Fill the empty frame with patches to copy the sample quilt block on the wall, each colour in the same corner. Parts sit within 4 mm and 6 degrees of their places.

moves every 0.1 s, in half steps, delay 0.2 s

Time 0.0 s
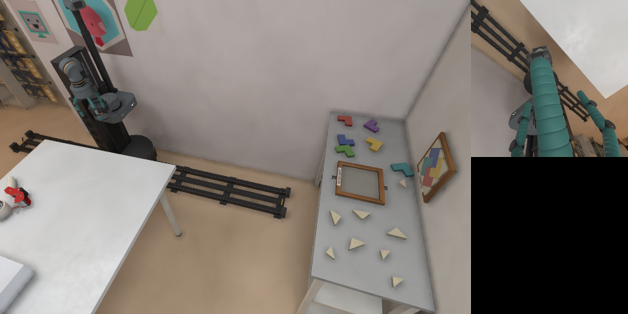C548 R283731552499600500469500405128e260686598

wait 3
Re498490505
R500502500
Re495480509
Re494476511
Re492472512
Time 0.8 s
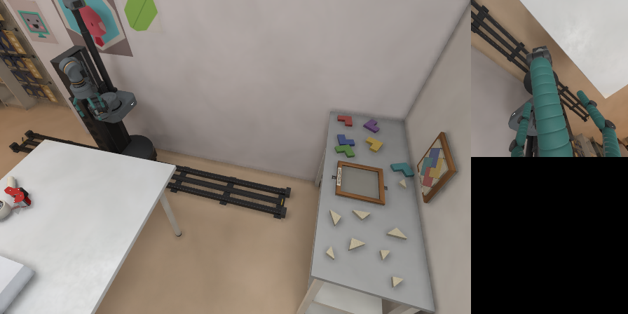C548 R283731552499600500469500405128e260684599

Re494472511
Re494470511
Re494466511
Re494464511
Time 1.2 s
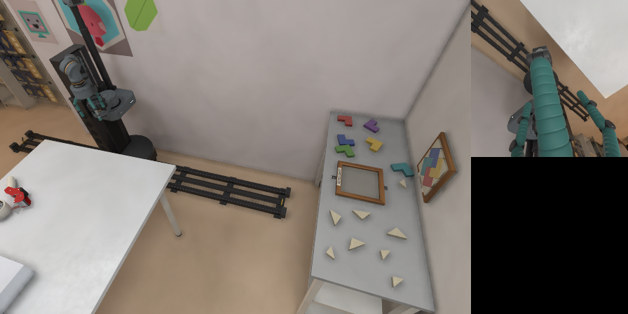C548 R283731552499600500469500405128e258678601

Re494462511
Re496460511
Re495458509
Re497458508
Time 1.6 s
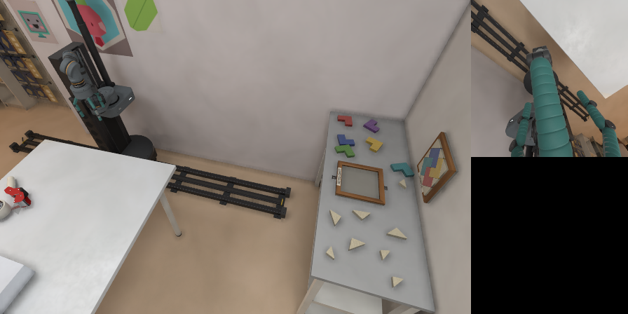C548 R283731552499600500469500405128e258669603

Re498458505
Re498458505
Re499458503
Re499458503
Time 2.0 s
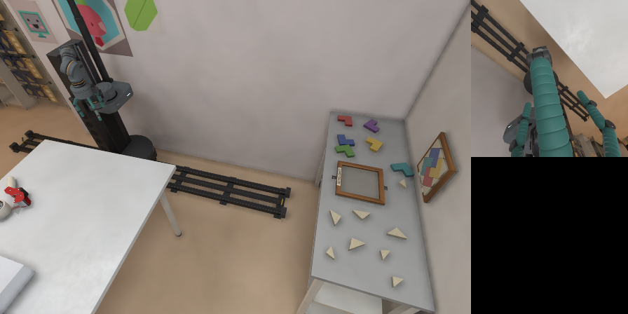C548 R283731552499600500469500405128e257660605

Re500458500
Re502458499
Re503458497
Re503458497
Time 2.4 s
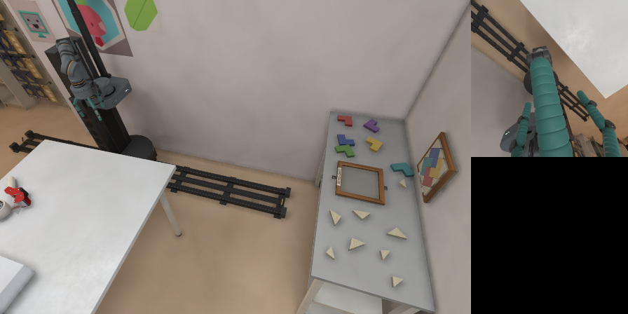C548 R283731552499600500469500405128e257650604

Re504460494
R497498499e504460494
Re505460491
Re505464491
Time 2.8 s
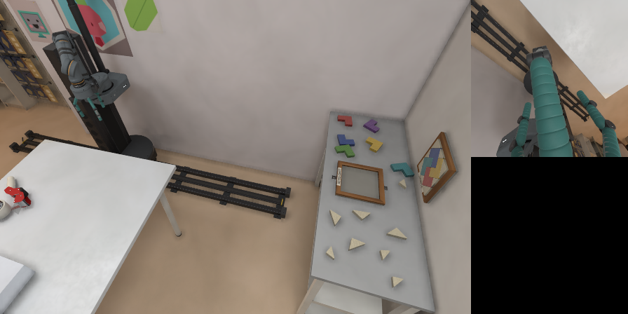C548 R283731552500600500469500405128e258641603

Re503470492
Re504476494
Re504480494
Re502484495
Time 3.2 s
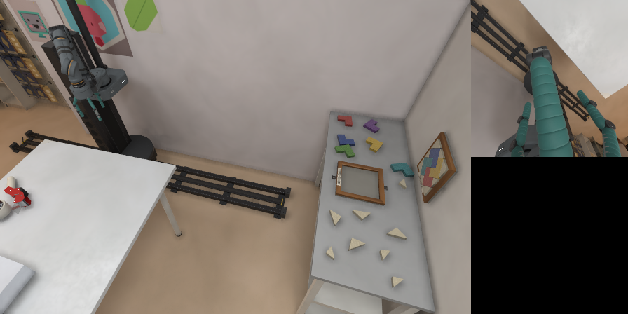C548 R283731552500600500469500405128e260634601

hold
R500498500e501490497
Re501490497
hold
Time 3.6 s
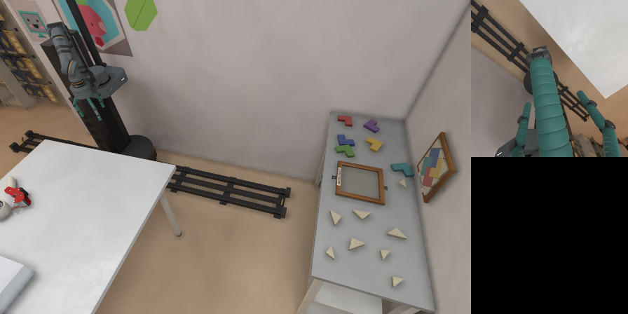C548 R283731552500600500469500405128e260632600

hold
hold
hold
B502500499
B506500498
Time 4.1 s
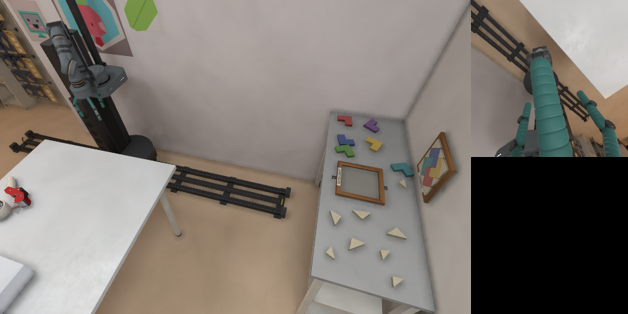C548 R283731552500600500469500405128e260631600

B511500497
B515500496
B518501495
B522501494
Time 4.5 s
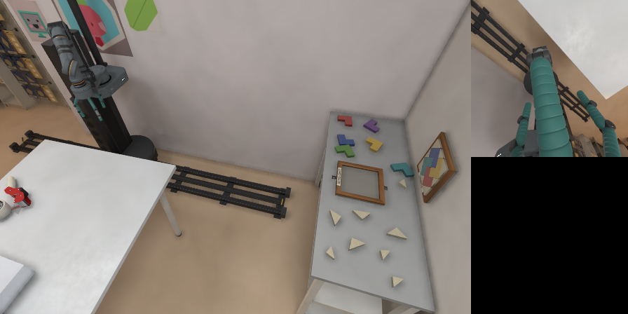C548 R286731551500600500468500405128e264631598

B526500493
B530501492
B533502490
B537502489
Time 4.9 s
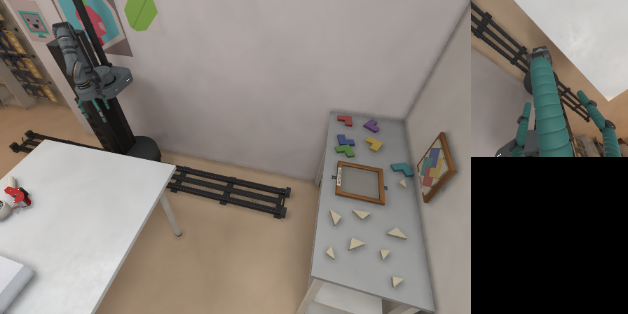C548 R295731546500600500466500406128e273631595

B541502489
B544502488
B547503486
B550505485
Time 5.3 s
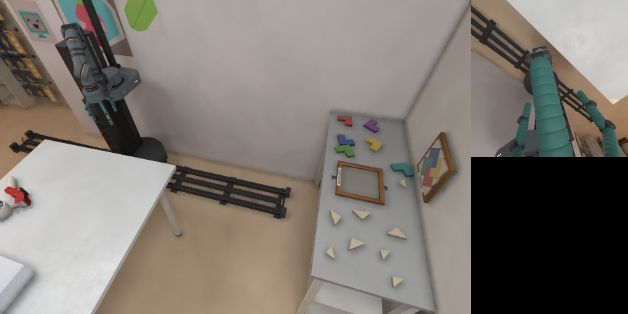C548 R308731540500600500463500407128e288631589

B552505485
B555505485
B558507484
B560508483
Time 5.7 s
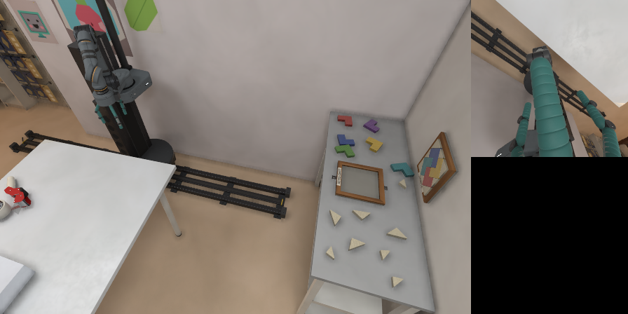C548 R326731531500600500459500409128e308631581

B561509482
B563510481
B565511481
B567512480
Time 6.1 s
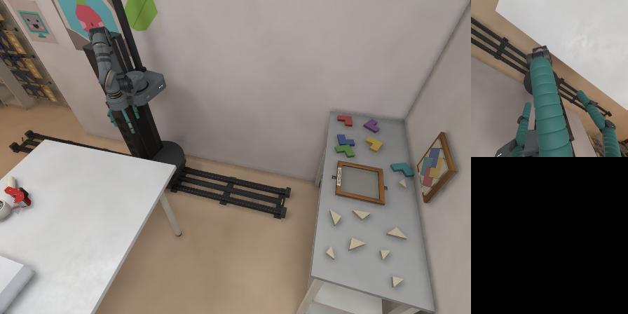C548 R346731522500600500454500411128e332631572

B568513480
B568515480
B568516480
B569517479
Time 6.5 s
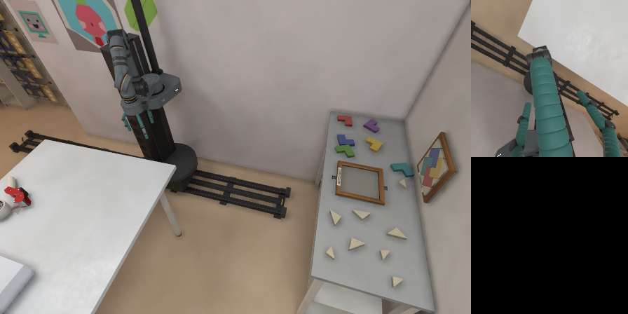C548 R369731511500600500448500414128e358631563

B569519479
B569520479
B568520479
B567522479
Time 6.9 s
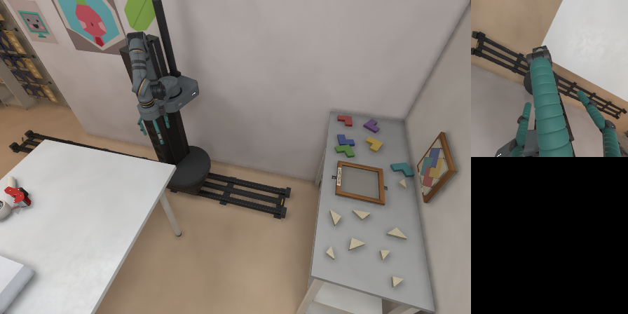C548 R393731501500600500443500418128e385631553

B566523479
B566523479
B564524479
B562525479
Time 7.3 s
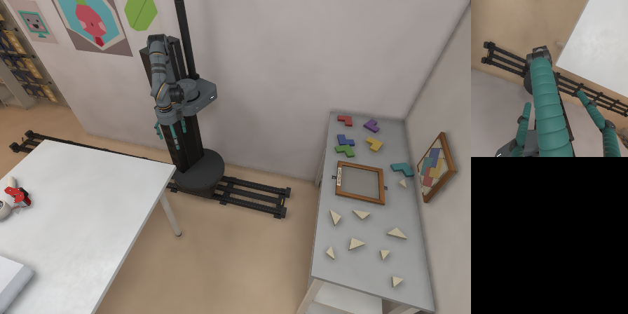C548 R416731491500600500438500422128e411631543

B560525480
B559525481
B556525481
B554525481
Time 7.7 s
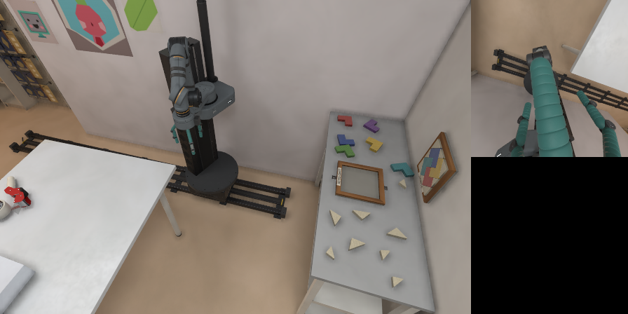C548 R437731482500600500433500426128e436631535

B552525481
B550525482
B547525483
R500500500 B544524484
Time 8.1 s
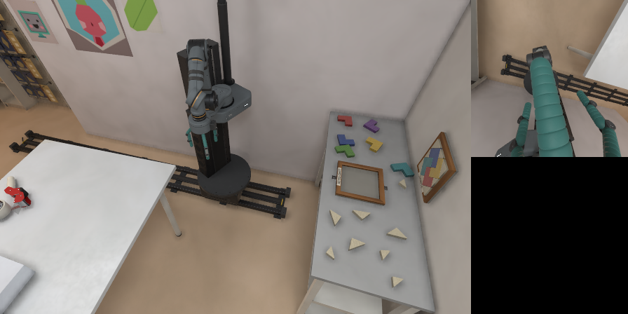C548 R456731475500600500429500430128e457631527

B541523485
B538522486
B536521486
B534520487
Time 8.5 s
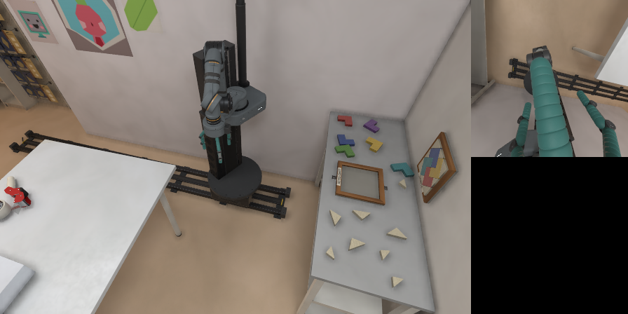C548 R471731469500600500426500433128e475631522

B531519488
B527518489
B525516490
B522514491
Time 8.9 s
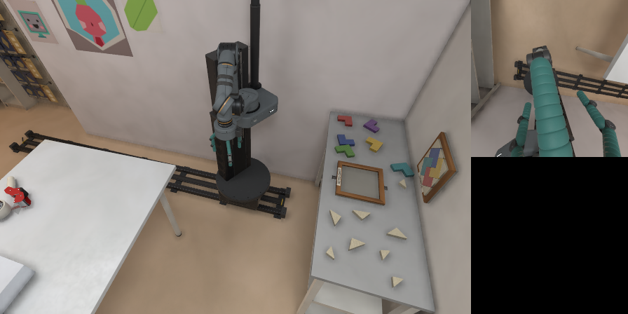C548 R483731465500600500423500436128e489631517

B519513492
B516511493
B514509494
B511508496
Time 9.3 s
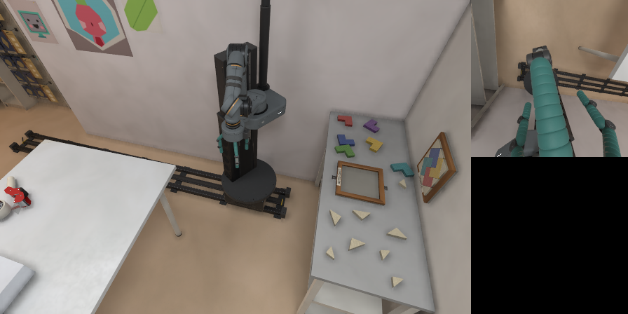C548 R490731462500600500421500438128e497631514

B508506497
B506504498
hold
hold
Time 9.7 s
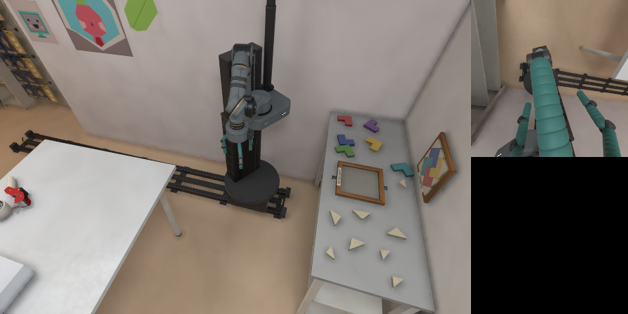C548 R493731461500600500421500439128e501631513

hold
hold
hold
hold
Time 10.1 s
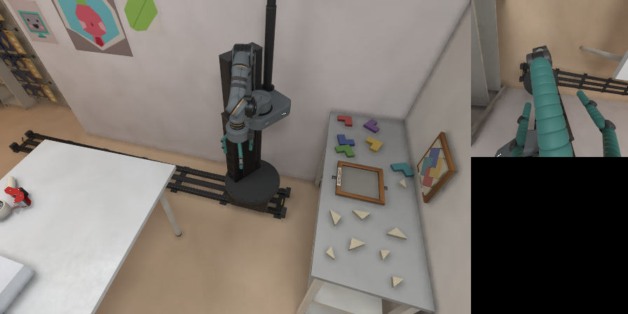C548 R493731461500600500421500439128e501631513

B504503500
B514510500
B527519500
B537526501
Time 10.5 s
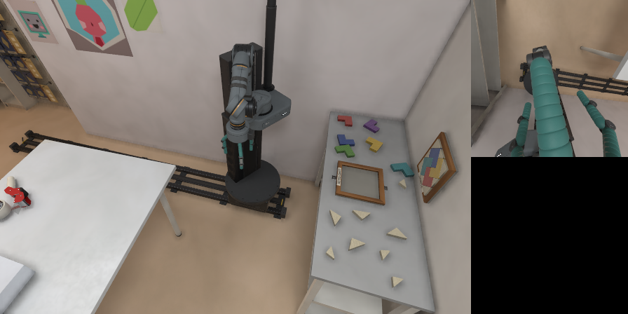C548 R495731461500600500421500439128e504631512

B542530501
B535525500
hold
hold
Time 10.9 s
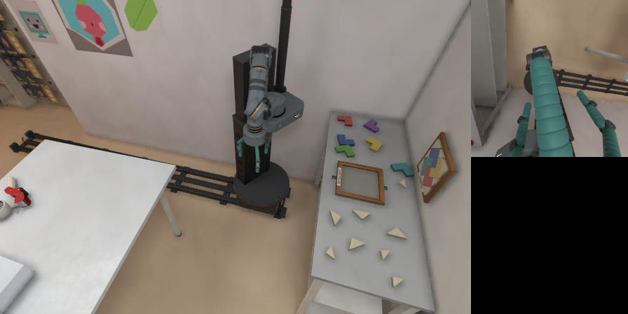C548 R517731454499600500421499439128e524631506

hold
hold
hold
hold
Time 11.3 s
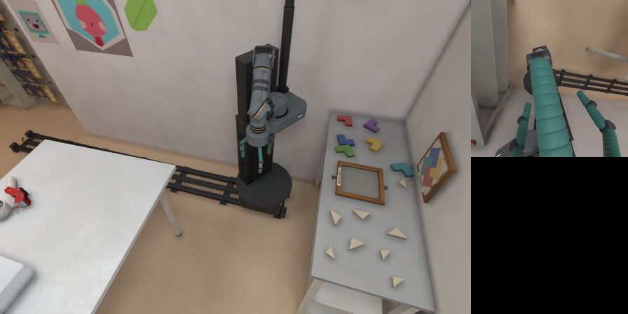C548 R516731454500600500421500439128e524631506

hold
hold
hold
hold
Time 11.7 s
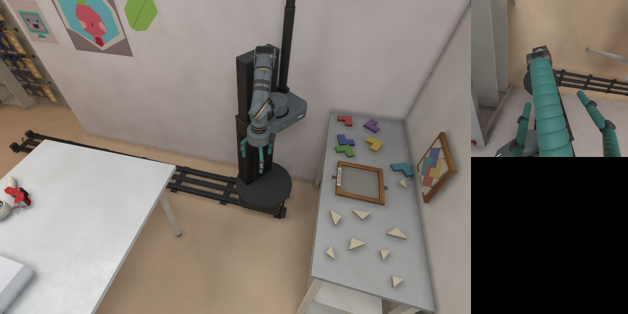C548 R516731454500600500421500439128e524631506

hold
R525504486500496500460
R550510470500494500460
R573514458500490500460
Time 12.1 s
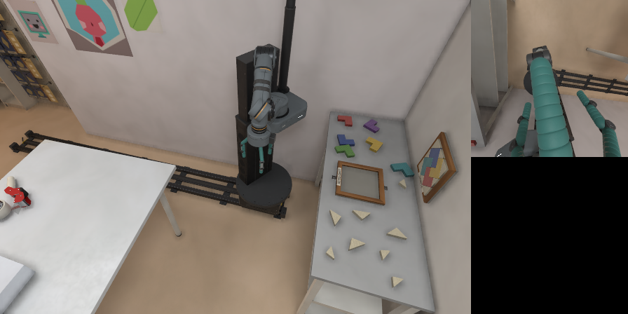C548 R518731453500600500422500438128e524631505

R585516450500488500460
R589520450500488500460
R589522450500488500460
R588522448497486499460
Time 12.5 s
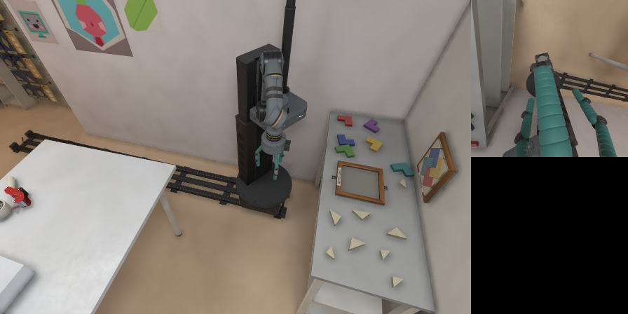C548 R535735443499600501427500432100e532633493

R590524447497486499460
R590526447499488498500
R588526448499488498500
R587528449497488499500
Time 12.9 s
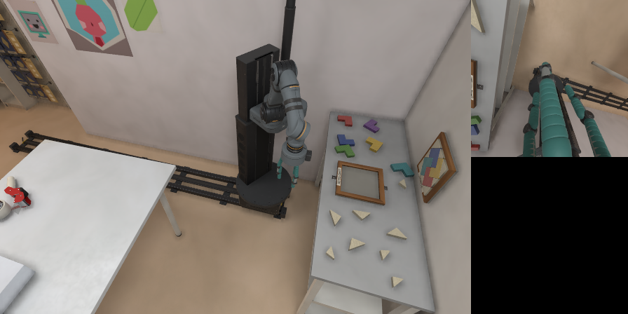C548 R555740431499600501434500425063e544637480

R587530449497488499500
R587534449497486499500
R587536449499486498500
R585538450498488496500
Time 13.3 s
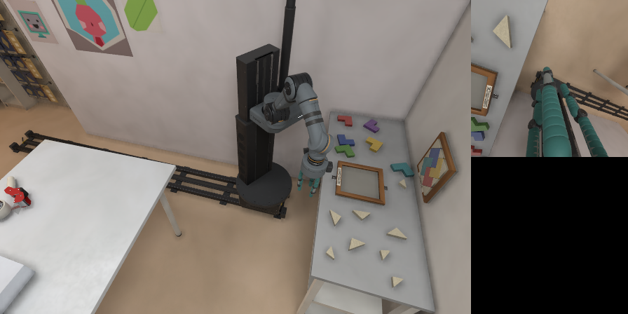C548 R574747420499600501441500419051e557645467

R582542449497488497500
R580546450497486499500
R578548453497488499500
R564546462497490499500
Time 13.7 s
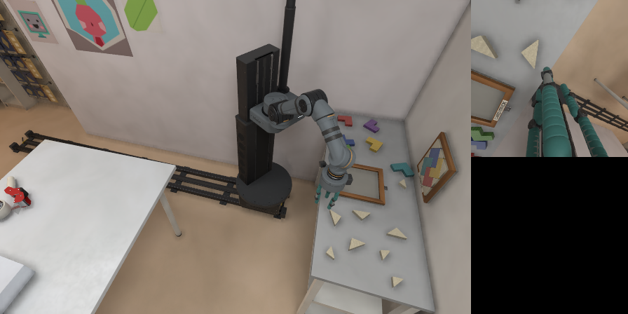C548 R593756409499600502450501414051e571658456

R546538470497492497500
R523520483
R506504493497498499500
hold
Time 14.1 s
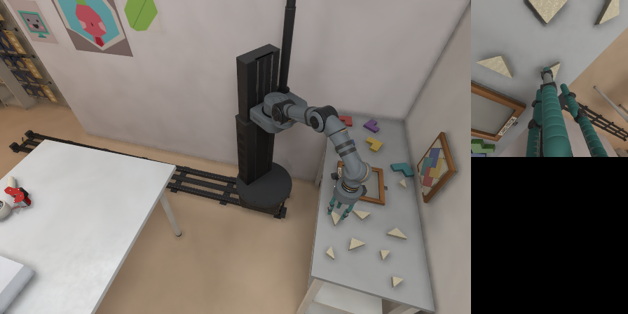C548 R604765403500600501455501411051e579669451

R499500498
R499502498
R499510498
R499520498
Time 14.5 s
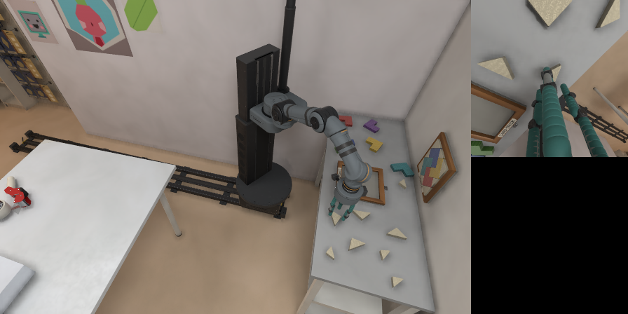C548 R604765403500600501455500411051e579669451

R499524498
R499520498
R500514500
R500510500498500501477
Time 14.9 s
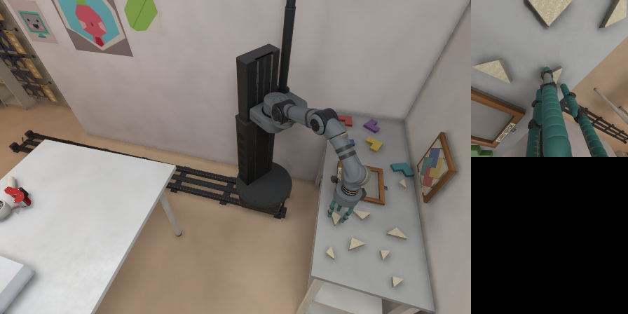C548 R603769402500600501455500411051e580671450

R500506500
R502502499
hold
R500500500
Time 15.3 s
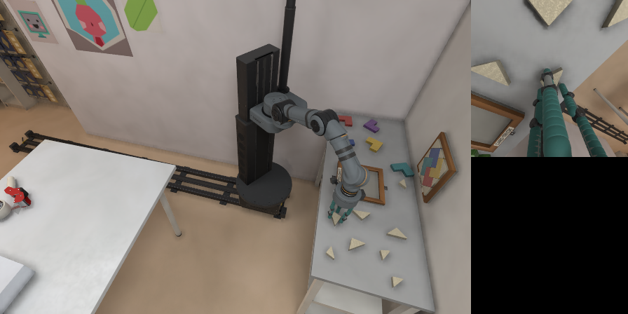C548 R603771402499600500455500411036e580672450

hold
hold
R500474500500500500490
R503450503
R522444523500494500500
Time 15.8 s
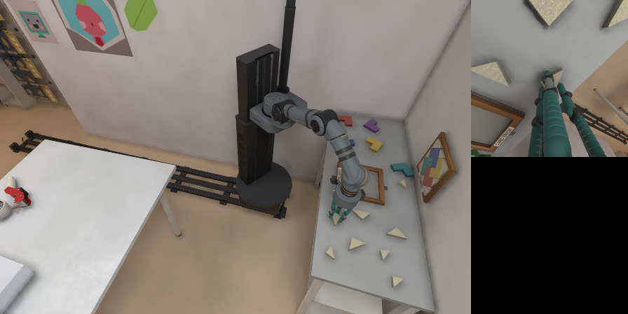C548 R603770402499600500455500411035e580671450

R544452543500490500500
R562466557501488502500
R568480566503488501500
R569490569502488499500
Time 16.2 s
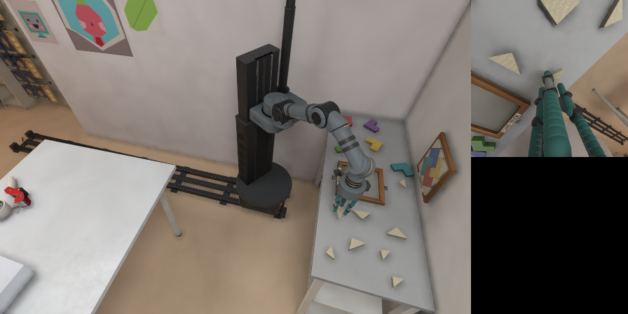C548 R610759408500600499460499409034e584663457

R569492569500486500500
R569494569500486500500
R572498570502488499500
R571500568502488499500
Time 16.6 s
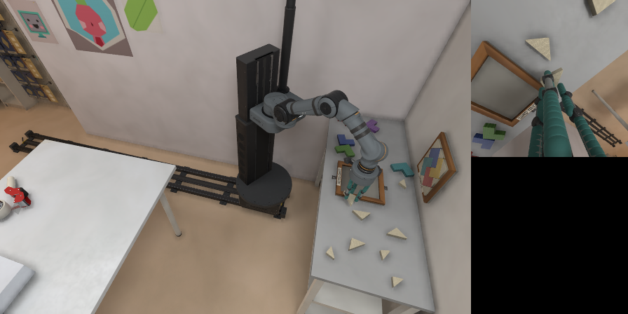C548 R626756424500600499469499405034e593658466

R571500568500486500500e540504534
R571502568500486500500
R569504569502486499500
R569508569502486499500
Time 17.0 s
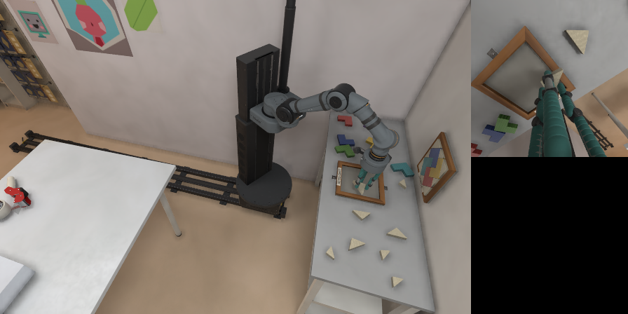C548 R642756439499600499479499402034e602659474

R571510568500488500500
R571512568500488500500
R568514566499486498500
R556518554499488498500
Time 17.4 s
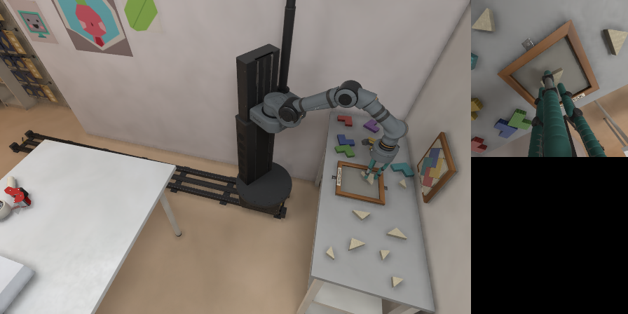C548 R657758454499600500488500401034e613661483

R543516540499492498500
R521510521
R507502506
R500500500502500499500
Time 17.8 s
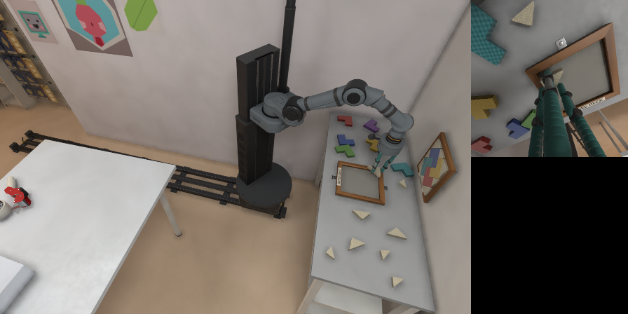C548 R669761465499600499496499400034e620664488

hold
hold
R500506500
R500514500
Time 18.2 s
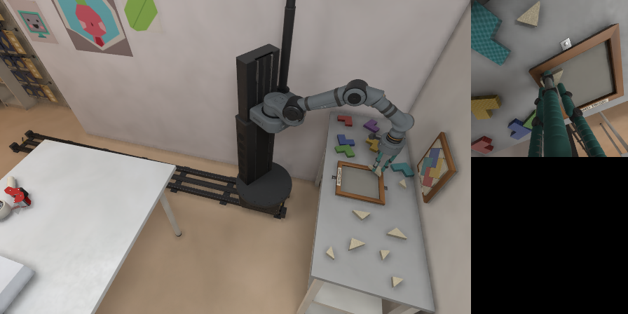C548 R669762465500600500496500400034e620664488

R500520500
R500522500
R500520500
R500518500
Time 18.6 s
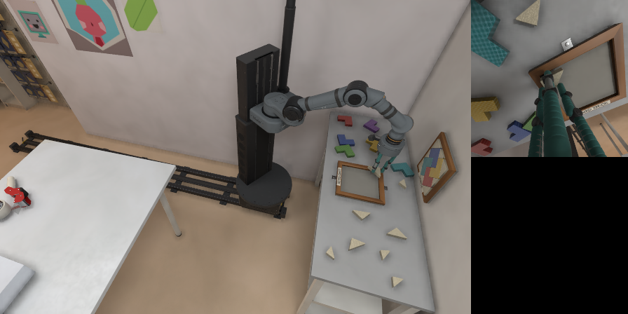C548 R669765465500600500496500400034e621666487

R500514500
R501512502
hold
hold
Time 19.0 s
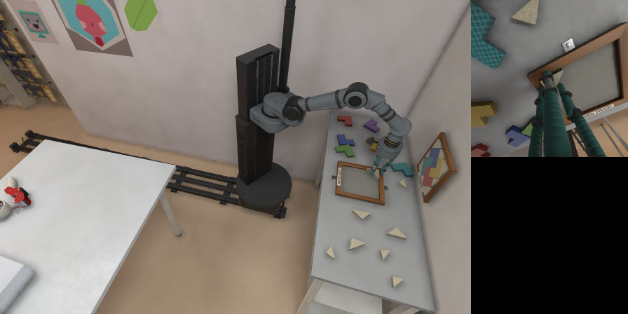C548 R669768465500600500496500400034e621668487

R501500502500500500514
R501500502500500500509
hold
hold
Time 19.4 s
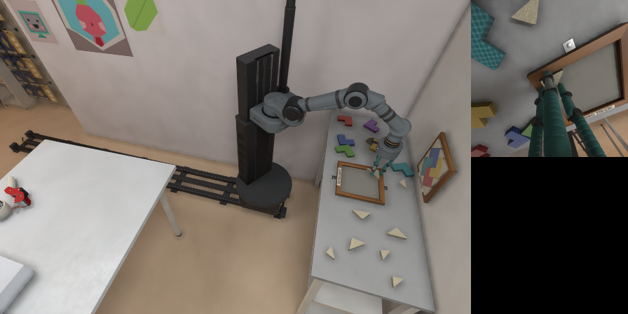C548 R669769465500600500496500400037e622668487

R498496496
R493480485
R484462470500502500500
R467460443500506500500
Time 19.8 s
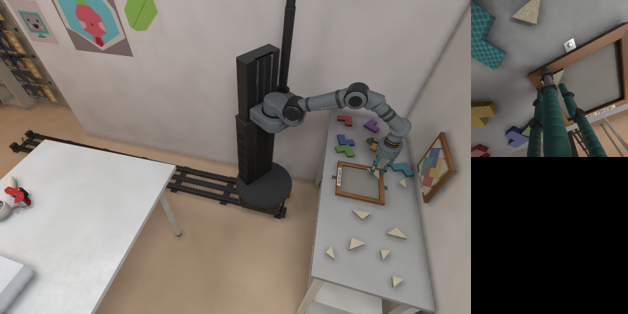C548 R669768465500600500496500400044e621667487

R452470419500508500507
R446482408501508502500
R446490408501508502500
R446494408500508500500
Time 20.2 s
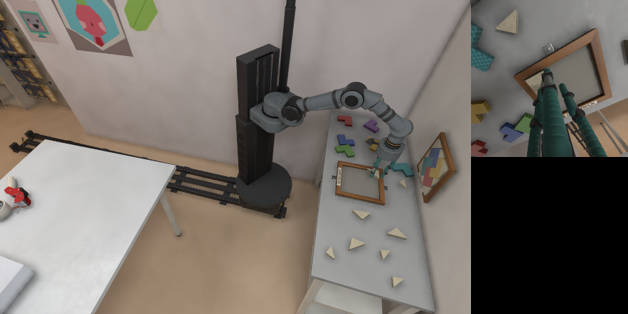C548 R660760451500600499492499400046e614664479

R446498406500508500500
R445500404500508500500
R446506408500508500500
R447510410500506500500
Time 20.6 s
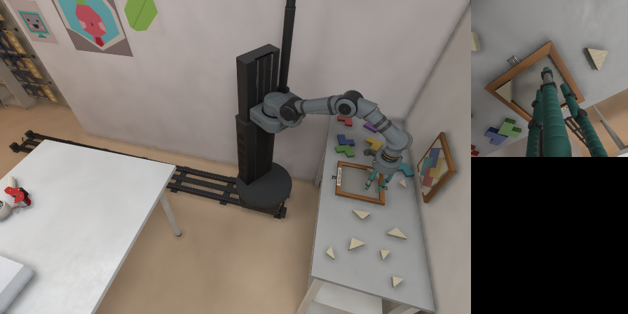C548 R648759430499600500486500401051e607669467

R450516411498506501500
R458520424497506499500
R467520443497506499500
R481512469
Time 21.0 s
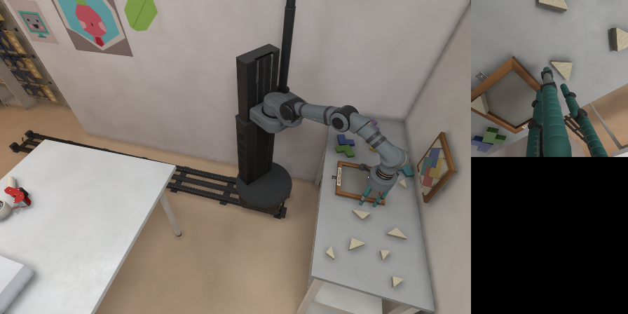C548 R637762411499600501481500402051e602680456

hold
R504500498
hold
hold
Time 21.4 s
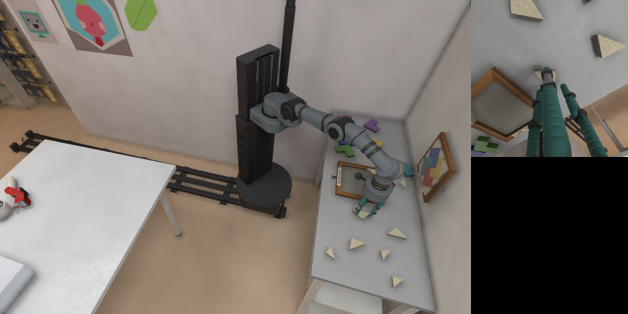C548 R633764405500600500479500402051e601684454

R500500500
hold
R500506500
R501518497
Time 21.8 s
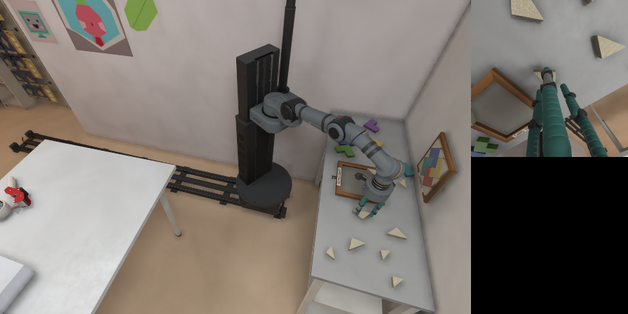C548 R633764405500600500479500402051e601684454

R501524497
R502524499
R500520500
R500514500
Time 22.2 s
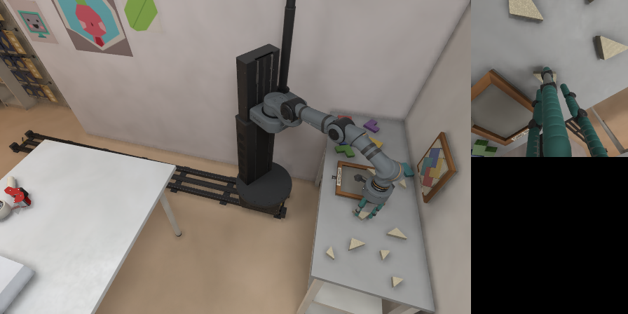C548 R633768404500600500479500402051e601687453

R500508500500500500477
R500504500
R500502500
hold
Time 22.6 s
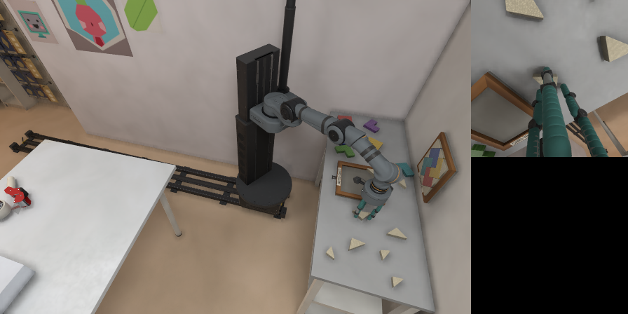C548 R633770405500600500479500402049e601688453

hold
hold
hold
hold
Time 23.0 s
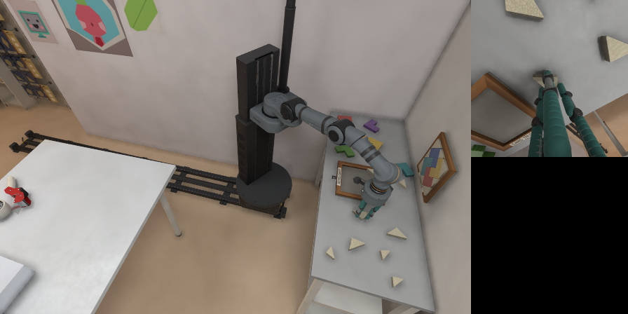C548 R633771405500600500479500402034e601688453

R500474500500500500490
R501450502500498500500
R510444513500488500500
R522454525501478502500
R535468537501470502500
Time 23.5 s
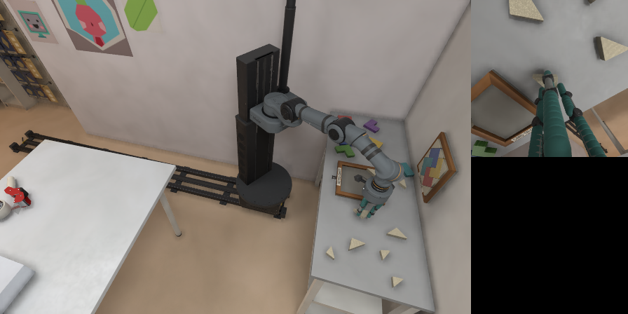C548 R634763405500600499481499402034e601683454

R542482542501468502500
R541492545500466500500
R543498546502466499500
R542500544502468499500
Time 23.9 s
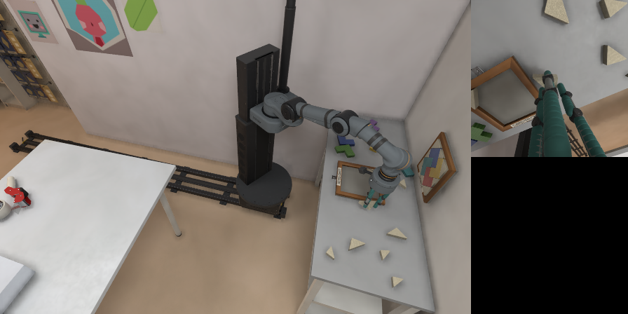C548 R642757413499600500503500400034e606678460

R545504545500468500500
R543510546500466500500
R539514541500468500500
R532518531500474500500
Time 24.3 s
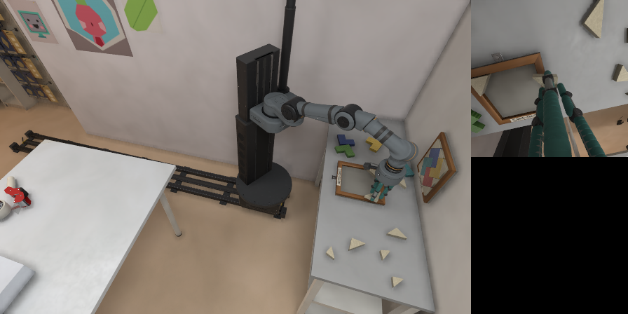C548 R652758423500600500529500404034e612677465

R524518524502480499500
R513510514501488497500
R504502505
Re497502497
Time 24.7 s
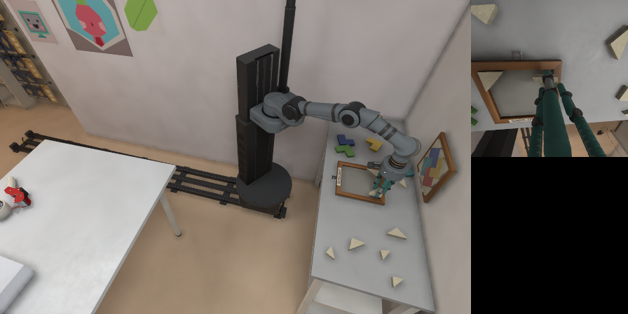C548 R658762429500600500546500411034e615678468

hold
hold
R500506500
R500514500498502501500
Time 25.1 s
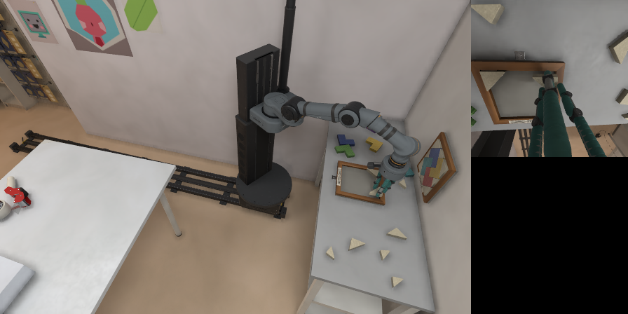C548 R658762430500600500547500412034e614678468

R500520500
R500522500
R500520500
R500518500
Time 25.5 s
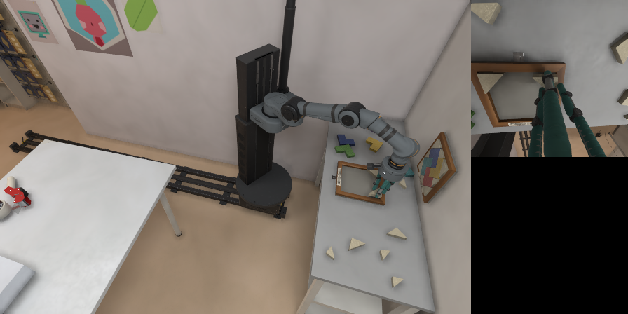C548 R658765430500600499546499411034e615679468

R500514500
R500516500
R501510497
hold
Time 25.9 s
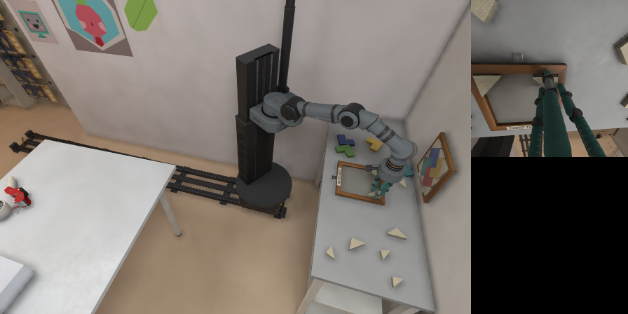C548 R658768430500600499546500411034e615680467

hold
hold
R502500499500500500514
R502500499500500500509
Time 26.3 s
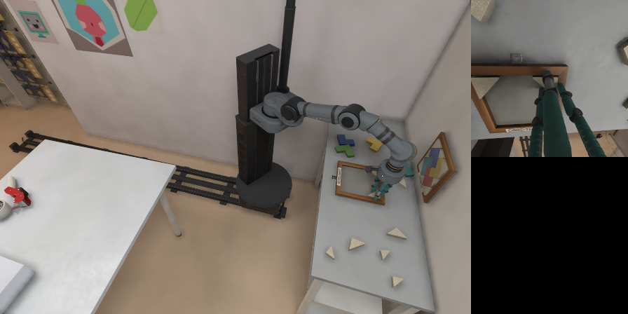C548 R658769430500600500546500411034e615680467

hold
hold
R501496502
R509478505499502498500
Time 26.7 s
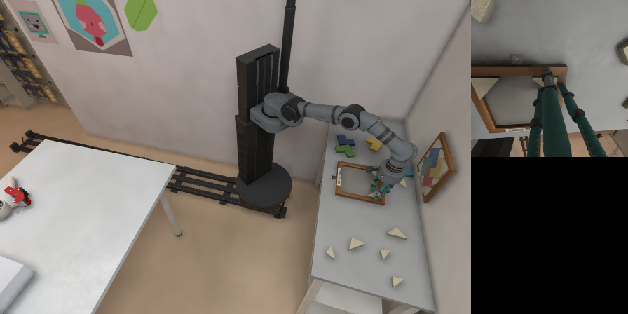C548 R658769430500600500546500411043e615681467

R524462513499504494500
R552460527499506487500
R578472539497510484500
R592486546497512484500
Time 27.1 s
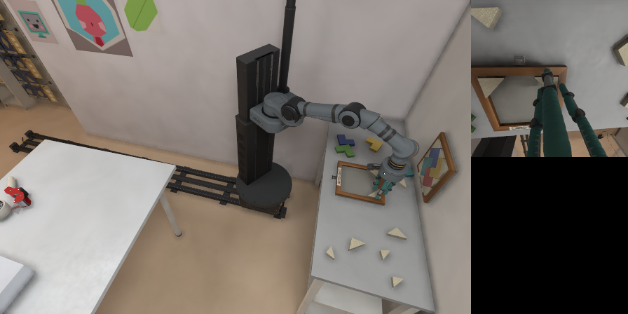C548 R662763431503600499544497410043e616677470

R592496548499512483500e527514529
R592506546498510481500
R587514541498510481500
R574522536499508483500
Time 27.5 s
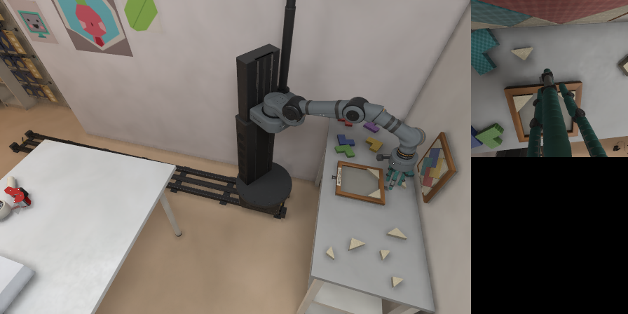C548 R682760442516599496535491407043e622679477

R556526527500508487500
R529516511500504491500
hold
R499500498
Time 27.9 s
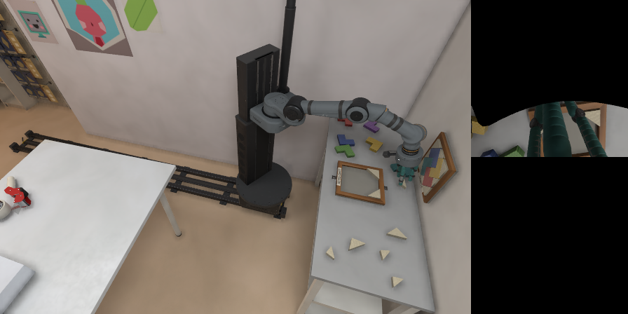C548 R696765449525597494528487405043e627683481

hold
R500502500498500501500
R500512500490502507500
R500522500484504509500
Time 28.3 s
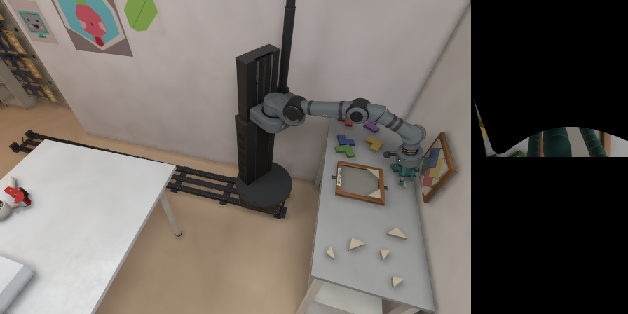C548 R697765449526596494528486405043e626683481

R503526501488502508500
R500522500
R499514498
R499510498500500500474
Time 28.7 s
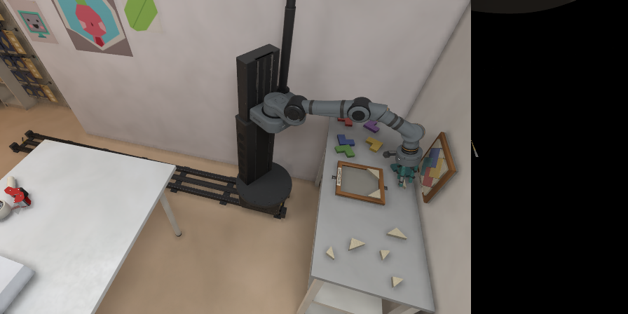C548 R697770449521597486528480406043e630685484

R500506500
R501504502
hold
hold
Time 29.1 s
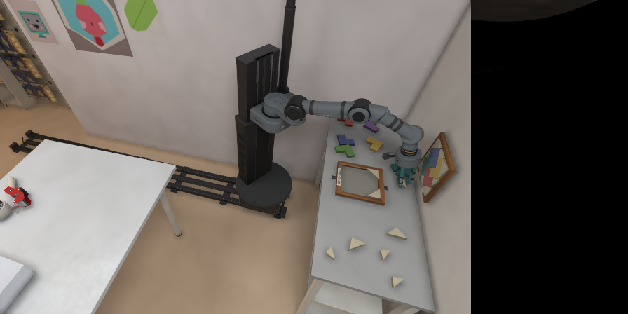C548 R697772449521597486528480406033e630686484

hold
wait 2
R500500500500500500490
hold
hold
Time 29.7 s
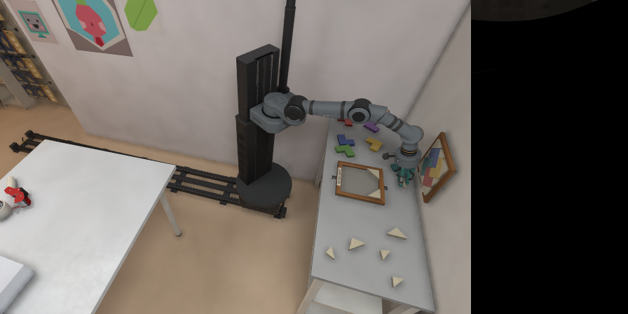C548 R697772449521597486528480406025e630686484

hold
hold
R500476500
R496450500
R476438500500502500500
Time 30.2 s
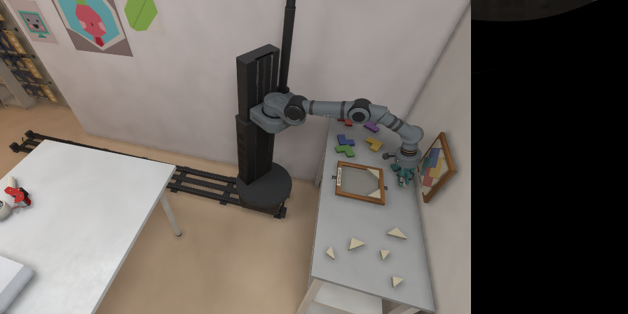C548 R697770449522597486528480406025e629685484

R453444498500504500500
R425464495501506502500
R408486496503506501500
R403504496503506501500
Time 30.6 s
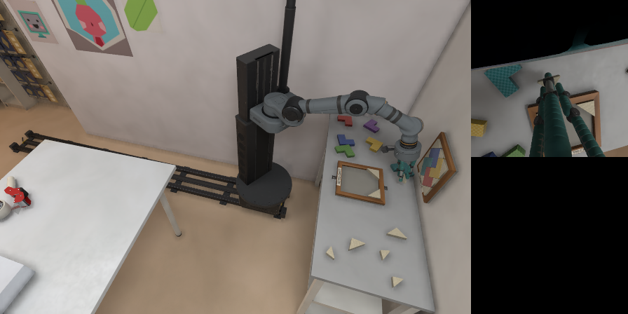C548 R687758448521596484525479405025e620672484

R408514496e433468489
R426522497503504501500e447484489
R444524497501504502500e462496493
R471514500e481500498
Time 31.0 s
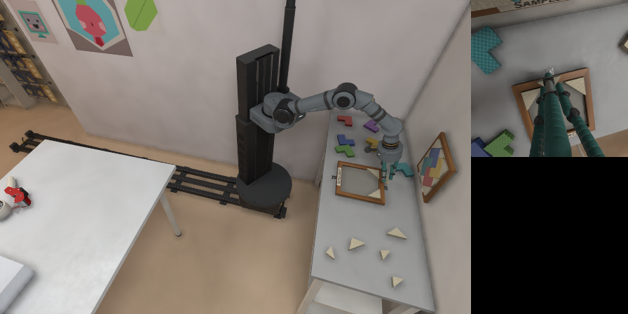C548 R668761448521596484522480404025e605664482

R492504502e497500499
R500502500e504496500
Re502502499
hold
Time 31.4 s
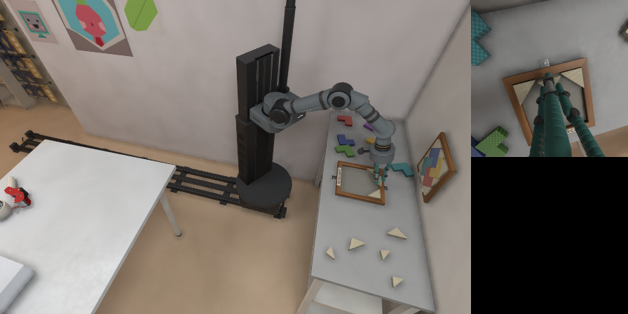C548 R664763448520597484521480404025e603663482

hold
R500506500
R500514500
R500518500500502500500
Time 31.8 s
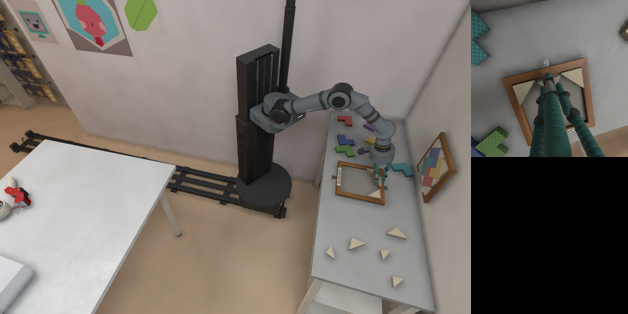C548 R664763447520597484521480404025e603664481

R500520500
R500520500
R500518500
R500512500
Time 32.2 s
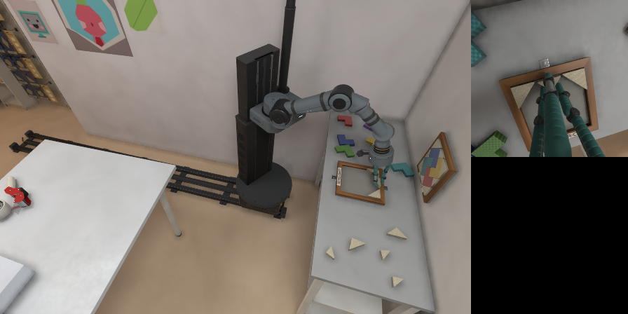C548 R664768447520597484520480404025e604666481

R500508500
R500504500
hold
hold
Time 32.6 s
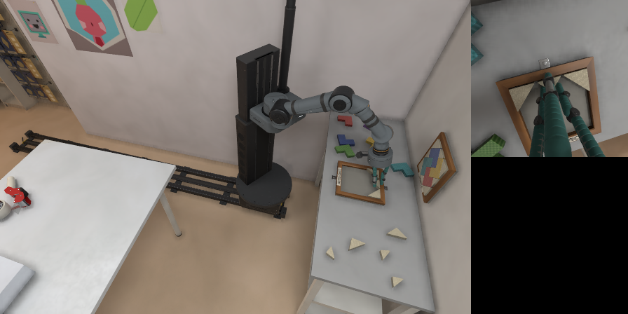C548 R664770448520597484520480404025e604667481

hold
R500500500500500500515
R500500500500500500508
hold
hold
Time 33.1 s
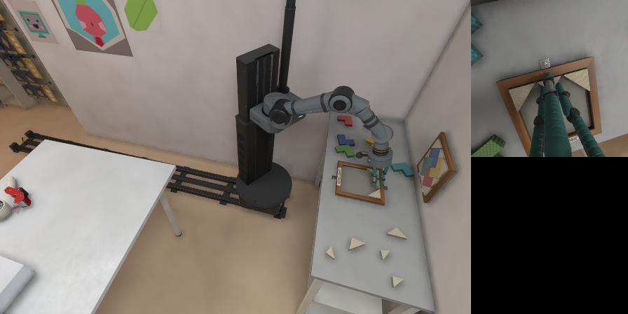C548 R664770448520597484520480404029e604667481

R497488495500502500500
R491466486500504500500
R480456465502512499500
R462464436501522497500
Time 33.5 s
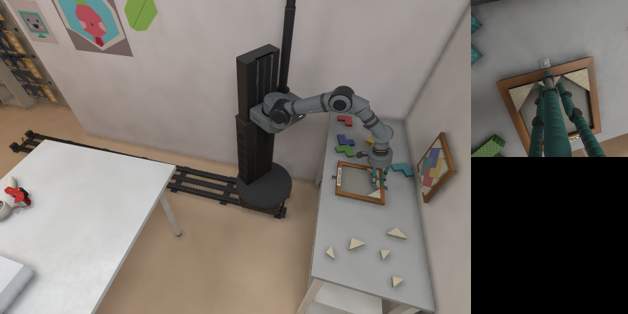C548 R664768447520597484519480404033e603665481

R448476416499526498467
R446482411499528498500
R446486411498530496500
R446492411498530496500
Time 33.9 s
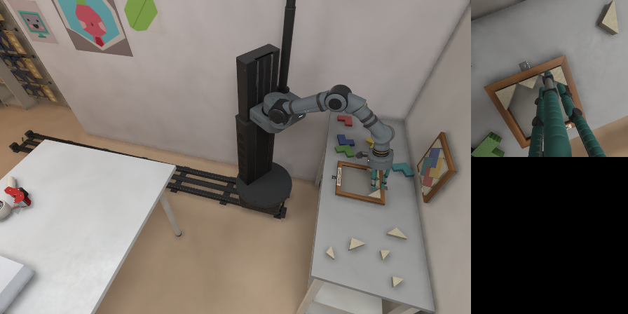C548 R654760432519596481503480402030e596663474

R445494409500528496500
R445496409500528496500
R445498409497528495500
R446500411496528495500
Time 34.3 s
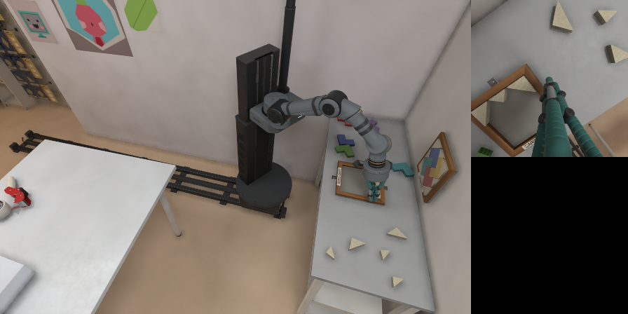C548 R642758412517596477480481404002e589665465

R446502411497528495500
R446504411497528495500
R445508409497528495500
R446510411497528493500
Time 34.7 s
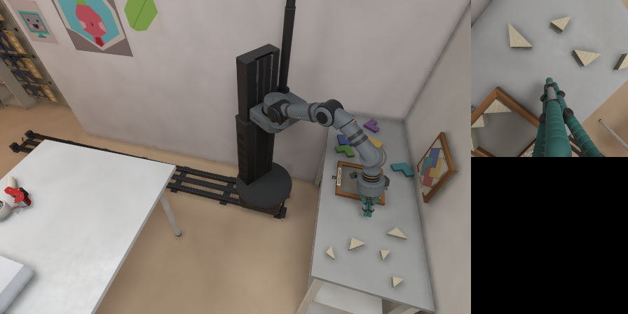C548 R630758392515595473459481411002e584670456

R452514419495526494500
R461516434496522495500
R475514456497514497500
R491508480
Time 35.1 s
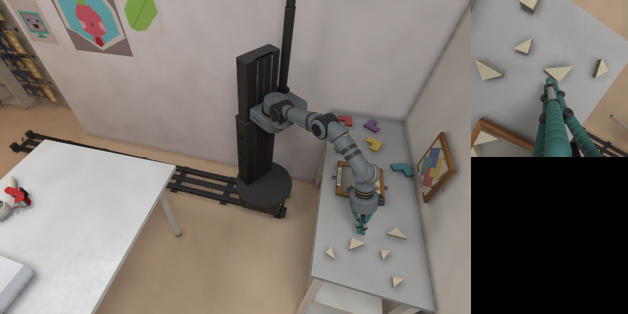C548 R618761374514594469441482421002e581680447

hold
hold
hold
R502510495
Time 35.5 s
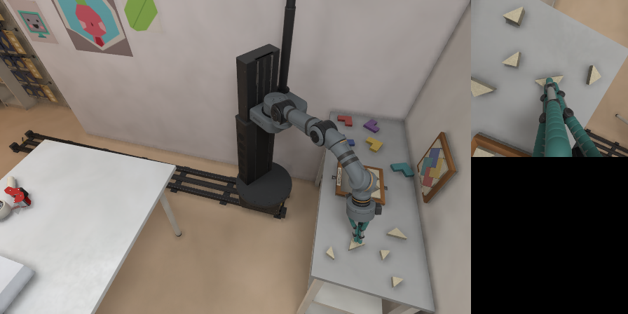C548 R616763370513593467438482424002e581682446

R503520492
R504524489
R505520491499500498500
R502516495
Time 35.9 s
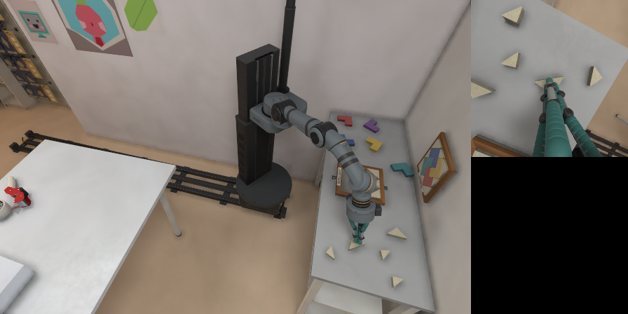C548 R616765369513594467438482424002e582686445

R501512497
R501514497
R502516499
R500510500
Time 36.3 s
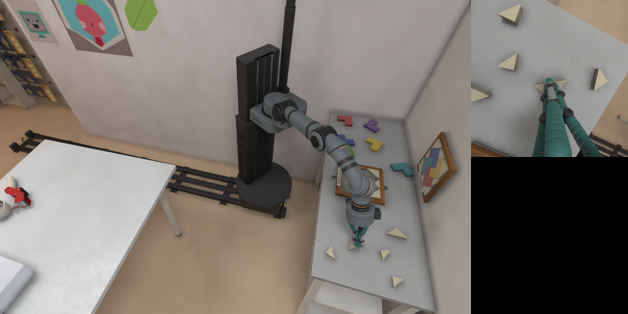C548 R617769368514593467438482424002e582689444

hold
R499510507505500502500
R497510517508500503500
R496512530511500506500
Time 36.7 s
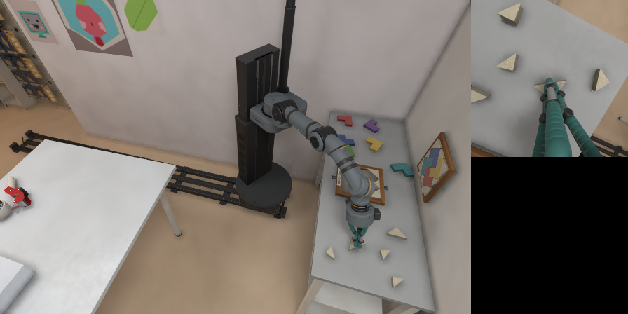C548 R617769368514593467438482424002e582690444

R494512540514500507500
R496512544516500506500
R494512545518500505500
R494512545516500506500
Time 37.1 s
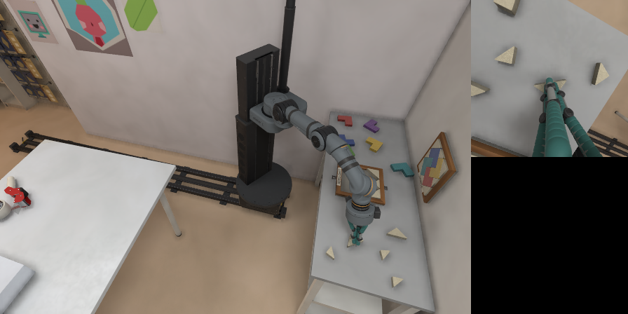C548 R616769373510596473438485423002e583688445

R494512545516500506500
R494512545517500508500
R494512545517500508500
R495512546519500507500
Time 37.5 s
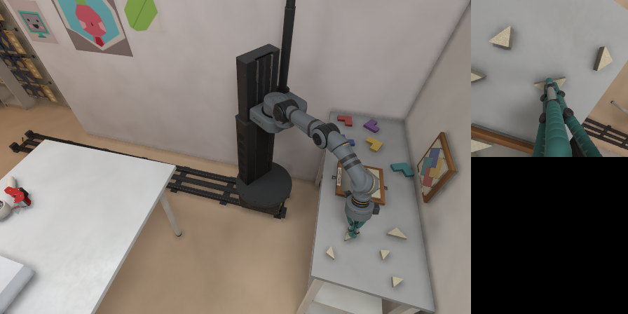C548 R615770381507598483439490422002e585686446

R493510543519502507500
R497502528513500505500
R500492513507500501540
R499480507503504501540
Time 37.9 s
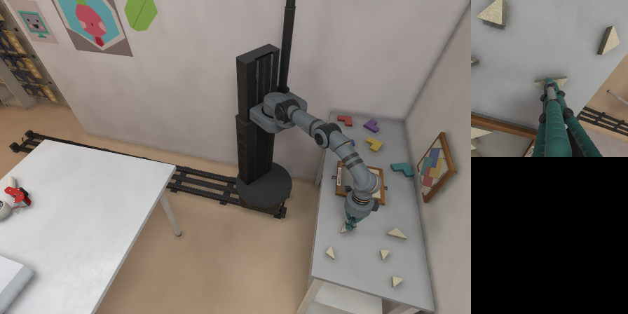C548 R614770389502600494439496421002e587687446

R493474510503506501540
R495476513503508501540
R493482514503508501536
R495490509501506502500
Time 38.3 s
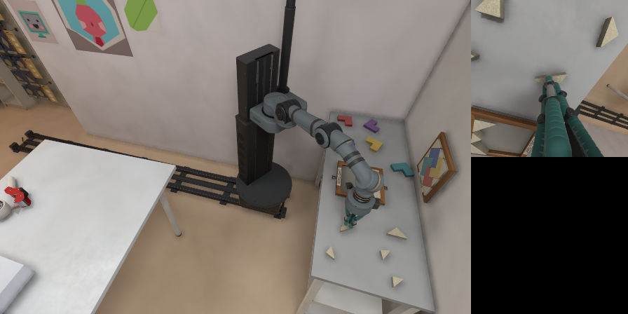C548 R613766391502600496436498423019e586684447

hold
R501500502
hold
hold
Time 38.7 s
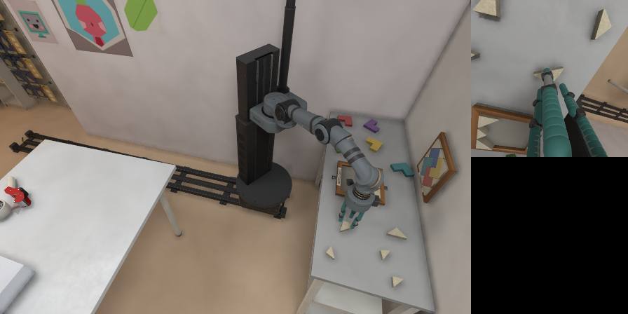C548 R612764393501600496434498425050e586681447

hold
R500512496502504499500
R497524493502508499500
R497526495500506500500
R499522498
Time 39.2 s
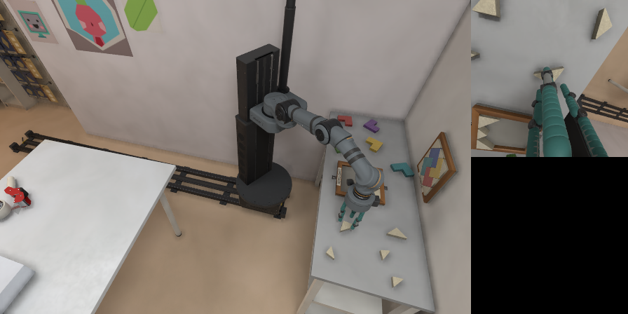C548 R612766392501600497432499427050e586684446

R500516500
R499512498500500500477
hold
R500502500
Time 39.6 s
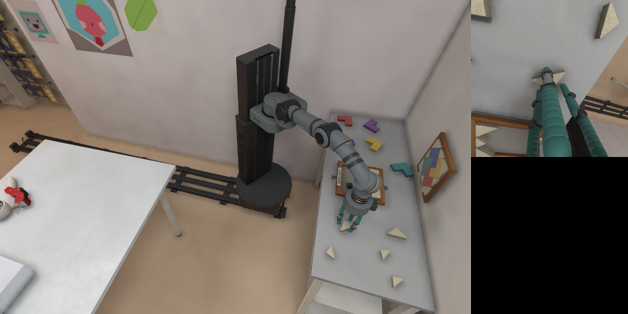C548 R612770392501600497431498428050e586686446

hold
hold
hold
hold
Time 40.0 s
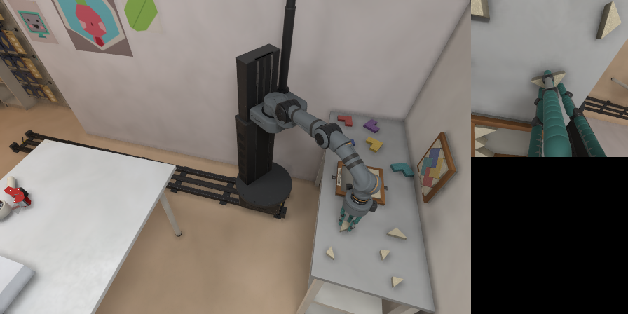C548 R612771392501600497431499428035e586686446

hold
R500472500500500500490
R503446505
R510440535500498500500e492434526
R517452569500494500500e489408543
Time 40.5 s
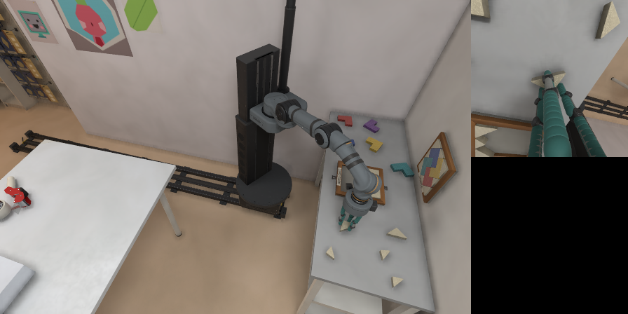C548 R612767392501600497431499428034e586683447

R520466592500492500500e490410555
R525480601503492501500e498426558
R526490605503494501500
R526494605503494501500
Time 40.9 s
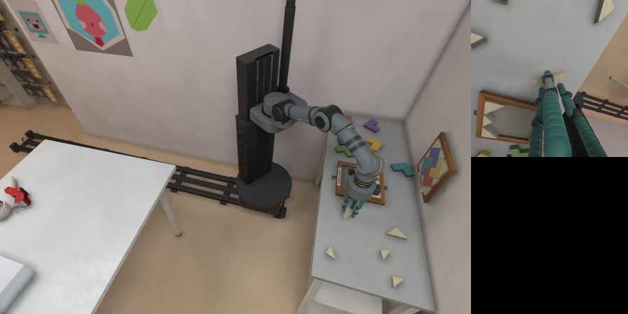C548 R616757407502600496434498425034e584663459

R524498605503492501500
R524500604503492501500
R525502603503494501500
R526504605503494501500
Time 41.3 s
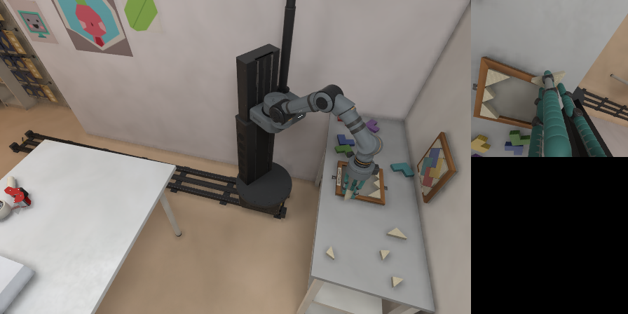C548 R622756430502600496438498421034e585653472

R526506605503492501500
R525508603503492501500
R525512601503492501500
R526516598503494501500
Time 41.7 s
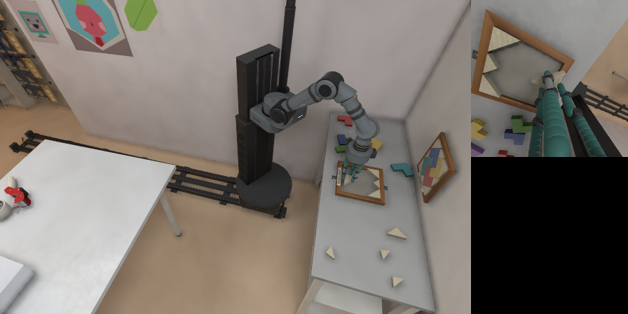C548 R628757453502600496443498418034e589647483

R521518583502494499500
R516518563502494499500
R507512534
hold
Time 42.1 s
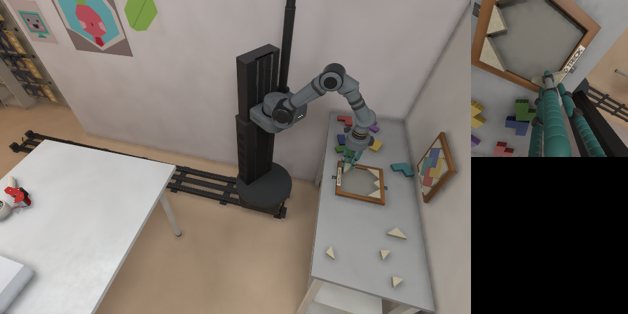C548 R633761473502600497447498415034e593646492

hold
hold
R500500500
hold
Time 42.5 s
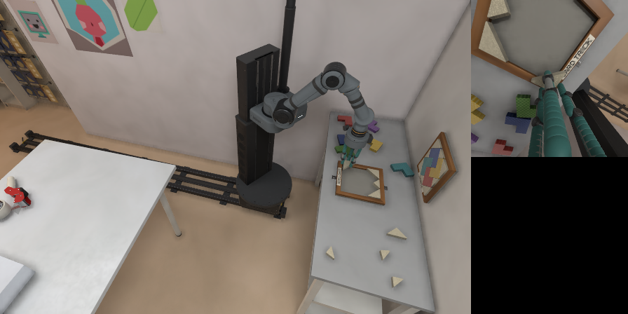C548 R634762476502600498447499415034e594646492

R500506500
R500514500
R500520500
R500522500
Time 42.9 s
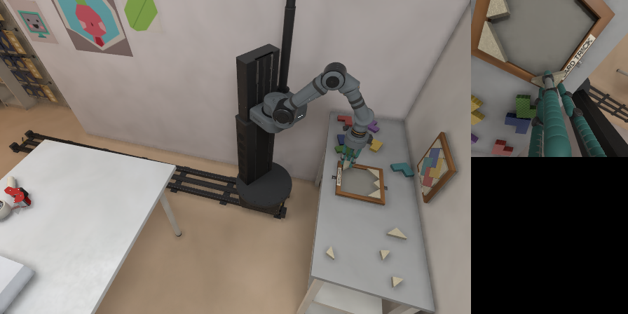C548 R634763476502600498447499415034e595647492

R498520501
R500516500
R500512500
R500510500
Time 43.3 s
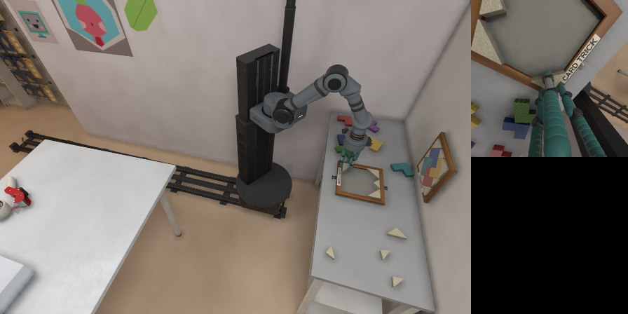C548 R634767476502600498447499415034e597649491

hold
hold
hold
R500500500500500500515
R500500500500500500509
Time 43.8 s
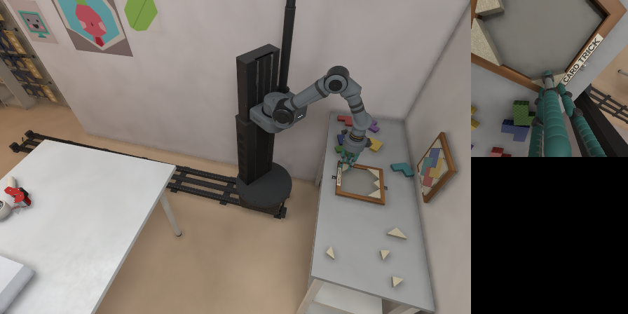C548 R634769476502600498447499415034e597650491

hold
hold
R497490493
R493472481497502499500
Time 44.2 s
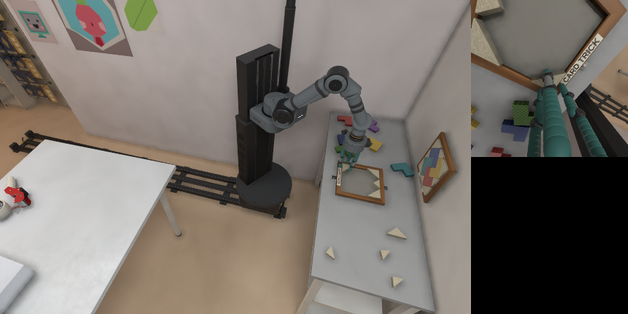C548 R634769476502600498447499415044e597650491

R483466457497504499500
R470472430496504500500
R465480410493506499460
R463484405492506497460
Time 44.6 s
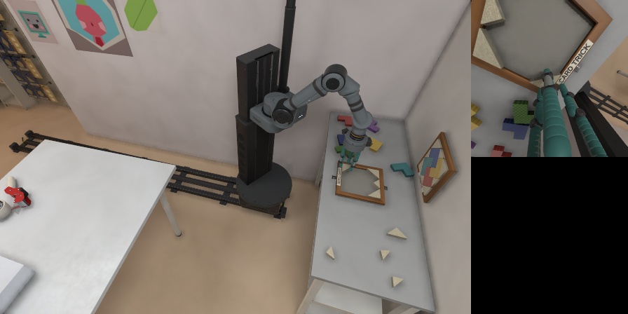C548 R631763469502600496446498416044e591647488

R463488405492506497460e461508463
R462490403493506499463
R460492404491506500500
R463494405490508498500
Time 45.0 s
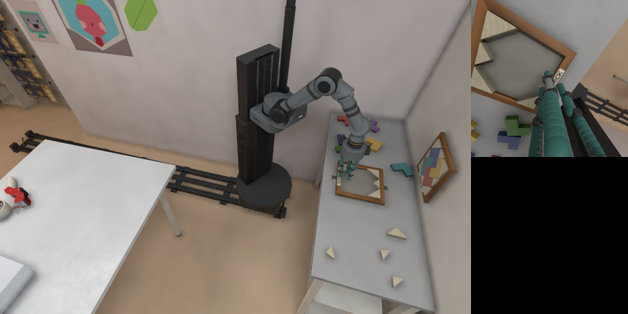C548 R622760448504599491442495419025e583648480

R463496405492508497500
R460496404492506497500
R462498403490506498500
R463498405490506498500
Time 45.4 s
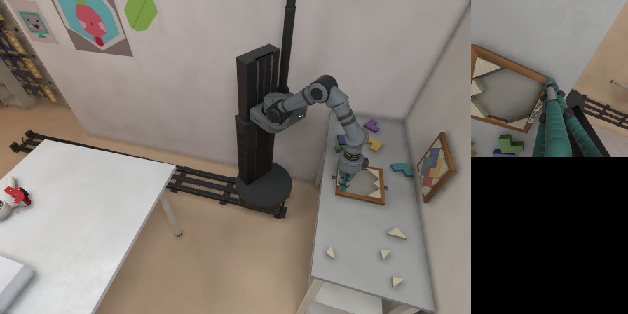C548 R614759427504599485437491422002e577651471

R463498405492506497500
R462500403492506497500
R463502405490506498500
R463502405489506496500
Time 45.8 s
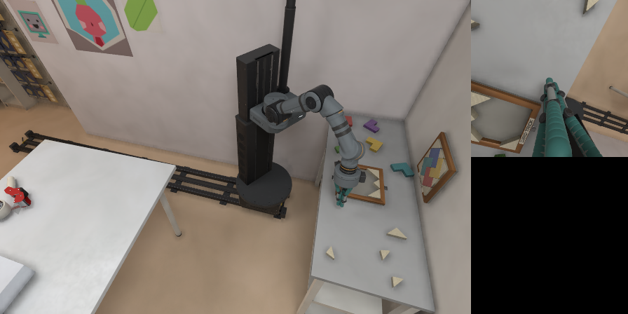C548 R605758406505598480434488426002e573657461

R464504404489506496500
R464506404491506495500
R464508404492506497500
R463510405490506498500
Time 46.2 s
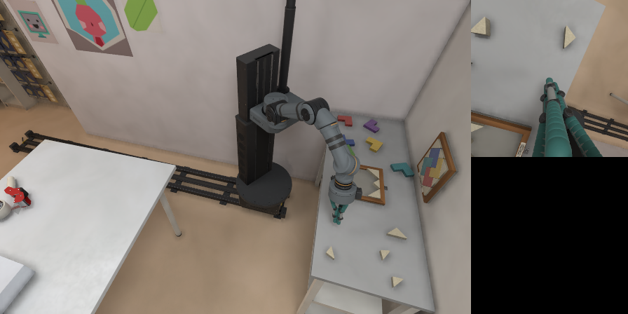C548 R596759385506596474430486430002e568666451

R468512416489506496500
R474514430492504497500
R484510452493502499500
R496506478
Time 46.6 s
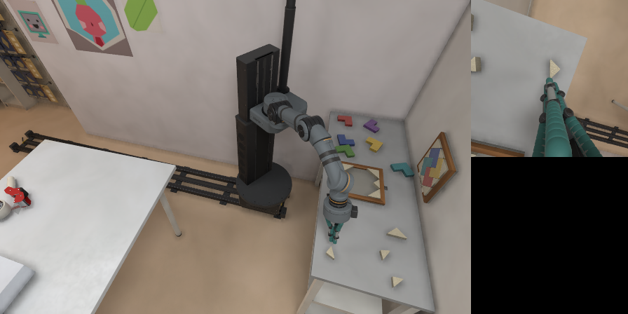C548 R588761365507595469427484434002e566680442

hold
hold
hold
R501512497
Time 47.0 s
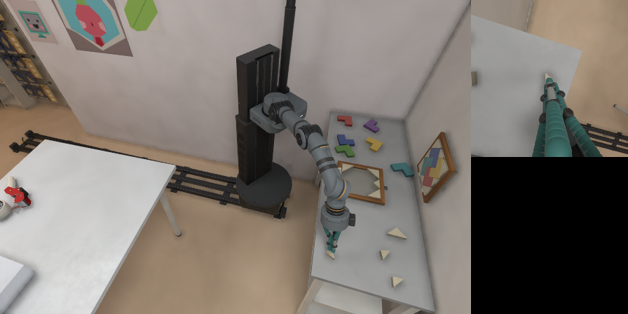C548 R587762361507594467426482435002e566682441

R503522492
R505524491
R501520493
R500516496
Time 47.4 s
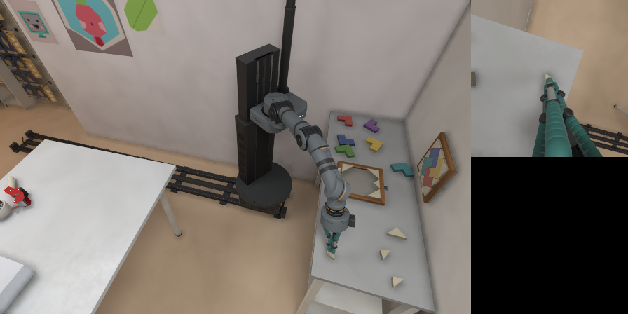C548 R587765360507594467426483435002e567686440

R501512497
R502514499
R502516499
R500512500
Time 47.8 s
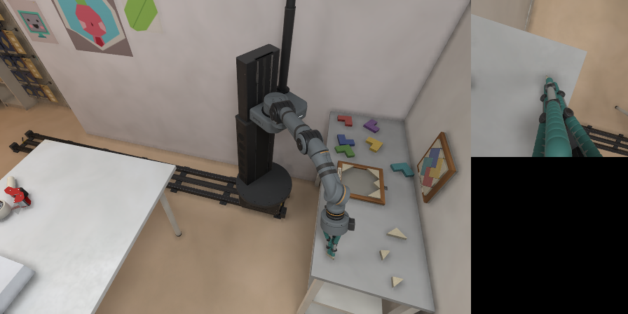C548 R587769359507594467426483435002e567689439

R500512500502500499500
R499512507504500500500
R499512518507500501500
R497512532512500501500
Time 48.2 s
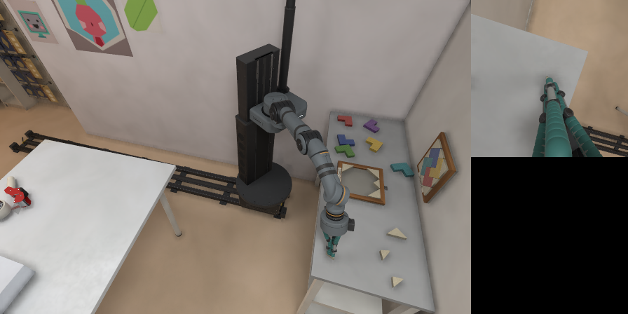C548 R588769359508594467426483435002e567689439

R497512541517500503500
R497512546520500504500
R498512543518502505500
R496512544517502503500
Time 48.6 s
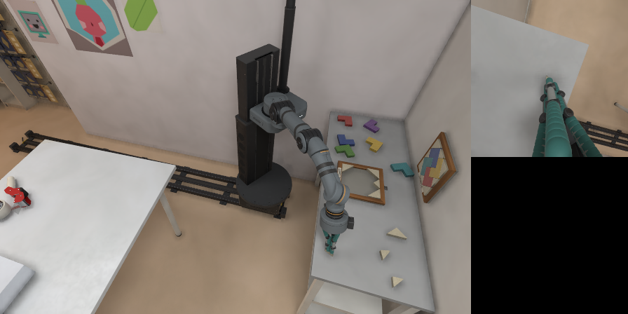C548 R587769365506596474427487433002e567688440

R497512546517500503500
R497512546518500505500
R497512546520500504500
R497512546521500503500
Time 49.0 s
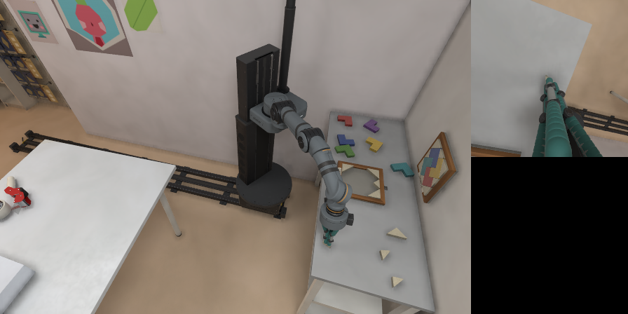C548 R586770373504599484427492432002e568686440

R496510544520500504500
R498502529512500503500
R500494515507498501538
R498488505503488501500
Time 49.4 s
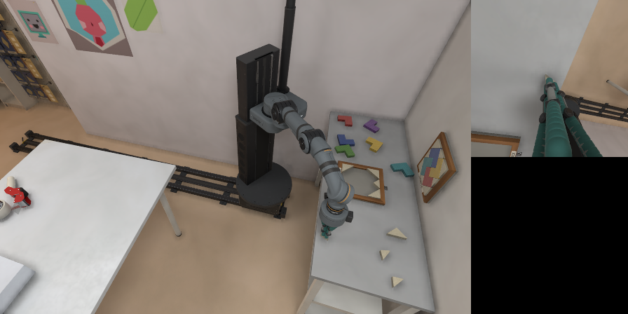C548 R586770381501600497427498432002e570688440

R498488501500474500500
R498492501498458501500
R499494503498448501500
R501492502498444501500
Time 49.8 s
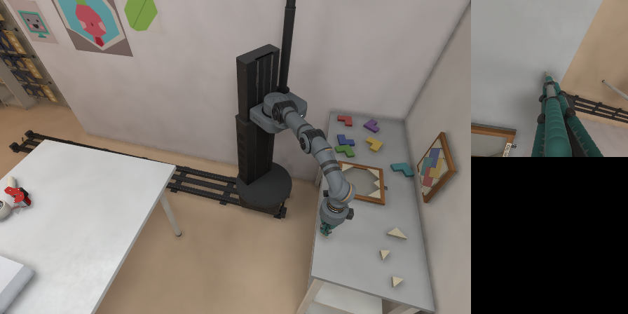C548 R586768382501600498438499422018e569687440

R500492500501442502500
R498494501501442502500
R499496503498444501500
R498492501498444501500
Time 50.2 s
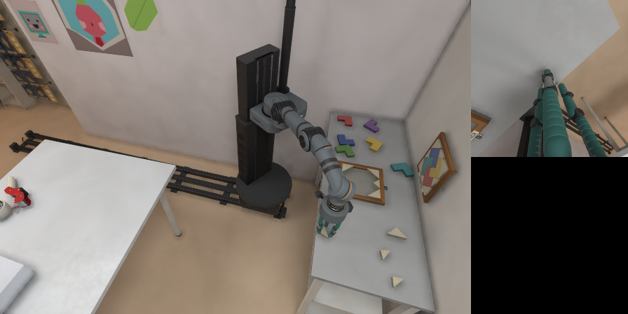C548 R586766383501600498477498403040e569686441

R500492500498442501500
R500494500499444503500
R499494503499446503500
R499494503500454500500
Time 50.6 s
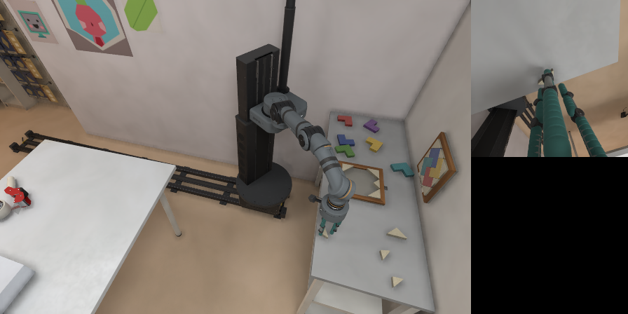C548 R586765383501600497521497402040e568684441

R498496501500464500500
R500500500500480500500
hold
R500500500
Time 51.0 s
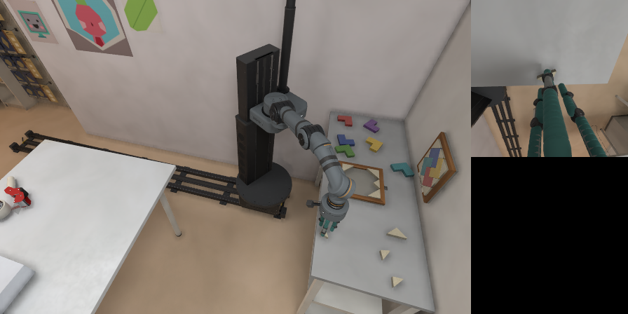C548 R585764383501600497551497414040e568683441

hold
R500502500500498500500
R499512503503492503500
R500522504506486504500
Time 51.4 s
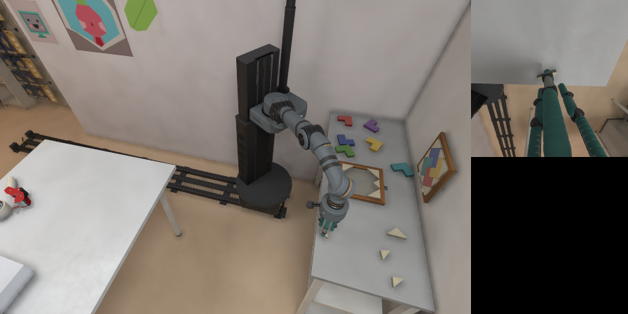C548 R585764383501600497552497415040e568683441

R501526502503488503500
R500522500501496502500
R498516501
R500510500500500500477
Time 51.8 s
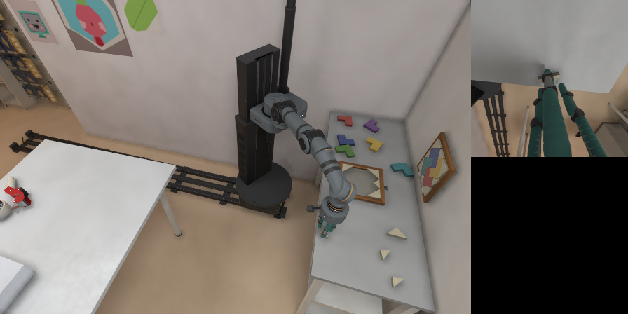C548 R585769384499600500558500419040e569689440

R500506500
hold
R500502500
hold
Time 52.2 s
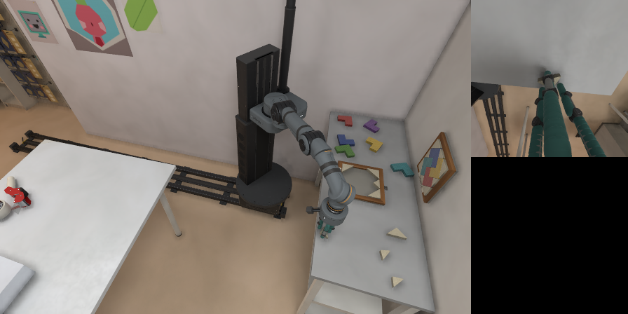C548 R585770384499600500558500419026e569690440

hold
R500472500
R501446502500504500500
R509444516500524500490
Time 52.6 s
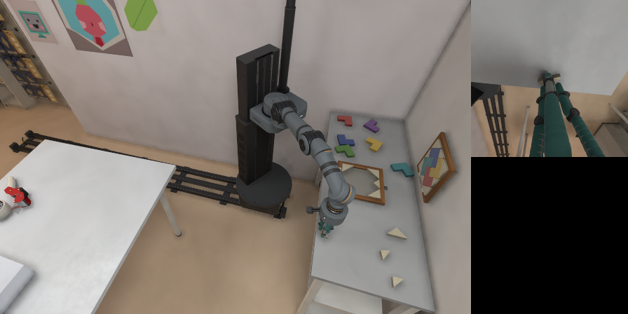C548 R585768384499600500558501419024e570689440

R516460530500546500500
R521474541500558500500e497438526
R524484546500562500500
R524488548500564500500
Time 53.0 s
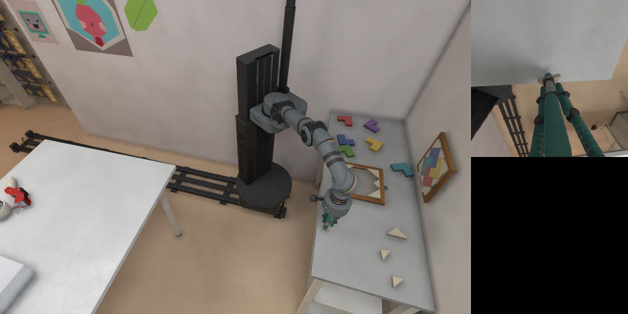C548 R589759389499600499531500405024e570676444

R526490547502564499500
R528494547502562499500
R526496547502562499500
R524494548502564499500
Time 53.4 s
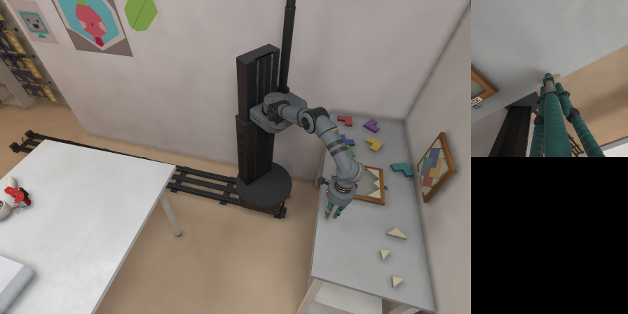C548 R594757400499600499483499401024e571667451

R526494547500564500500
R527498549500564500500
R527500549502564499500
R526498547502562499500
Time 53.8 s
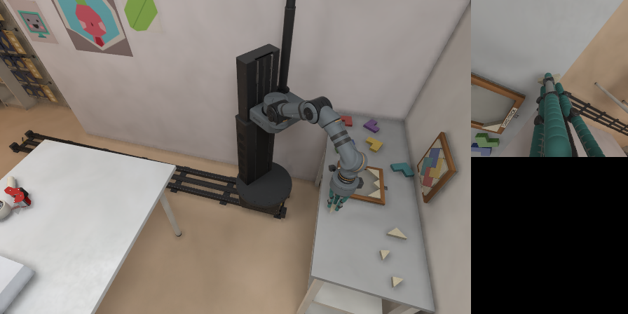C548 R600756410500600499439499421024e573660458

R526498547501562502500
R526500547501564502500
R528500547500564500500
R526502547502562499500
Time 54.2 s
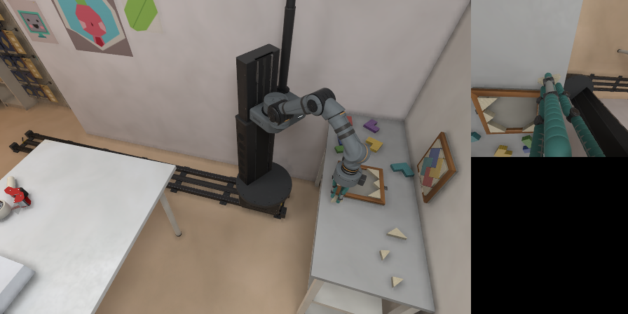C548 R606756421499600500409499458024e577655464

R524502548502562499500
R526502547500564500500e509490524
R526502547500564500500
R524504546500562500500
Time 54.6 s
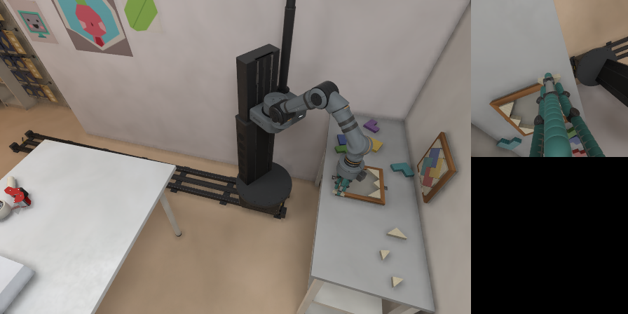C548 R612756431500600500400500506024e580652469

R526504547502562499500
R529506548503564501500
R526506547501564502500
R526508547500562500500
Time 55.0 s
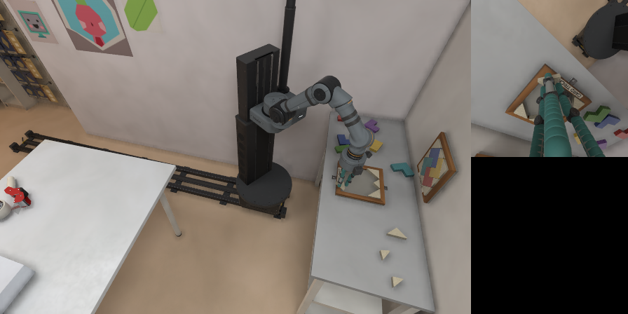C548 R618757442500600501414500552024e584649474

R526508547500562500500
R525510546500564500500
R525512544500562500500
R520512539500552500500
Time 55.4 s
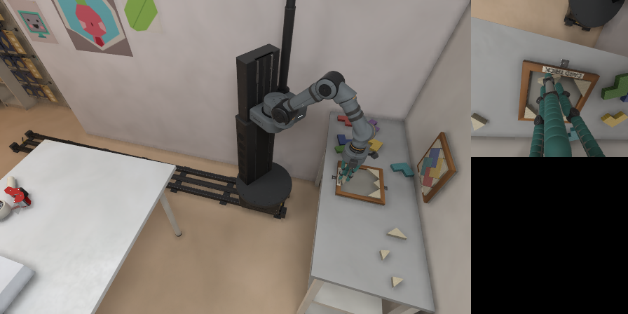C548 R624759452500600500448500586024e589648480

R515510528500540500500
R509506516500522500500
hold
R500500500502502499500
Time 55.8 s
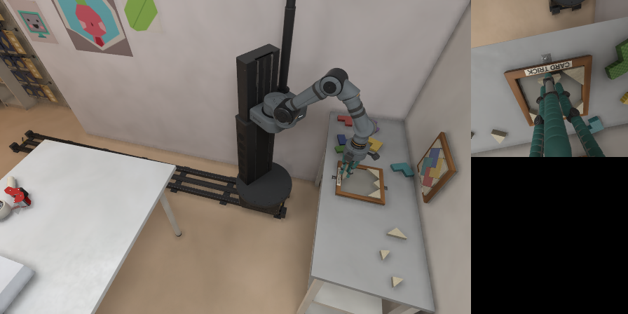C548 R627762458500600500476500597024e592647483

hold
hold
R498508501498500501500
R498514501497500499500
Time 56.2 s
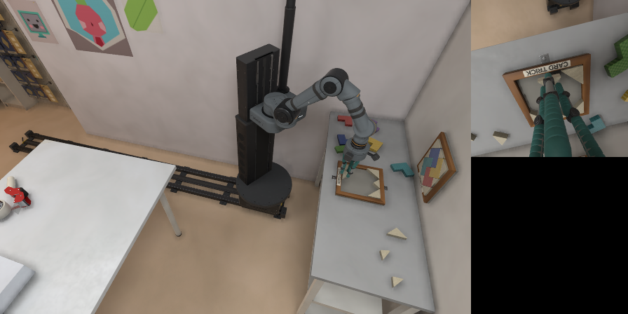C548 R627762458501600501477500597024e592647482

R501520502497500499500
R500522500
R500520500
R500516500
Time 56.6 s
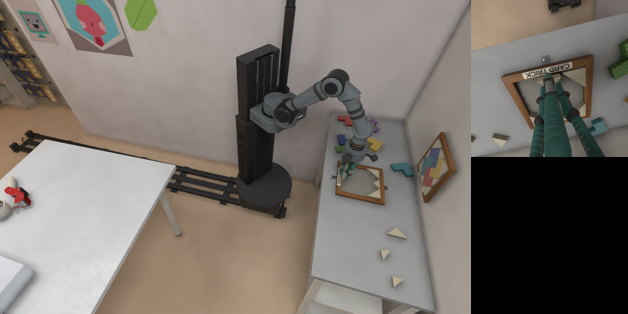C548 R627766459501600499477501597024e594649482

R498512501
R500508500
hold
hold
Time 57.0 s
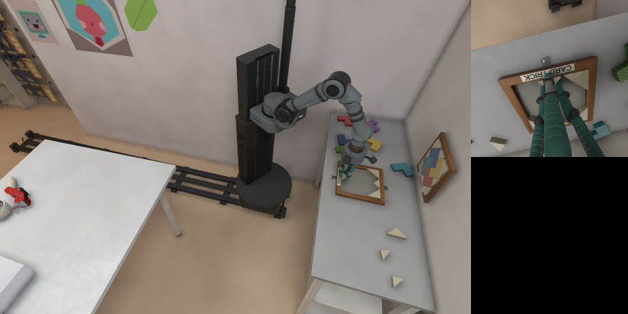C548 R627768459501600499477501597024e595650481

hold
R498500501500500500515
R498500501500500500509
hold
hold
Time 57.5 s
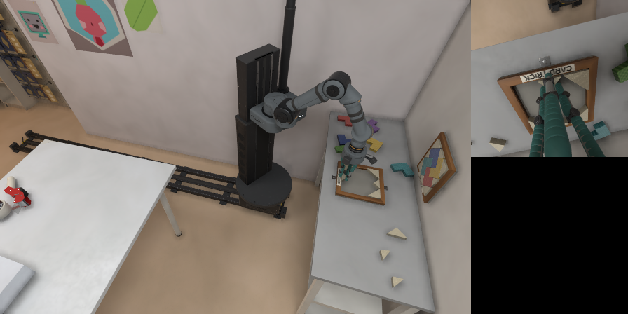C548 R627769459501600499477501597026e595650481

R505490491499500498500
R511470477497496497500
R521460455491492495500
R535466429487488491500
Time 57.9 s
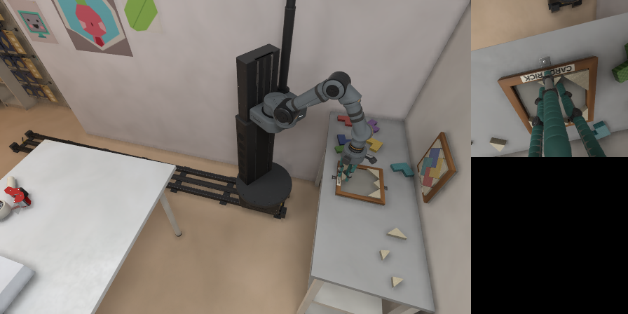C548 R628767457501600499477502597033e594649481

R544478409484486490467
R547486401482486491500
R549488400480486490500
R549490400480486490500
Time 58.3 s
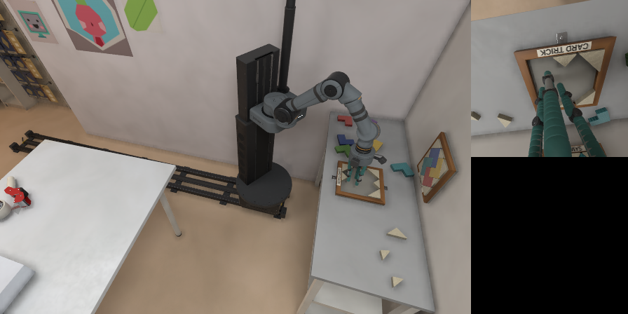C548 R636760441508599489468513594030e594652477

R548494399480484490500
R548498399478484490500
R549500400478486490500
R549502400478486490500
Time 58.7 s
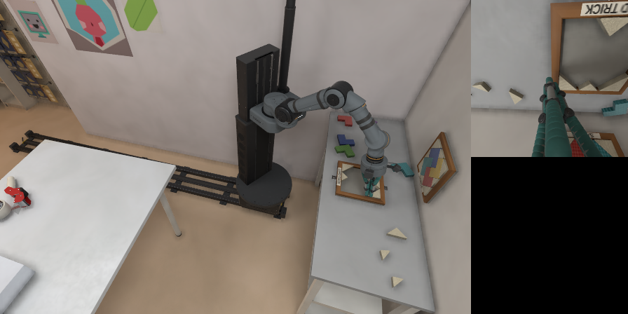C548 R646758419517596477459528587002e597659470

R549506400478486490500
R549510400478486490500
R544514409479488492500
R536518426481490493500
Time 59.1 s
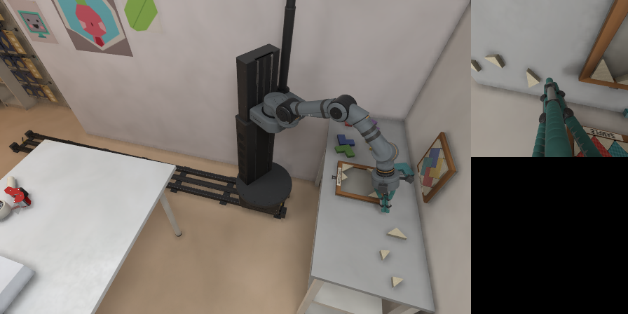C548 R656759397525590466452542577002e602672461

R526514451485494496500
R512506479
R503502497
hold
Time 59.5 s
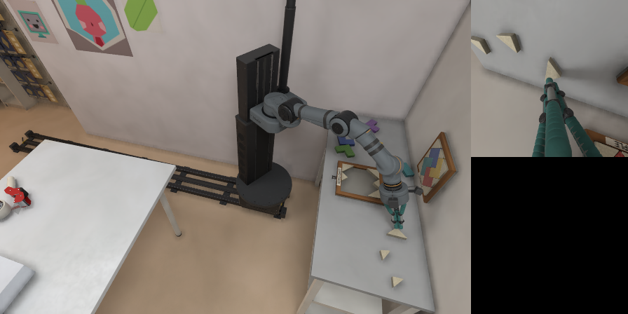C548 R663762383530585458449552569002e604682458

hold
R506512495
R510520489499498498500
R510524489
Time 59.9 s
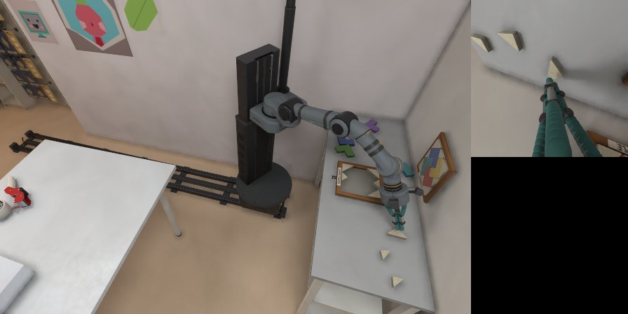C548 R663763383530585457449553568002e605684457

R507522490499500498500
R506516493
R503512497
R502514499
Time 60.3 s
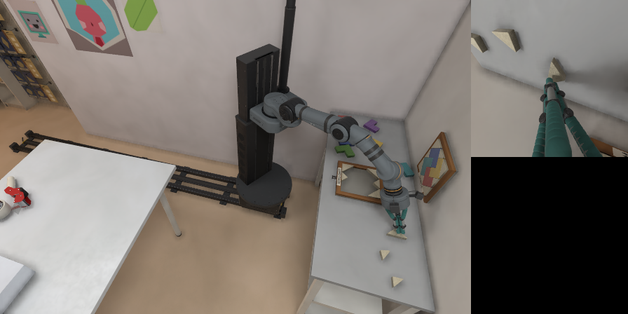C548 R665768381531585457449553568002e606690456

R500516500
R501514502
R499514503
R495514509505500502500
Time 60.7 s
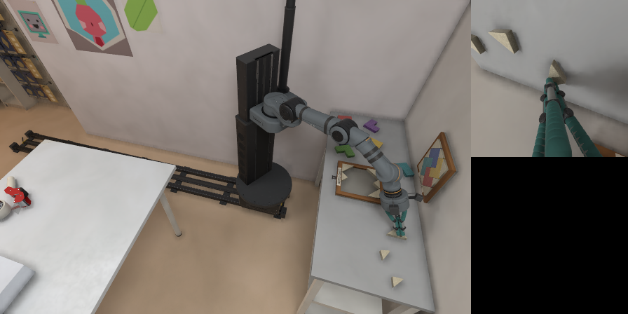C548 R665769380532584456450554568002e606691456

R492514517509500505500
R485514529513500509500
R482514537514500511500
R478514539517500512500
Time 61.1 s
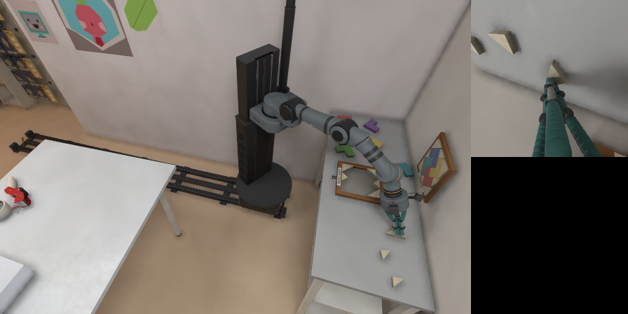C548 R664769382530586459449551569002e606690456

R477514541518500511500
R475514542519500513500
R480514538515500513500
R477514541517500512500
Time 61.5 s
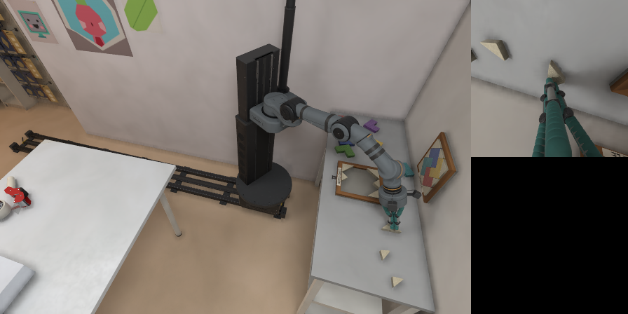C548 R661769389524591467445541573002e607687457

R479514541516502510500
R479514541517500512500
R480514538514500511500
R479514541517500512500
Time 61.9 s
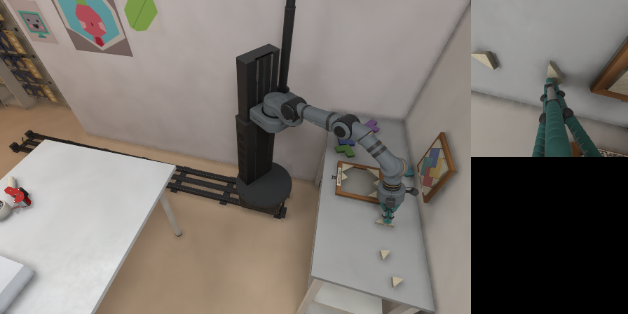C548 R657769397517596477443529577002e608686458

R478514539514500511500
R477514541516500510500
R477514541516502510500
R478512539513502509500
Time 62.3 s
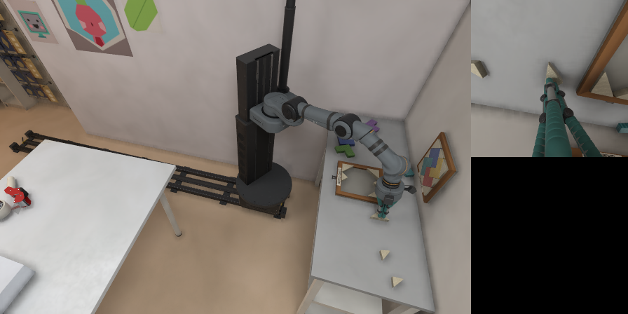C548 R653770404510599486441517579002e609685459

R482512537510500508500
R488502526509500505500
R493494514506502504540
R496490502503508501540
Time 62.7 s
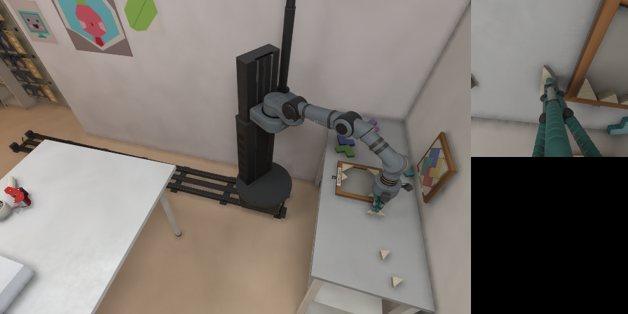C548 R649770411504600493441508580002e609683460

R499490503502516499540
R498492501502526499540
R498494501502532499534
R498494501502534499500
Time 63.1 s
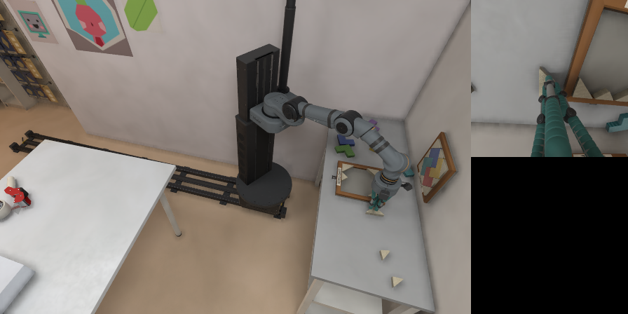C548 R648768412503600495448506585020e609682460

R498494501502534499500
R498492501503534501500
R498494501503534501500
R498496501502534499500
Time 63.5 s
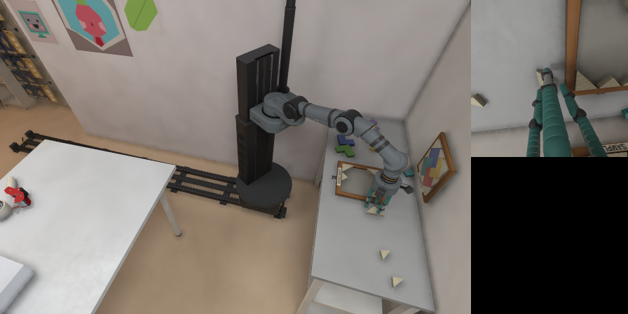C548 R648767413503600496472505596050e610682460

R499494503502534499500
R498492501500534500500
R498494501500534500500
R498496501502534499500
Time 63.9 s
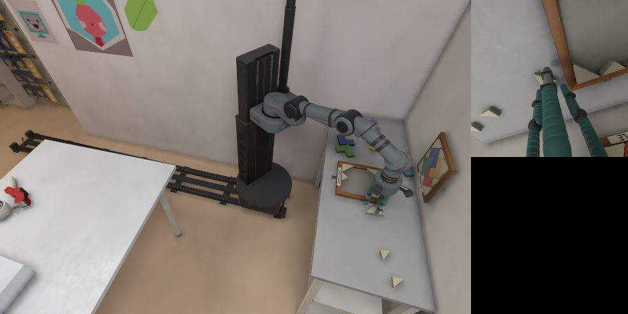C548 R648765413502600497498503600050e610681461

R498496501502532499500
R499496503503528501500
R499496503501522502500
R498498501500512500500
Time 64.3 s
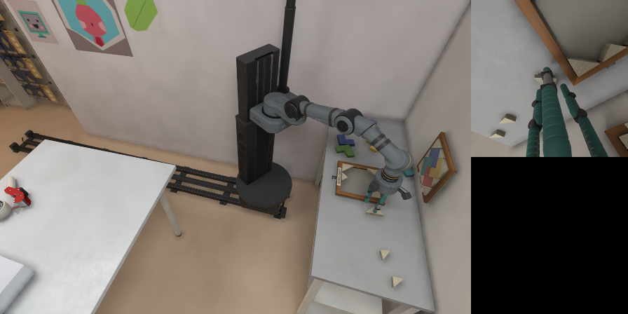C548 R647764413502600497524502597050e610681461

hold
hold
hold
R506500493497494499500
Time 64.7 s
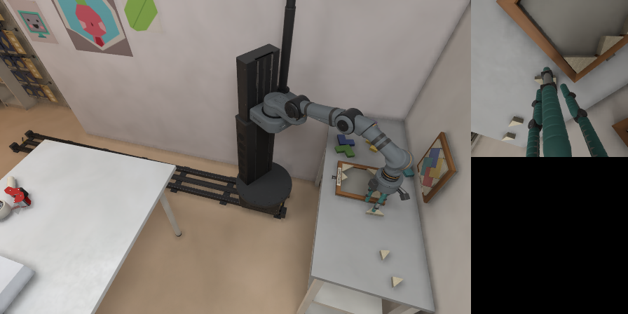C548 R647764413502600497531502595050e610681461

R509498487495488498500
R511500486494486496500
R511504486496488495500
R507504492
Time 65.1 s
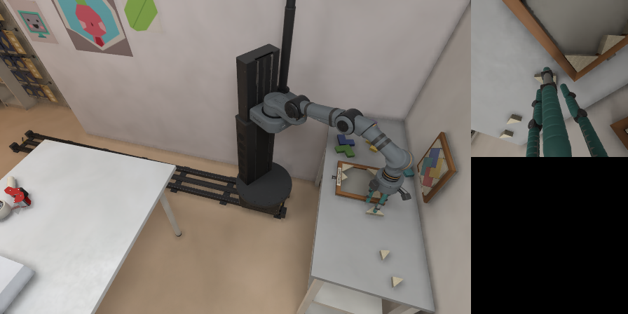C548 R648764411503600495526504597050e610681461

R505502496
hold
hold
R500512500
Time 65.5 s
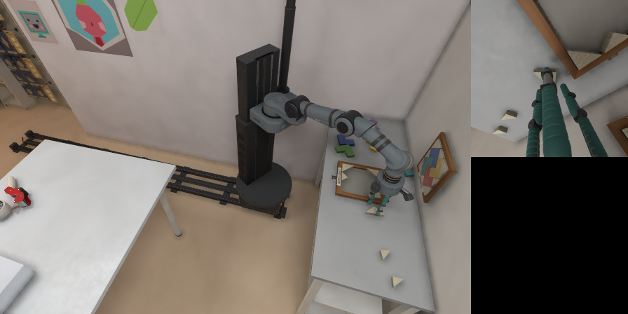C548 R650764410505600494522505597050e610683460

R500524500e496508495
R500526500500498500500e495510494
R499522498
R500516500
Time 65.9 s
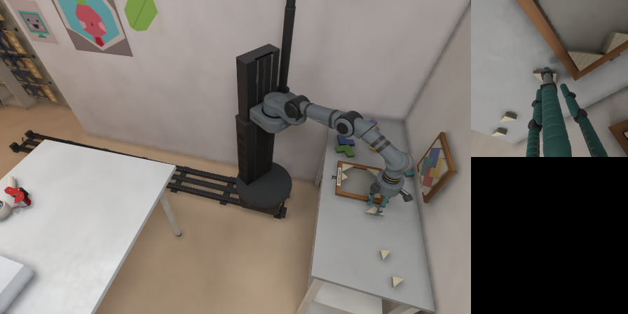C548 R650768410505600494522505597050e610685460

R501510502500500500478
R500506500
hold
hold
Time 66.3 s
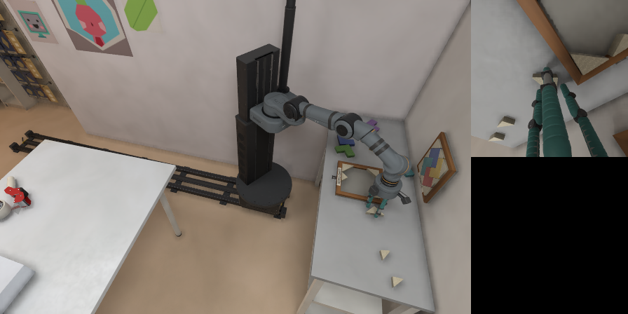C548 R650771410505600494521505598047e610686459

hold
hold
R500472500
R499446503500496500500
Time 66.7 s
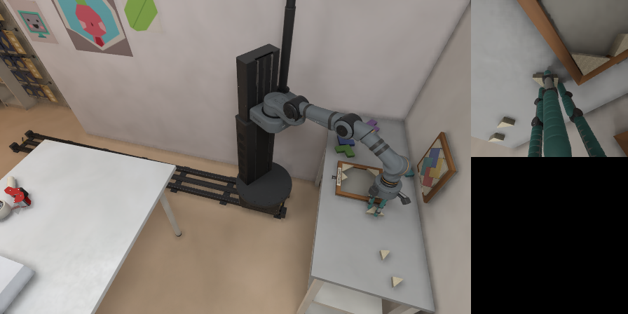C548 R650771410505600494521505598035e610686459

R492444510501478502500
R486460517500456504500
R480474523500444504500
R475482527502440504500
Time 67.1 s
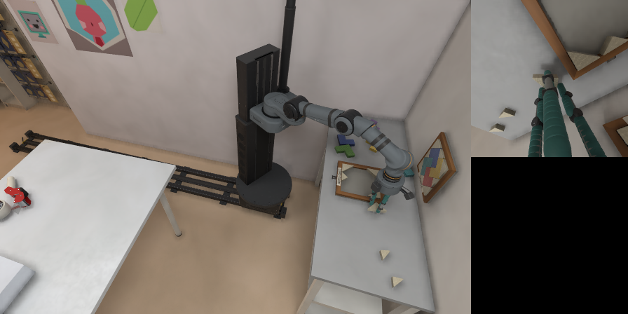C548 R649761411505600494509505599035e608678461

R472488530502438504500
R472492530502438504500
R472494530502438504500
R472496530503438503500
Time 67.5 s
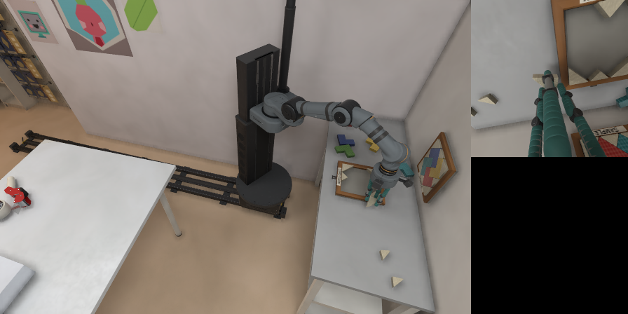C548 R643757417504600496463505593035e603668464

R472498530503438501500
R472500530503438501500
R473500532503440501500
R473502532503440501500
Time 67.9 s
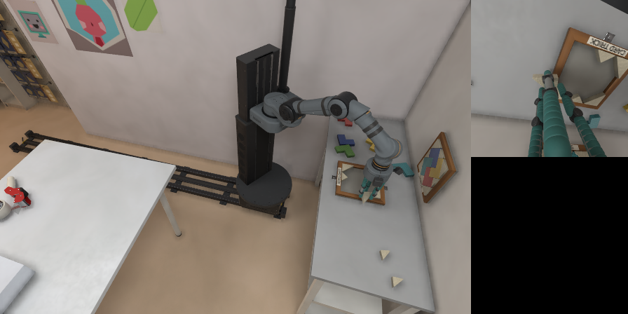C548 R637757424504600499424504565035e598661466

R472504530503438501500
R472506530503438501500
R474506530502438499500e475488507
R474508530502438499500
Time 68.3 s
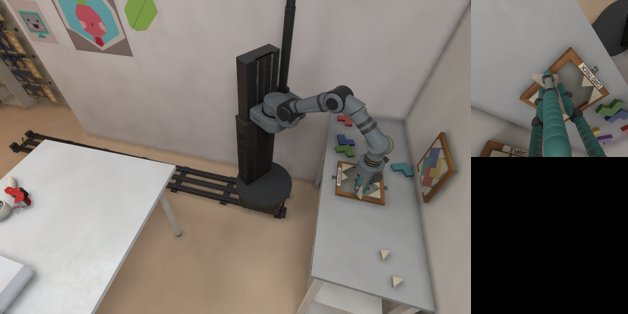C548 R631757431503600502403503523035e594656469

R471510529504438498500
R475514527504442498500
R480514523504450498500
R484514518502460499500
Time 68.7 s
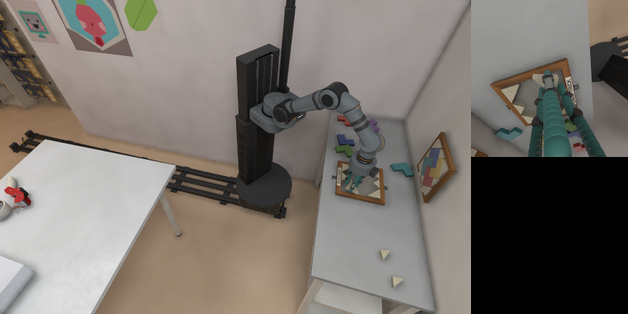C548 R625759437503600504403504476035e589654470

R492510510502478499500
hold
hold
hold
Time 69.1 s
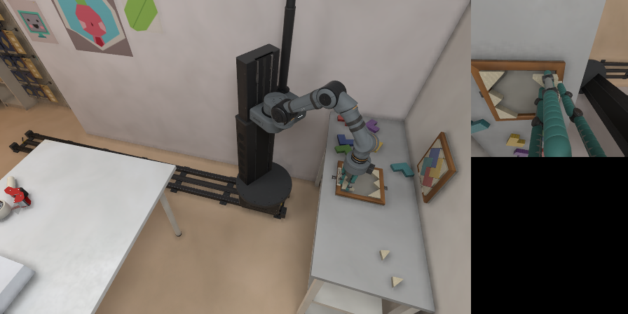C548 R623762441502600506412505453035e588654470

hold
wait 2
R500506500
R501512502
R501518502
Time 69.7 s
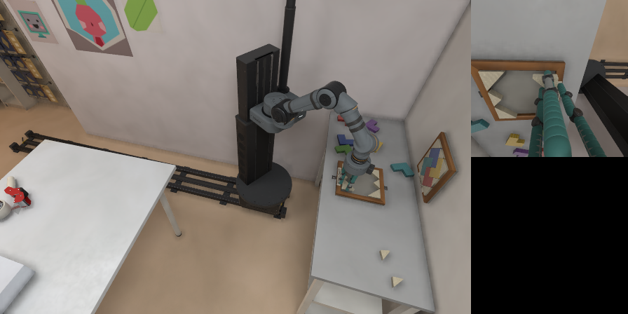C548 R623762440502600506412505453035e588654470

R500520500
R500520500
R500518500
R500512500
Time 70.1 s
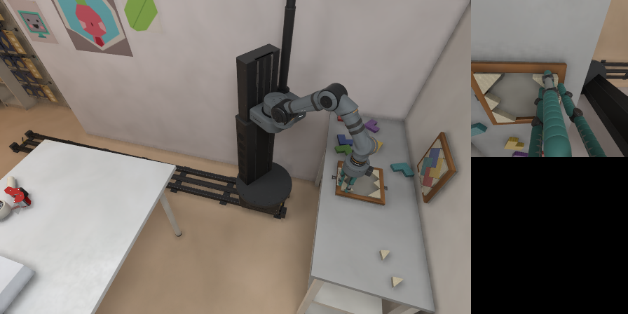C548 R623767441502600506412505453035e589656469

R498508501501500502490
R498504501
hold
hold
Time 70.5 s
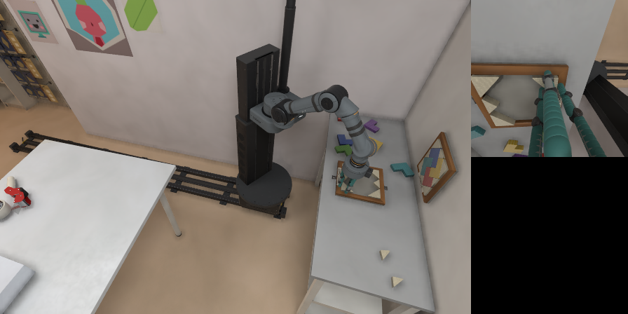C548 R623768441502600506412504453035e590657468

hold
hold
hold
R498502501500500500515
R498502501500500500509
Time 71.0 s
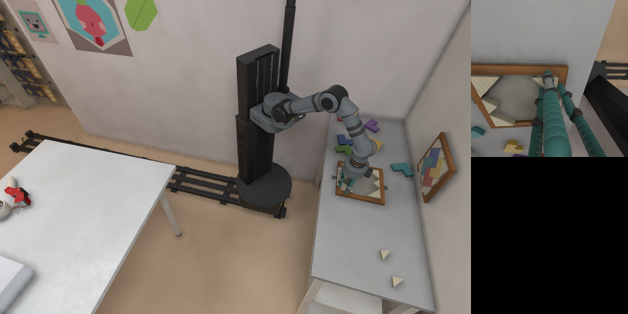C548 R623768441502600506412504453034e590657468

hold
R498502496
R499492489498500501500
R504472476495496498500
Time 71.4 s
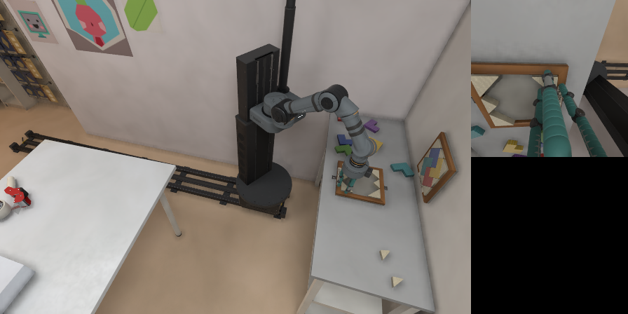C548 R623768441502600506412505453043e590657468

R513462452488490492500
R518466424481486491500
R522476404476484491460
R526484398473482490460
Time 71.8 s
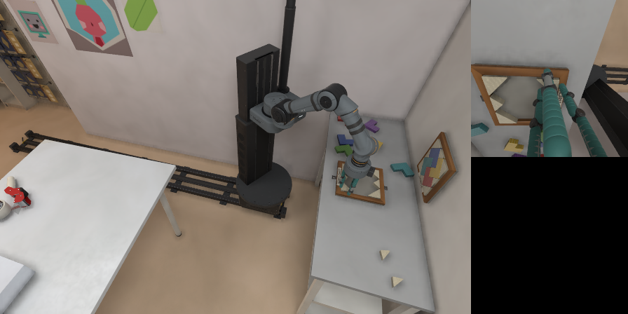C548 R624763433505600499414504448044e588656468

R525488396472480491460
R524490394472482491462
R524494394470482492500
R526498393471482494500
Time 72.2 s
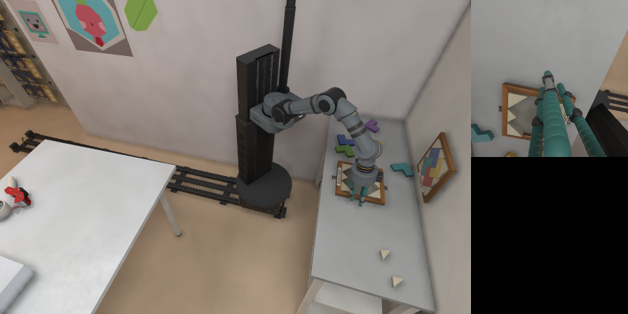C548 R629759410513597482423498437025e587660463

R526500393471482494500
R526502393469482495500
R524504394467484495500
R525508396467484495500
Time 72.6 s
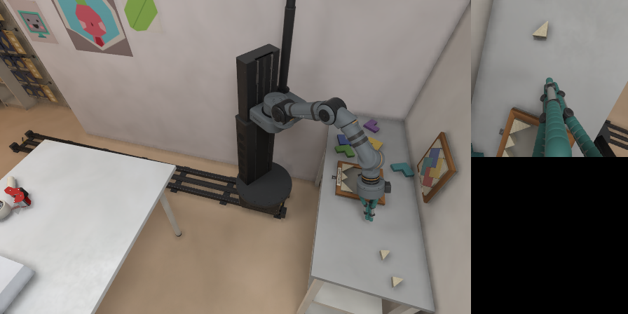C548 R635759387520591464432487428002e588669456

R523512406470486496500
R519516423474488497500
R514514449483492497500
R505506478
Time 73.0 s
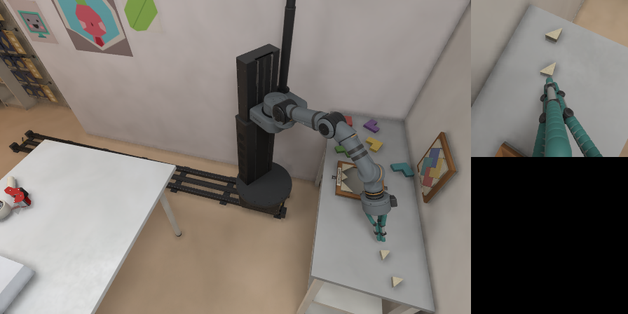C548 R639761366527581448440472425002e590682450

hold
R501500502498500501500
hold
hold
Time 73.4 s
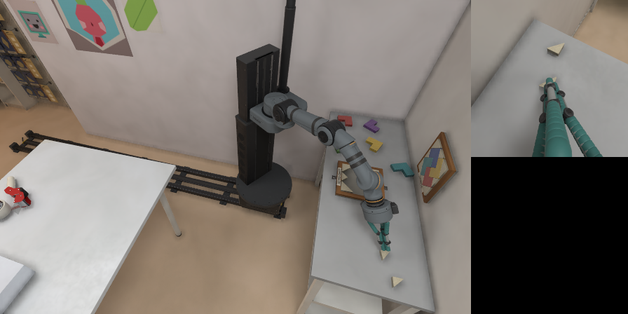C548 R640762361529578445441469425002e590685449

R500500500
R502504495
R507516490
R509522487
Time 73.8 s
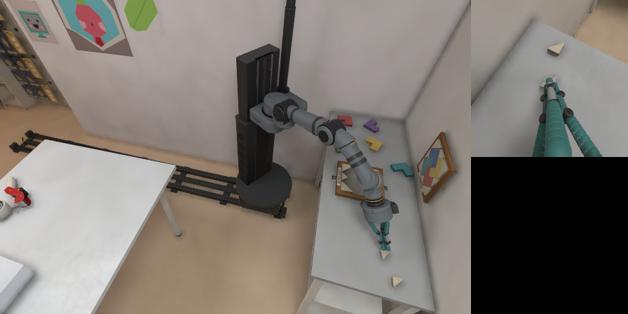C548 R641762361529578444441468425002e590686449

R508522488
R505516491
R504512494
R503512497
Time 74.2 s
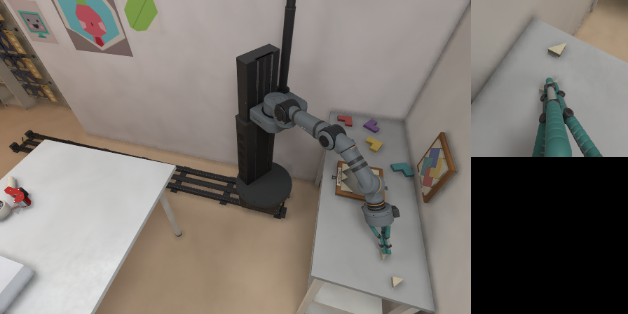C548 R642767359529578445441468425002e592692448

R502516499
R500514500
hold
R498510505503500501500
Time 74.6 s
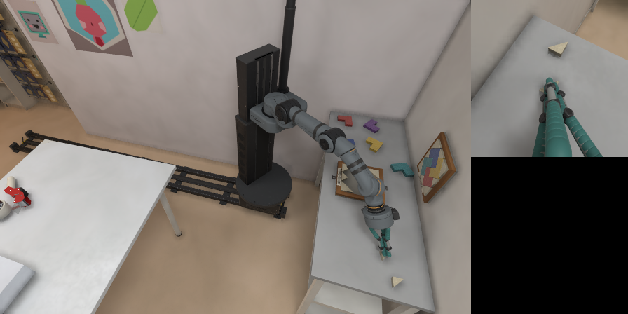C548 R643769358529578444441468426002e592695448

R497510512505500502500
R494510525511500504500
R493510536517500508500
R493512543518500509500
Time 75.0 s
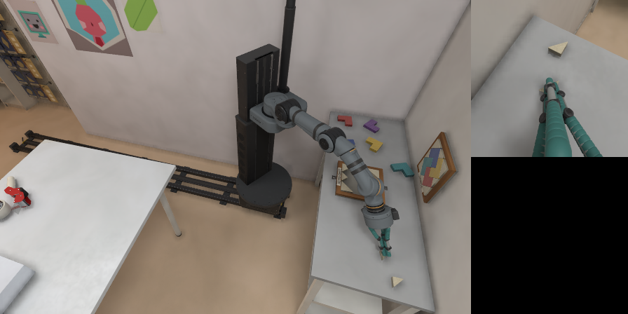C548 R642769359529578445442469425002e592693448

R492512545518500509500
R491512548520500510500
R491512548522500510500
R492510545520500510500
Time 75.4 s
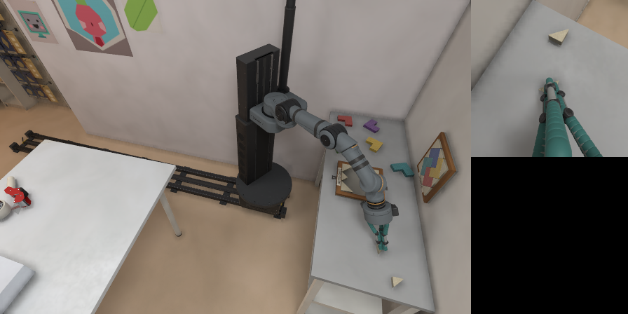C548 R641769367524585453443473422002e594689449

R492510545520500510500
R492510545518500509500
R490510544515500509500
R492510545518500509500
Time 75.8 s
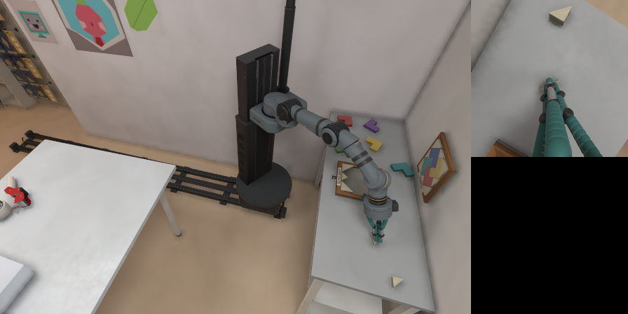C548 R639769375519592464445480419002e595687450

R492510545518500509500
R492510545519500509500
R492510545517500508500
R491510546517500508500
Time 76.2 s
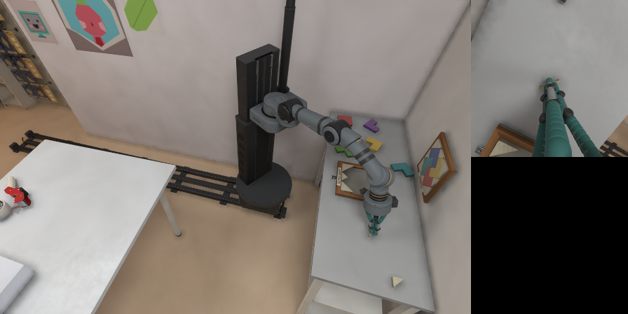C548 R638769384513596475446485417002e597687451

R491510546515500509500
R491510544515500509500
R492510545515500509500
R492510545515500509500
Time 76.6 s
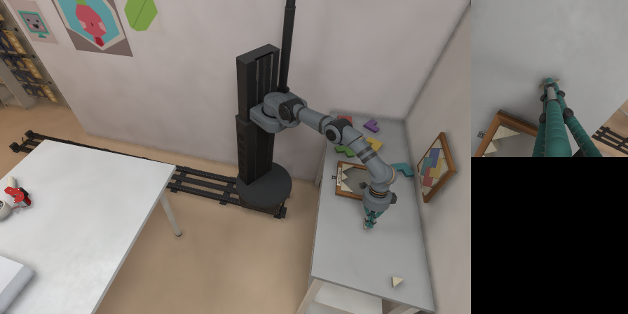C548 R636770392508598484446491416002e599685452

R491510546517500508500
R492504535511500506500
R496494520
R499486507503496501534
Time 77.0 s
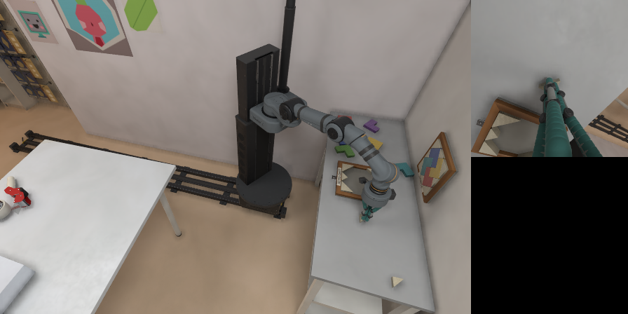C548 R634770401503600493447496415002e600684453

R498484501503490501500
R496486502501484502500
R497484503501478502500
R498482505501478502500
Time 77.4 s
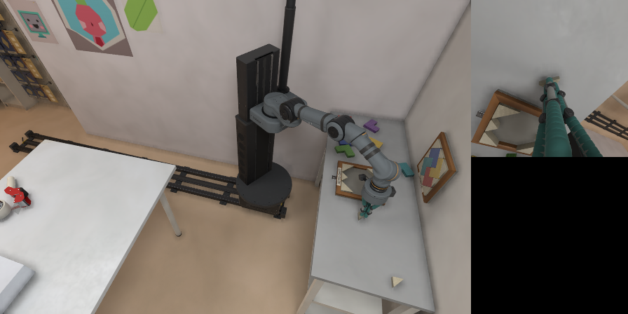C548 R634767403502600496451497413010e600683454

R497486503501480502500
R496492502501486502500
hold
R500500500
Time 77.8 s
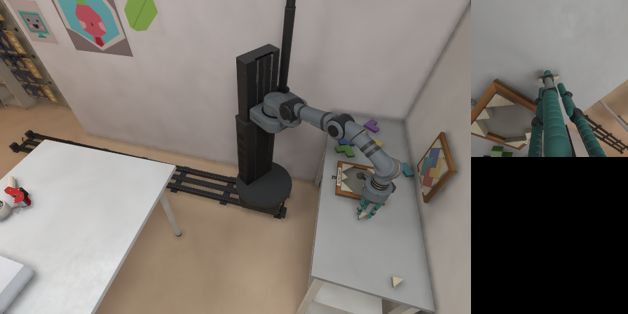C548 R633764403502600496466497406040e600682454

hold
hold
R499506503503508501500
R499512507505518502500
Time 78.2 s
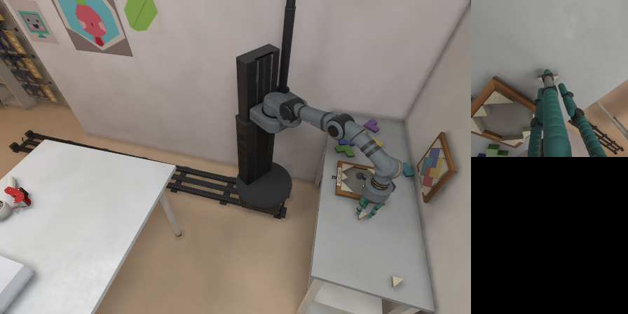C548 R633764403501600497467497406040e600682454

R500514509505522502500
R499516507503520501500
R497518503
R499520503500504500500
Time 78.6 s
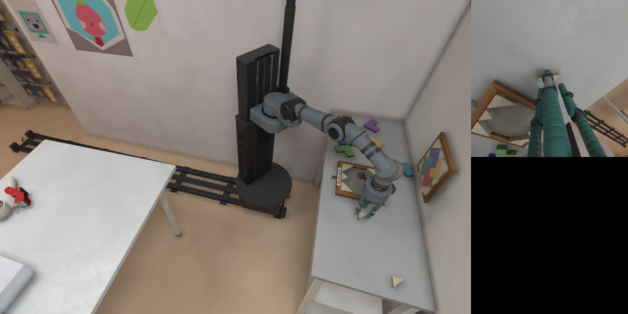C548 R633766405500600500455500411040e601685453

R500516500
R501510497500500500477
R499506498
R500504500
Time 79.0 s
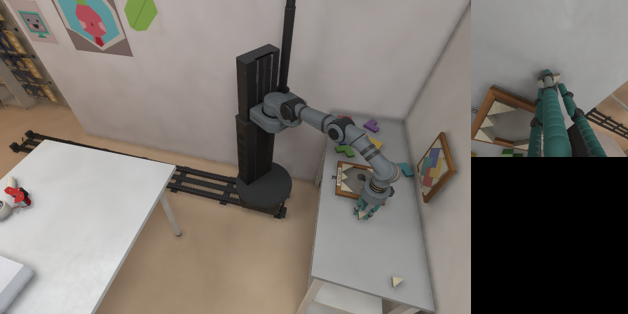C548 R633770405500600500452500412040e601686453

hold
hold
hold
hold
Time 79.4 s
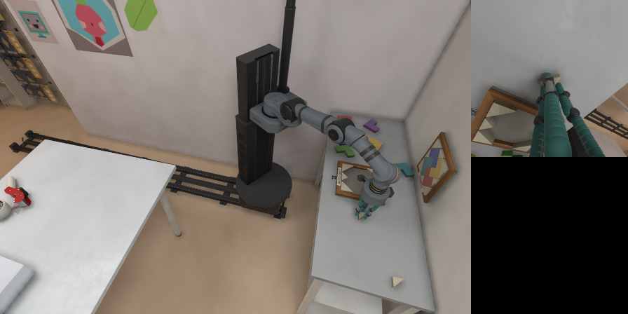C548 R633771405500600500452500412024e601686453

hold
R500474500500500500490
R501448502
R501446513500512500500
R505458524501524502500
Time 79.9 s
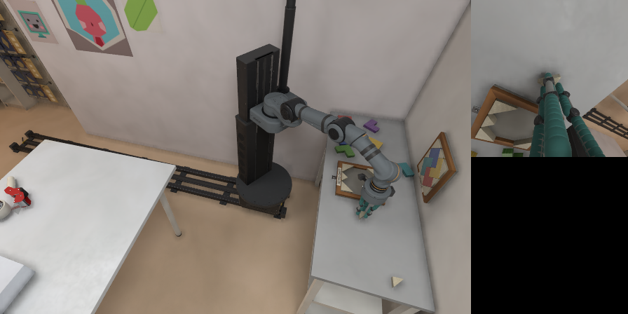C548 R633765405500600500452500412024e601684454

R509474533501530502500
R510486540501532502500
R509492544500534500500e495460522
R509494544500534500500e496464524
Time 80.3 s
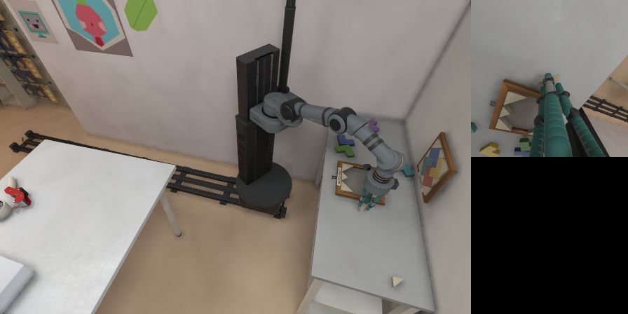C548 R635759412499600500434499425024e601673459

R509498542502534499500
R512502545502534499500
R512504545500534500500
R509506544501534502500
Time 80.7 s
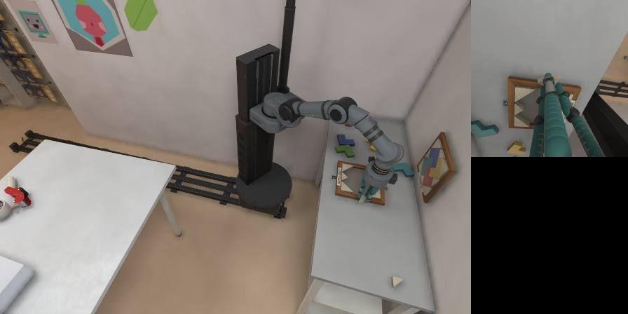C548 R637758421500600500417500445024e601666464

R510508541501534502500
R511510539500532500500
R508514532500526500500
R505512524500520500500
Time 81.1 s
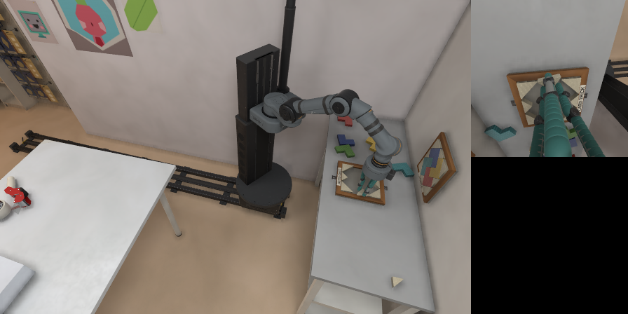C548 R639760431499600500405499468024e603662469

R504508514500512500500
hold
hold
hold
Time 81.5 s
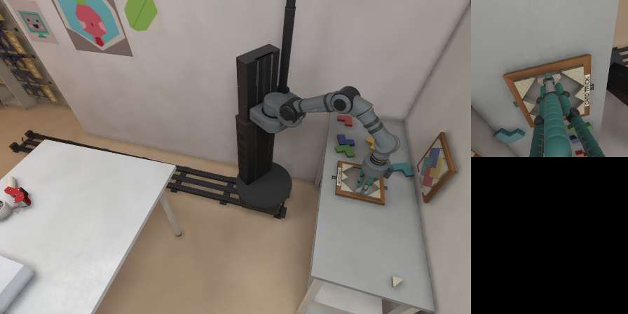C548 R640762434499600499403499477024e604661471

hold
R500508500
R499514503499500498500
R499520503
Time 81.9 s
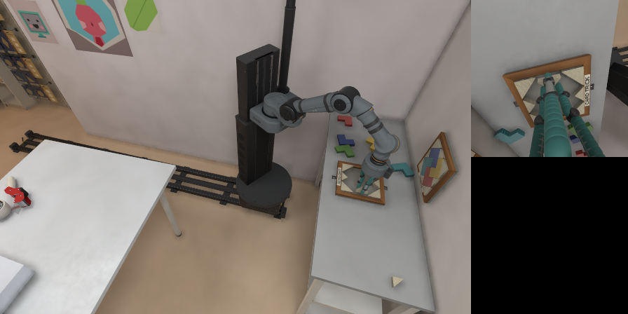C548 R640762434499600499403499477024e604661470

R500520500
R502520499
R502516499
R500512500
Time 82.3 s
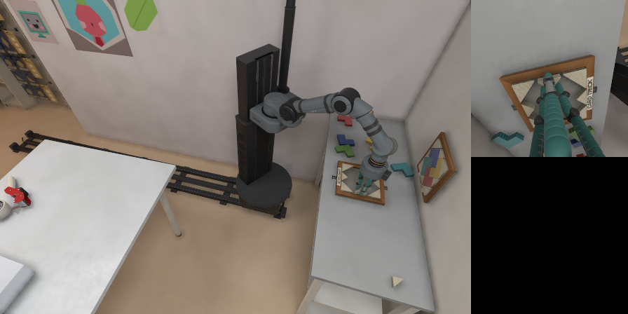C548 R640767434500600499403500477024e604663470

R500508500
R500504500
hold
hold
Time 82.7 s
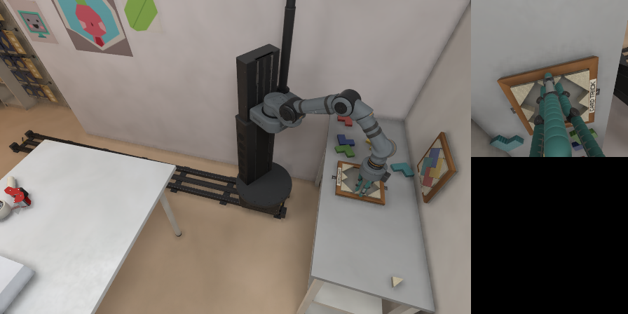C548 R640769434500600499403500477024e605664469

R500500500500500500515
R500500500500500500509
hold
hold
R499496498500502500500
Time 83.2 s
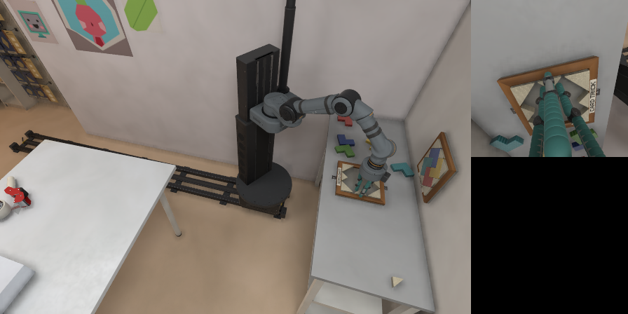C548 R640769434500600499403500477036e605664469

R500482491497504499500
R501466482494508496500
R500460462488516492500
R501462445484524490467
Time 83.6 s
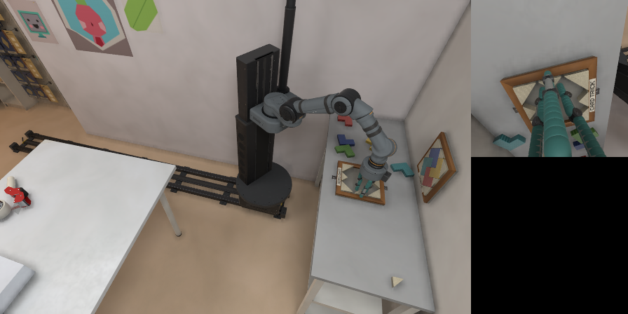C548 R640765432501600497402501481033e603661470

R501468436483528488500
R502470433481528487500
R504470432481526487500
R504470432483526486500
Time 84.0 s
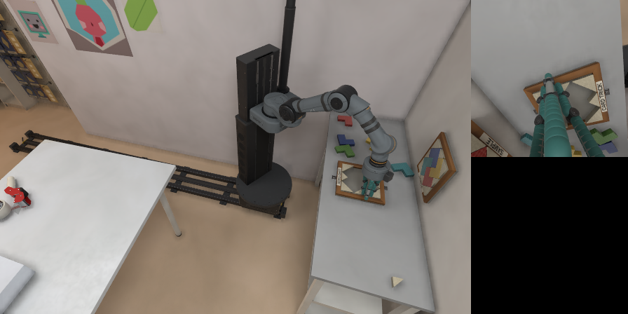C548 R641757419508598483400508500014e599658470

R503472430484526483500
R503472430483526482500
R501472431483526482500
R501472431483524482500
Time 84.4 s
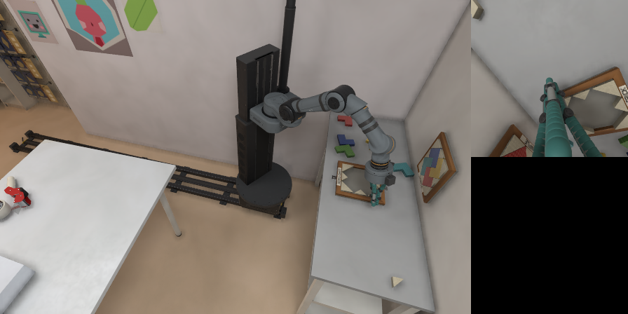C548 R641751404515594469404521518002e596657468

R503474430484524479500
R503476430484524479500
R502476428485524478500
R503476430485522476500
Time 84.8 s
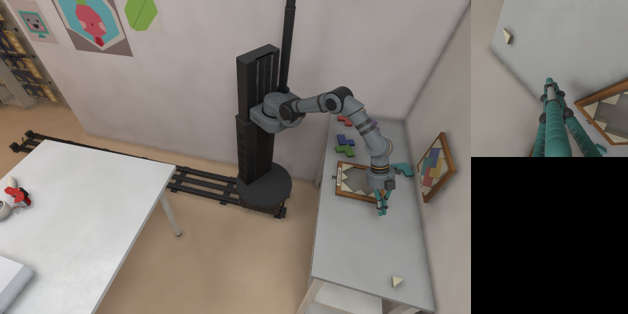C548 R642745388521586454413538532002e594658466

R503476430485522476500
R503478430486520475500
R503478430486520474500
R501480427486520474500
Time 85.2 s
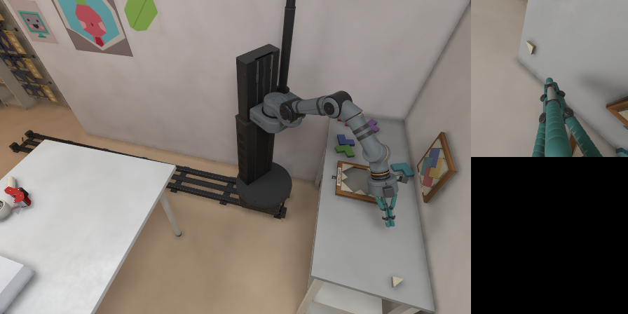C548 R642740373527577442428556541002e593661462

R502480428486518474500
R502482428487518471500
R502484428488518470500
R502486428488516470500
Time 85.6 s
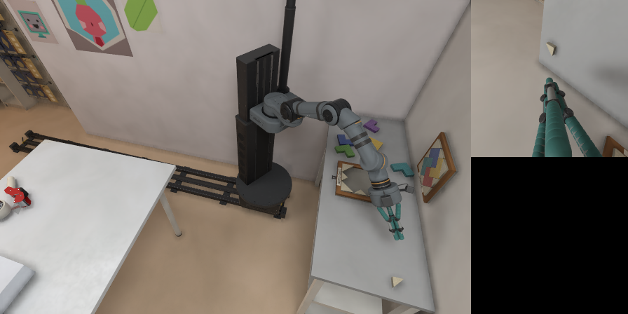C548 R643736357533564431448573544002e592668456

R504490428487514471500
R502494428487514471500
R501500440490512474500
R501506455493508479500
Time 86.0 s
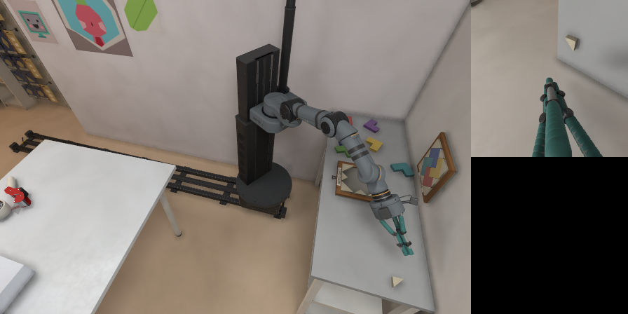C548 R643733341537551422471586542002e591680450

R502504475495504489500
hold
R503500501
hold
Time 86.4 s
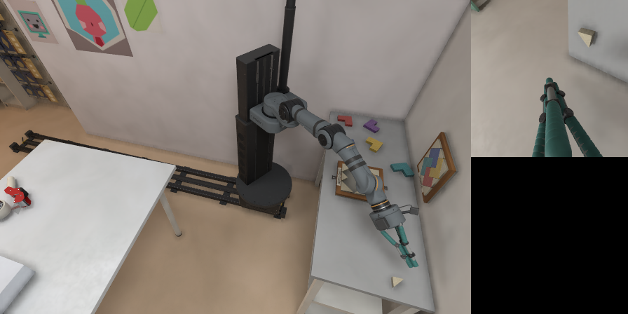C548 R643734335538544419481590540002e590688447

hold
R500510500e497508497
R500522500e497522499
R500536500e498534501
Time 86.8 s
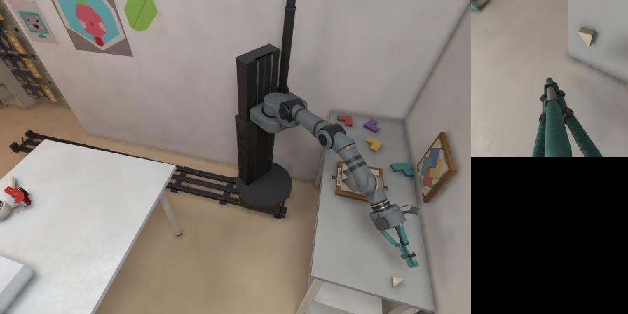C548 R643735335538544419481590540002e590689447

R502546499e500542500
R500542500e500538500
R500540500e500538500
R500538500e499538503
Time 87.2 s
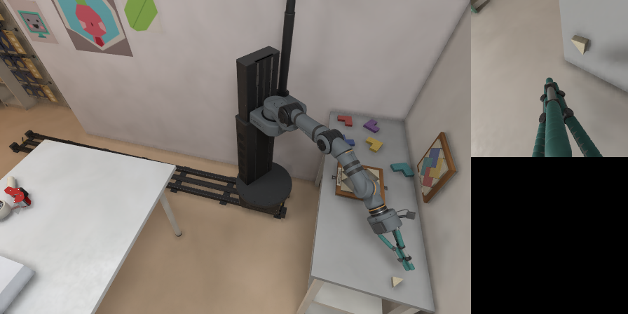C548 R643744335538544419481590540002e590697447

R500536500e500536500
R500538500e500536500
R500534500e501534502
R500534500e500534500
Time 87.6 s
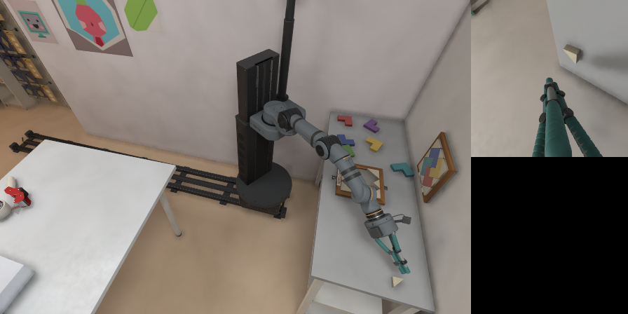C548 R643752335538544419481590540002e590706447

R500534500e498534501
R500532500e498532501
R500532500e499532503
R500524500e499530503
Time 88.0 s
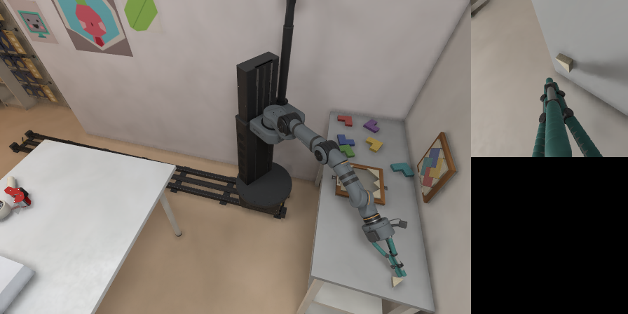C548 R643760335538544419481590540002e590713447

Re498518501
hold
hold
R500502500
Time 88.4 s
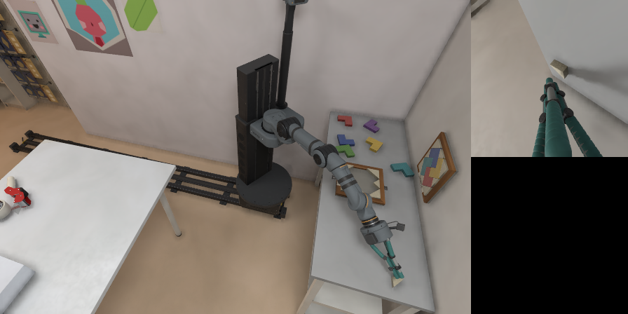C548 R643762335538544419481590540002e590717447

R500504500
R500504500
R501510497499500498500
R502520495
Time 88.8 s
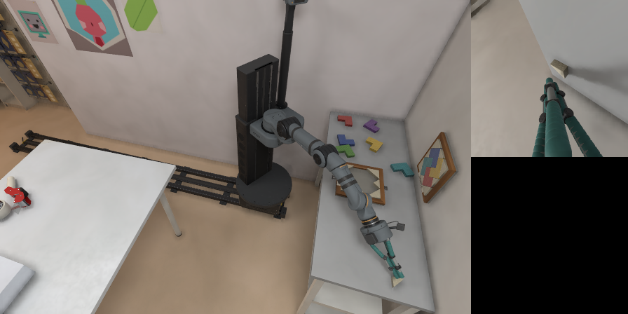C548 R643763335538544419481590540002e590717447

R503524492
R502522495
R501516497
R501514497
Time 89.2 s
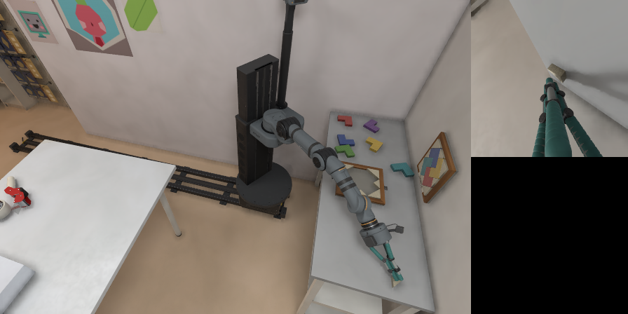C548 R644767334538544419482590540002e590723446

R501514497
R502516499
hold
R499516503
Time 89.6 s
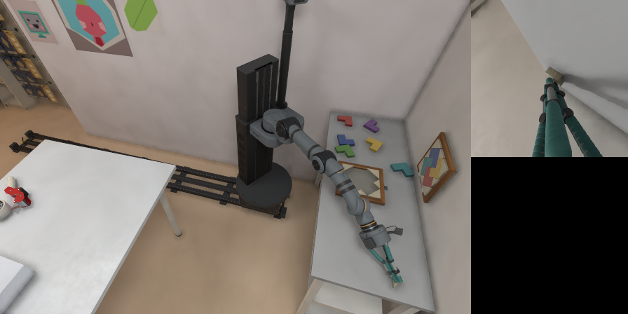C548 R644769333538543418482590539002e590727445

R495516509508500503500
R492516517511500506500
R487516528517500508500
R483516539522500510500
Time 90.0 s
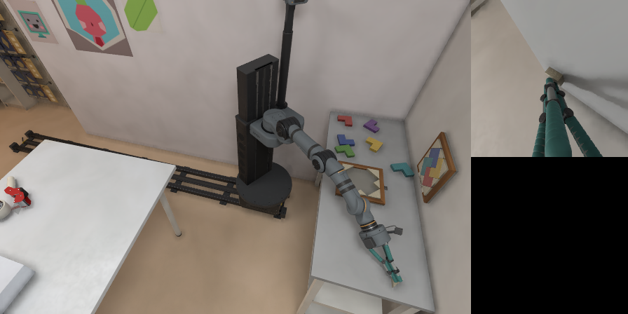C548 R643769334538545419481589540002e590723446

R479516545526500512500
R478516548528500513500
R481516544525500511500
R482518541524502509500
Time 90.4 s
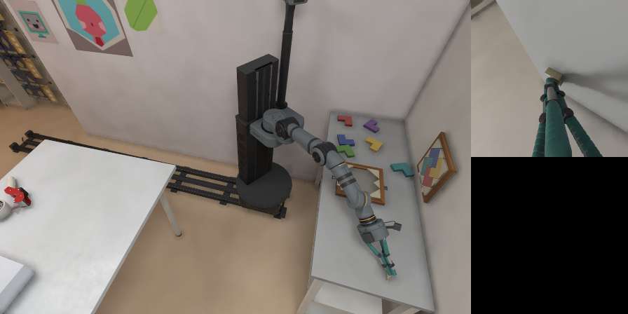C548 R640769342535558426475582552002e588712447

R482518541522500510500
R481518544523500511500
R480518542522500510500
R479518545525500511500
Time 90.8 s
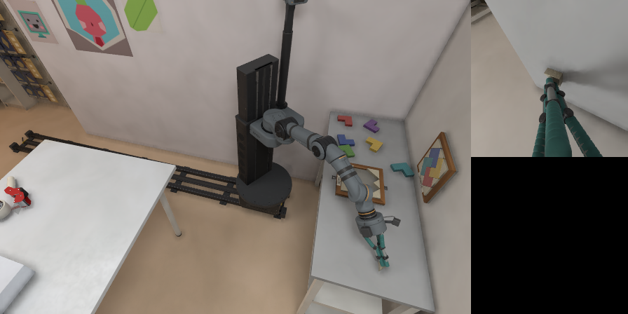C548 R636769350531569434471573562002e587706449

R479518545525500511500
R481518544523500511500
R481518544523500511500
R481518544522500510500
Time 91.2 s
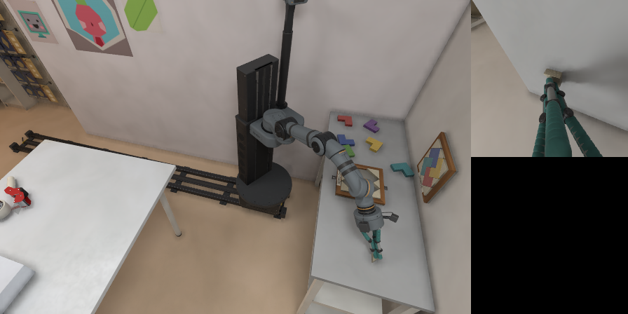C548 R632769358527579444466562571002e586702451

R479518545525500511500
R478518543522502510500
R479518545522502510500
R478518548523500511500
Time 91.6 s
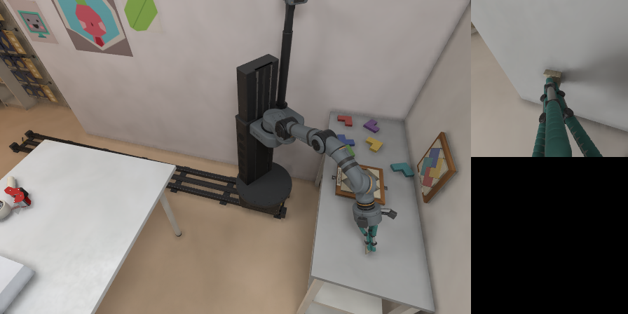C548 R629769366522586454464551578002e586700452

R480518542520500510500
R479518545522500510500
R479518545522500510500
R478518548522500510500
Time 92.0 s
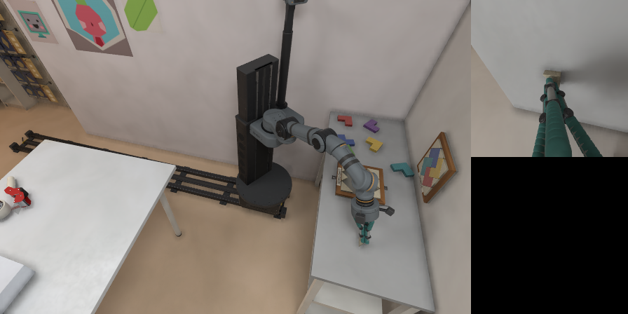C548 R625769374517592465461539583002e587699452

R476518548522500510500
R477518546520500510500
R478518548522500510500
R480518547522502510500
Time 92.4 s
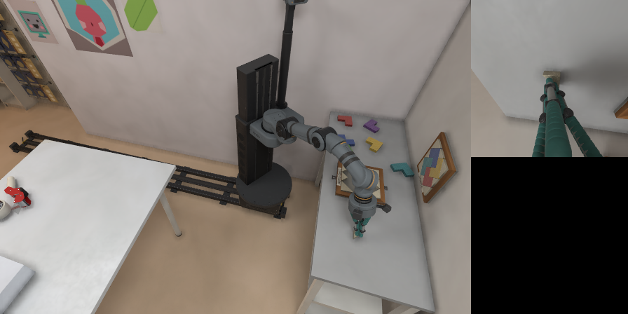C548 R621770382512596476459527587002e586698453

R479518545519502509500
R479518545518500509500
R478516548519500509500
R478518548519500509500
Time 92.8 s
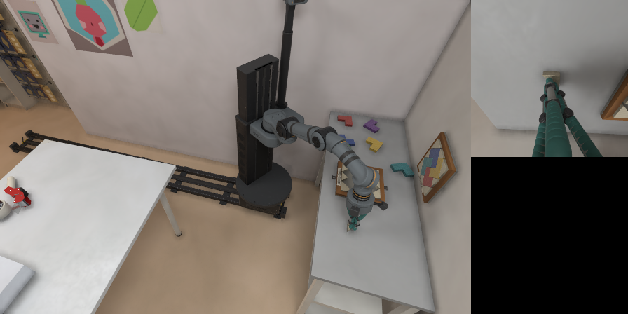C548 R617770390507599486458516589002e586696454

R477516546517500508500
R479516545514500507500
R485508534511500506500
R493498514508500503538
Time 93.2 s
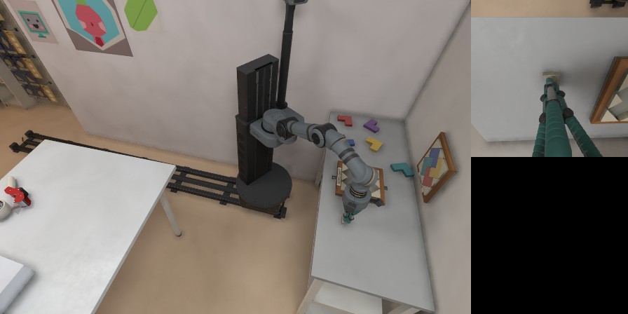C548 R613770399503600495457506590002e585693455

R499488503505496502500
R500478500503492501500
R500474500503490501500
R499478498503490501500
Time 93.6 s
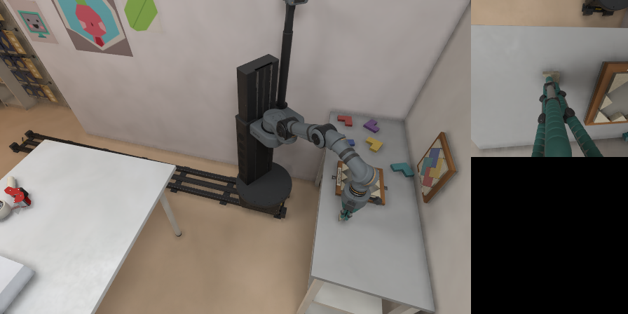C548 R612768401501600499455501589015e586695455

R499490498501494502500
hold
hold
hold
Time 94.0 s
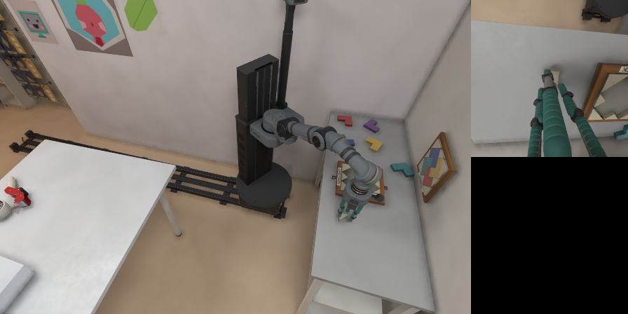C548 R612764400500600500450500587040e587697453

R498506505
R495512513
R493512514500502500500
R493514514
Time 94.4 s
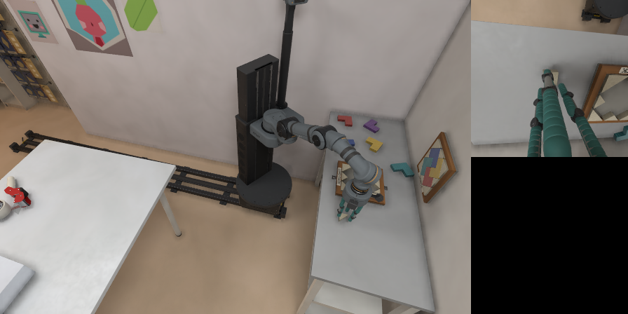C548 R612766402500600500450500587040e586694455

R495518509
R499518503499500498500
R500516500
R500510500500500500477
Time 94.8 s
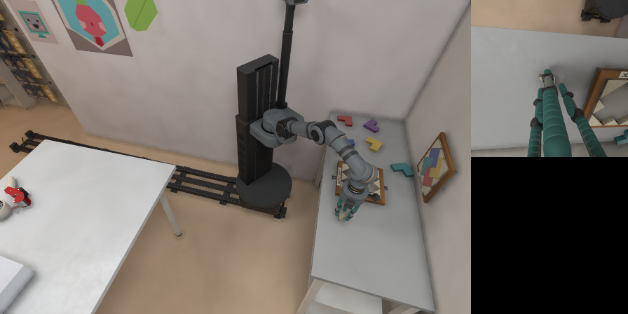C548 R611770404500600499451501587040e585691457

R500506500
R500504500
hold
hold
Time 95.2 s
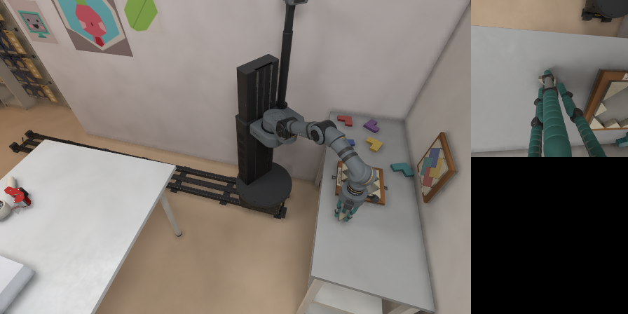C548 R611771404500600499451501587030e585691457

hold
hold
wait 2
R500474500
R502450504500498500500
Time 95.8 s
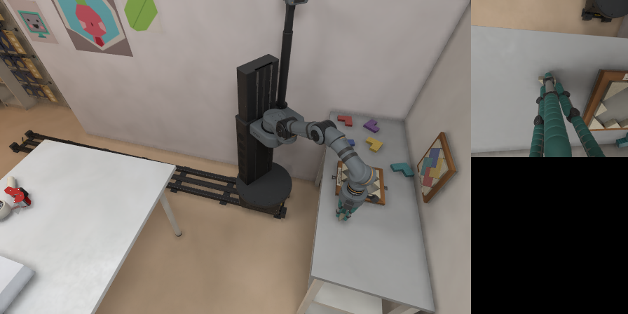C548 R611771404500600499451501587025e585691457

R511444519500480500500
R521454536500460500500
R530470550501450502500
R533482557501444502500
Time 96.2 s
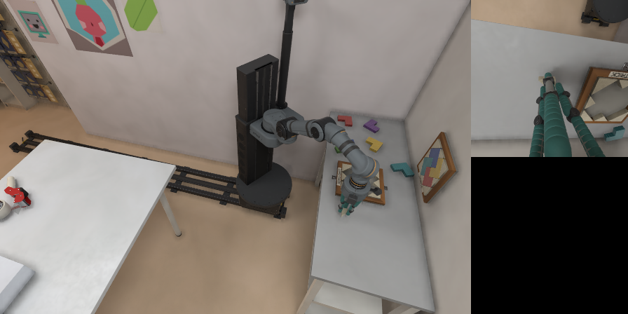C548 R613760408501600499438501579025e585686460

R536490558503442501500e504476533
R537492560502442499500
R534494559502442499500
R535496561502442499500
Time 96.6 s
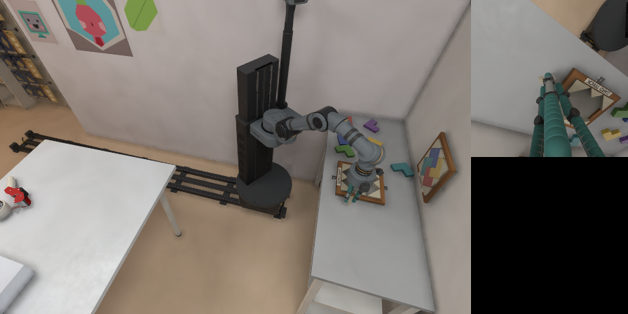C548 R621757420500600499410501545025e587680469

R535498561503442501500
R534500559501444502500
R537500560500444500500
R537502562502442499500
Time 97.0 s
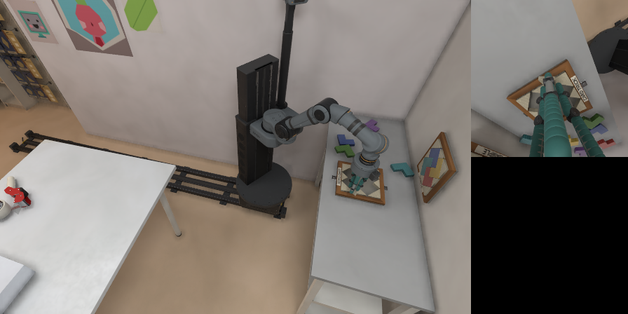C548 R629757434500600500400500501025e589676476

R537502560502442499500
R537504560500442500500
R535504561500442500500
R535506561502442499500
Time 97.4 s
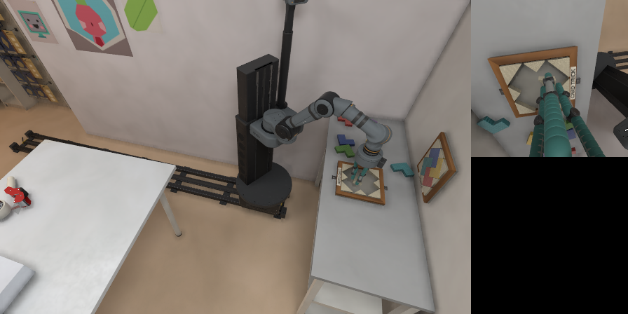C548 R637757447500600500409500457025e592673483

R536508558502444499500
R536510558500444500500
R534512559500442500500
R532514556502444499500
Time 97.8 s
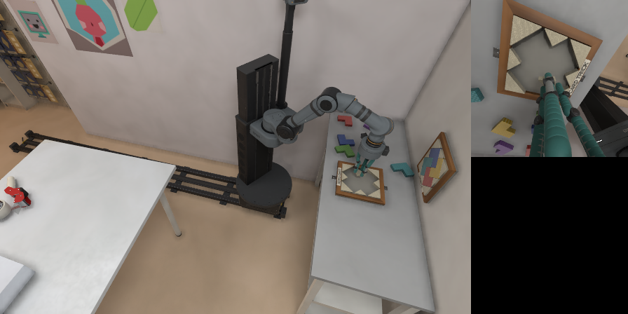C548 R645759460500600500437500423025e595672490

R528516547502454499500
R523514536500464500500
R511508519500480500500
R503504505
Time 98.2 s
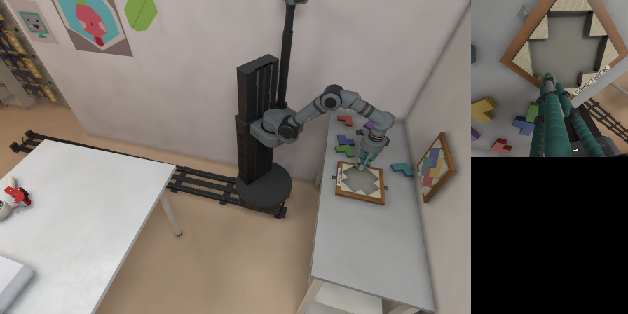C548 R651762471500600500469500405025e600673494

hold
hold
hold
hold
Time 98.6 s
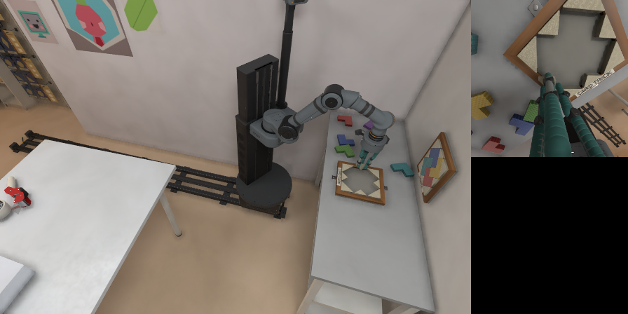C548 R651763471500600500471500404025e600673494

hold
R501506502
R501512502
R500518500500502500500
R500520500
R500518500
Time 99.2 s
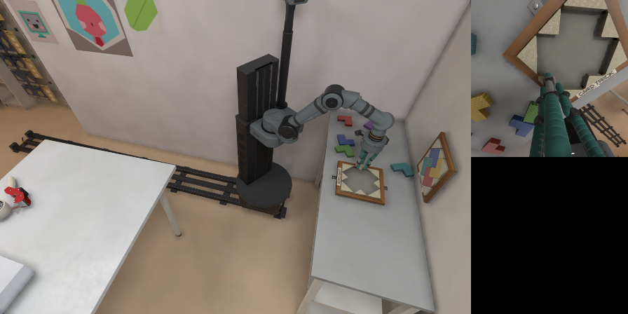C548 R652765472500600500470500404025e600674494

R500516500
R501514502500500500490
R501512502
hold
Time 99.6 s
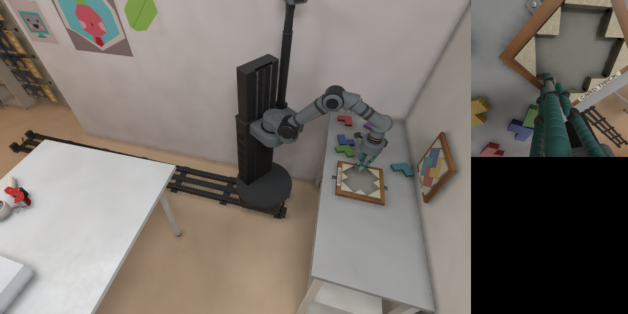C548 R651769471500600500470500405024e601675493

hold
hold
hold
R501502502500500500515
R501502502500500500509
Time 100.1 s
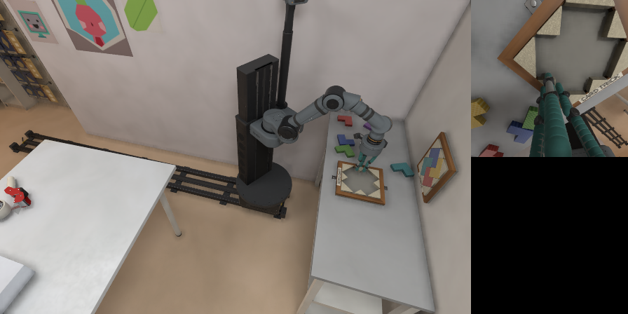C548 R652769471500600500470500405024e601675493

hold
hold
R500502500
hold
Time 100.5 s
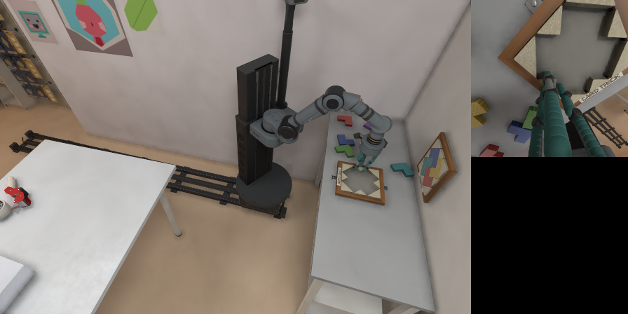C548 R652769472500600500470500405032e601675493

R501492506500496500500
R500474515500488500500
R503464536500472500500
R507470563500456500500
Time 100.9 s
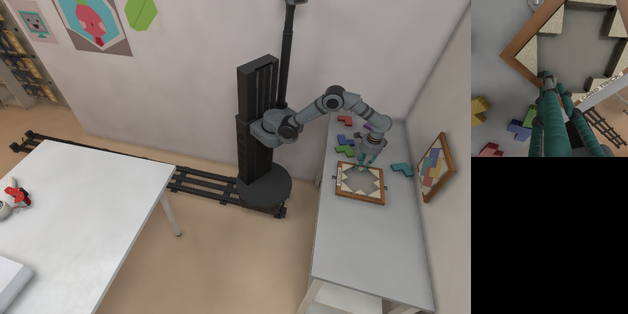C548 R652767473500600500474500403033e600674494

R510480579498446501535
R512486587500442500500
R510488588501442502500
R510490588501442502500
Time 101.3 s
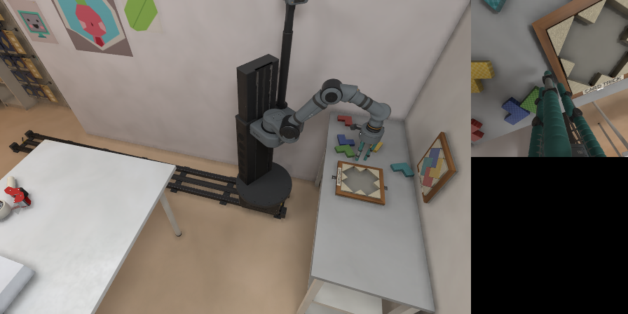C548 R654762489501600500513500401039e599670503

R510494588500442500500
R510496588500442500500
R510496588503442501500
R510498588503442501500
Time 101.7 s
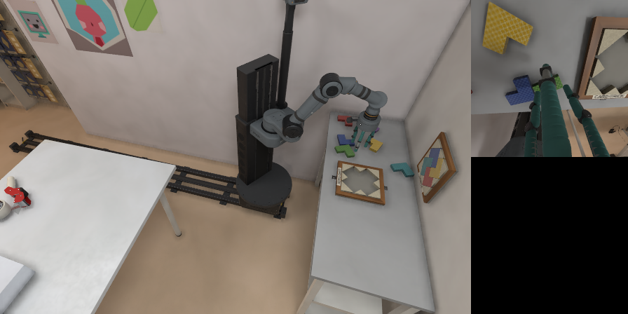C548 R656760509501600499555499416068e600668512

R512498587500442500500
R510498588500442500500
R510500588502444499500e514508535
R510502588502444499500e517512536
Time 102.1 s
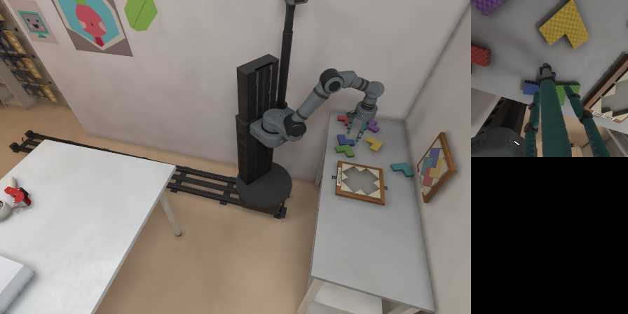C548 R658759528500600500586500449068e603668521

R510502588500442500500
R511504590500442500500
R512506587502442499500
R509508586502442499500
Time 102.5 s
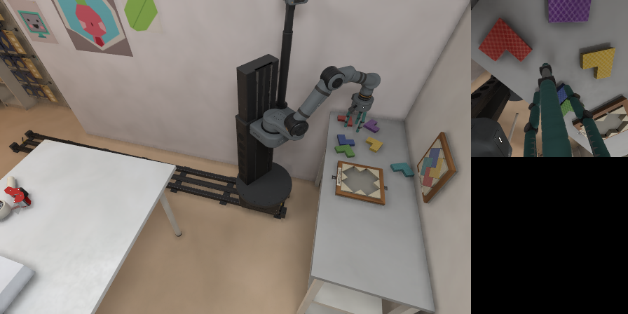C548 R661760548500600500600500491068e607671530

R509510586502444499500
R512512587500444500500
R509512577500448500500
R507514563501458497500
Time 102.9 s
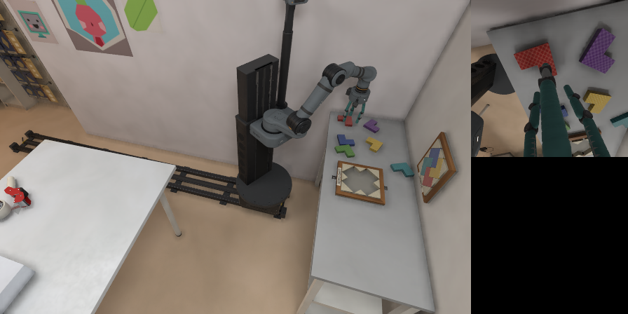C548 R663762567500600500594500535068e613674541

R505512540501472497500
R501506517
hold
hold
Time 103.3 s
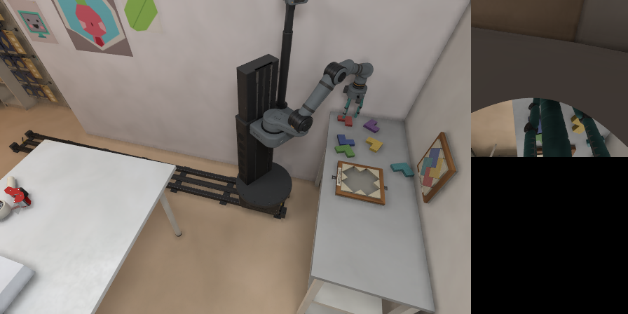C548 R664764577500600500583500555068e616676548

hold
R503512497500498500500
R504522494
R503526497
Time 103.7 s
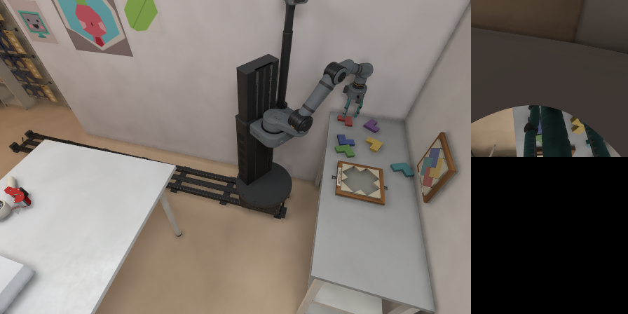C548 R665765577501600500583500556068e616676548

R500522500
R500516500
R500510500500500500477
R500506500
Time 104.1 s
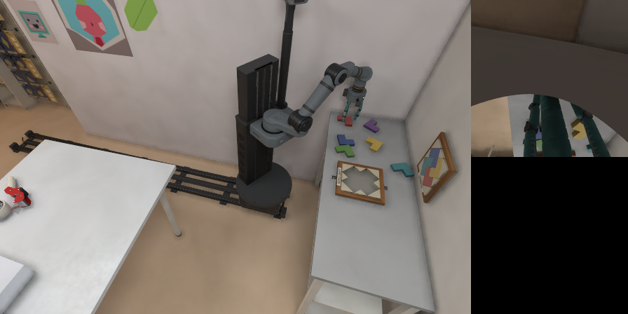C548 R665770576500600500583500556068e617677548

R500504500
hold
hold
hold
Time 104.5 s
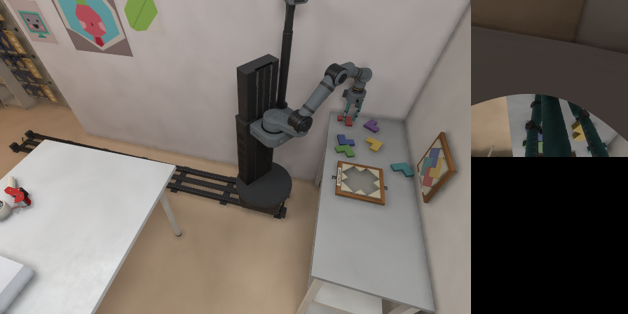C548 R665771576500600500583500556053e617678548

hold
hold
R500470500500500500490
R498444496500504500500
R493446475500524500500
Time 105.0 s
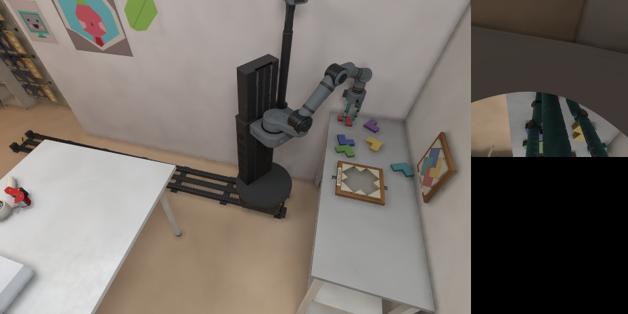C548 R665769576500600500583500556052e617677548

R486464451500548500500
R483478435500560500500
R482486431500562500500
R482490431501562502500
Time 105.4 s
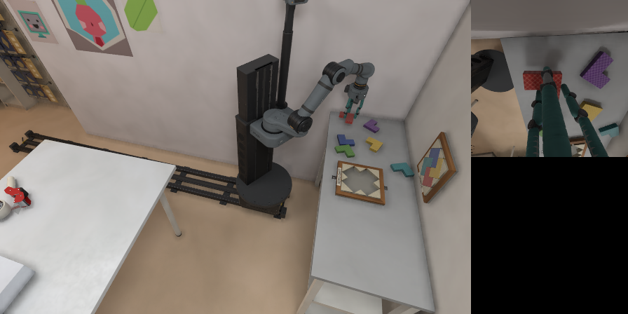C548 R662760567501600500596499528052e611672541

R482492431501562502500
R483492431500562500500
R483494431498562501500
R482496431499564503500
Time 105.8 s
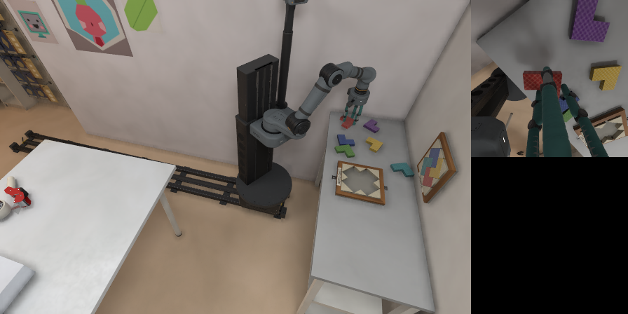C548 R658758551502600500598499480052e604668531

R482496431501564502500
R481496430500562500500
R481498430500562500500
R483498431500562500500
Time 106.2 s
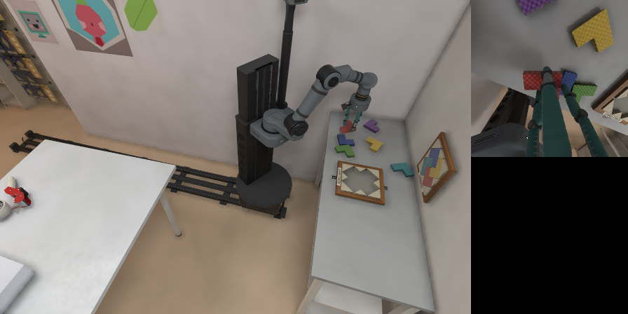C548 R654757536501600500577499436052e598666523

R483498431498562501500
R482500431498562501500
R482500431500562500500
R481500430500562500500
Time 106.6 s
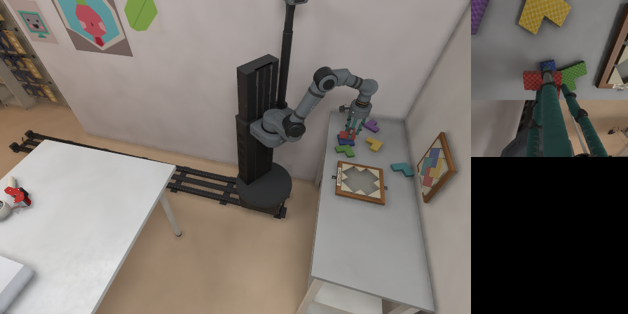C548 R650757521501600499538499408052e593665516

R483500429500562500500
R483502431500562500500
R482502431500562500500e483504468
R481502430500562500500
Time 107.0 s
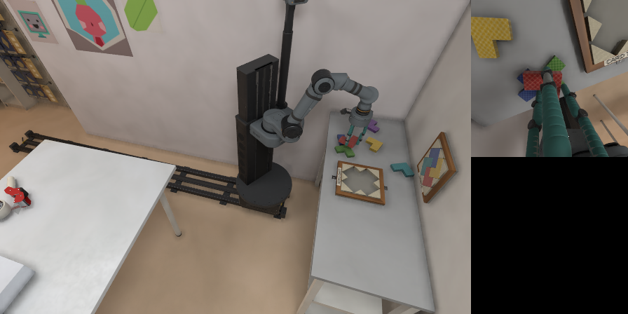C548 R646757505501600500491500400052e589665510

R481502430500562500500
R483502431500562500500
R483504431500562500500
R481504430499562498500
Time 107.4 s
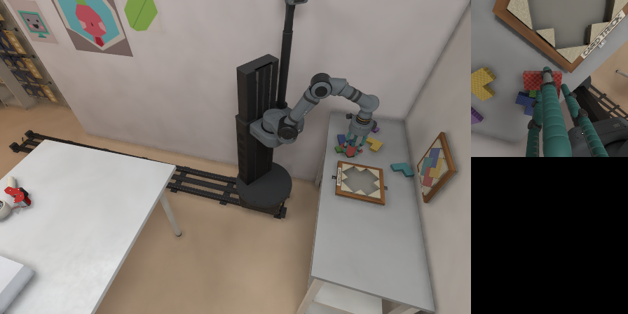C548 R642757490501600500445501416052e587666503

R482504431499562498500
R482504431500562500500
R483506431500562500500
R483508431498562501500
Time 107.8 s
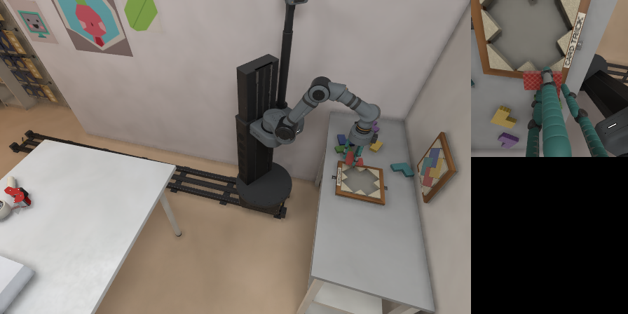C548 R637759472501600500410501457052e585667497

R482508431498562501500
R482510431499562498500
R482510433499560498500
R485510443500552500500
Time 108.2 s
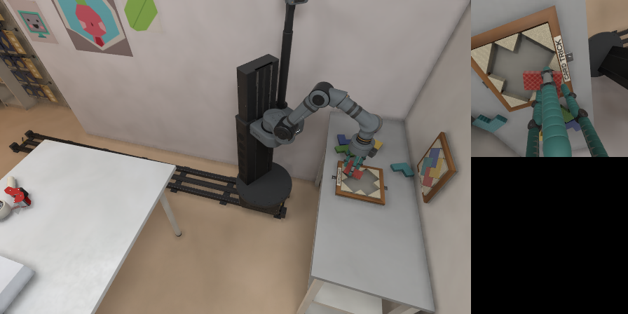C548 R633760459501600500400501498052e585669490

R489510457498540501500
R494506477497522499500
hold
hold
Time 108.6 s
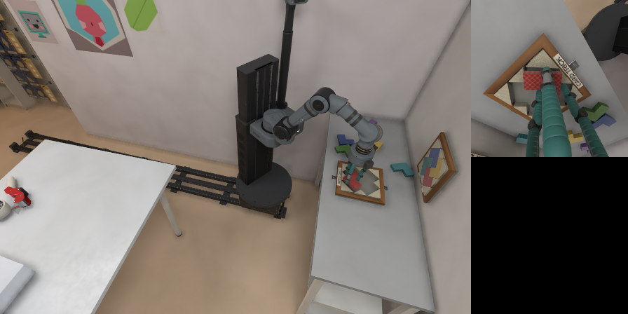C548 R631762449501600499404502529052e586671485

R501500502500500500500
hold
R503504501501502502500
R503508501
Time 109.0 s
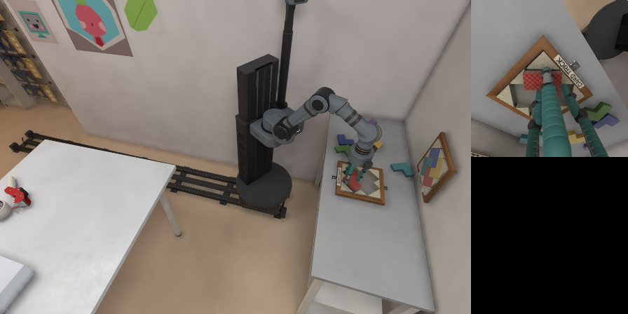C548 R630762450502600499404502529052e585671485

R503514501
R500514500
R500514500
R500512500
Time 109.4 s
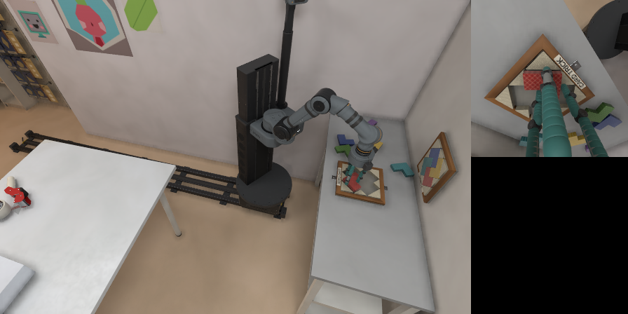C548 R631765450501600499405501530052e587671484

R500510500
R497508499
R497506499
R500504500
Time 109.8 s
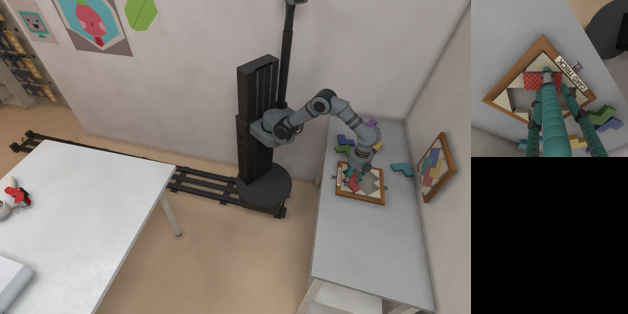C548 R631767450501600499405501530052e587672484

R500502500
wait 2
R500502500502500499515
R500502500502500499509
hold
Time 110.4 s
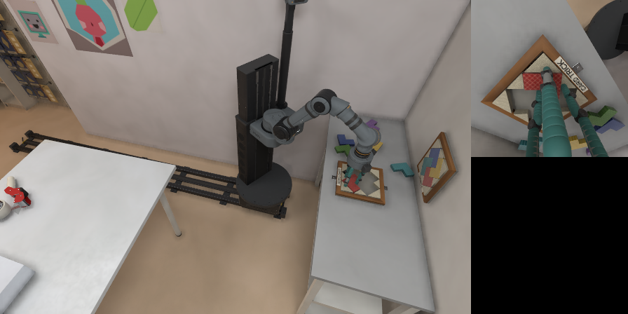C548 R631768450501600499405501530052e587672483

hold
hold
hold
R505494506500496500500
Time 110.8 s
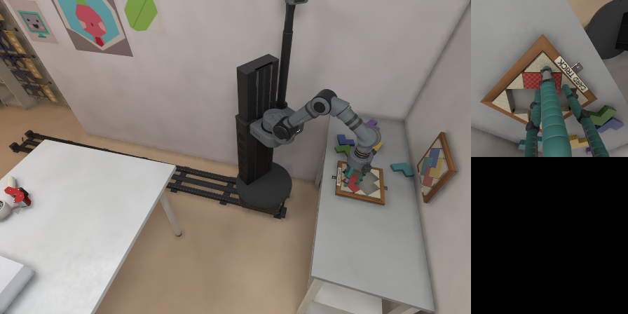C548 R631768450501600500405501530061e587672483

R514480516500490500500
R529472533500480500500
R543474551500470500500
R552480560498466501507
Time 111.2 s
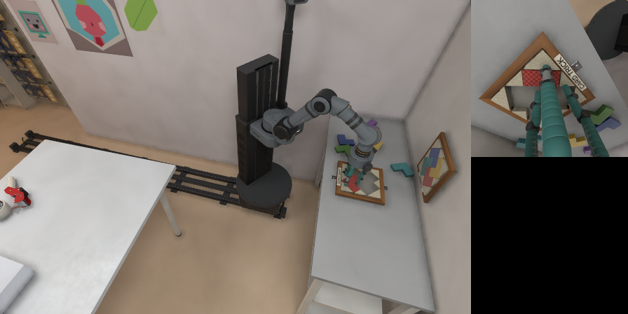C548 R633765452501600500403501525061e588671486

R554486563498464501500
R554490563501464502500
R554492563503466501500
R554494563500466500500
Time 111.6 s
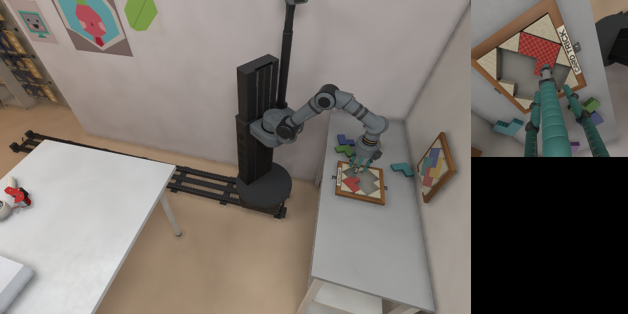C548 R644761465501600499400501498068e595671493

R554494563500464500500
R554496563500464500500
R554500563500464500500
R554500563502464499500
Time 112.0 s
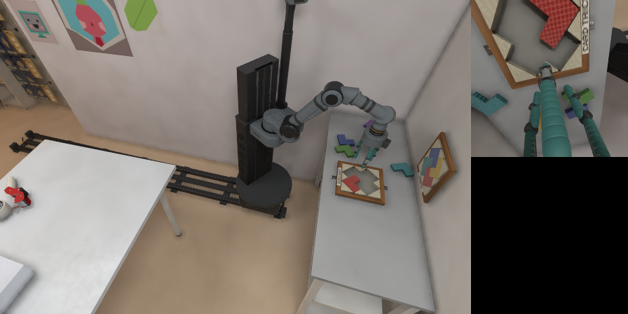C548 R656759479500600500404500471068e603672500

R554500563502466499500
R554502563500466500500e542522529
R554504563499464498500
R554506563501464497500
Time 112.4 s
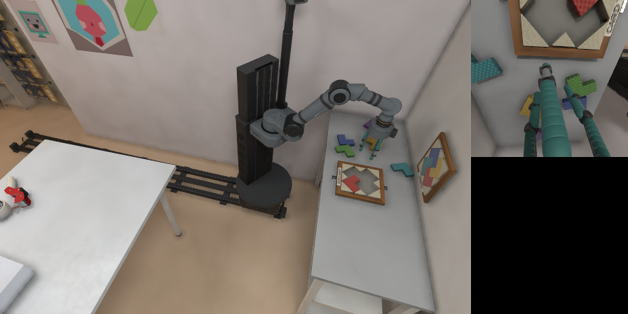C548 R668759493500600500416500446068e613676506

R555506563502464499500
R555510563500464500500
R553512562500466500500
R546514556499470498500
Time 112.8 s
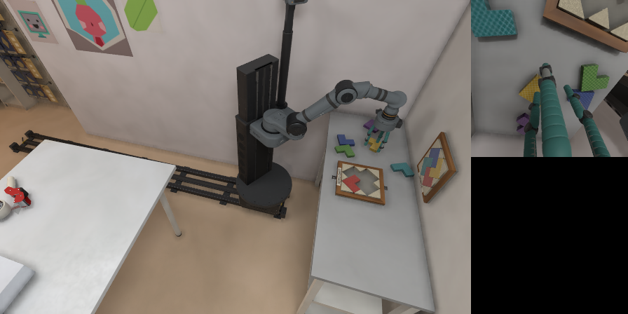C548 R680760507500600500434500425068e624681514

R538516544499474498500
R526512528500482500500
R512506512502492499500
hold
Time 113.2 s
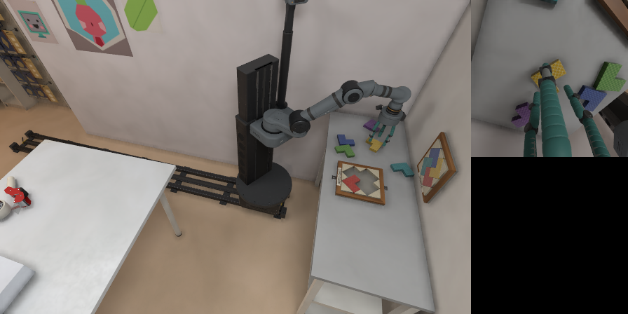C548 R690764518499600500452499412068e632687521

hold
hold
R503510501
R502522499499502498500
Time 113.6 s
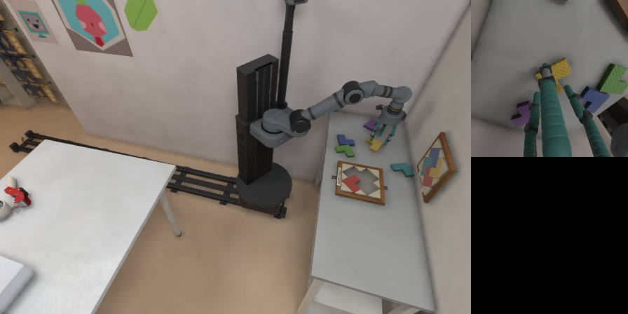C548 R690764519500600500454500411068e632687521

R499526498
R499522498
R500516500
R500512500500500500477
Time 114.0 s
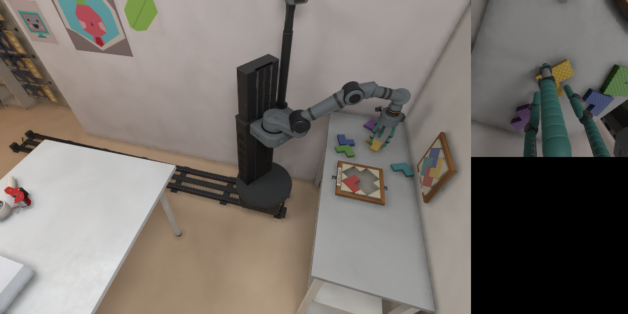C548 R690768519500600500453500412068e632688520

R500506500
hold
hold
R500500500
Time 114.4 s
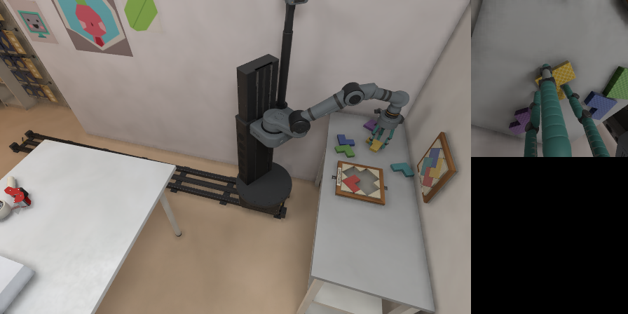C548 R691771519500600500453500412058e632688520

hold
hold
R500474500500500500490
R497450495500502500500
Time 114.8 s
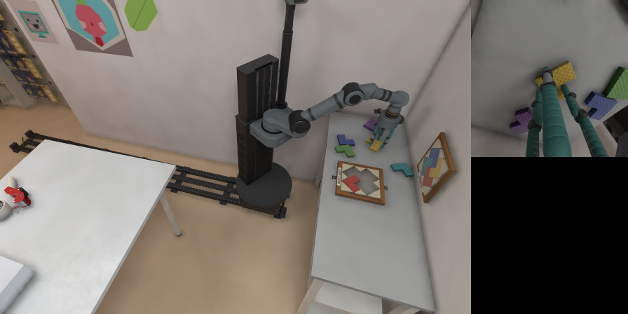C548 R691771519500600500453500412052e632688520

R485444472500520500500
R472452445500540500500
R462468423501552502500
R456482415501558502500
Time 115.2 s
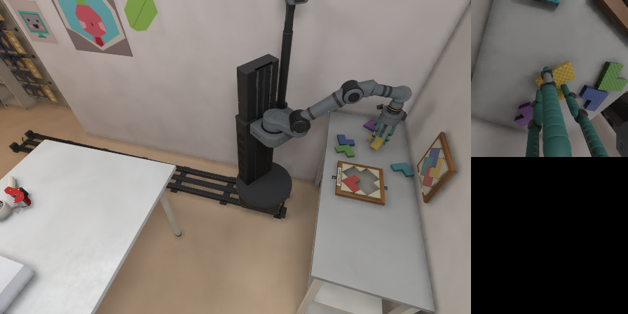C548 R688760513501600500440501420052e628683517

R455490413501558502500
R456492410500558500500
R456496410498558501500
R455496413499558503500
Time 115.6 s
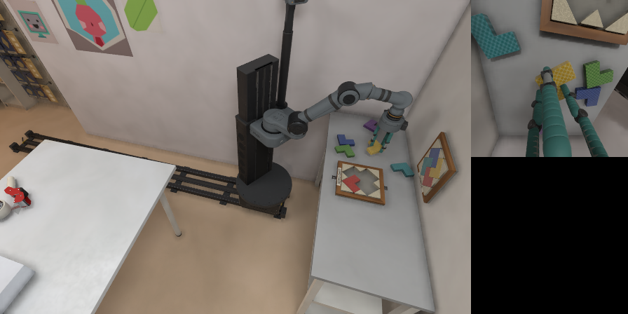C548 R678757493501600500411501454052e620679507

R455498413501558502500
R457502412500558500500
R456504410498558501500e471508452
R454504411498558501500e473508451
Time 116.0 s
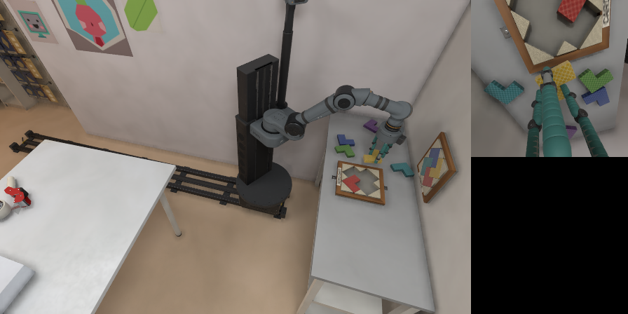C548 R668756474500600500400500498052e614678497

R455506413500556500500
R457510412500556500500
R457514412498558501500
R459516415497556499500
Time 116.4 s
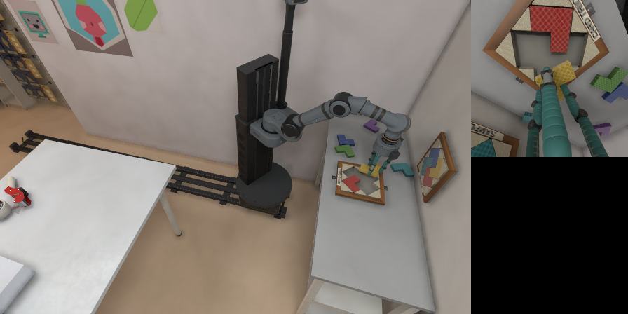C548 R658758454500600500409500541052e608681486

R465516428497548499500
R473514446500536500500
R487510473500518500500
R497504493498506501500
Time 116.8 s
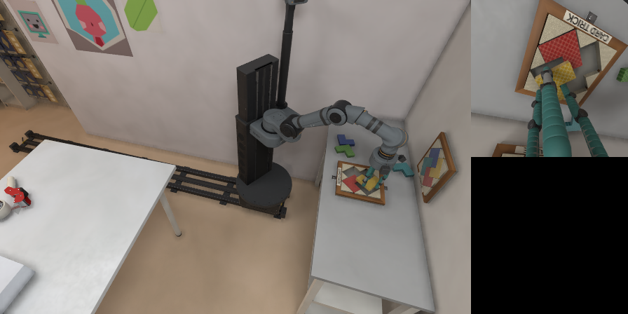C548 R650761439500600500430500571052e605684477

hold
hold
R500504500
R500510500501500497500
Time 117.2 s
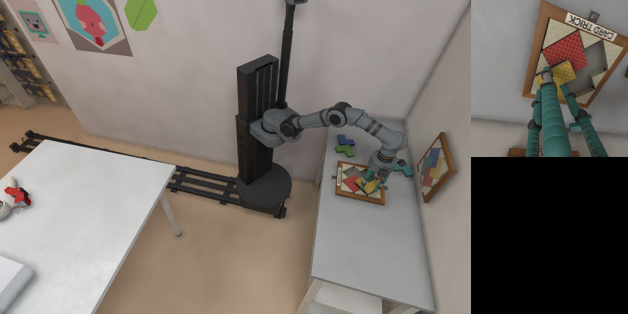C548 R649762438500600499432500573052e605684477

R500514500
R498514501
R500514500
R500512500
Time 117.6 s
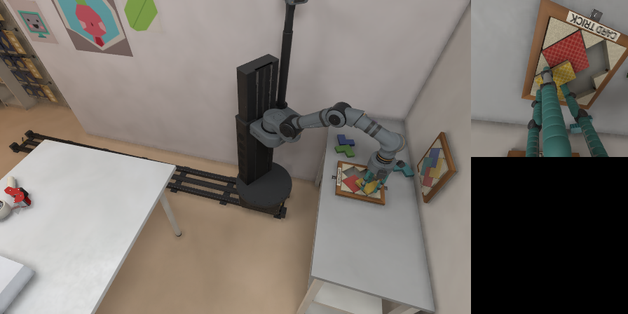C548 R649765438501600500432501573052e605684476

R502516499
R502518499
R502518499
R500518500
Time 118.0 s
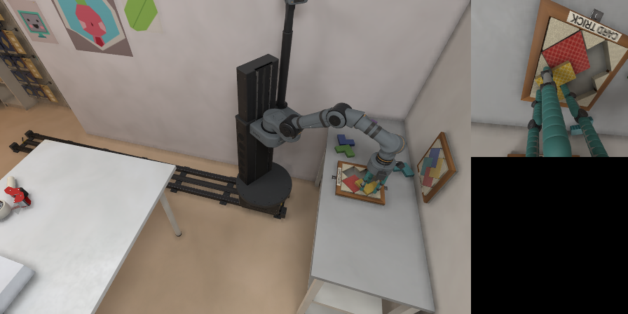C548 R649765438501600501432500573052e605685476

hold
hold
hold
hold
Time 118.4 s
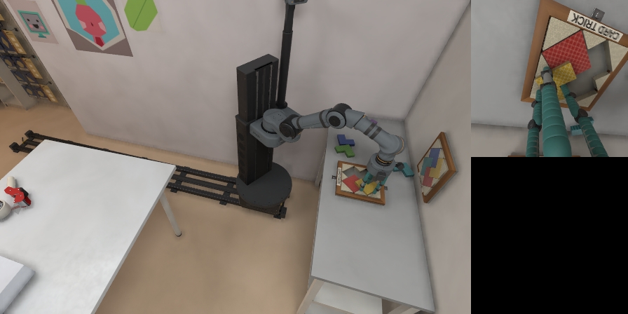C548 R649767438501600500432500574052e605685476

R502502499500500500514
R502502499500500500509
hold
hold
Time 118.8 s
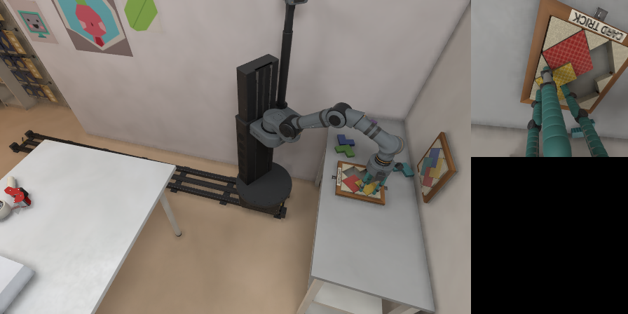C548 R649768438500600499432501573059e605685476

R498498501
R499486512502492499500
R499474527500484500500
R498472547500474500500
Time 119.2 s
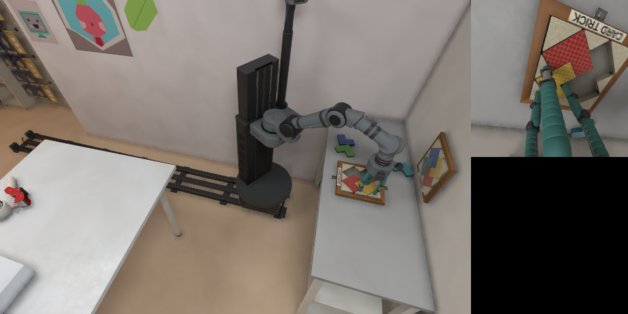C548 R649766439501600500430501572061e604684477

R498478563500466500460
R496484568500464500460
R496486568500464500460
R495490571501464502460
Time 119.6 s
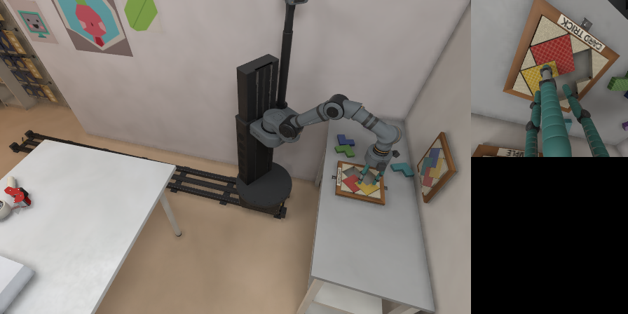C548 R649761451501600499416502554057e601676485

R496492572501464502460
R498494572501464502460
R495494571503464501500
R496496572503464501500
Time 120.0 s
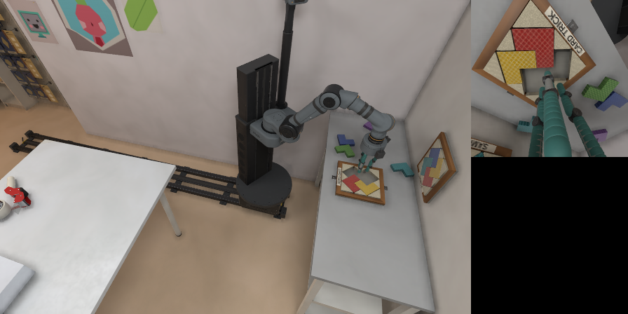C548 R648759467501600499404501528023e597671494

R496498572501466502500
R496498572500464500500
R496498572501464502500
R495500571501464502500
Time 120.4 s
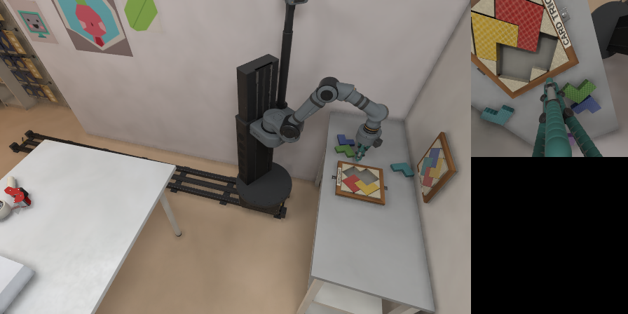C548 R647759483501600499400501500002e593667502

R498502572503464501500
R497502570503464501500
R495504571500464500500
R496506572500464500500
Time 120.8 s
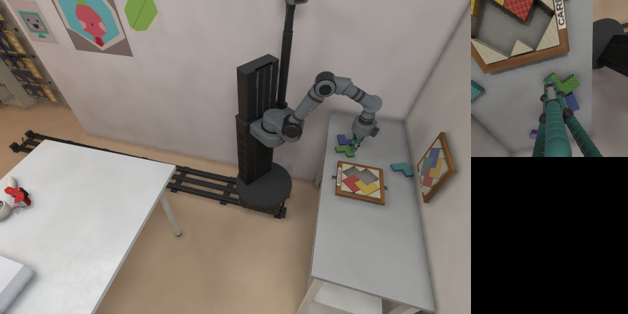C548 R646759498501600500404501473002e592665508

R496508572501464502500
R495510571503464501500
R496512568502466499500
R496514557500470500500
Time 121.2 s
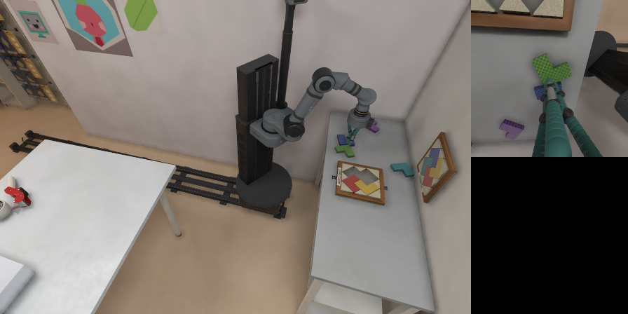C548 R645761514501600500415500447002e591664514

R498512543501478502500
R500508524503488501500
hold
hold
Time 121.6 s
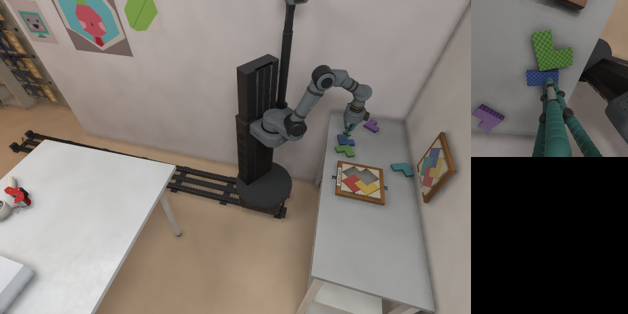C548 R645763524500600500426500433002e593664518

hold
R499512498
R497522499
R498524501
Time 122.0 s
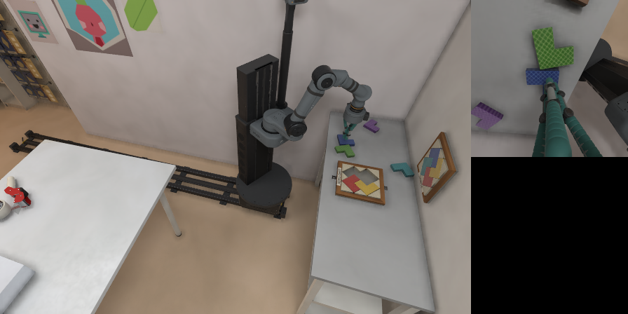C548 R645764524500600500426500433002e593664518

R498520501
R498516501
R500514500
R500514500
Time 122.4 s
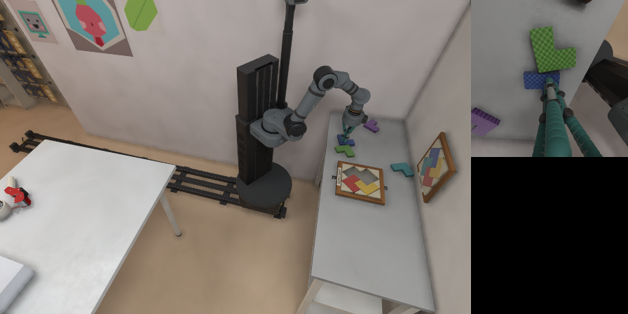C548 R644769524500600500426500433002e595665518

R500516500e503508497
R500512500
hold
R497512508
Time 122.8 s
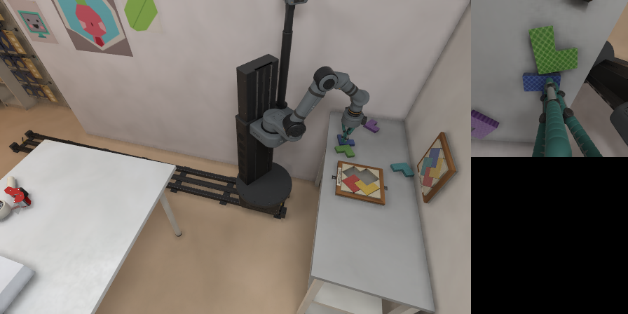C548 R644770524501600500425501433002e595665518

R497512517
R494512534
R494512540
R496504528
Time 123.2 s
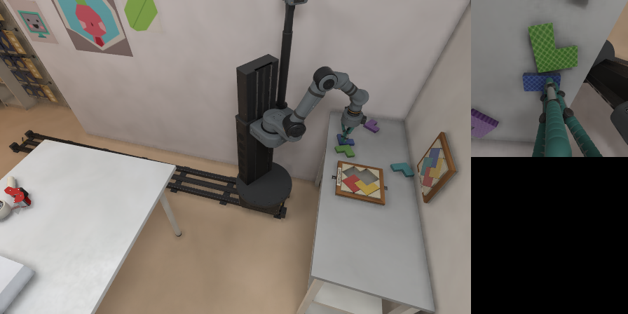C548 R644770527501600500425501433002e595665519

R497492512501500502540
R502472504501500502540
R505458502502500499540
R503472503502500499540
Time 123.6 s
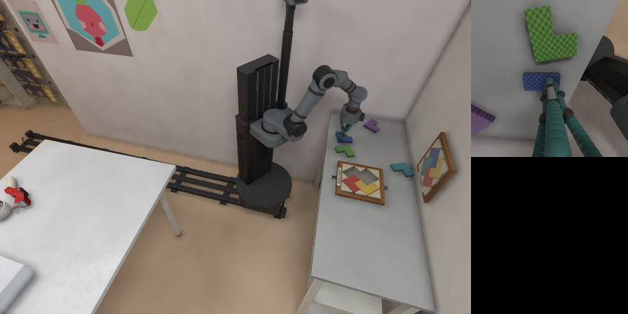C548 R644768530500600500425500433008e594665521

R500490500500500500540
R502500499498500501540
R500502500500500500535
hold
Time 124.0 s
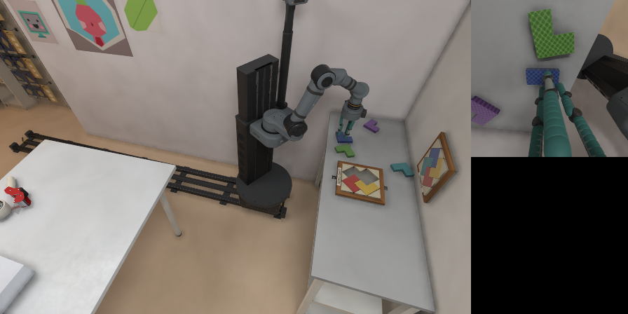C548 R644764531501600500425500433042e592664520

hold
hold
hold
hold
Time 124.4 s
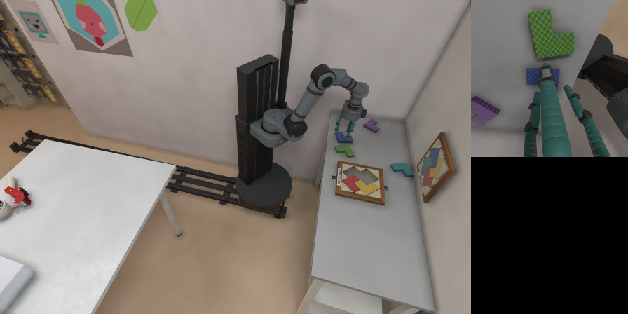C548 R644764531501600500425501433068e592664520

R502512504
R502524508
R501526506
R499522503
R498516501
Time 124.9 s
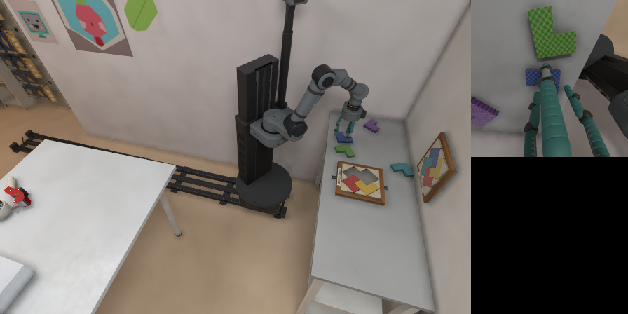C548 R644768532501600500425501433068e594665521

R500510500500500500477
R502506499
hold
hold
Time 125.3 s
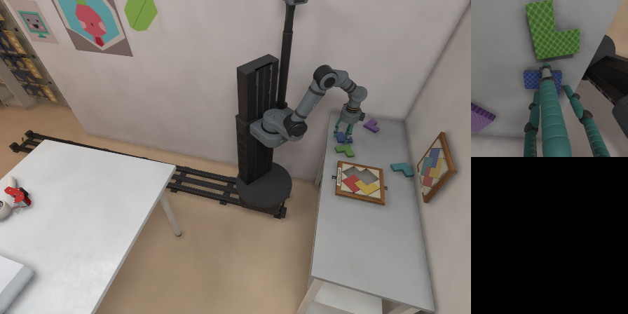C548 R644771532500600500426501433066e596665521

hold
hold
hold
hold
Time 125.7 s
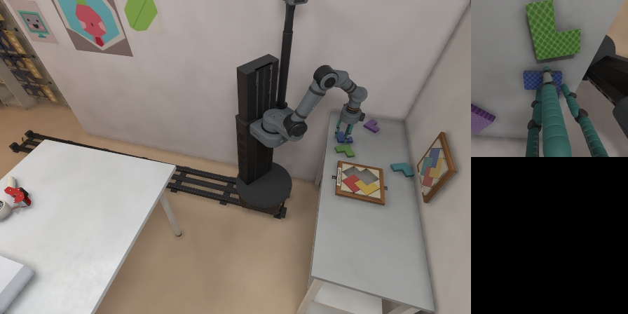C548 R644771532501600500426501433053e596665521

hold
R500474500
R500450496500496500500
R503446479500478500500
R509456456498460501500
R515470438498450501500
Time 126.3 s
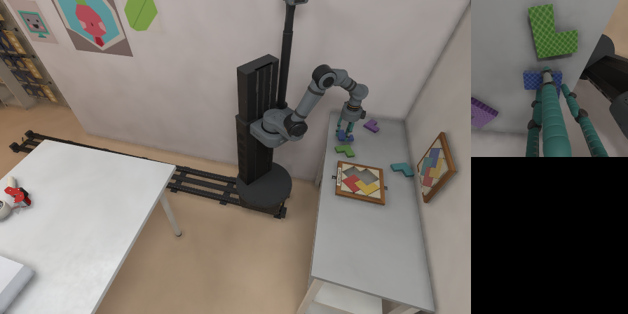C548 R644764531501600501428501431053e592664520

R517480428501444502500
R517488426500442500500
R517492426499442498500
R517494426497442499500
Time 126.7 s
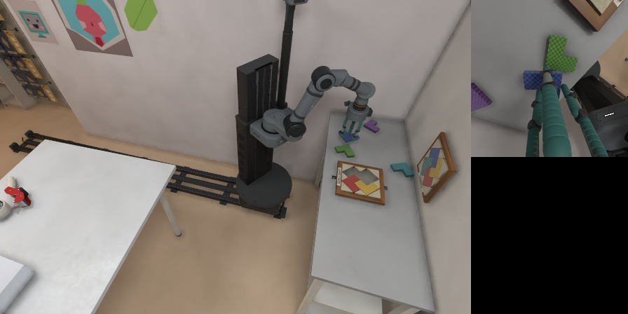C548 R648757517500600501460501408053e592664514

R518496425498442501500
R518498425498442501500
R517500426499442498500
R517502426499442498500
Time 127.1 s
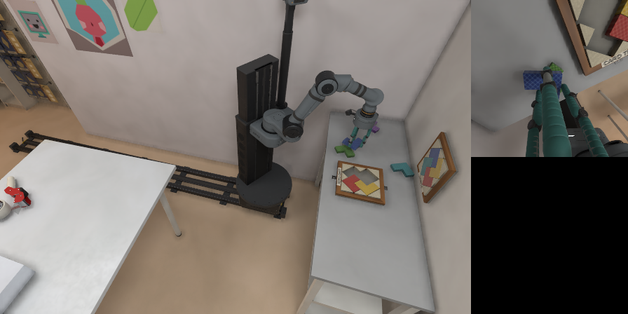C548 R651756501500600501504501400053e596667507

R517502426499442498500
R517504426500440500500
R517506426498440501500
R518508425497442499500
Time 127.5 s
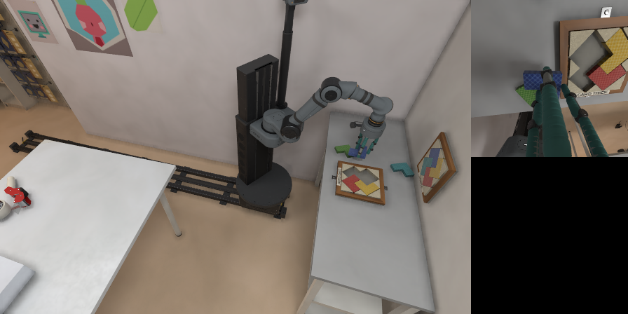C548 R655757484500600501547501412053e601672500

R517508428499442498500
R517510428499442498500
R516514431499444498500
R515516442499452498500
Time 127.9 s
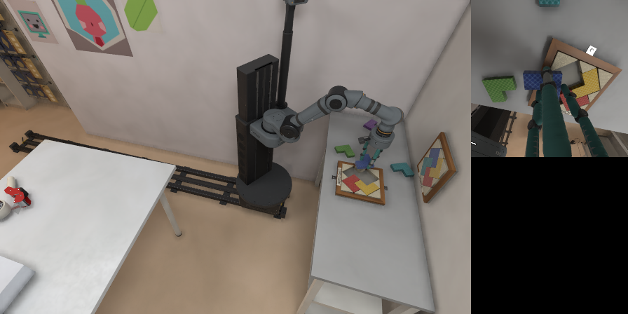C548 R658758468499600501581501441053e607678491

R510516456497464499500
R504510476497480499500
hold
hold
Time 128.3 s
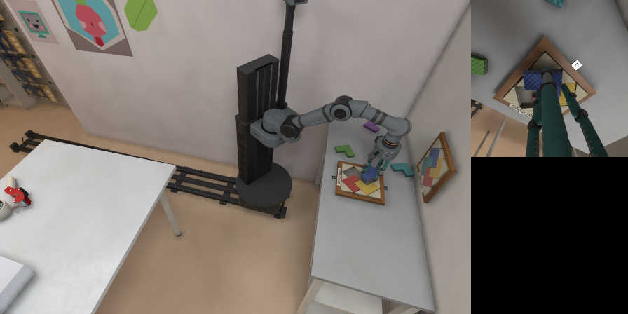C548 R661762456499600500595501470053e611684485

hold
hold
hold
hold
hold
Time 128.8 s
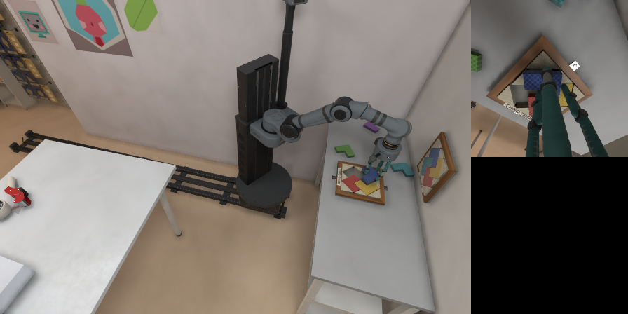C548 R661762456500600500596500471053e611684486

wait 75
R500500500497500499500
R497498499489500494500
R494496501480498490500
R492494502476498487500
R493494503479500488500
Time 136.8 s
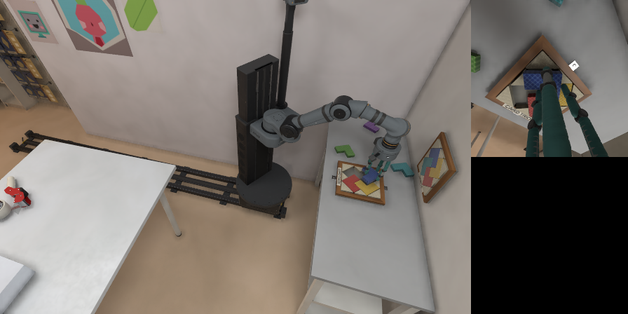C548 R661762456502600494596496471053e606680489

R496502502488500492500
R498508501
R500510500
hold
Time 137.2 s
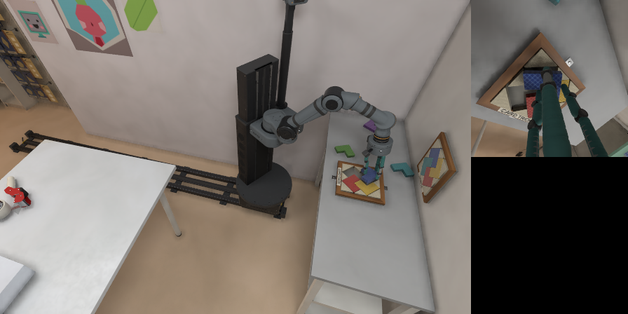C548 R660761457510598481595485473053e600675493

R501502502
R503500505
R503500507
R503500505
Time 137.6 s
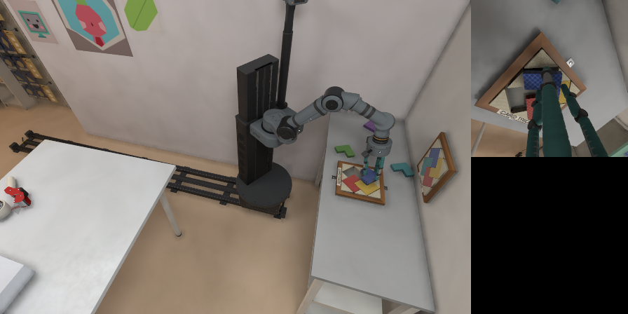C548 R660763457510598481595485473053e600675493

hold
hold
hold
hold
hold
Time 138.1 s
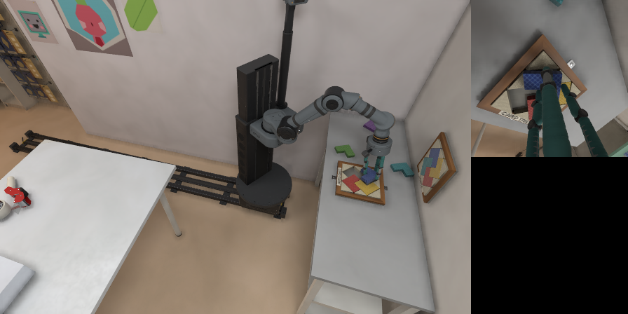C548 R660763458510598481595485473053e601675493

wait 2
R502504499506500504500
R504506498511500506500
R504508498515500509500
R503510497515500509500
R503510497515500509500
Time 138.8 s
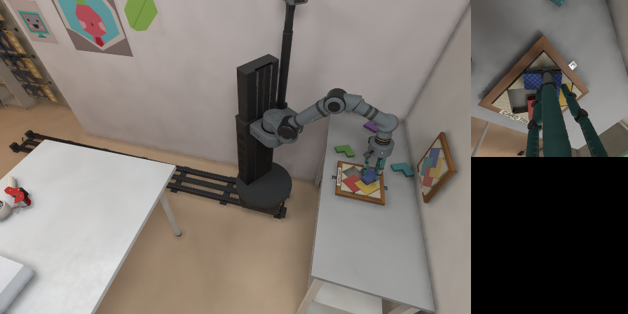C548 R660764457506599489596491472052e605678490

R503510497514500507500
R501510497509500505500
R502510499505500502500
R501506497
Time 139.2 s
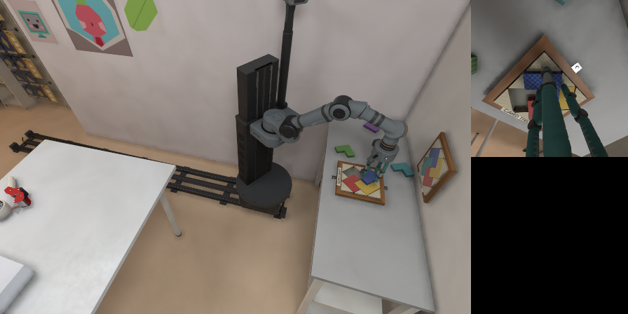C548 R661766457500600499596500471052e610684486

R501506497500500500490
hold
R500504500
hold
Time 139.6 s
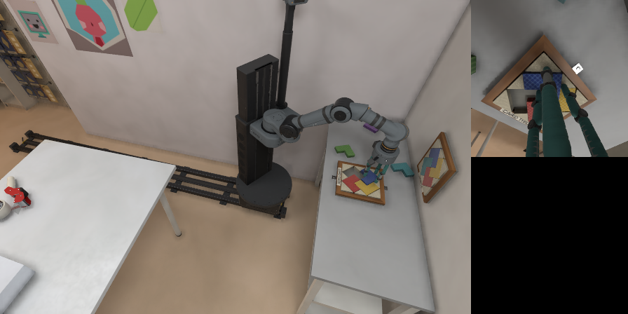C548 R661767456500600500596500471052e611685485

R500500500
hold
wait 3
R500500500500500500515
R500500500500500500508
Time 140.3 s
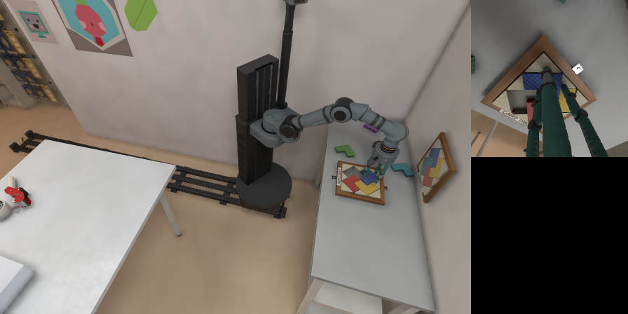C548 R661767456500600500596500471052e611685485

hold
hold
R508490503499508498500
R523472507497520495500
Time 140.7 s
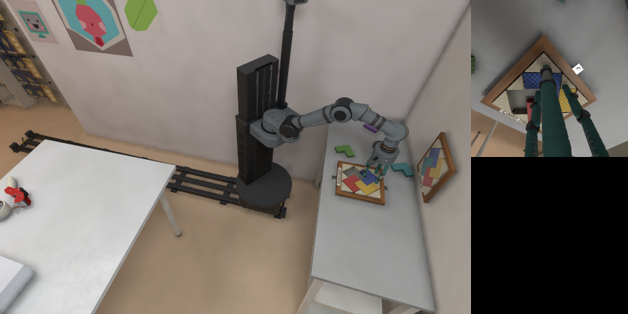C548 R661767456500600500596500471060e611685485

R545462517498534490500
R570466527499548487500
R587476530497556484460
R593486534499558483460
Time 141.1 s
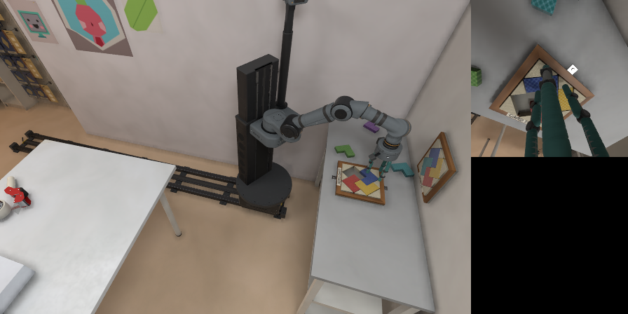C548 R668761459505600498588494453060e614684489

R593492534500558480460
R595498533502558479460e540528525
R595502533503558479460
R592508532505558478464
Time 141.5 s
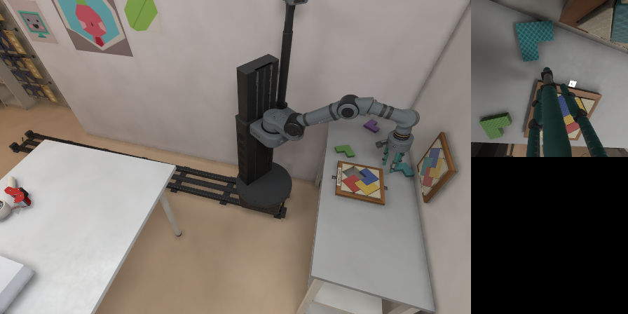C548 R689758466516598493557485420040e624689495

R584514529506552480500
R568520524505542482500
R545518512504528485500
R521508503
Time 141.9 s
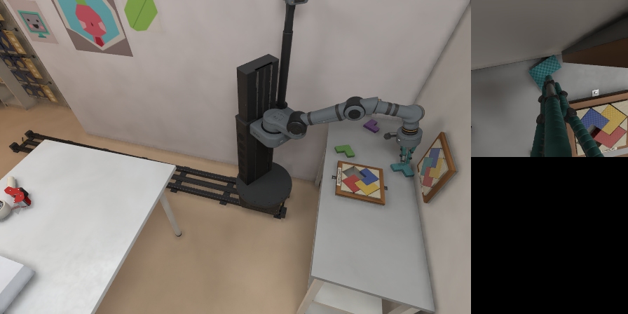C548 R708761473526596488518483403005e634697501

R504500498501502497500
hold
hold
R503512497
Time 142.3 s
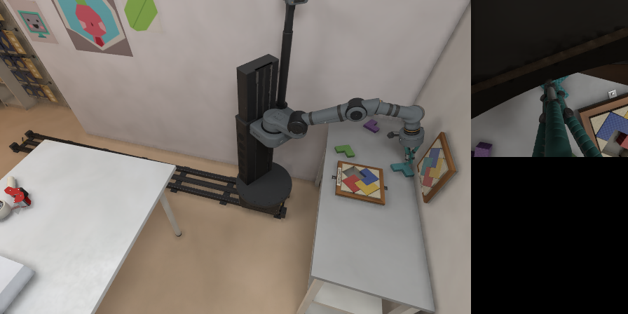C548 R712762475529595487508484402002e634697501

R507522497
R509524496
R507522497
R505516497
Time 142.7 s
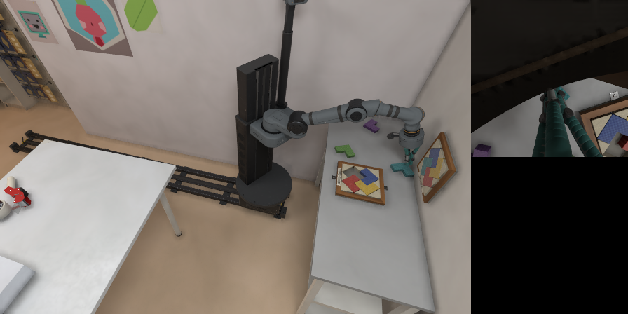C548 R713765474529595487508484402002e635700501

R504512498
R500514500
R500516500
R500512500
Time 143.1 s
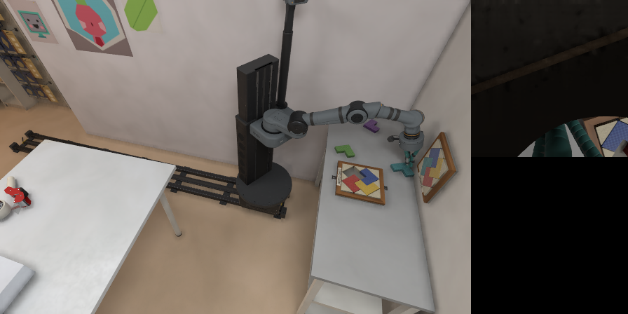C548 R714769474529595487508484402002e636701501

R498512501
R492512502503500505500
R483512506504500509500
R474512510507502515500
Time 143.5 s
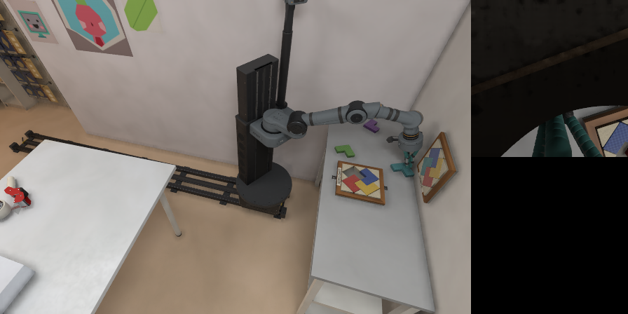C548 R714769474530595487508484402002e636701500

R464514512507502519500
R461514511507500519500
R459512512508500518500
R458512513508500518500
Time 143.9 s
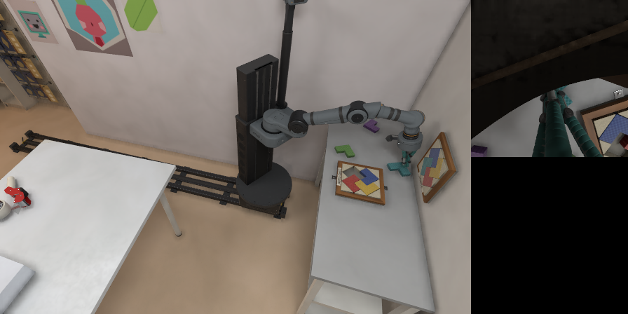C548 R708770475521597490509488401002e637701501

R460512514508500516500
R458512515508500516500
R462510513507500515500
R475502507
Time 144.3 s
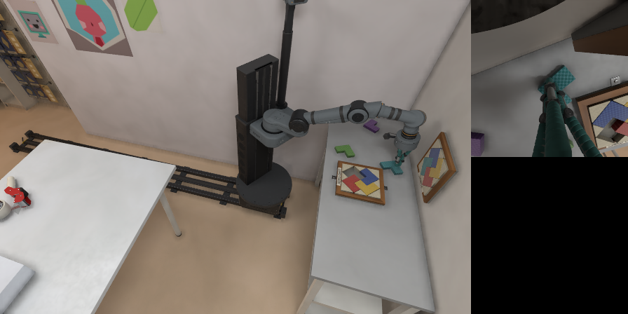C548 R700770478510599496510495401002e637700501

R488494503501500506540
R495486503500494504540
R495482504501484502540
R492480502501478502540
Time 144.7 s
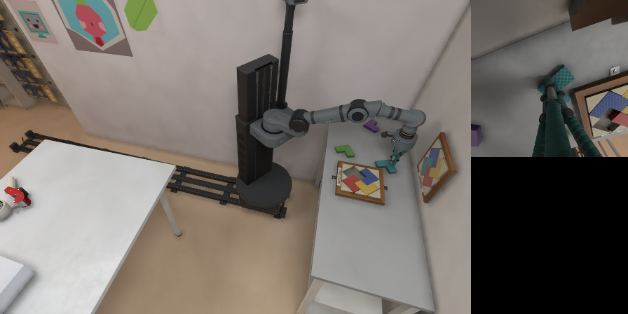C548 R695769479504600498511497401005e638700502

R490482502499474503540
R492486506500476504540
R492488506502480504535
hold
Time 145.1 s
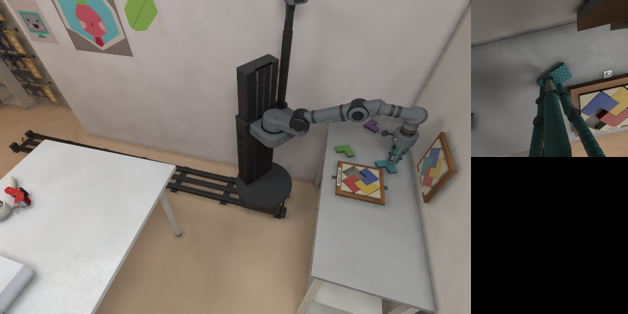C548 R694765480503600498528497404037e637699502

R497498499500498500500
hold
hold
hold
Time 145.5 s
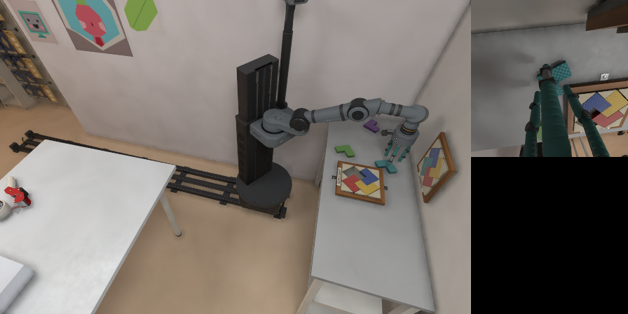C548 R693764480502600499535498406068e637698502

R494512501502500504500
R488524503501498506500
R492528502
R498522501
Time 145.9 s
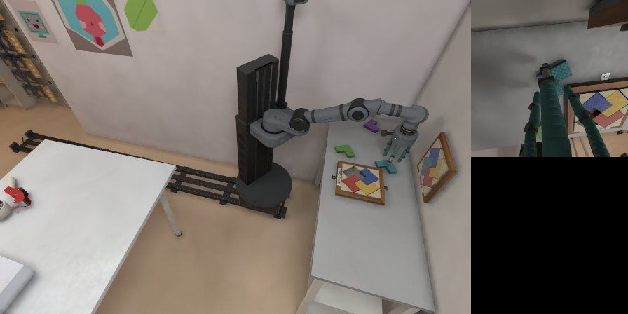C548 R692766481500600499535499406068e637699502

R500516500
R500510500502500499477
R500506500
R499504498
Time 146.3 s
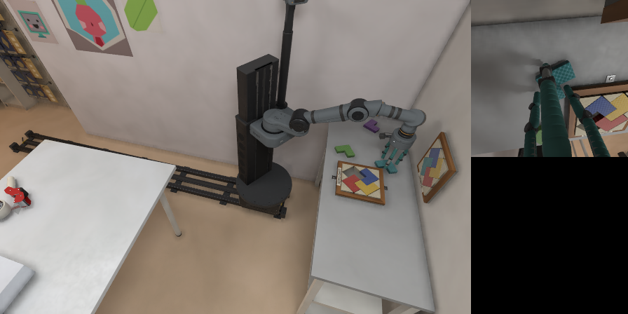C548 R692770481499600500535500406067e637699502

hold
hold
R500472500
R496444500
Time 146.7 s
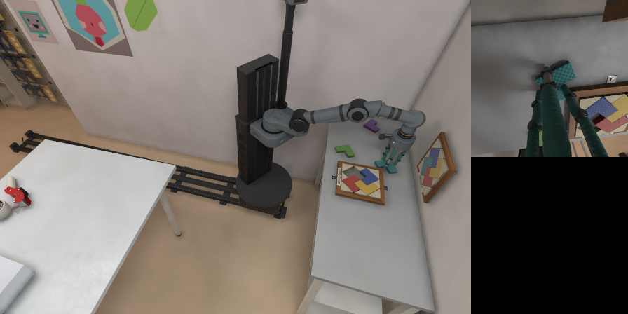C548 R691771481500600500535500406052e637699501

R467438491500492500490
R434446482500484500500
R409462474500480500500
R398480474501478502500
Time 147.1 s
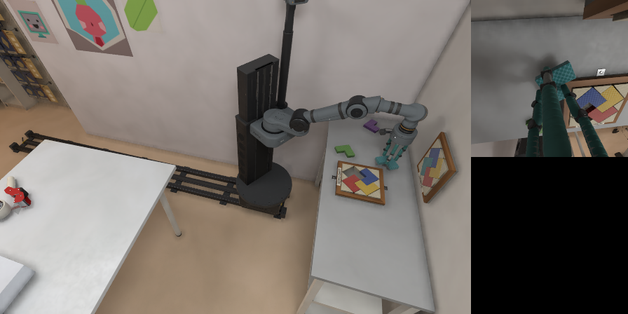C548 R685759479500600499541499409052e630689501

R396494475503476501500
R397502473503478501500
R397510473502478504500e417466479
R402518475502478504500e425476480
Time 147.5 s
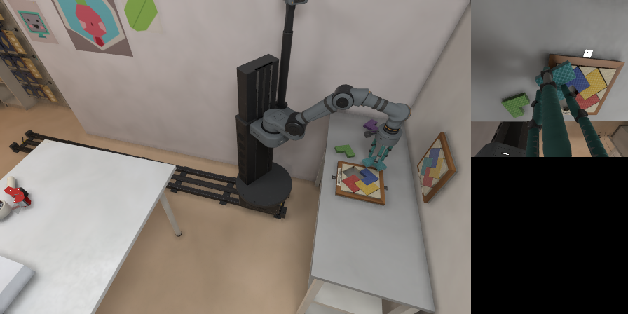C548 R662757473501600500556499417052e608674497

R417522479501482502500
R440524484501486502500
R467516491
hold
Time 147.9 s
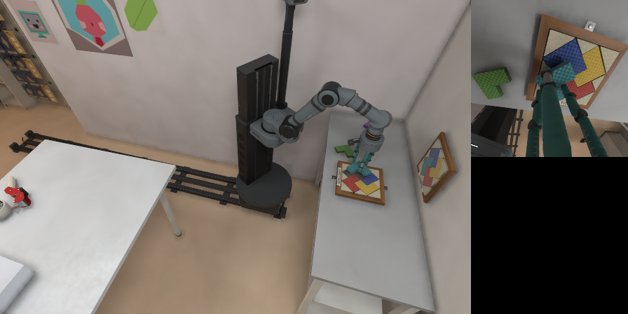C548 R644761468500600500568500426052e594670494

R500500500500500500500
hold
hold
R502500499494500511500
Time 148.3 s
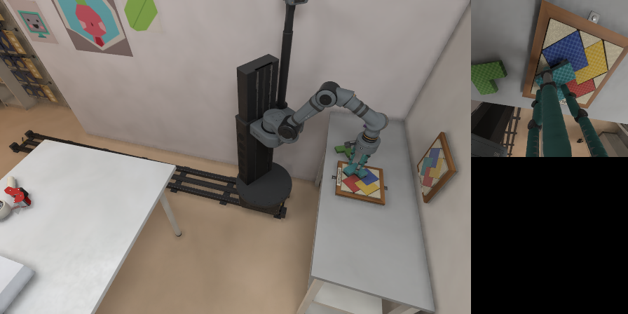C548 R642762468500600500568500427052e593669494

R503502501488500521500
R503504503485500525500
R502504504487500524500
R503502501491500515500
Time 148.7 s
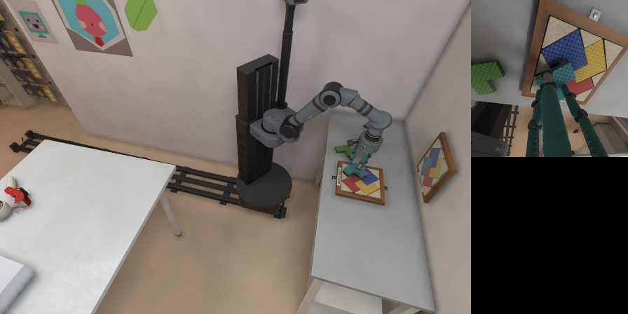C548 R643762468488599493568504427052e601672496

R502502499
hold
hold
R500504500
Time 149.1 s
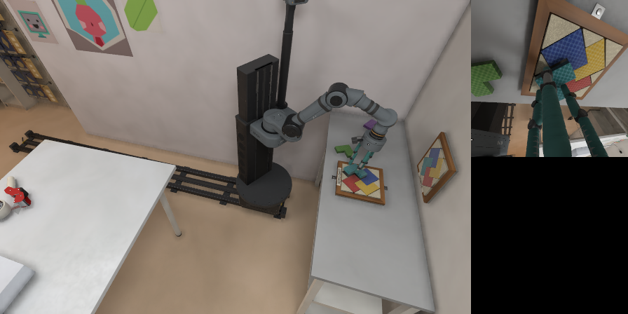C548 R643763468481598490568505427052e605673497

R500508500
R500508500
R500506500
R503504501
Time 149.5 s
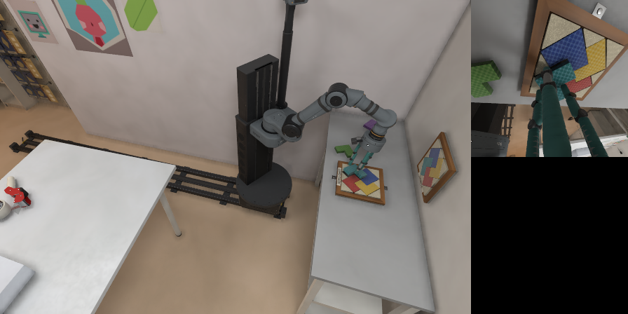C548 R643764468481598490568505427052e605674497

R503502503
R504500505
R503498503
R503500501
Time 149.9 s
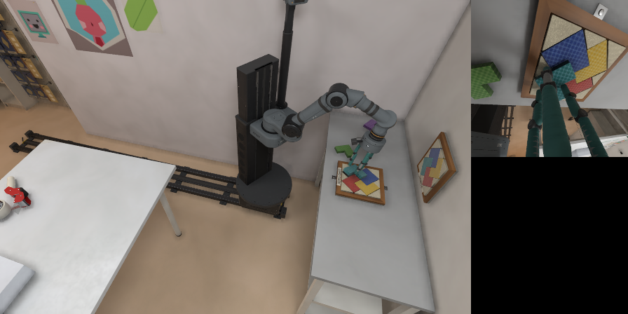C548 R644764468481598490568505427052e606674497

R503500501
hold
hold
R500502500506500493500
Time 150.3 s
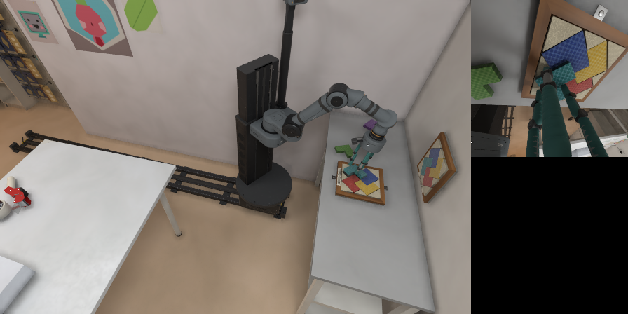C548 R644764468481598490568505427052e606674497

R499502498509500485500
R497502499509500482500
R497504499509500485500
R497504499509500485500
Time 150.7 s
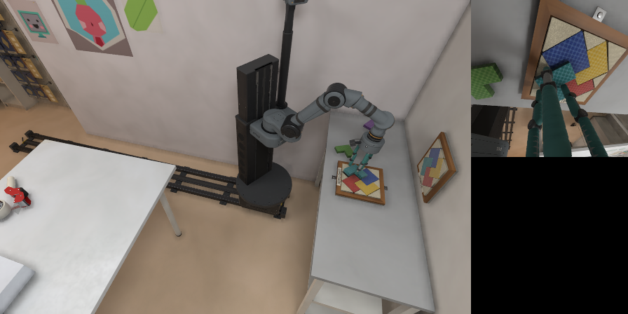C548 R644765468490599494568503427052e601672496

R497506499508500488500
R497506499505500491500
R497506499
R497506499
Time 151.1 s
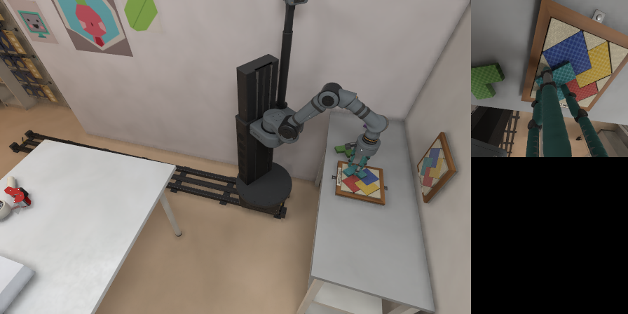C548 R643766468499600500568500427052e595671493

R499506498
hold
R500502500
R500502500
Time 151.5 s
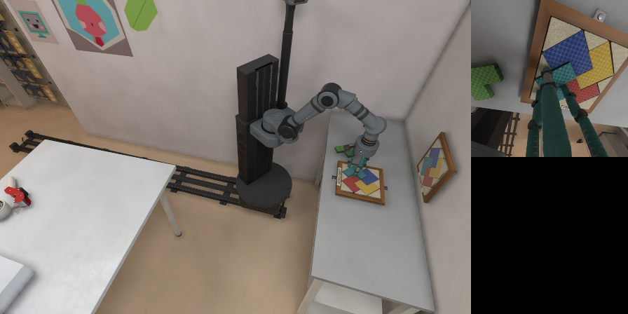C548 R643767468499600500568500427052e595671493

hold
hold
R500500500500500500515
R500500500500500500509
hold
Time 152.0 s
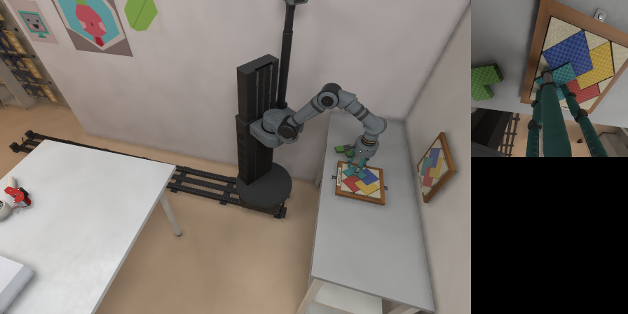C548 R643768468499600500568500427052e595671493

hold
R499496498
R497478497
R492458493
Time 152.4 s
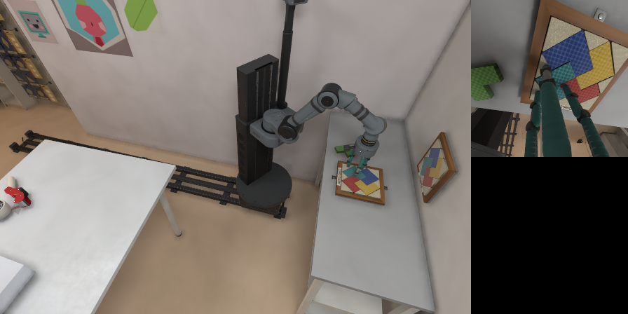C548 R643767468499600500568500427061e595671493

R488438488
R486424484500500500509
R485420483
R484424483
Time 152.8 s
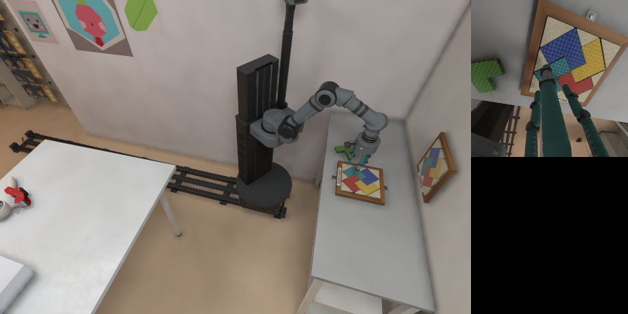C548 R641757466500600500568500427061e591668494

R484436483
R486452484
R491476491
hold
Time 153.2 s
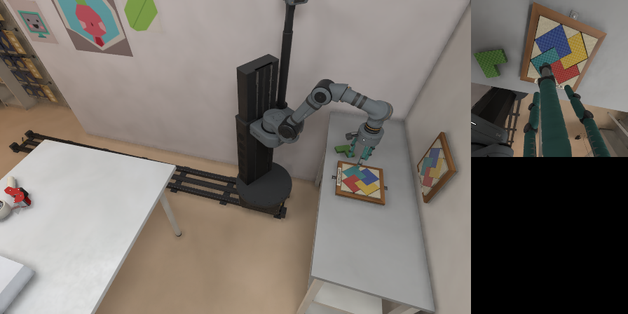C548 R637741462500600500568500427070e588667494

hold
hold
hold
hold
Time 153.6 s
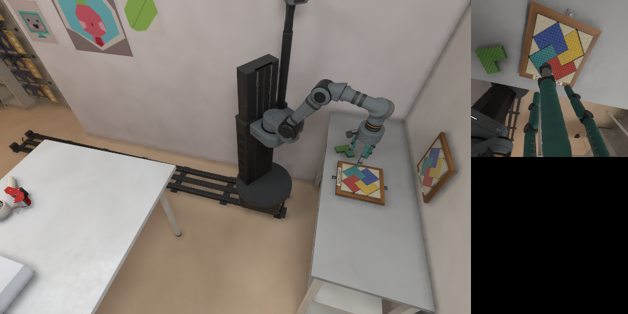C548 R636739461500600500568500427070e588667494

hold
hold
hold
hold
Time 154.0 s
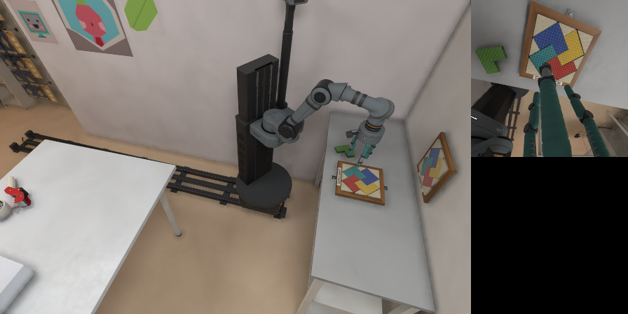C548 R636739461500600500568500427070e588667494

hold
hold
hold
hold
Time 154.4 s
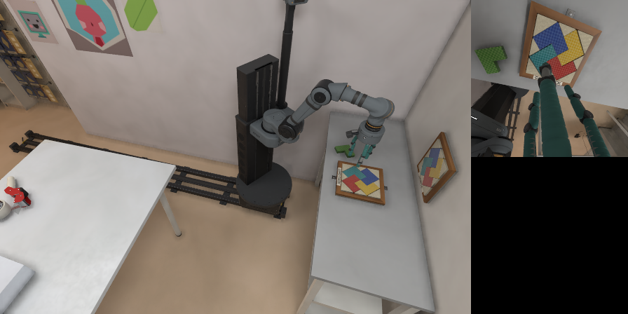C548 R636739461500600500568500427070e588667494

done
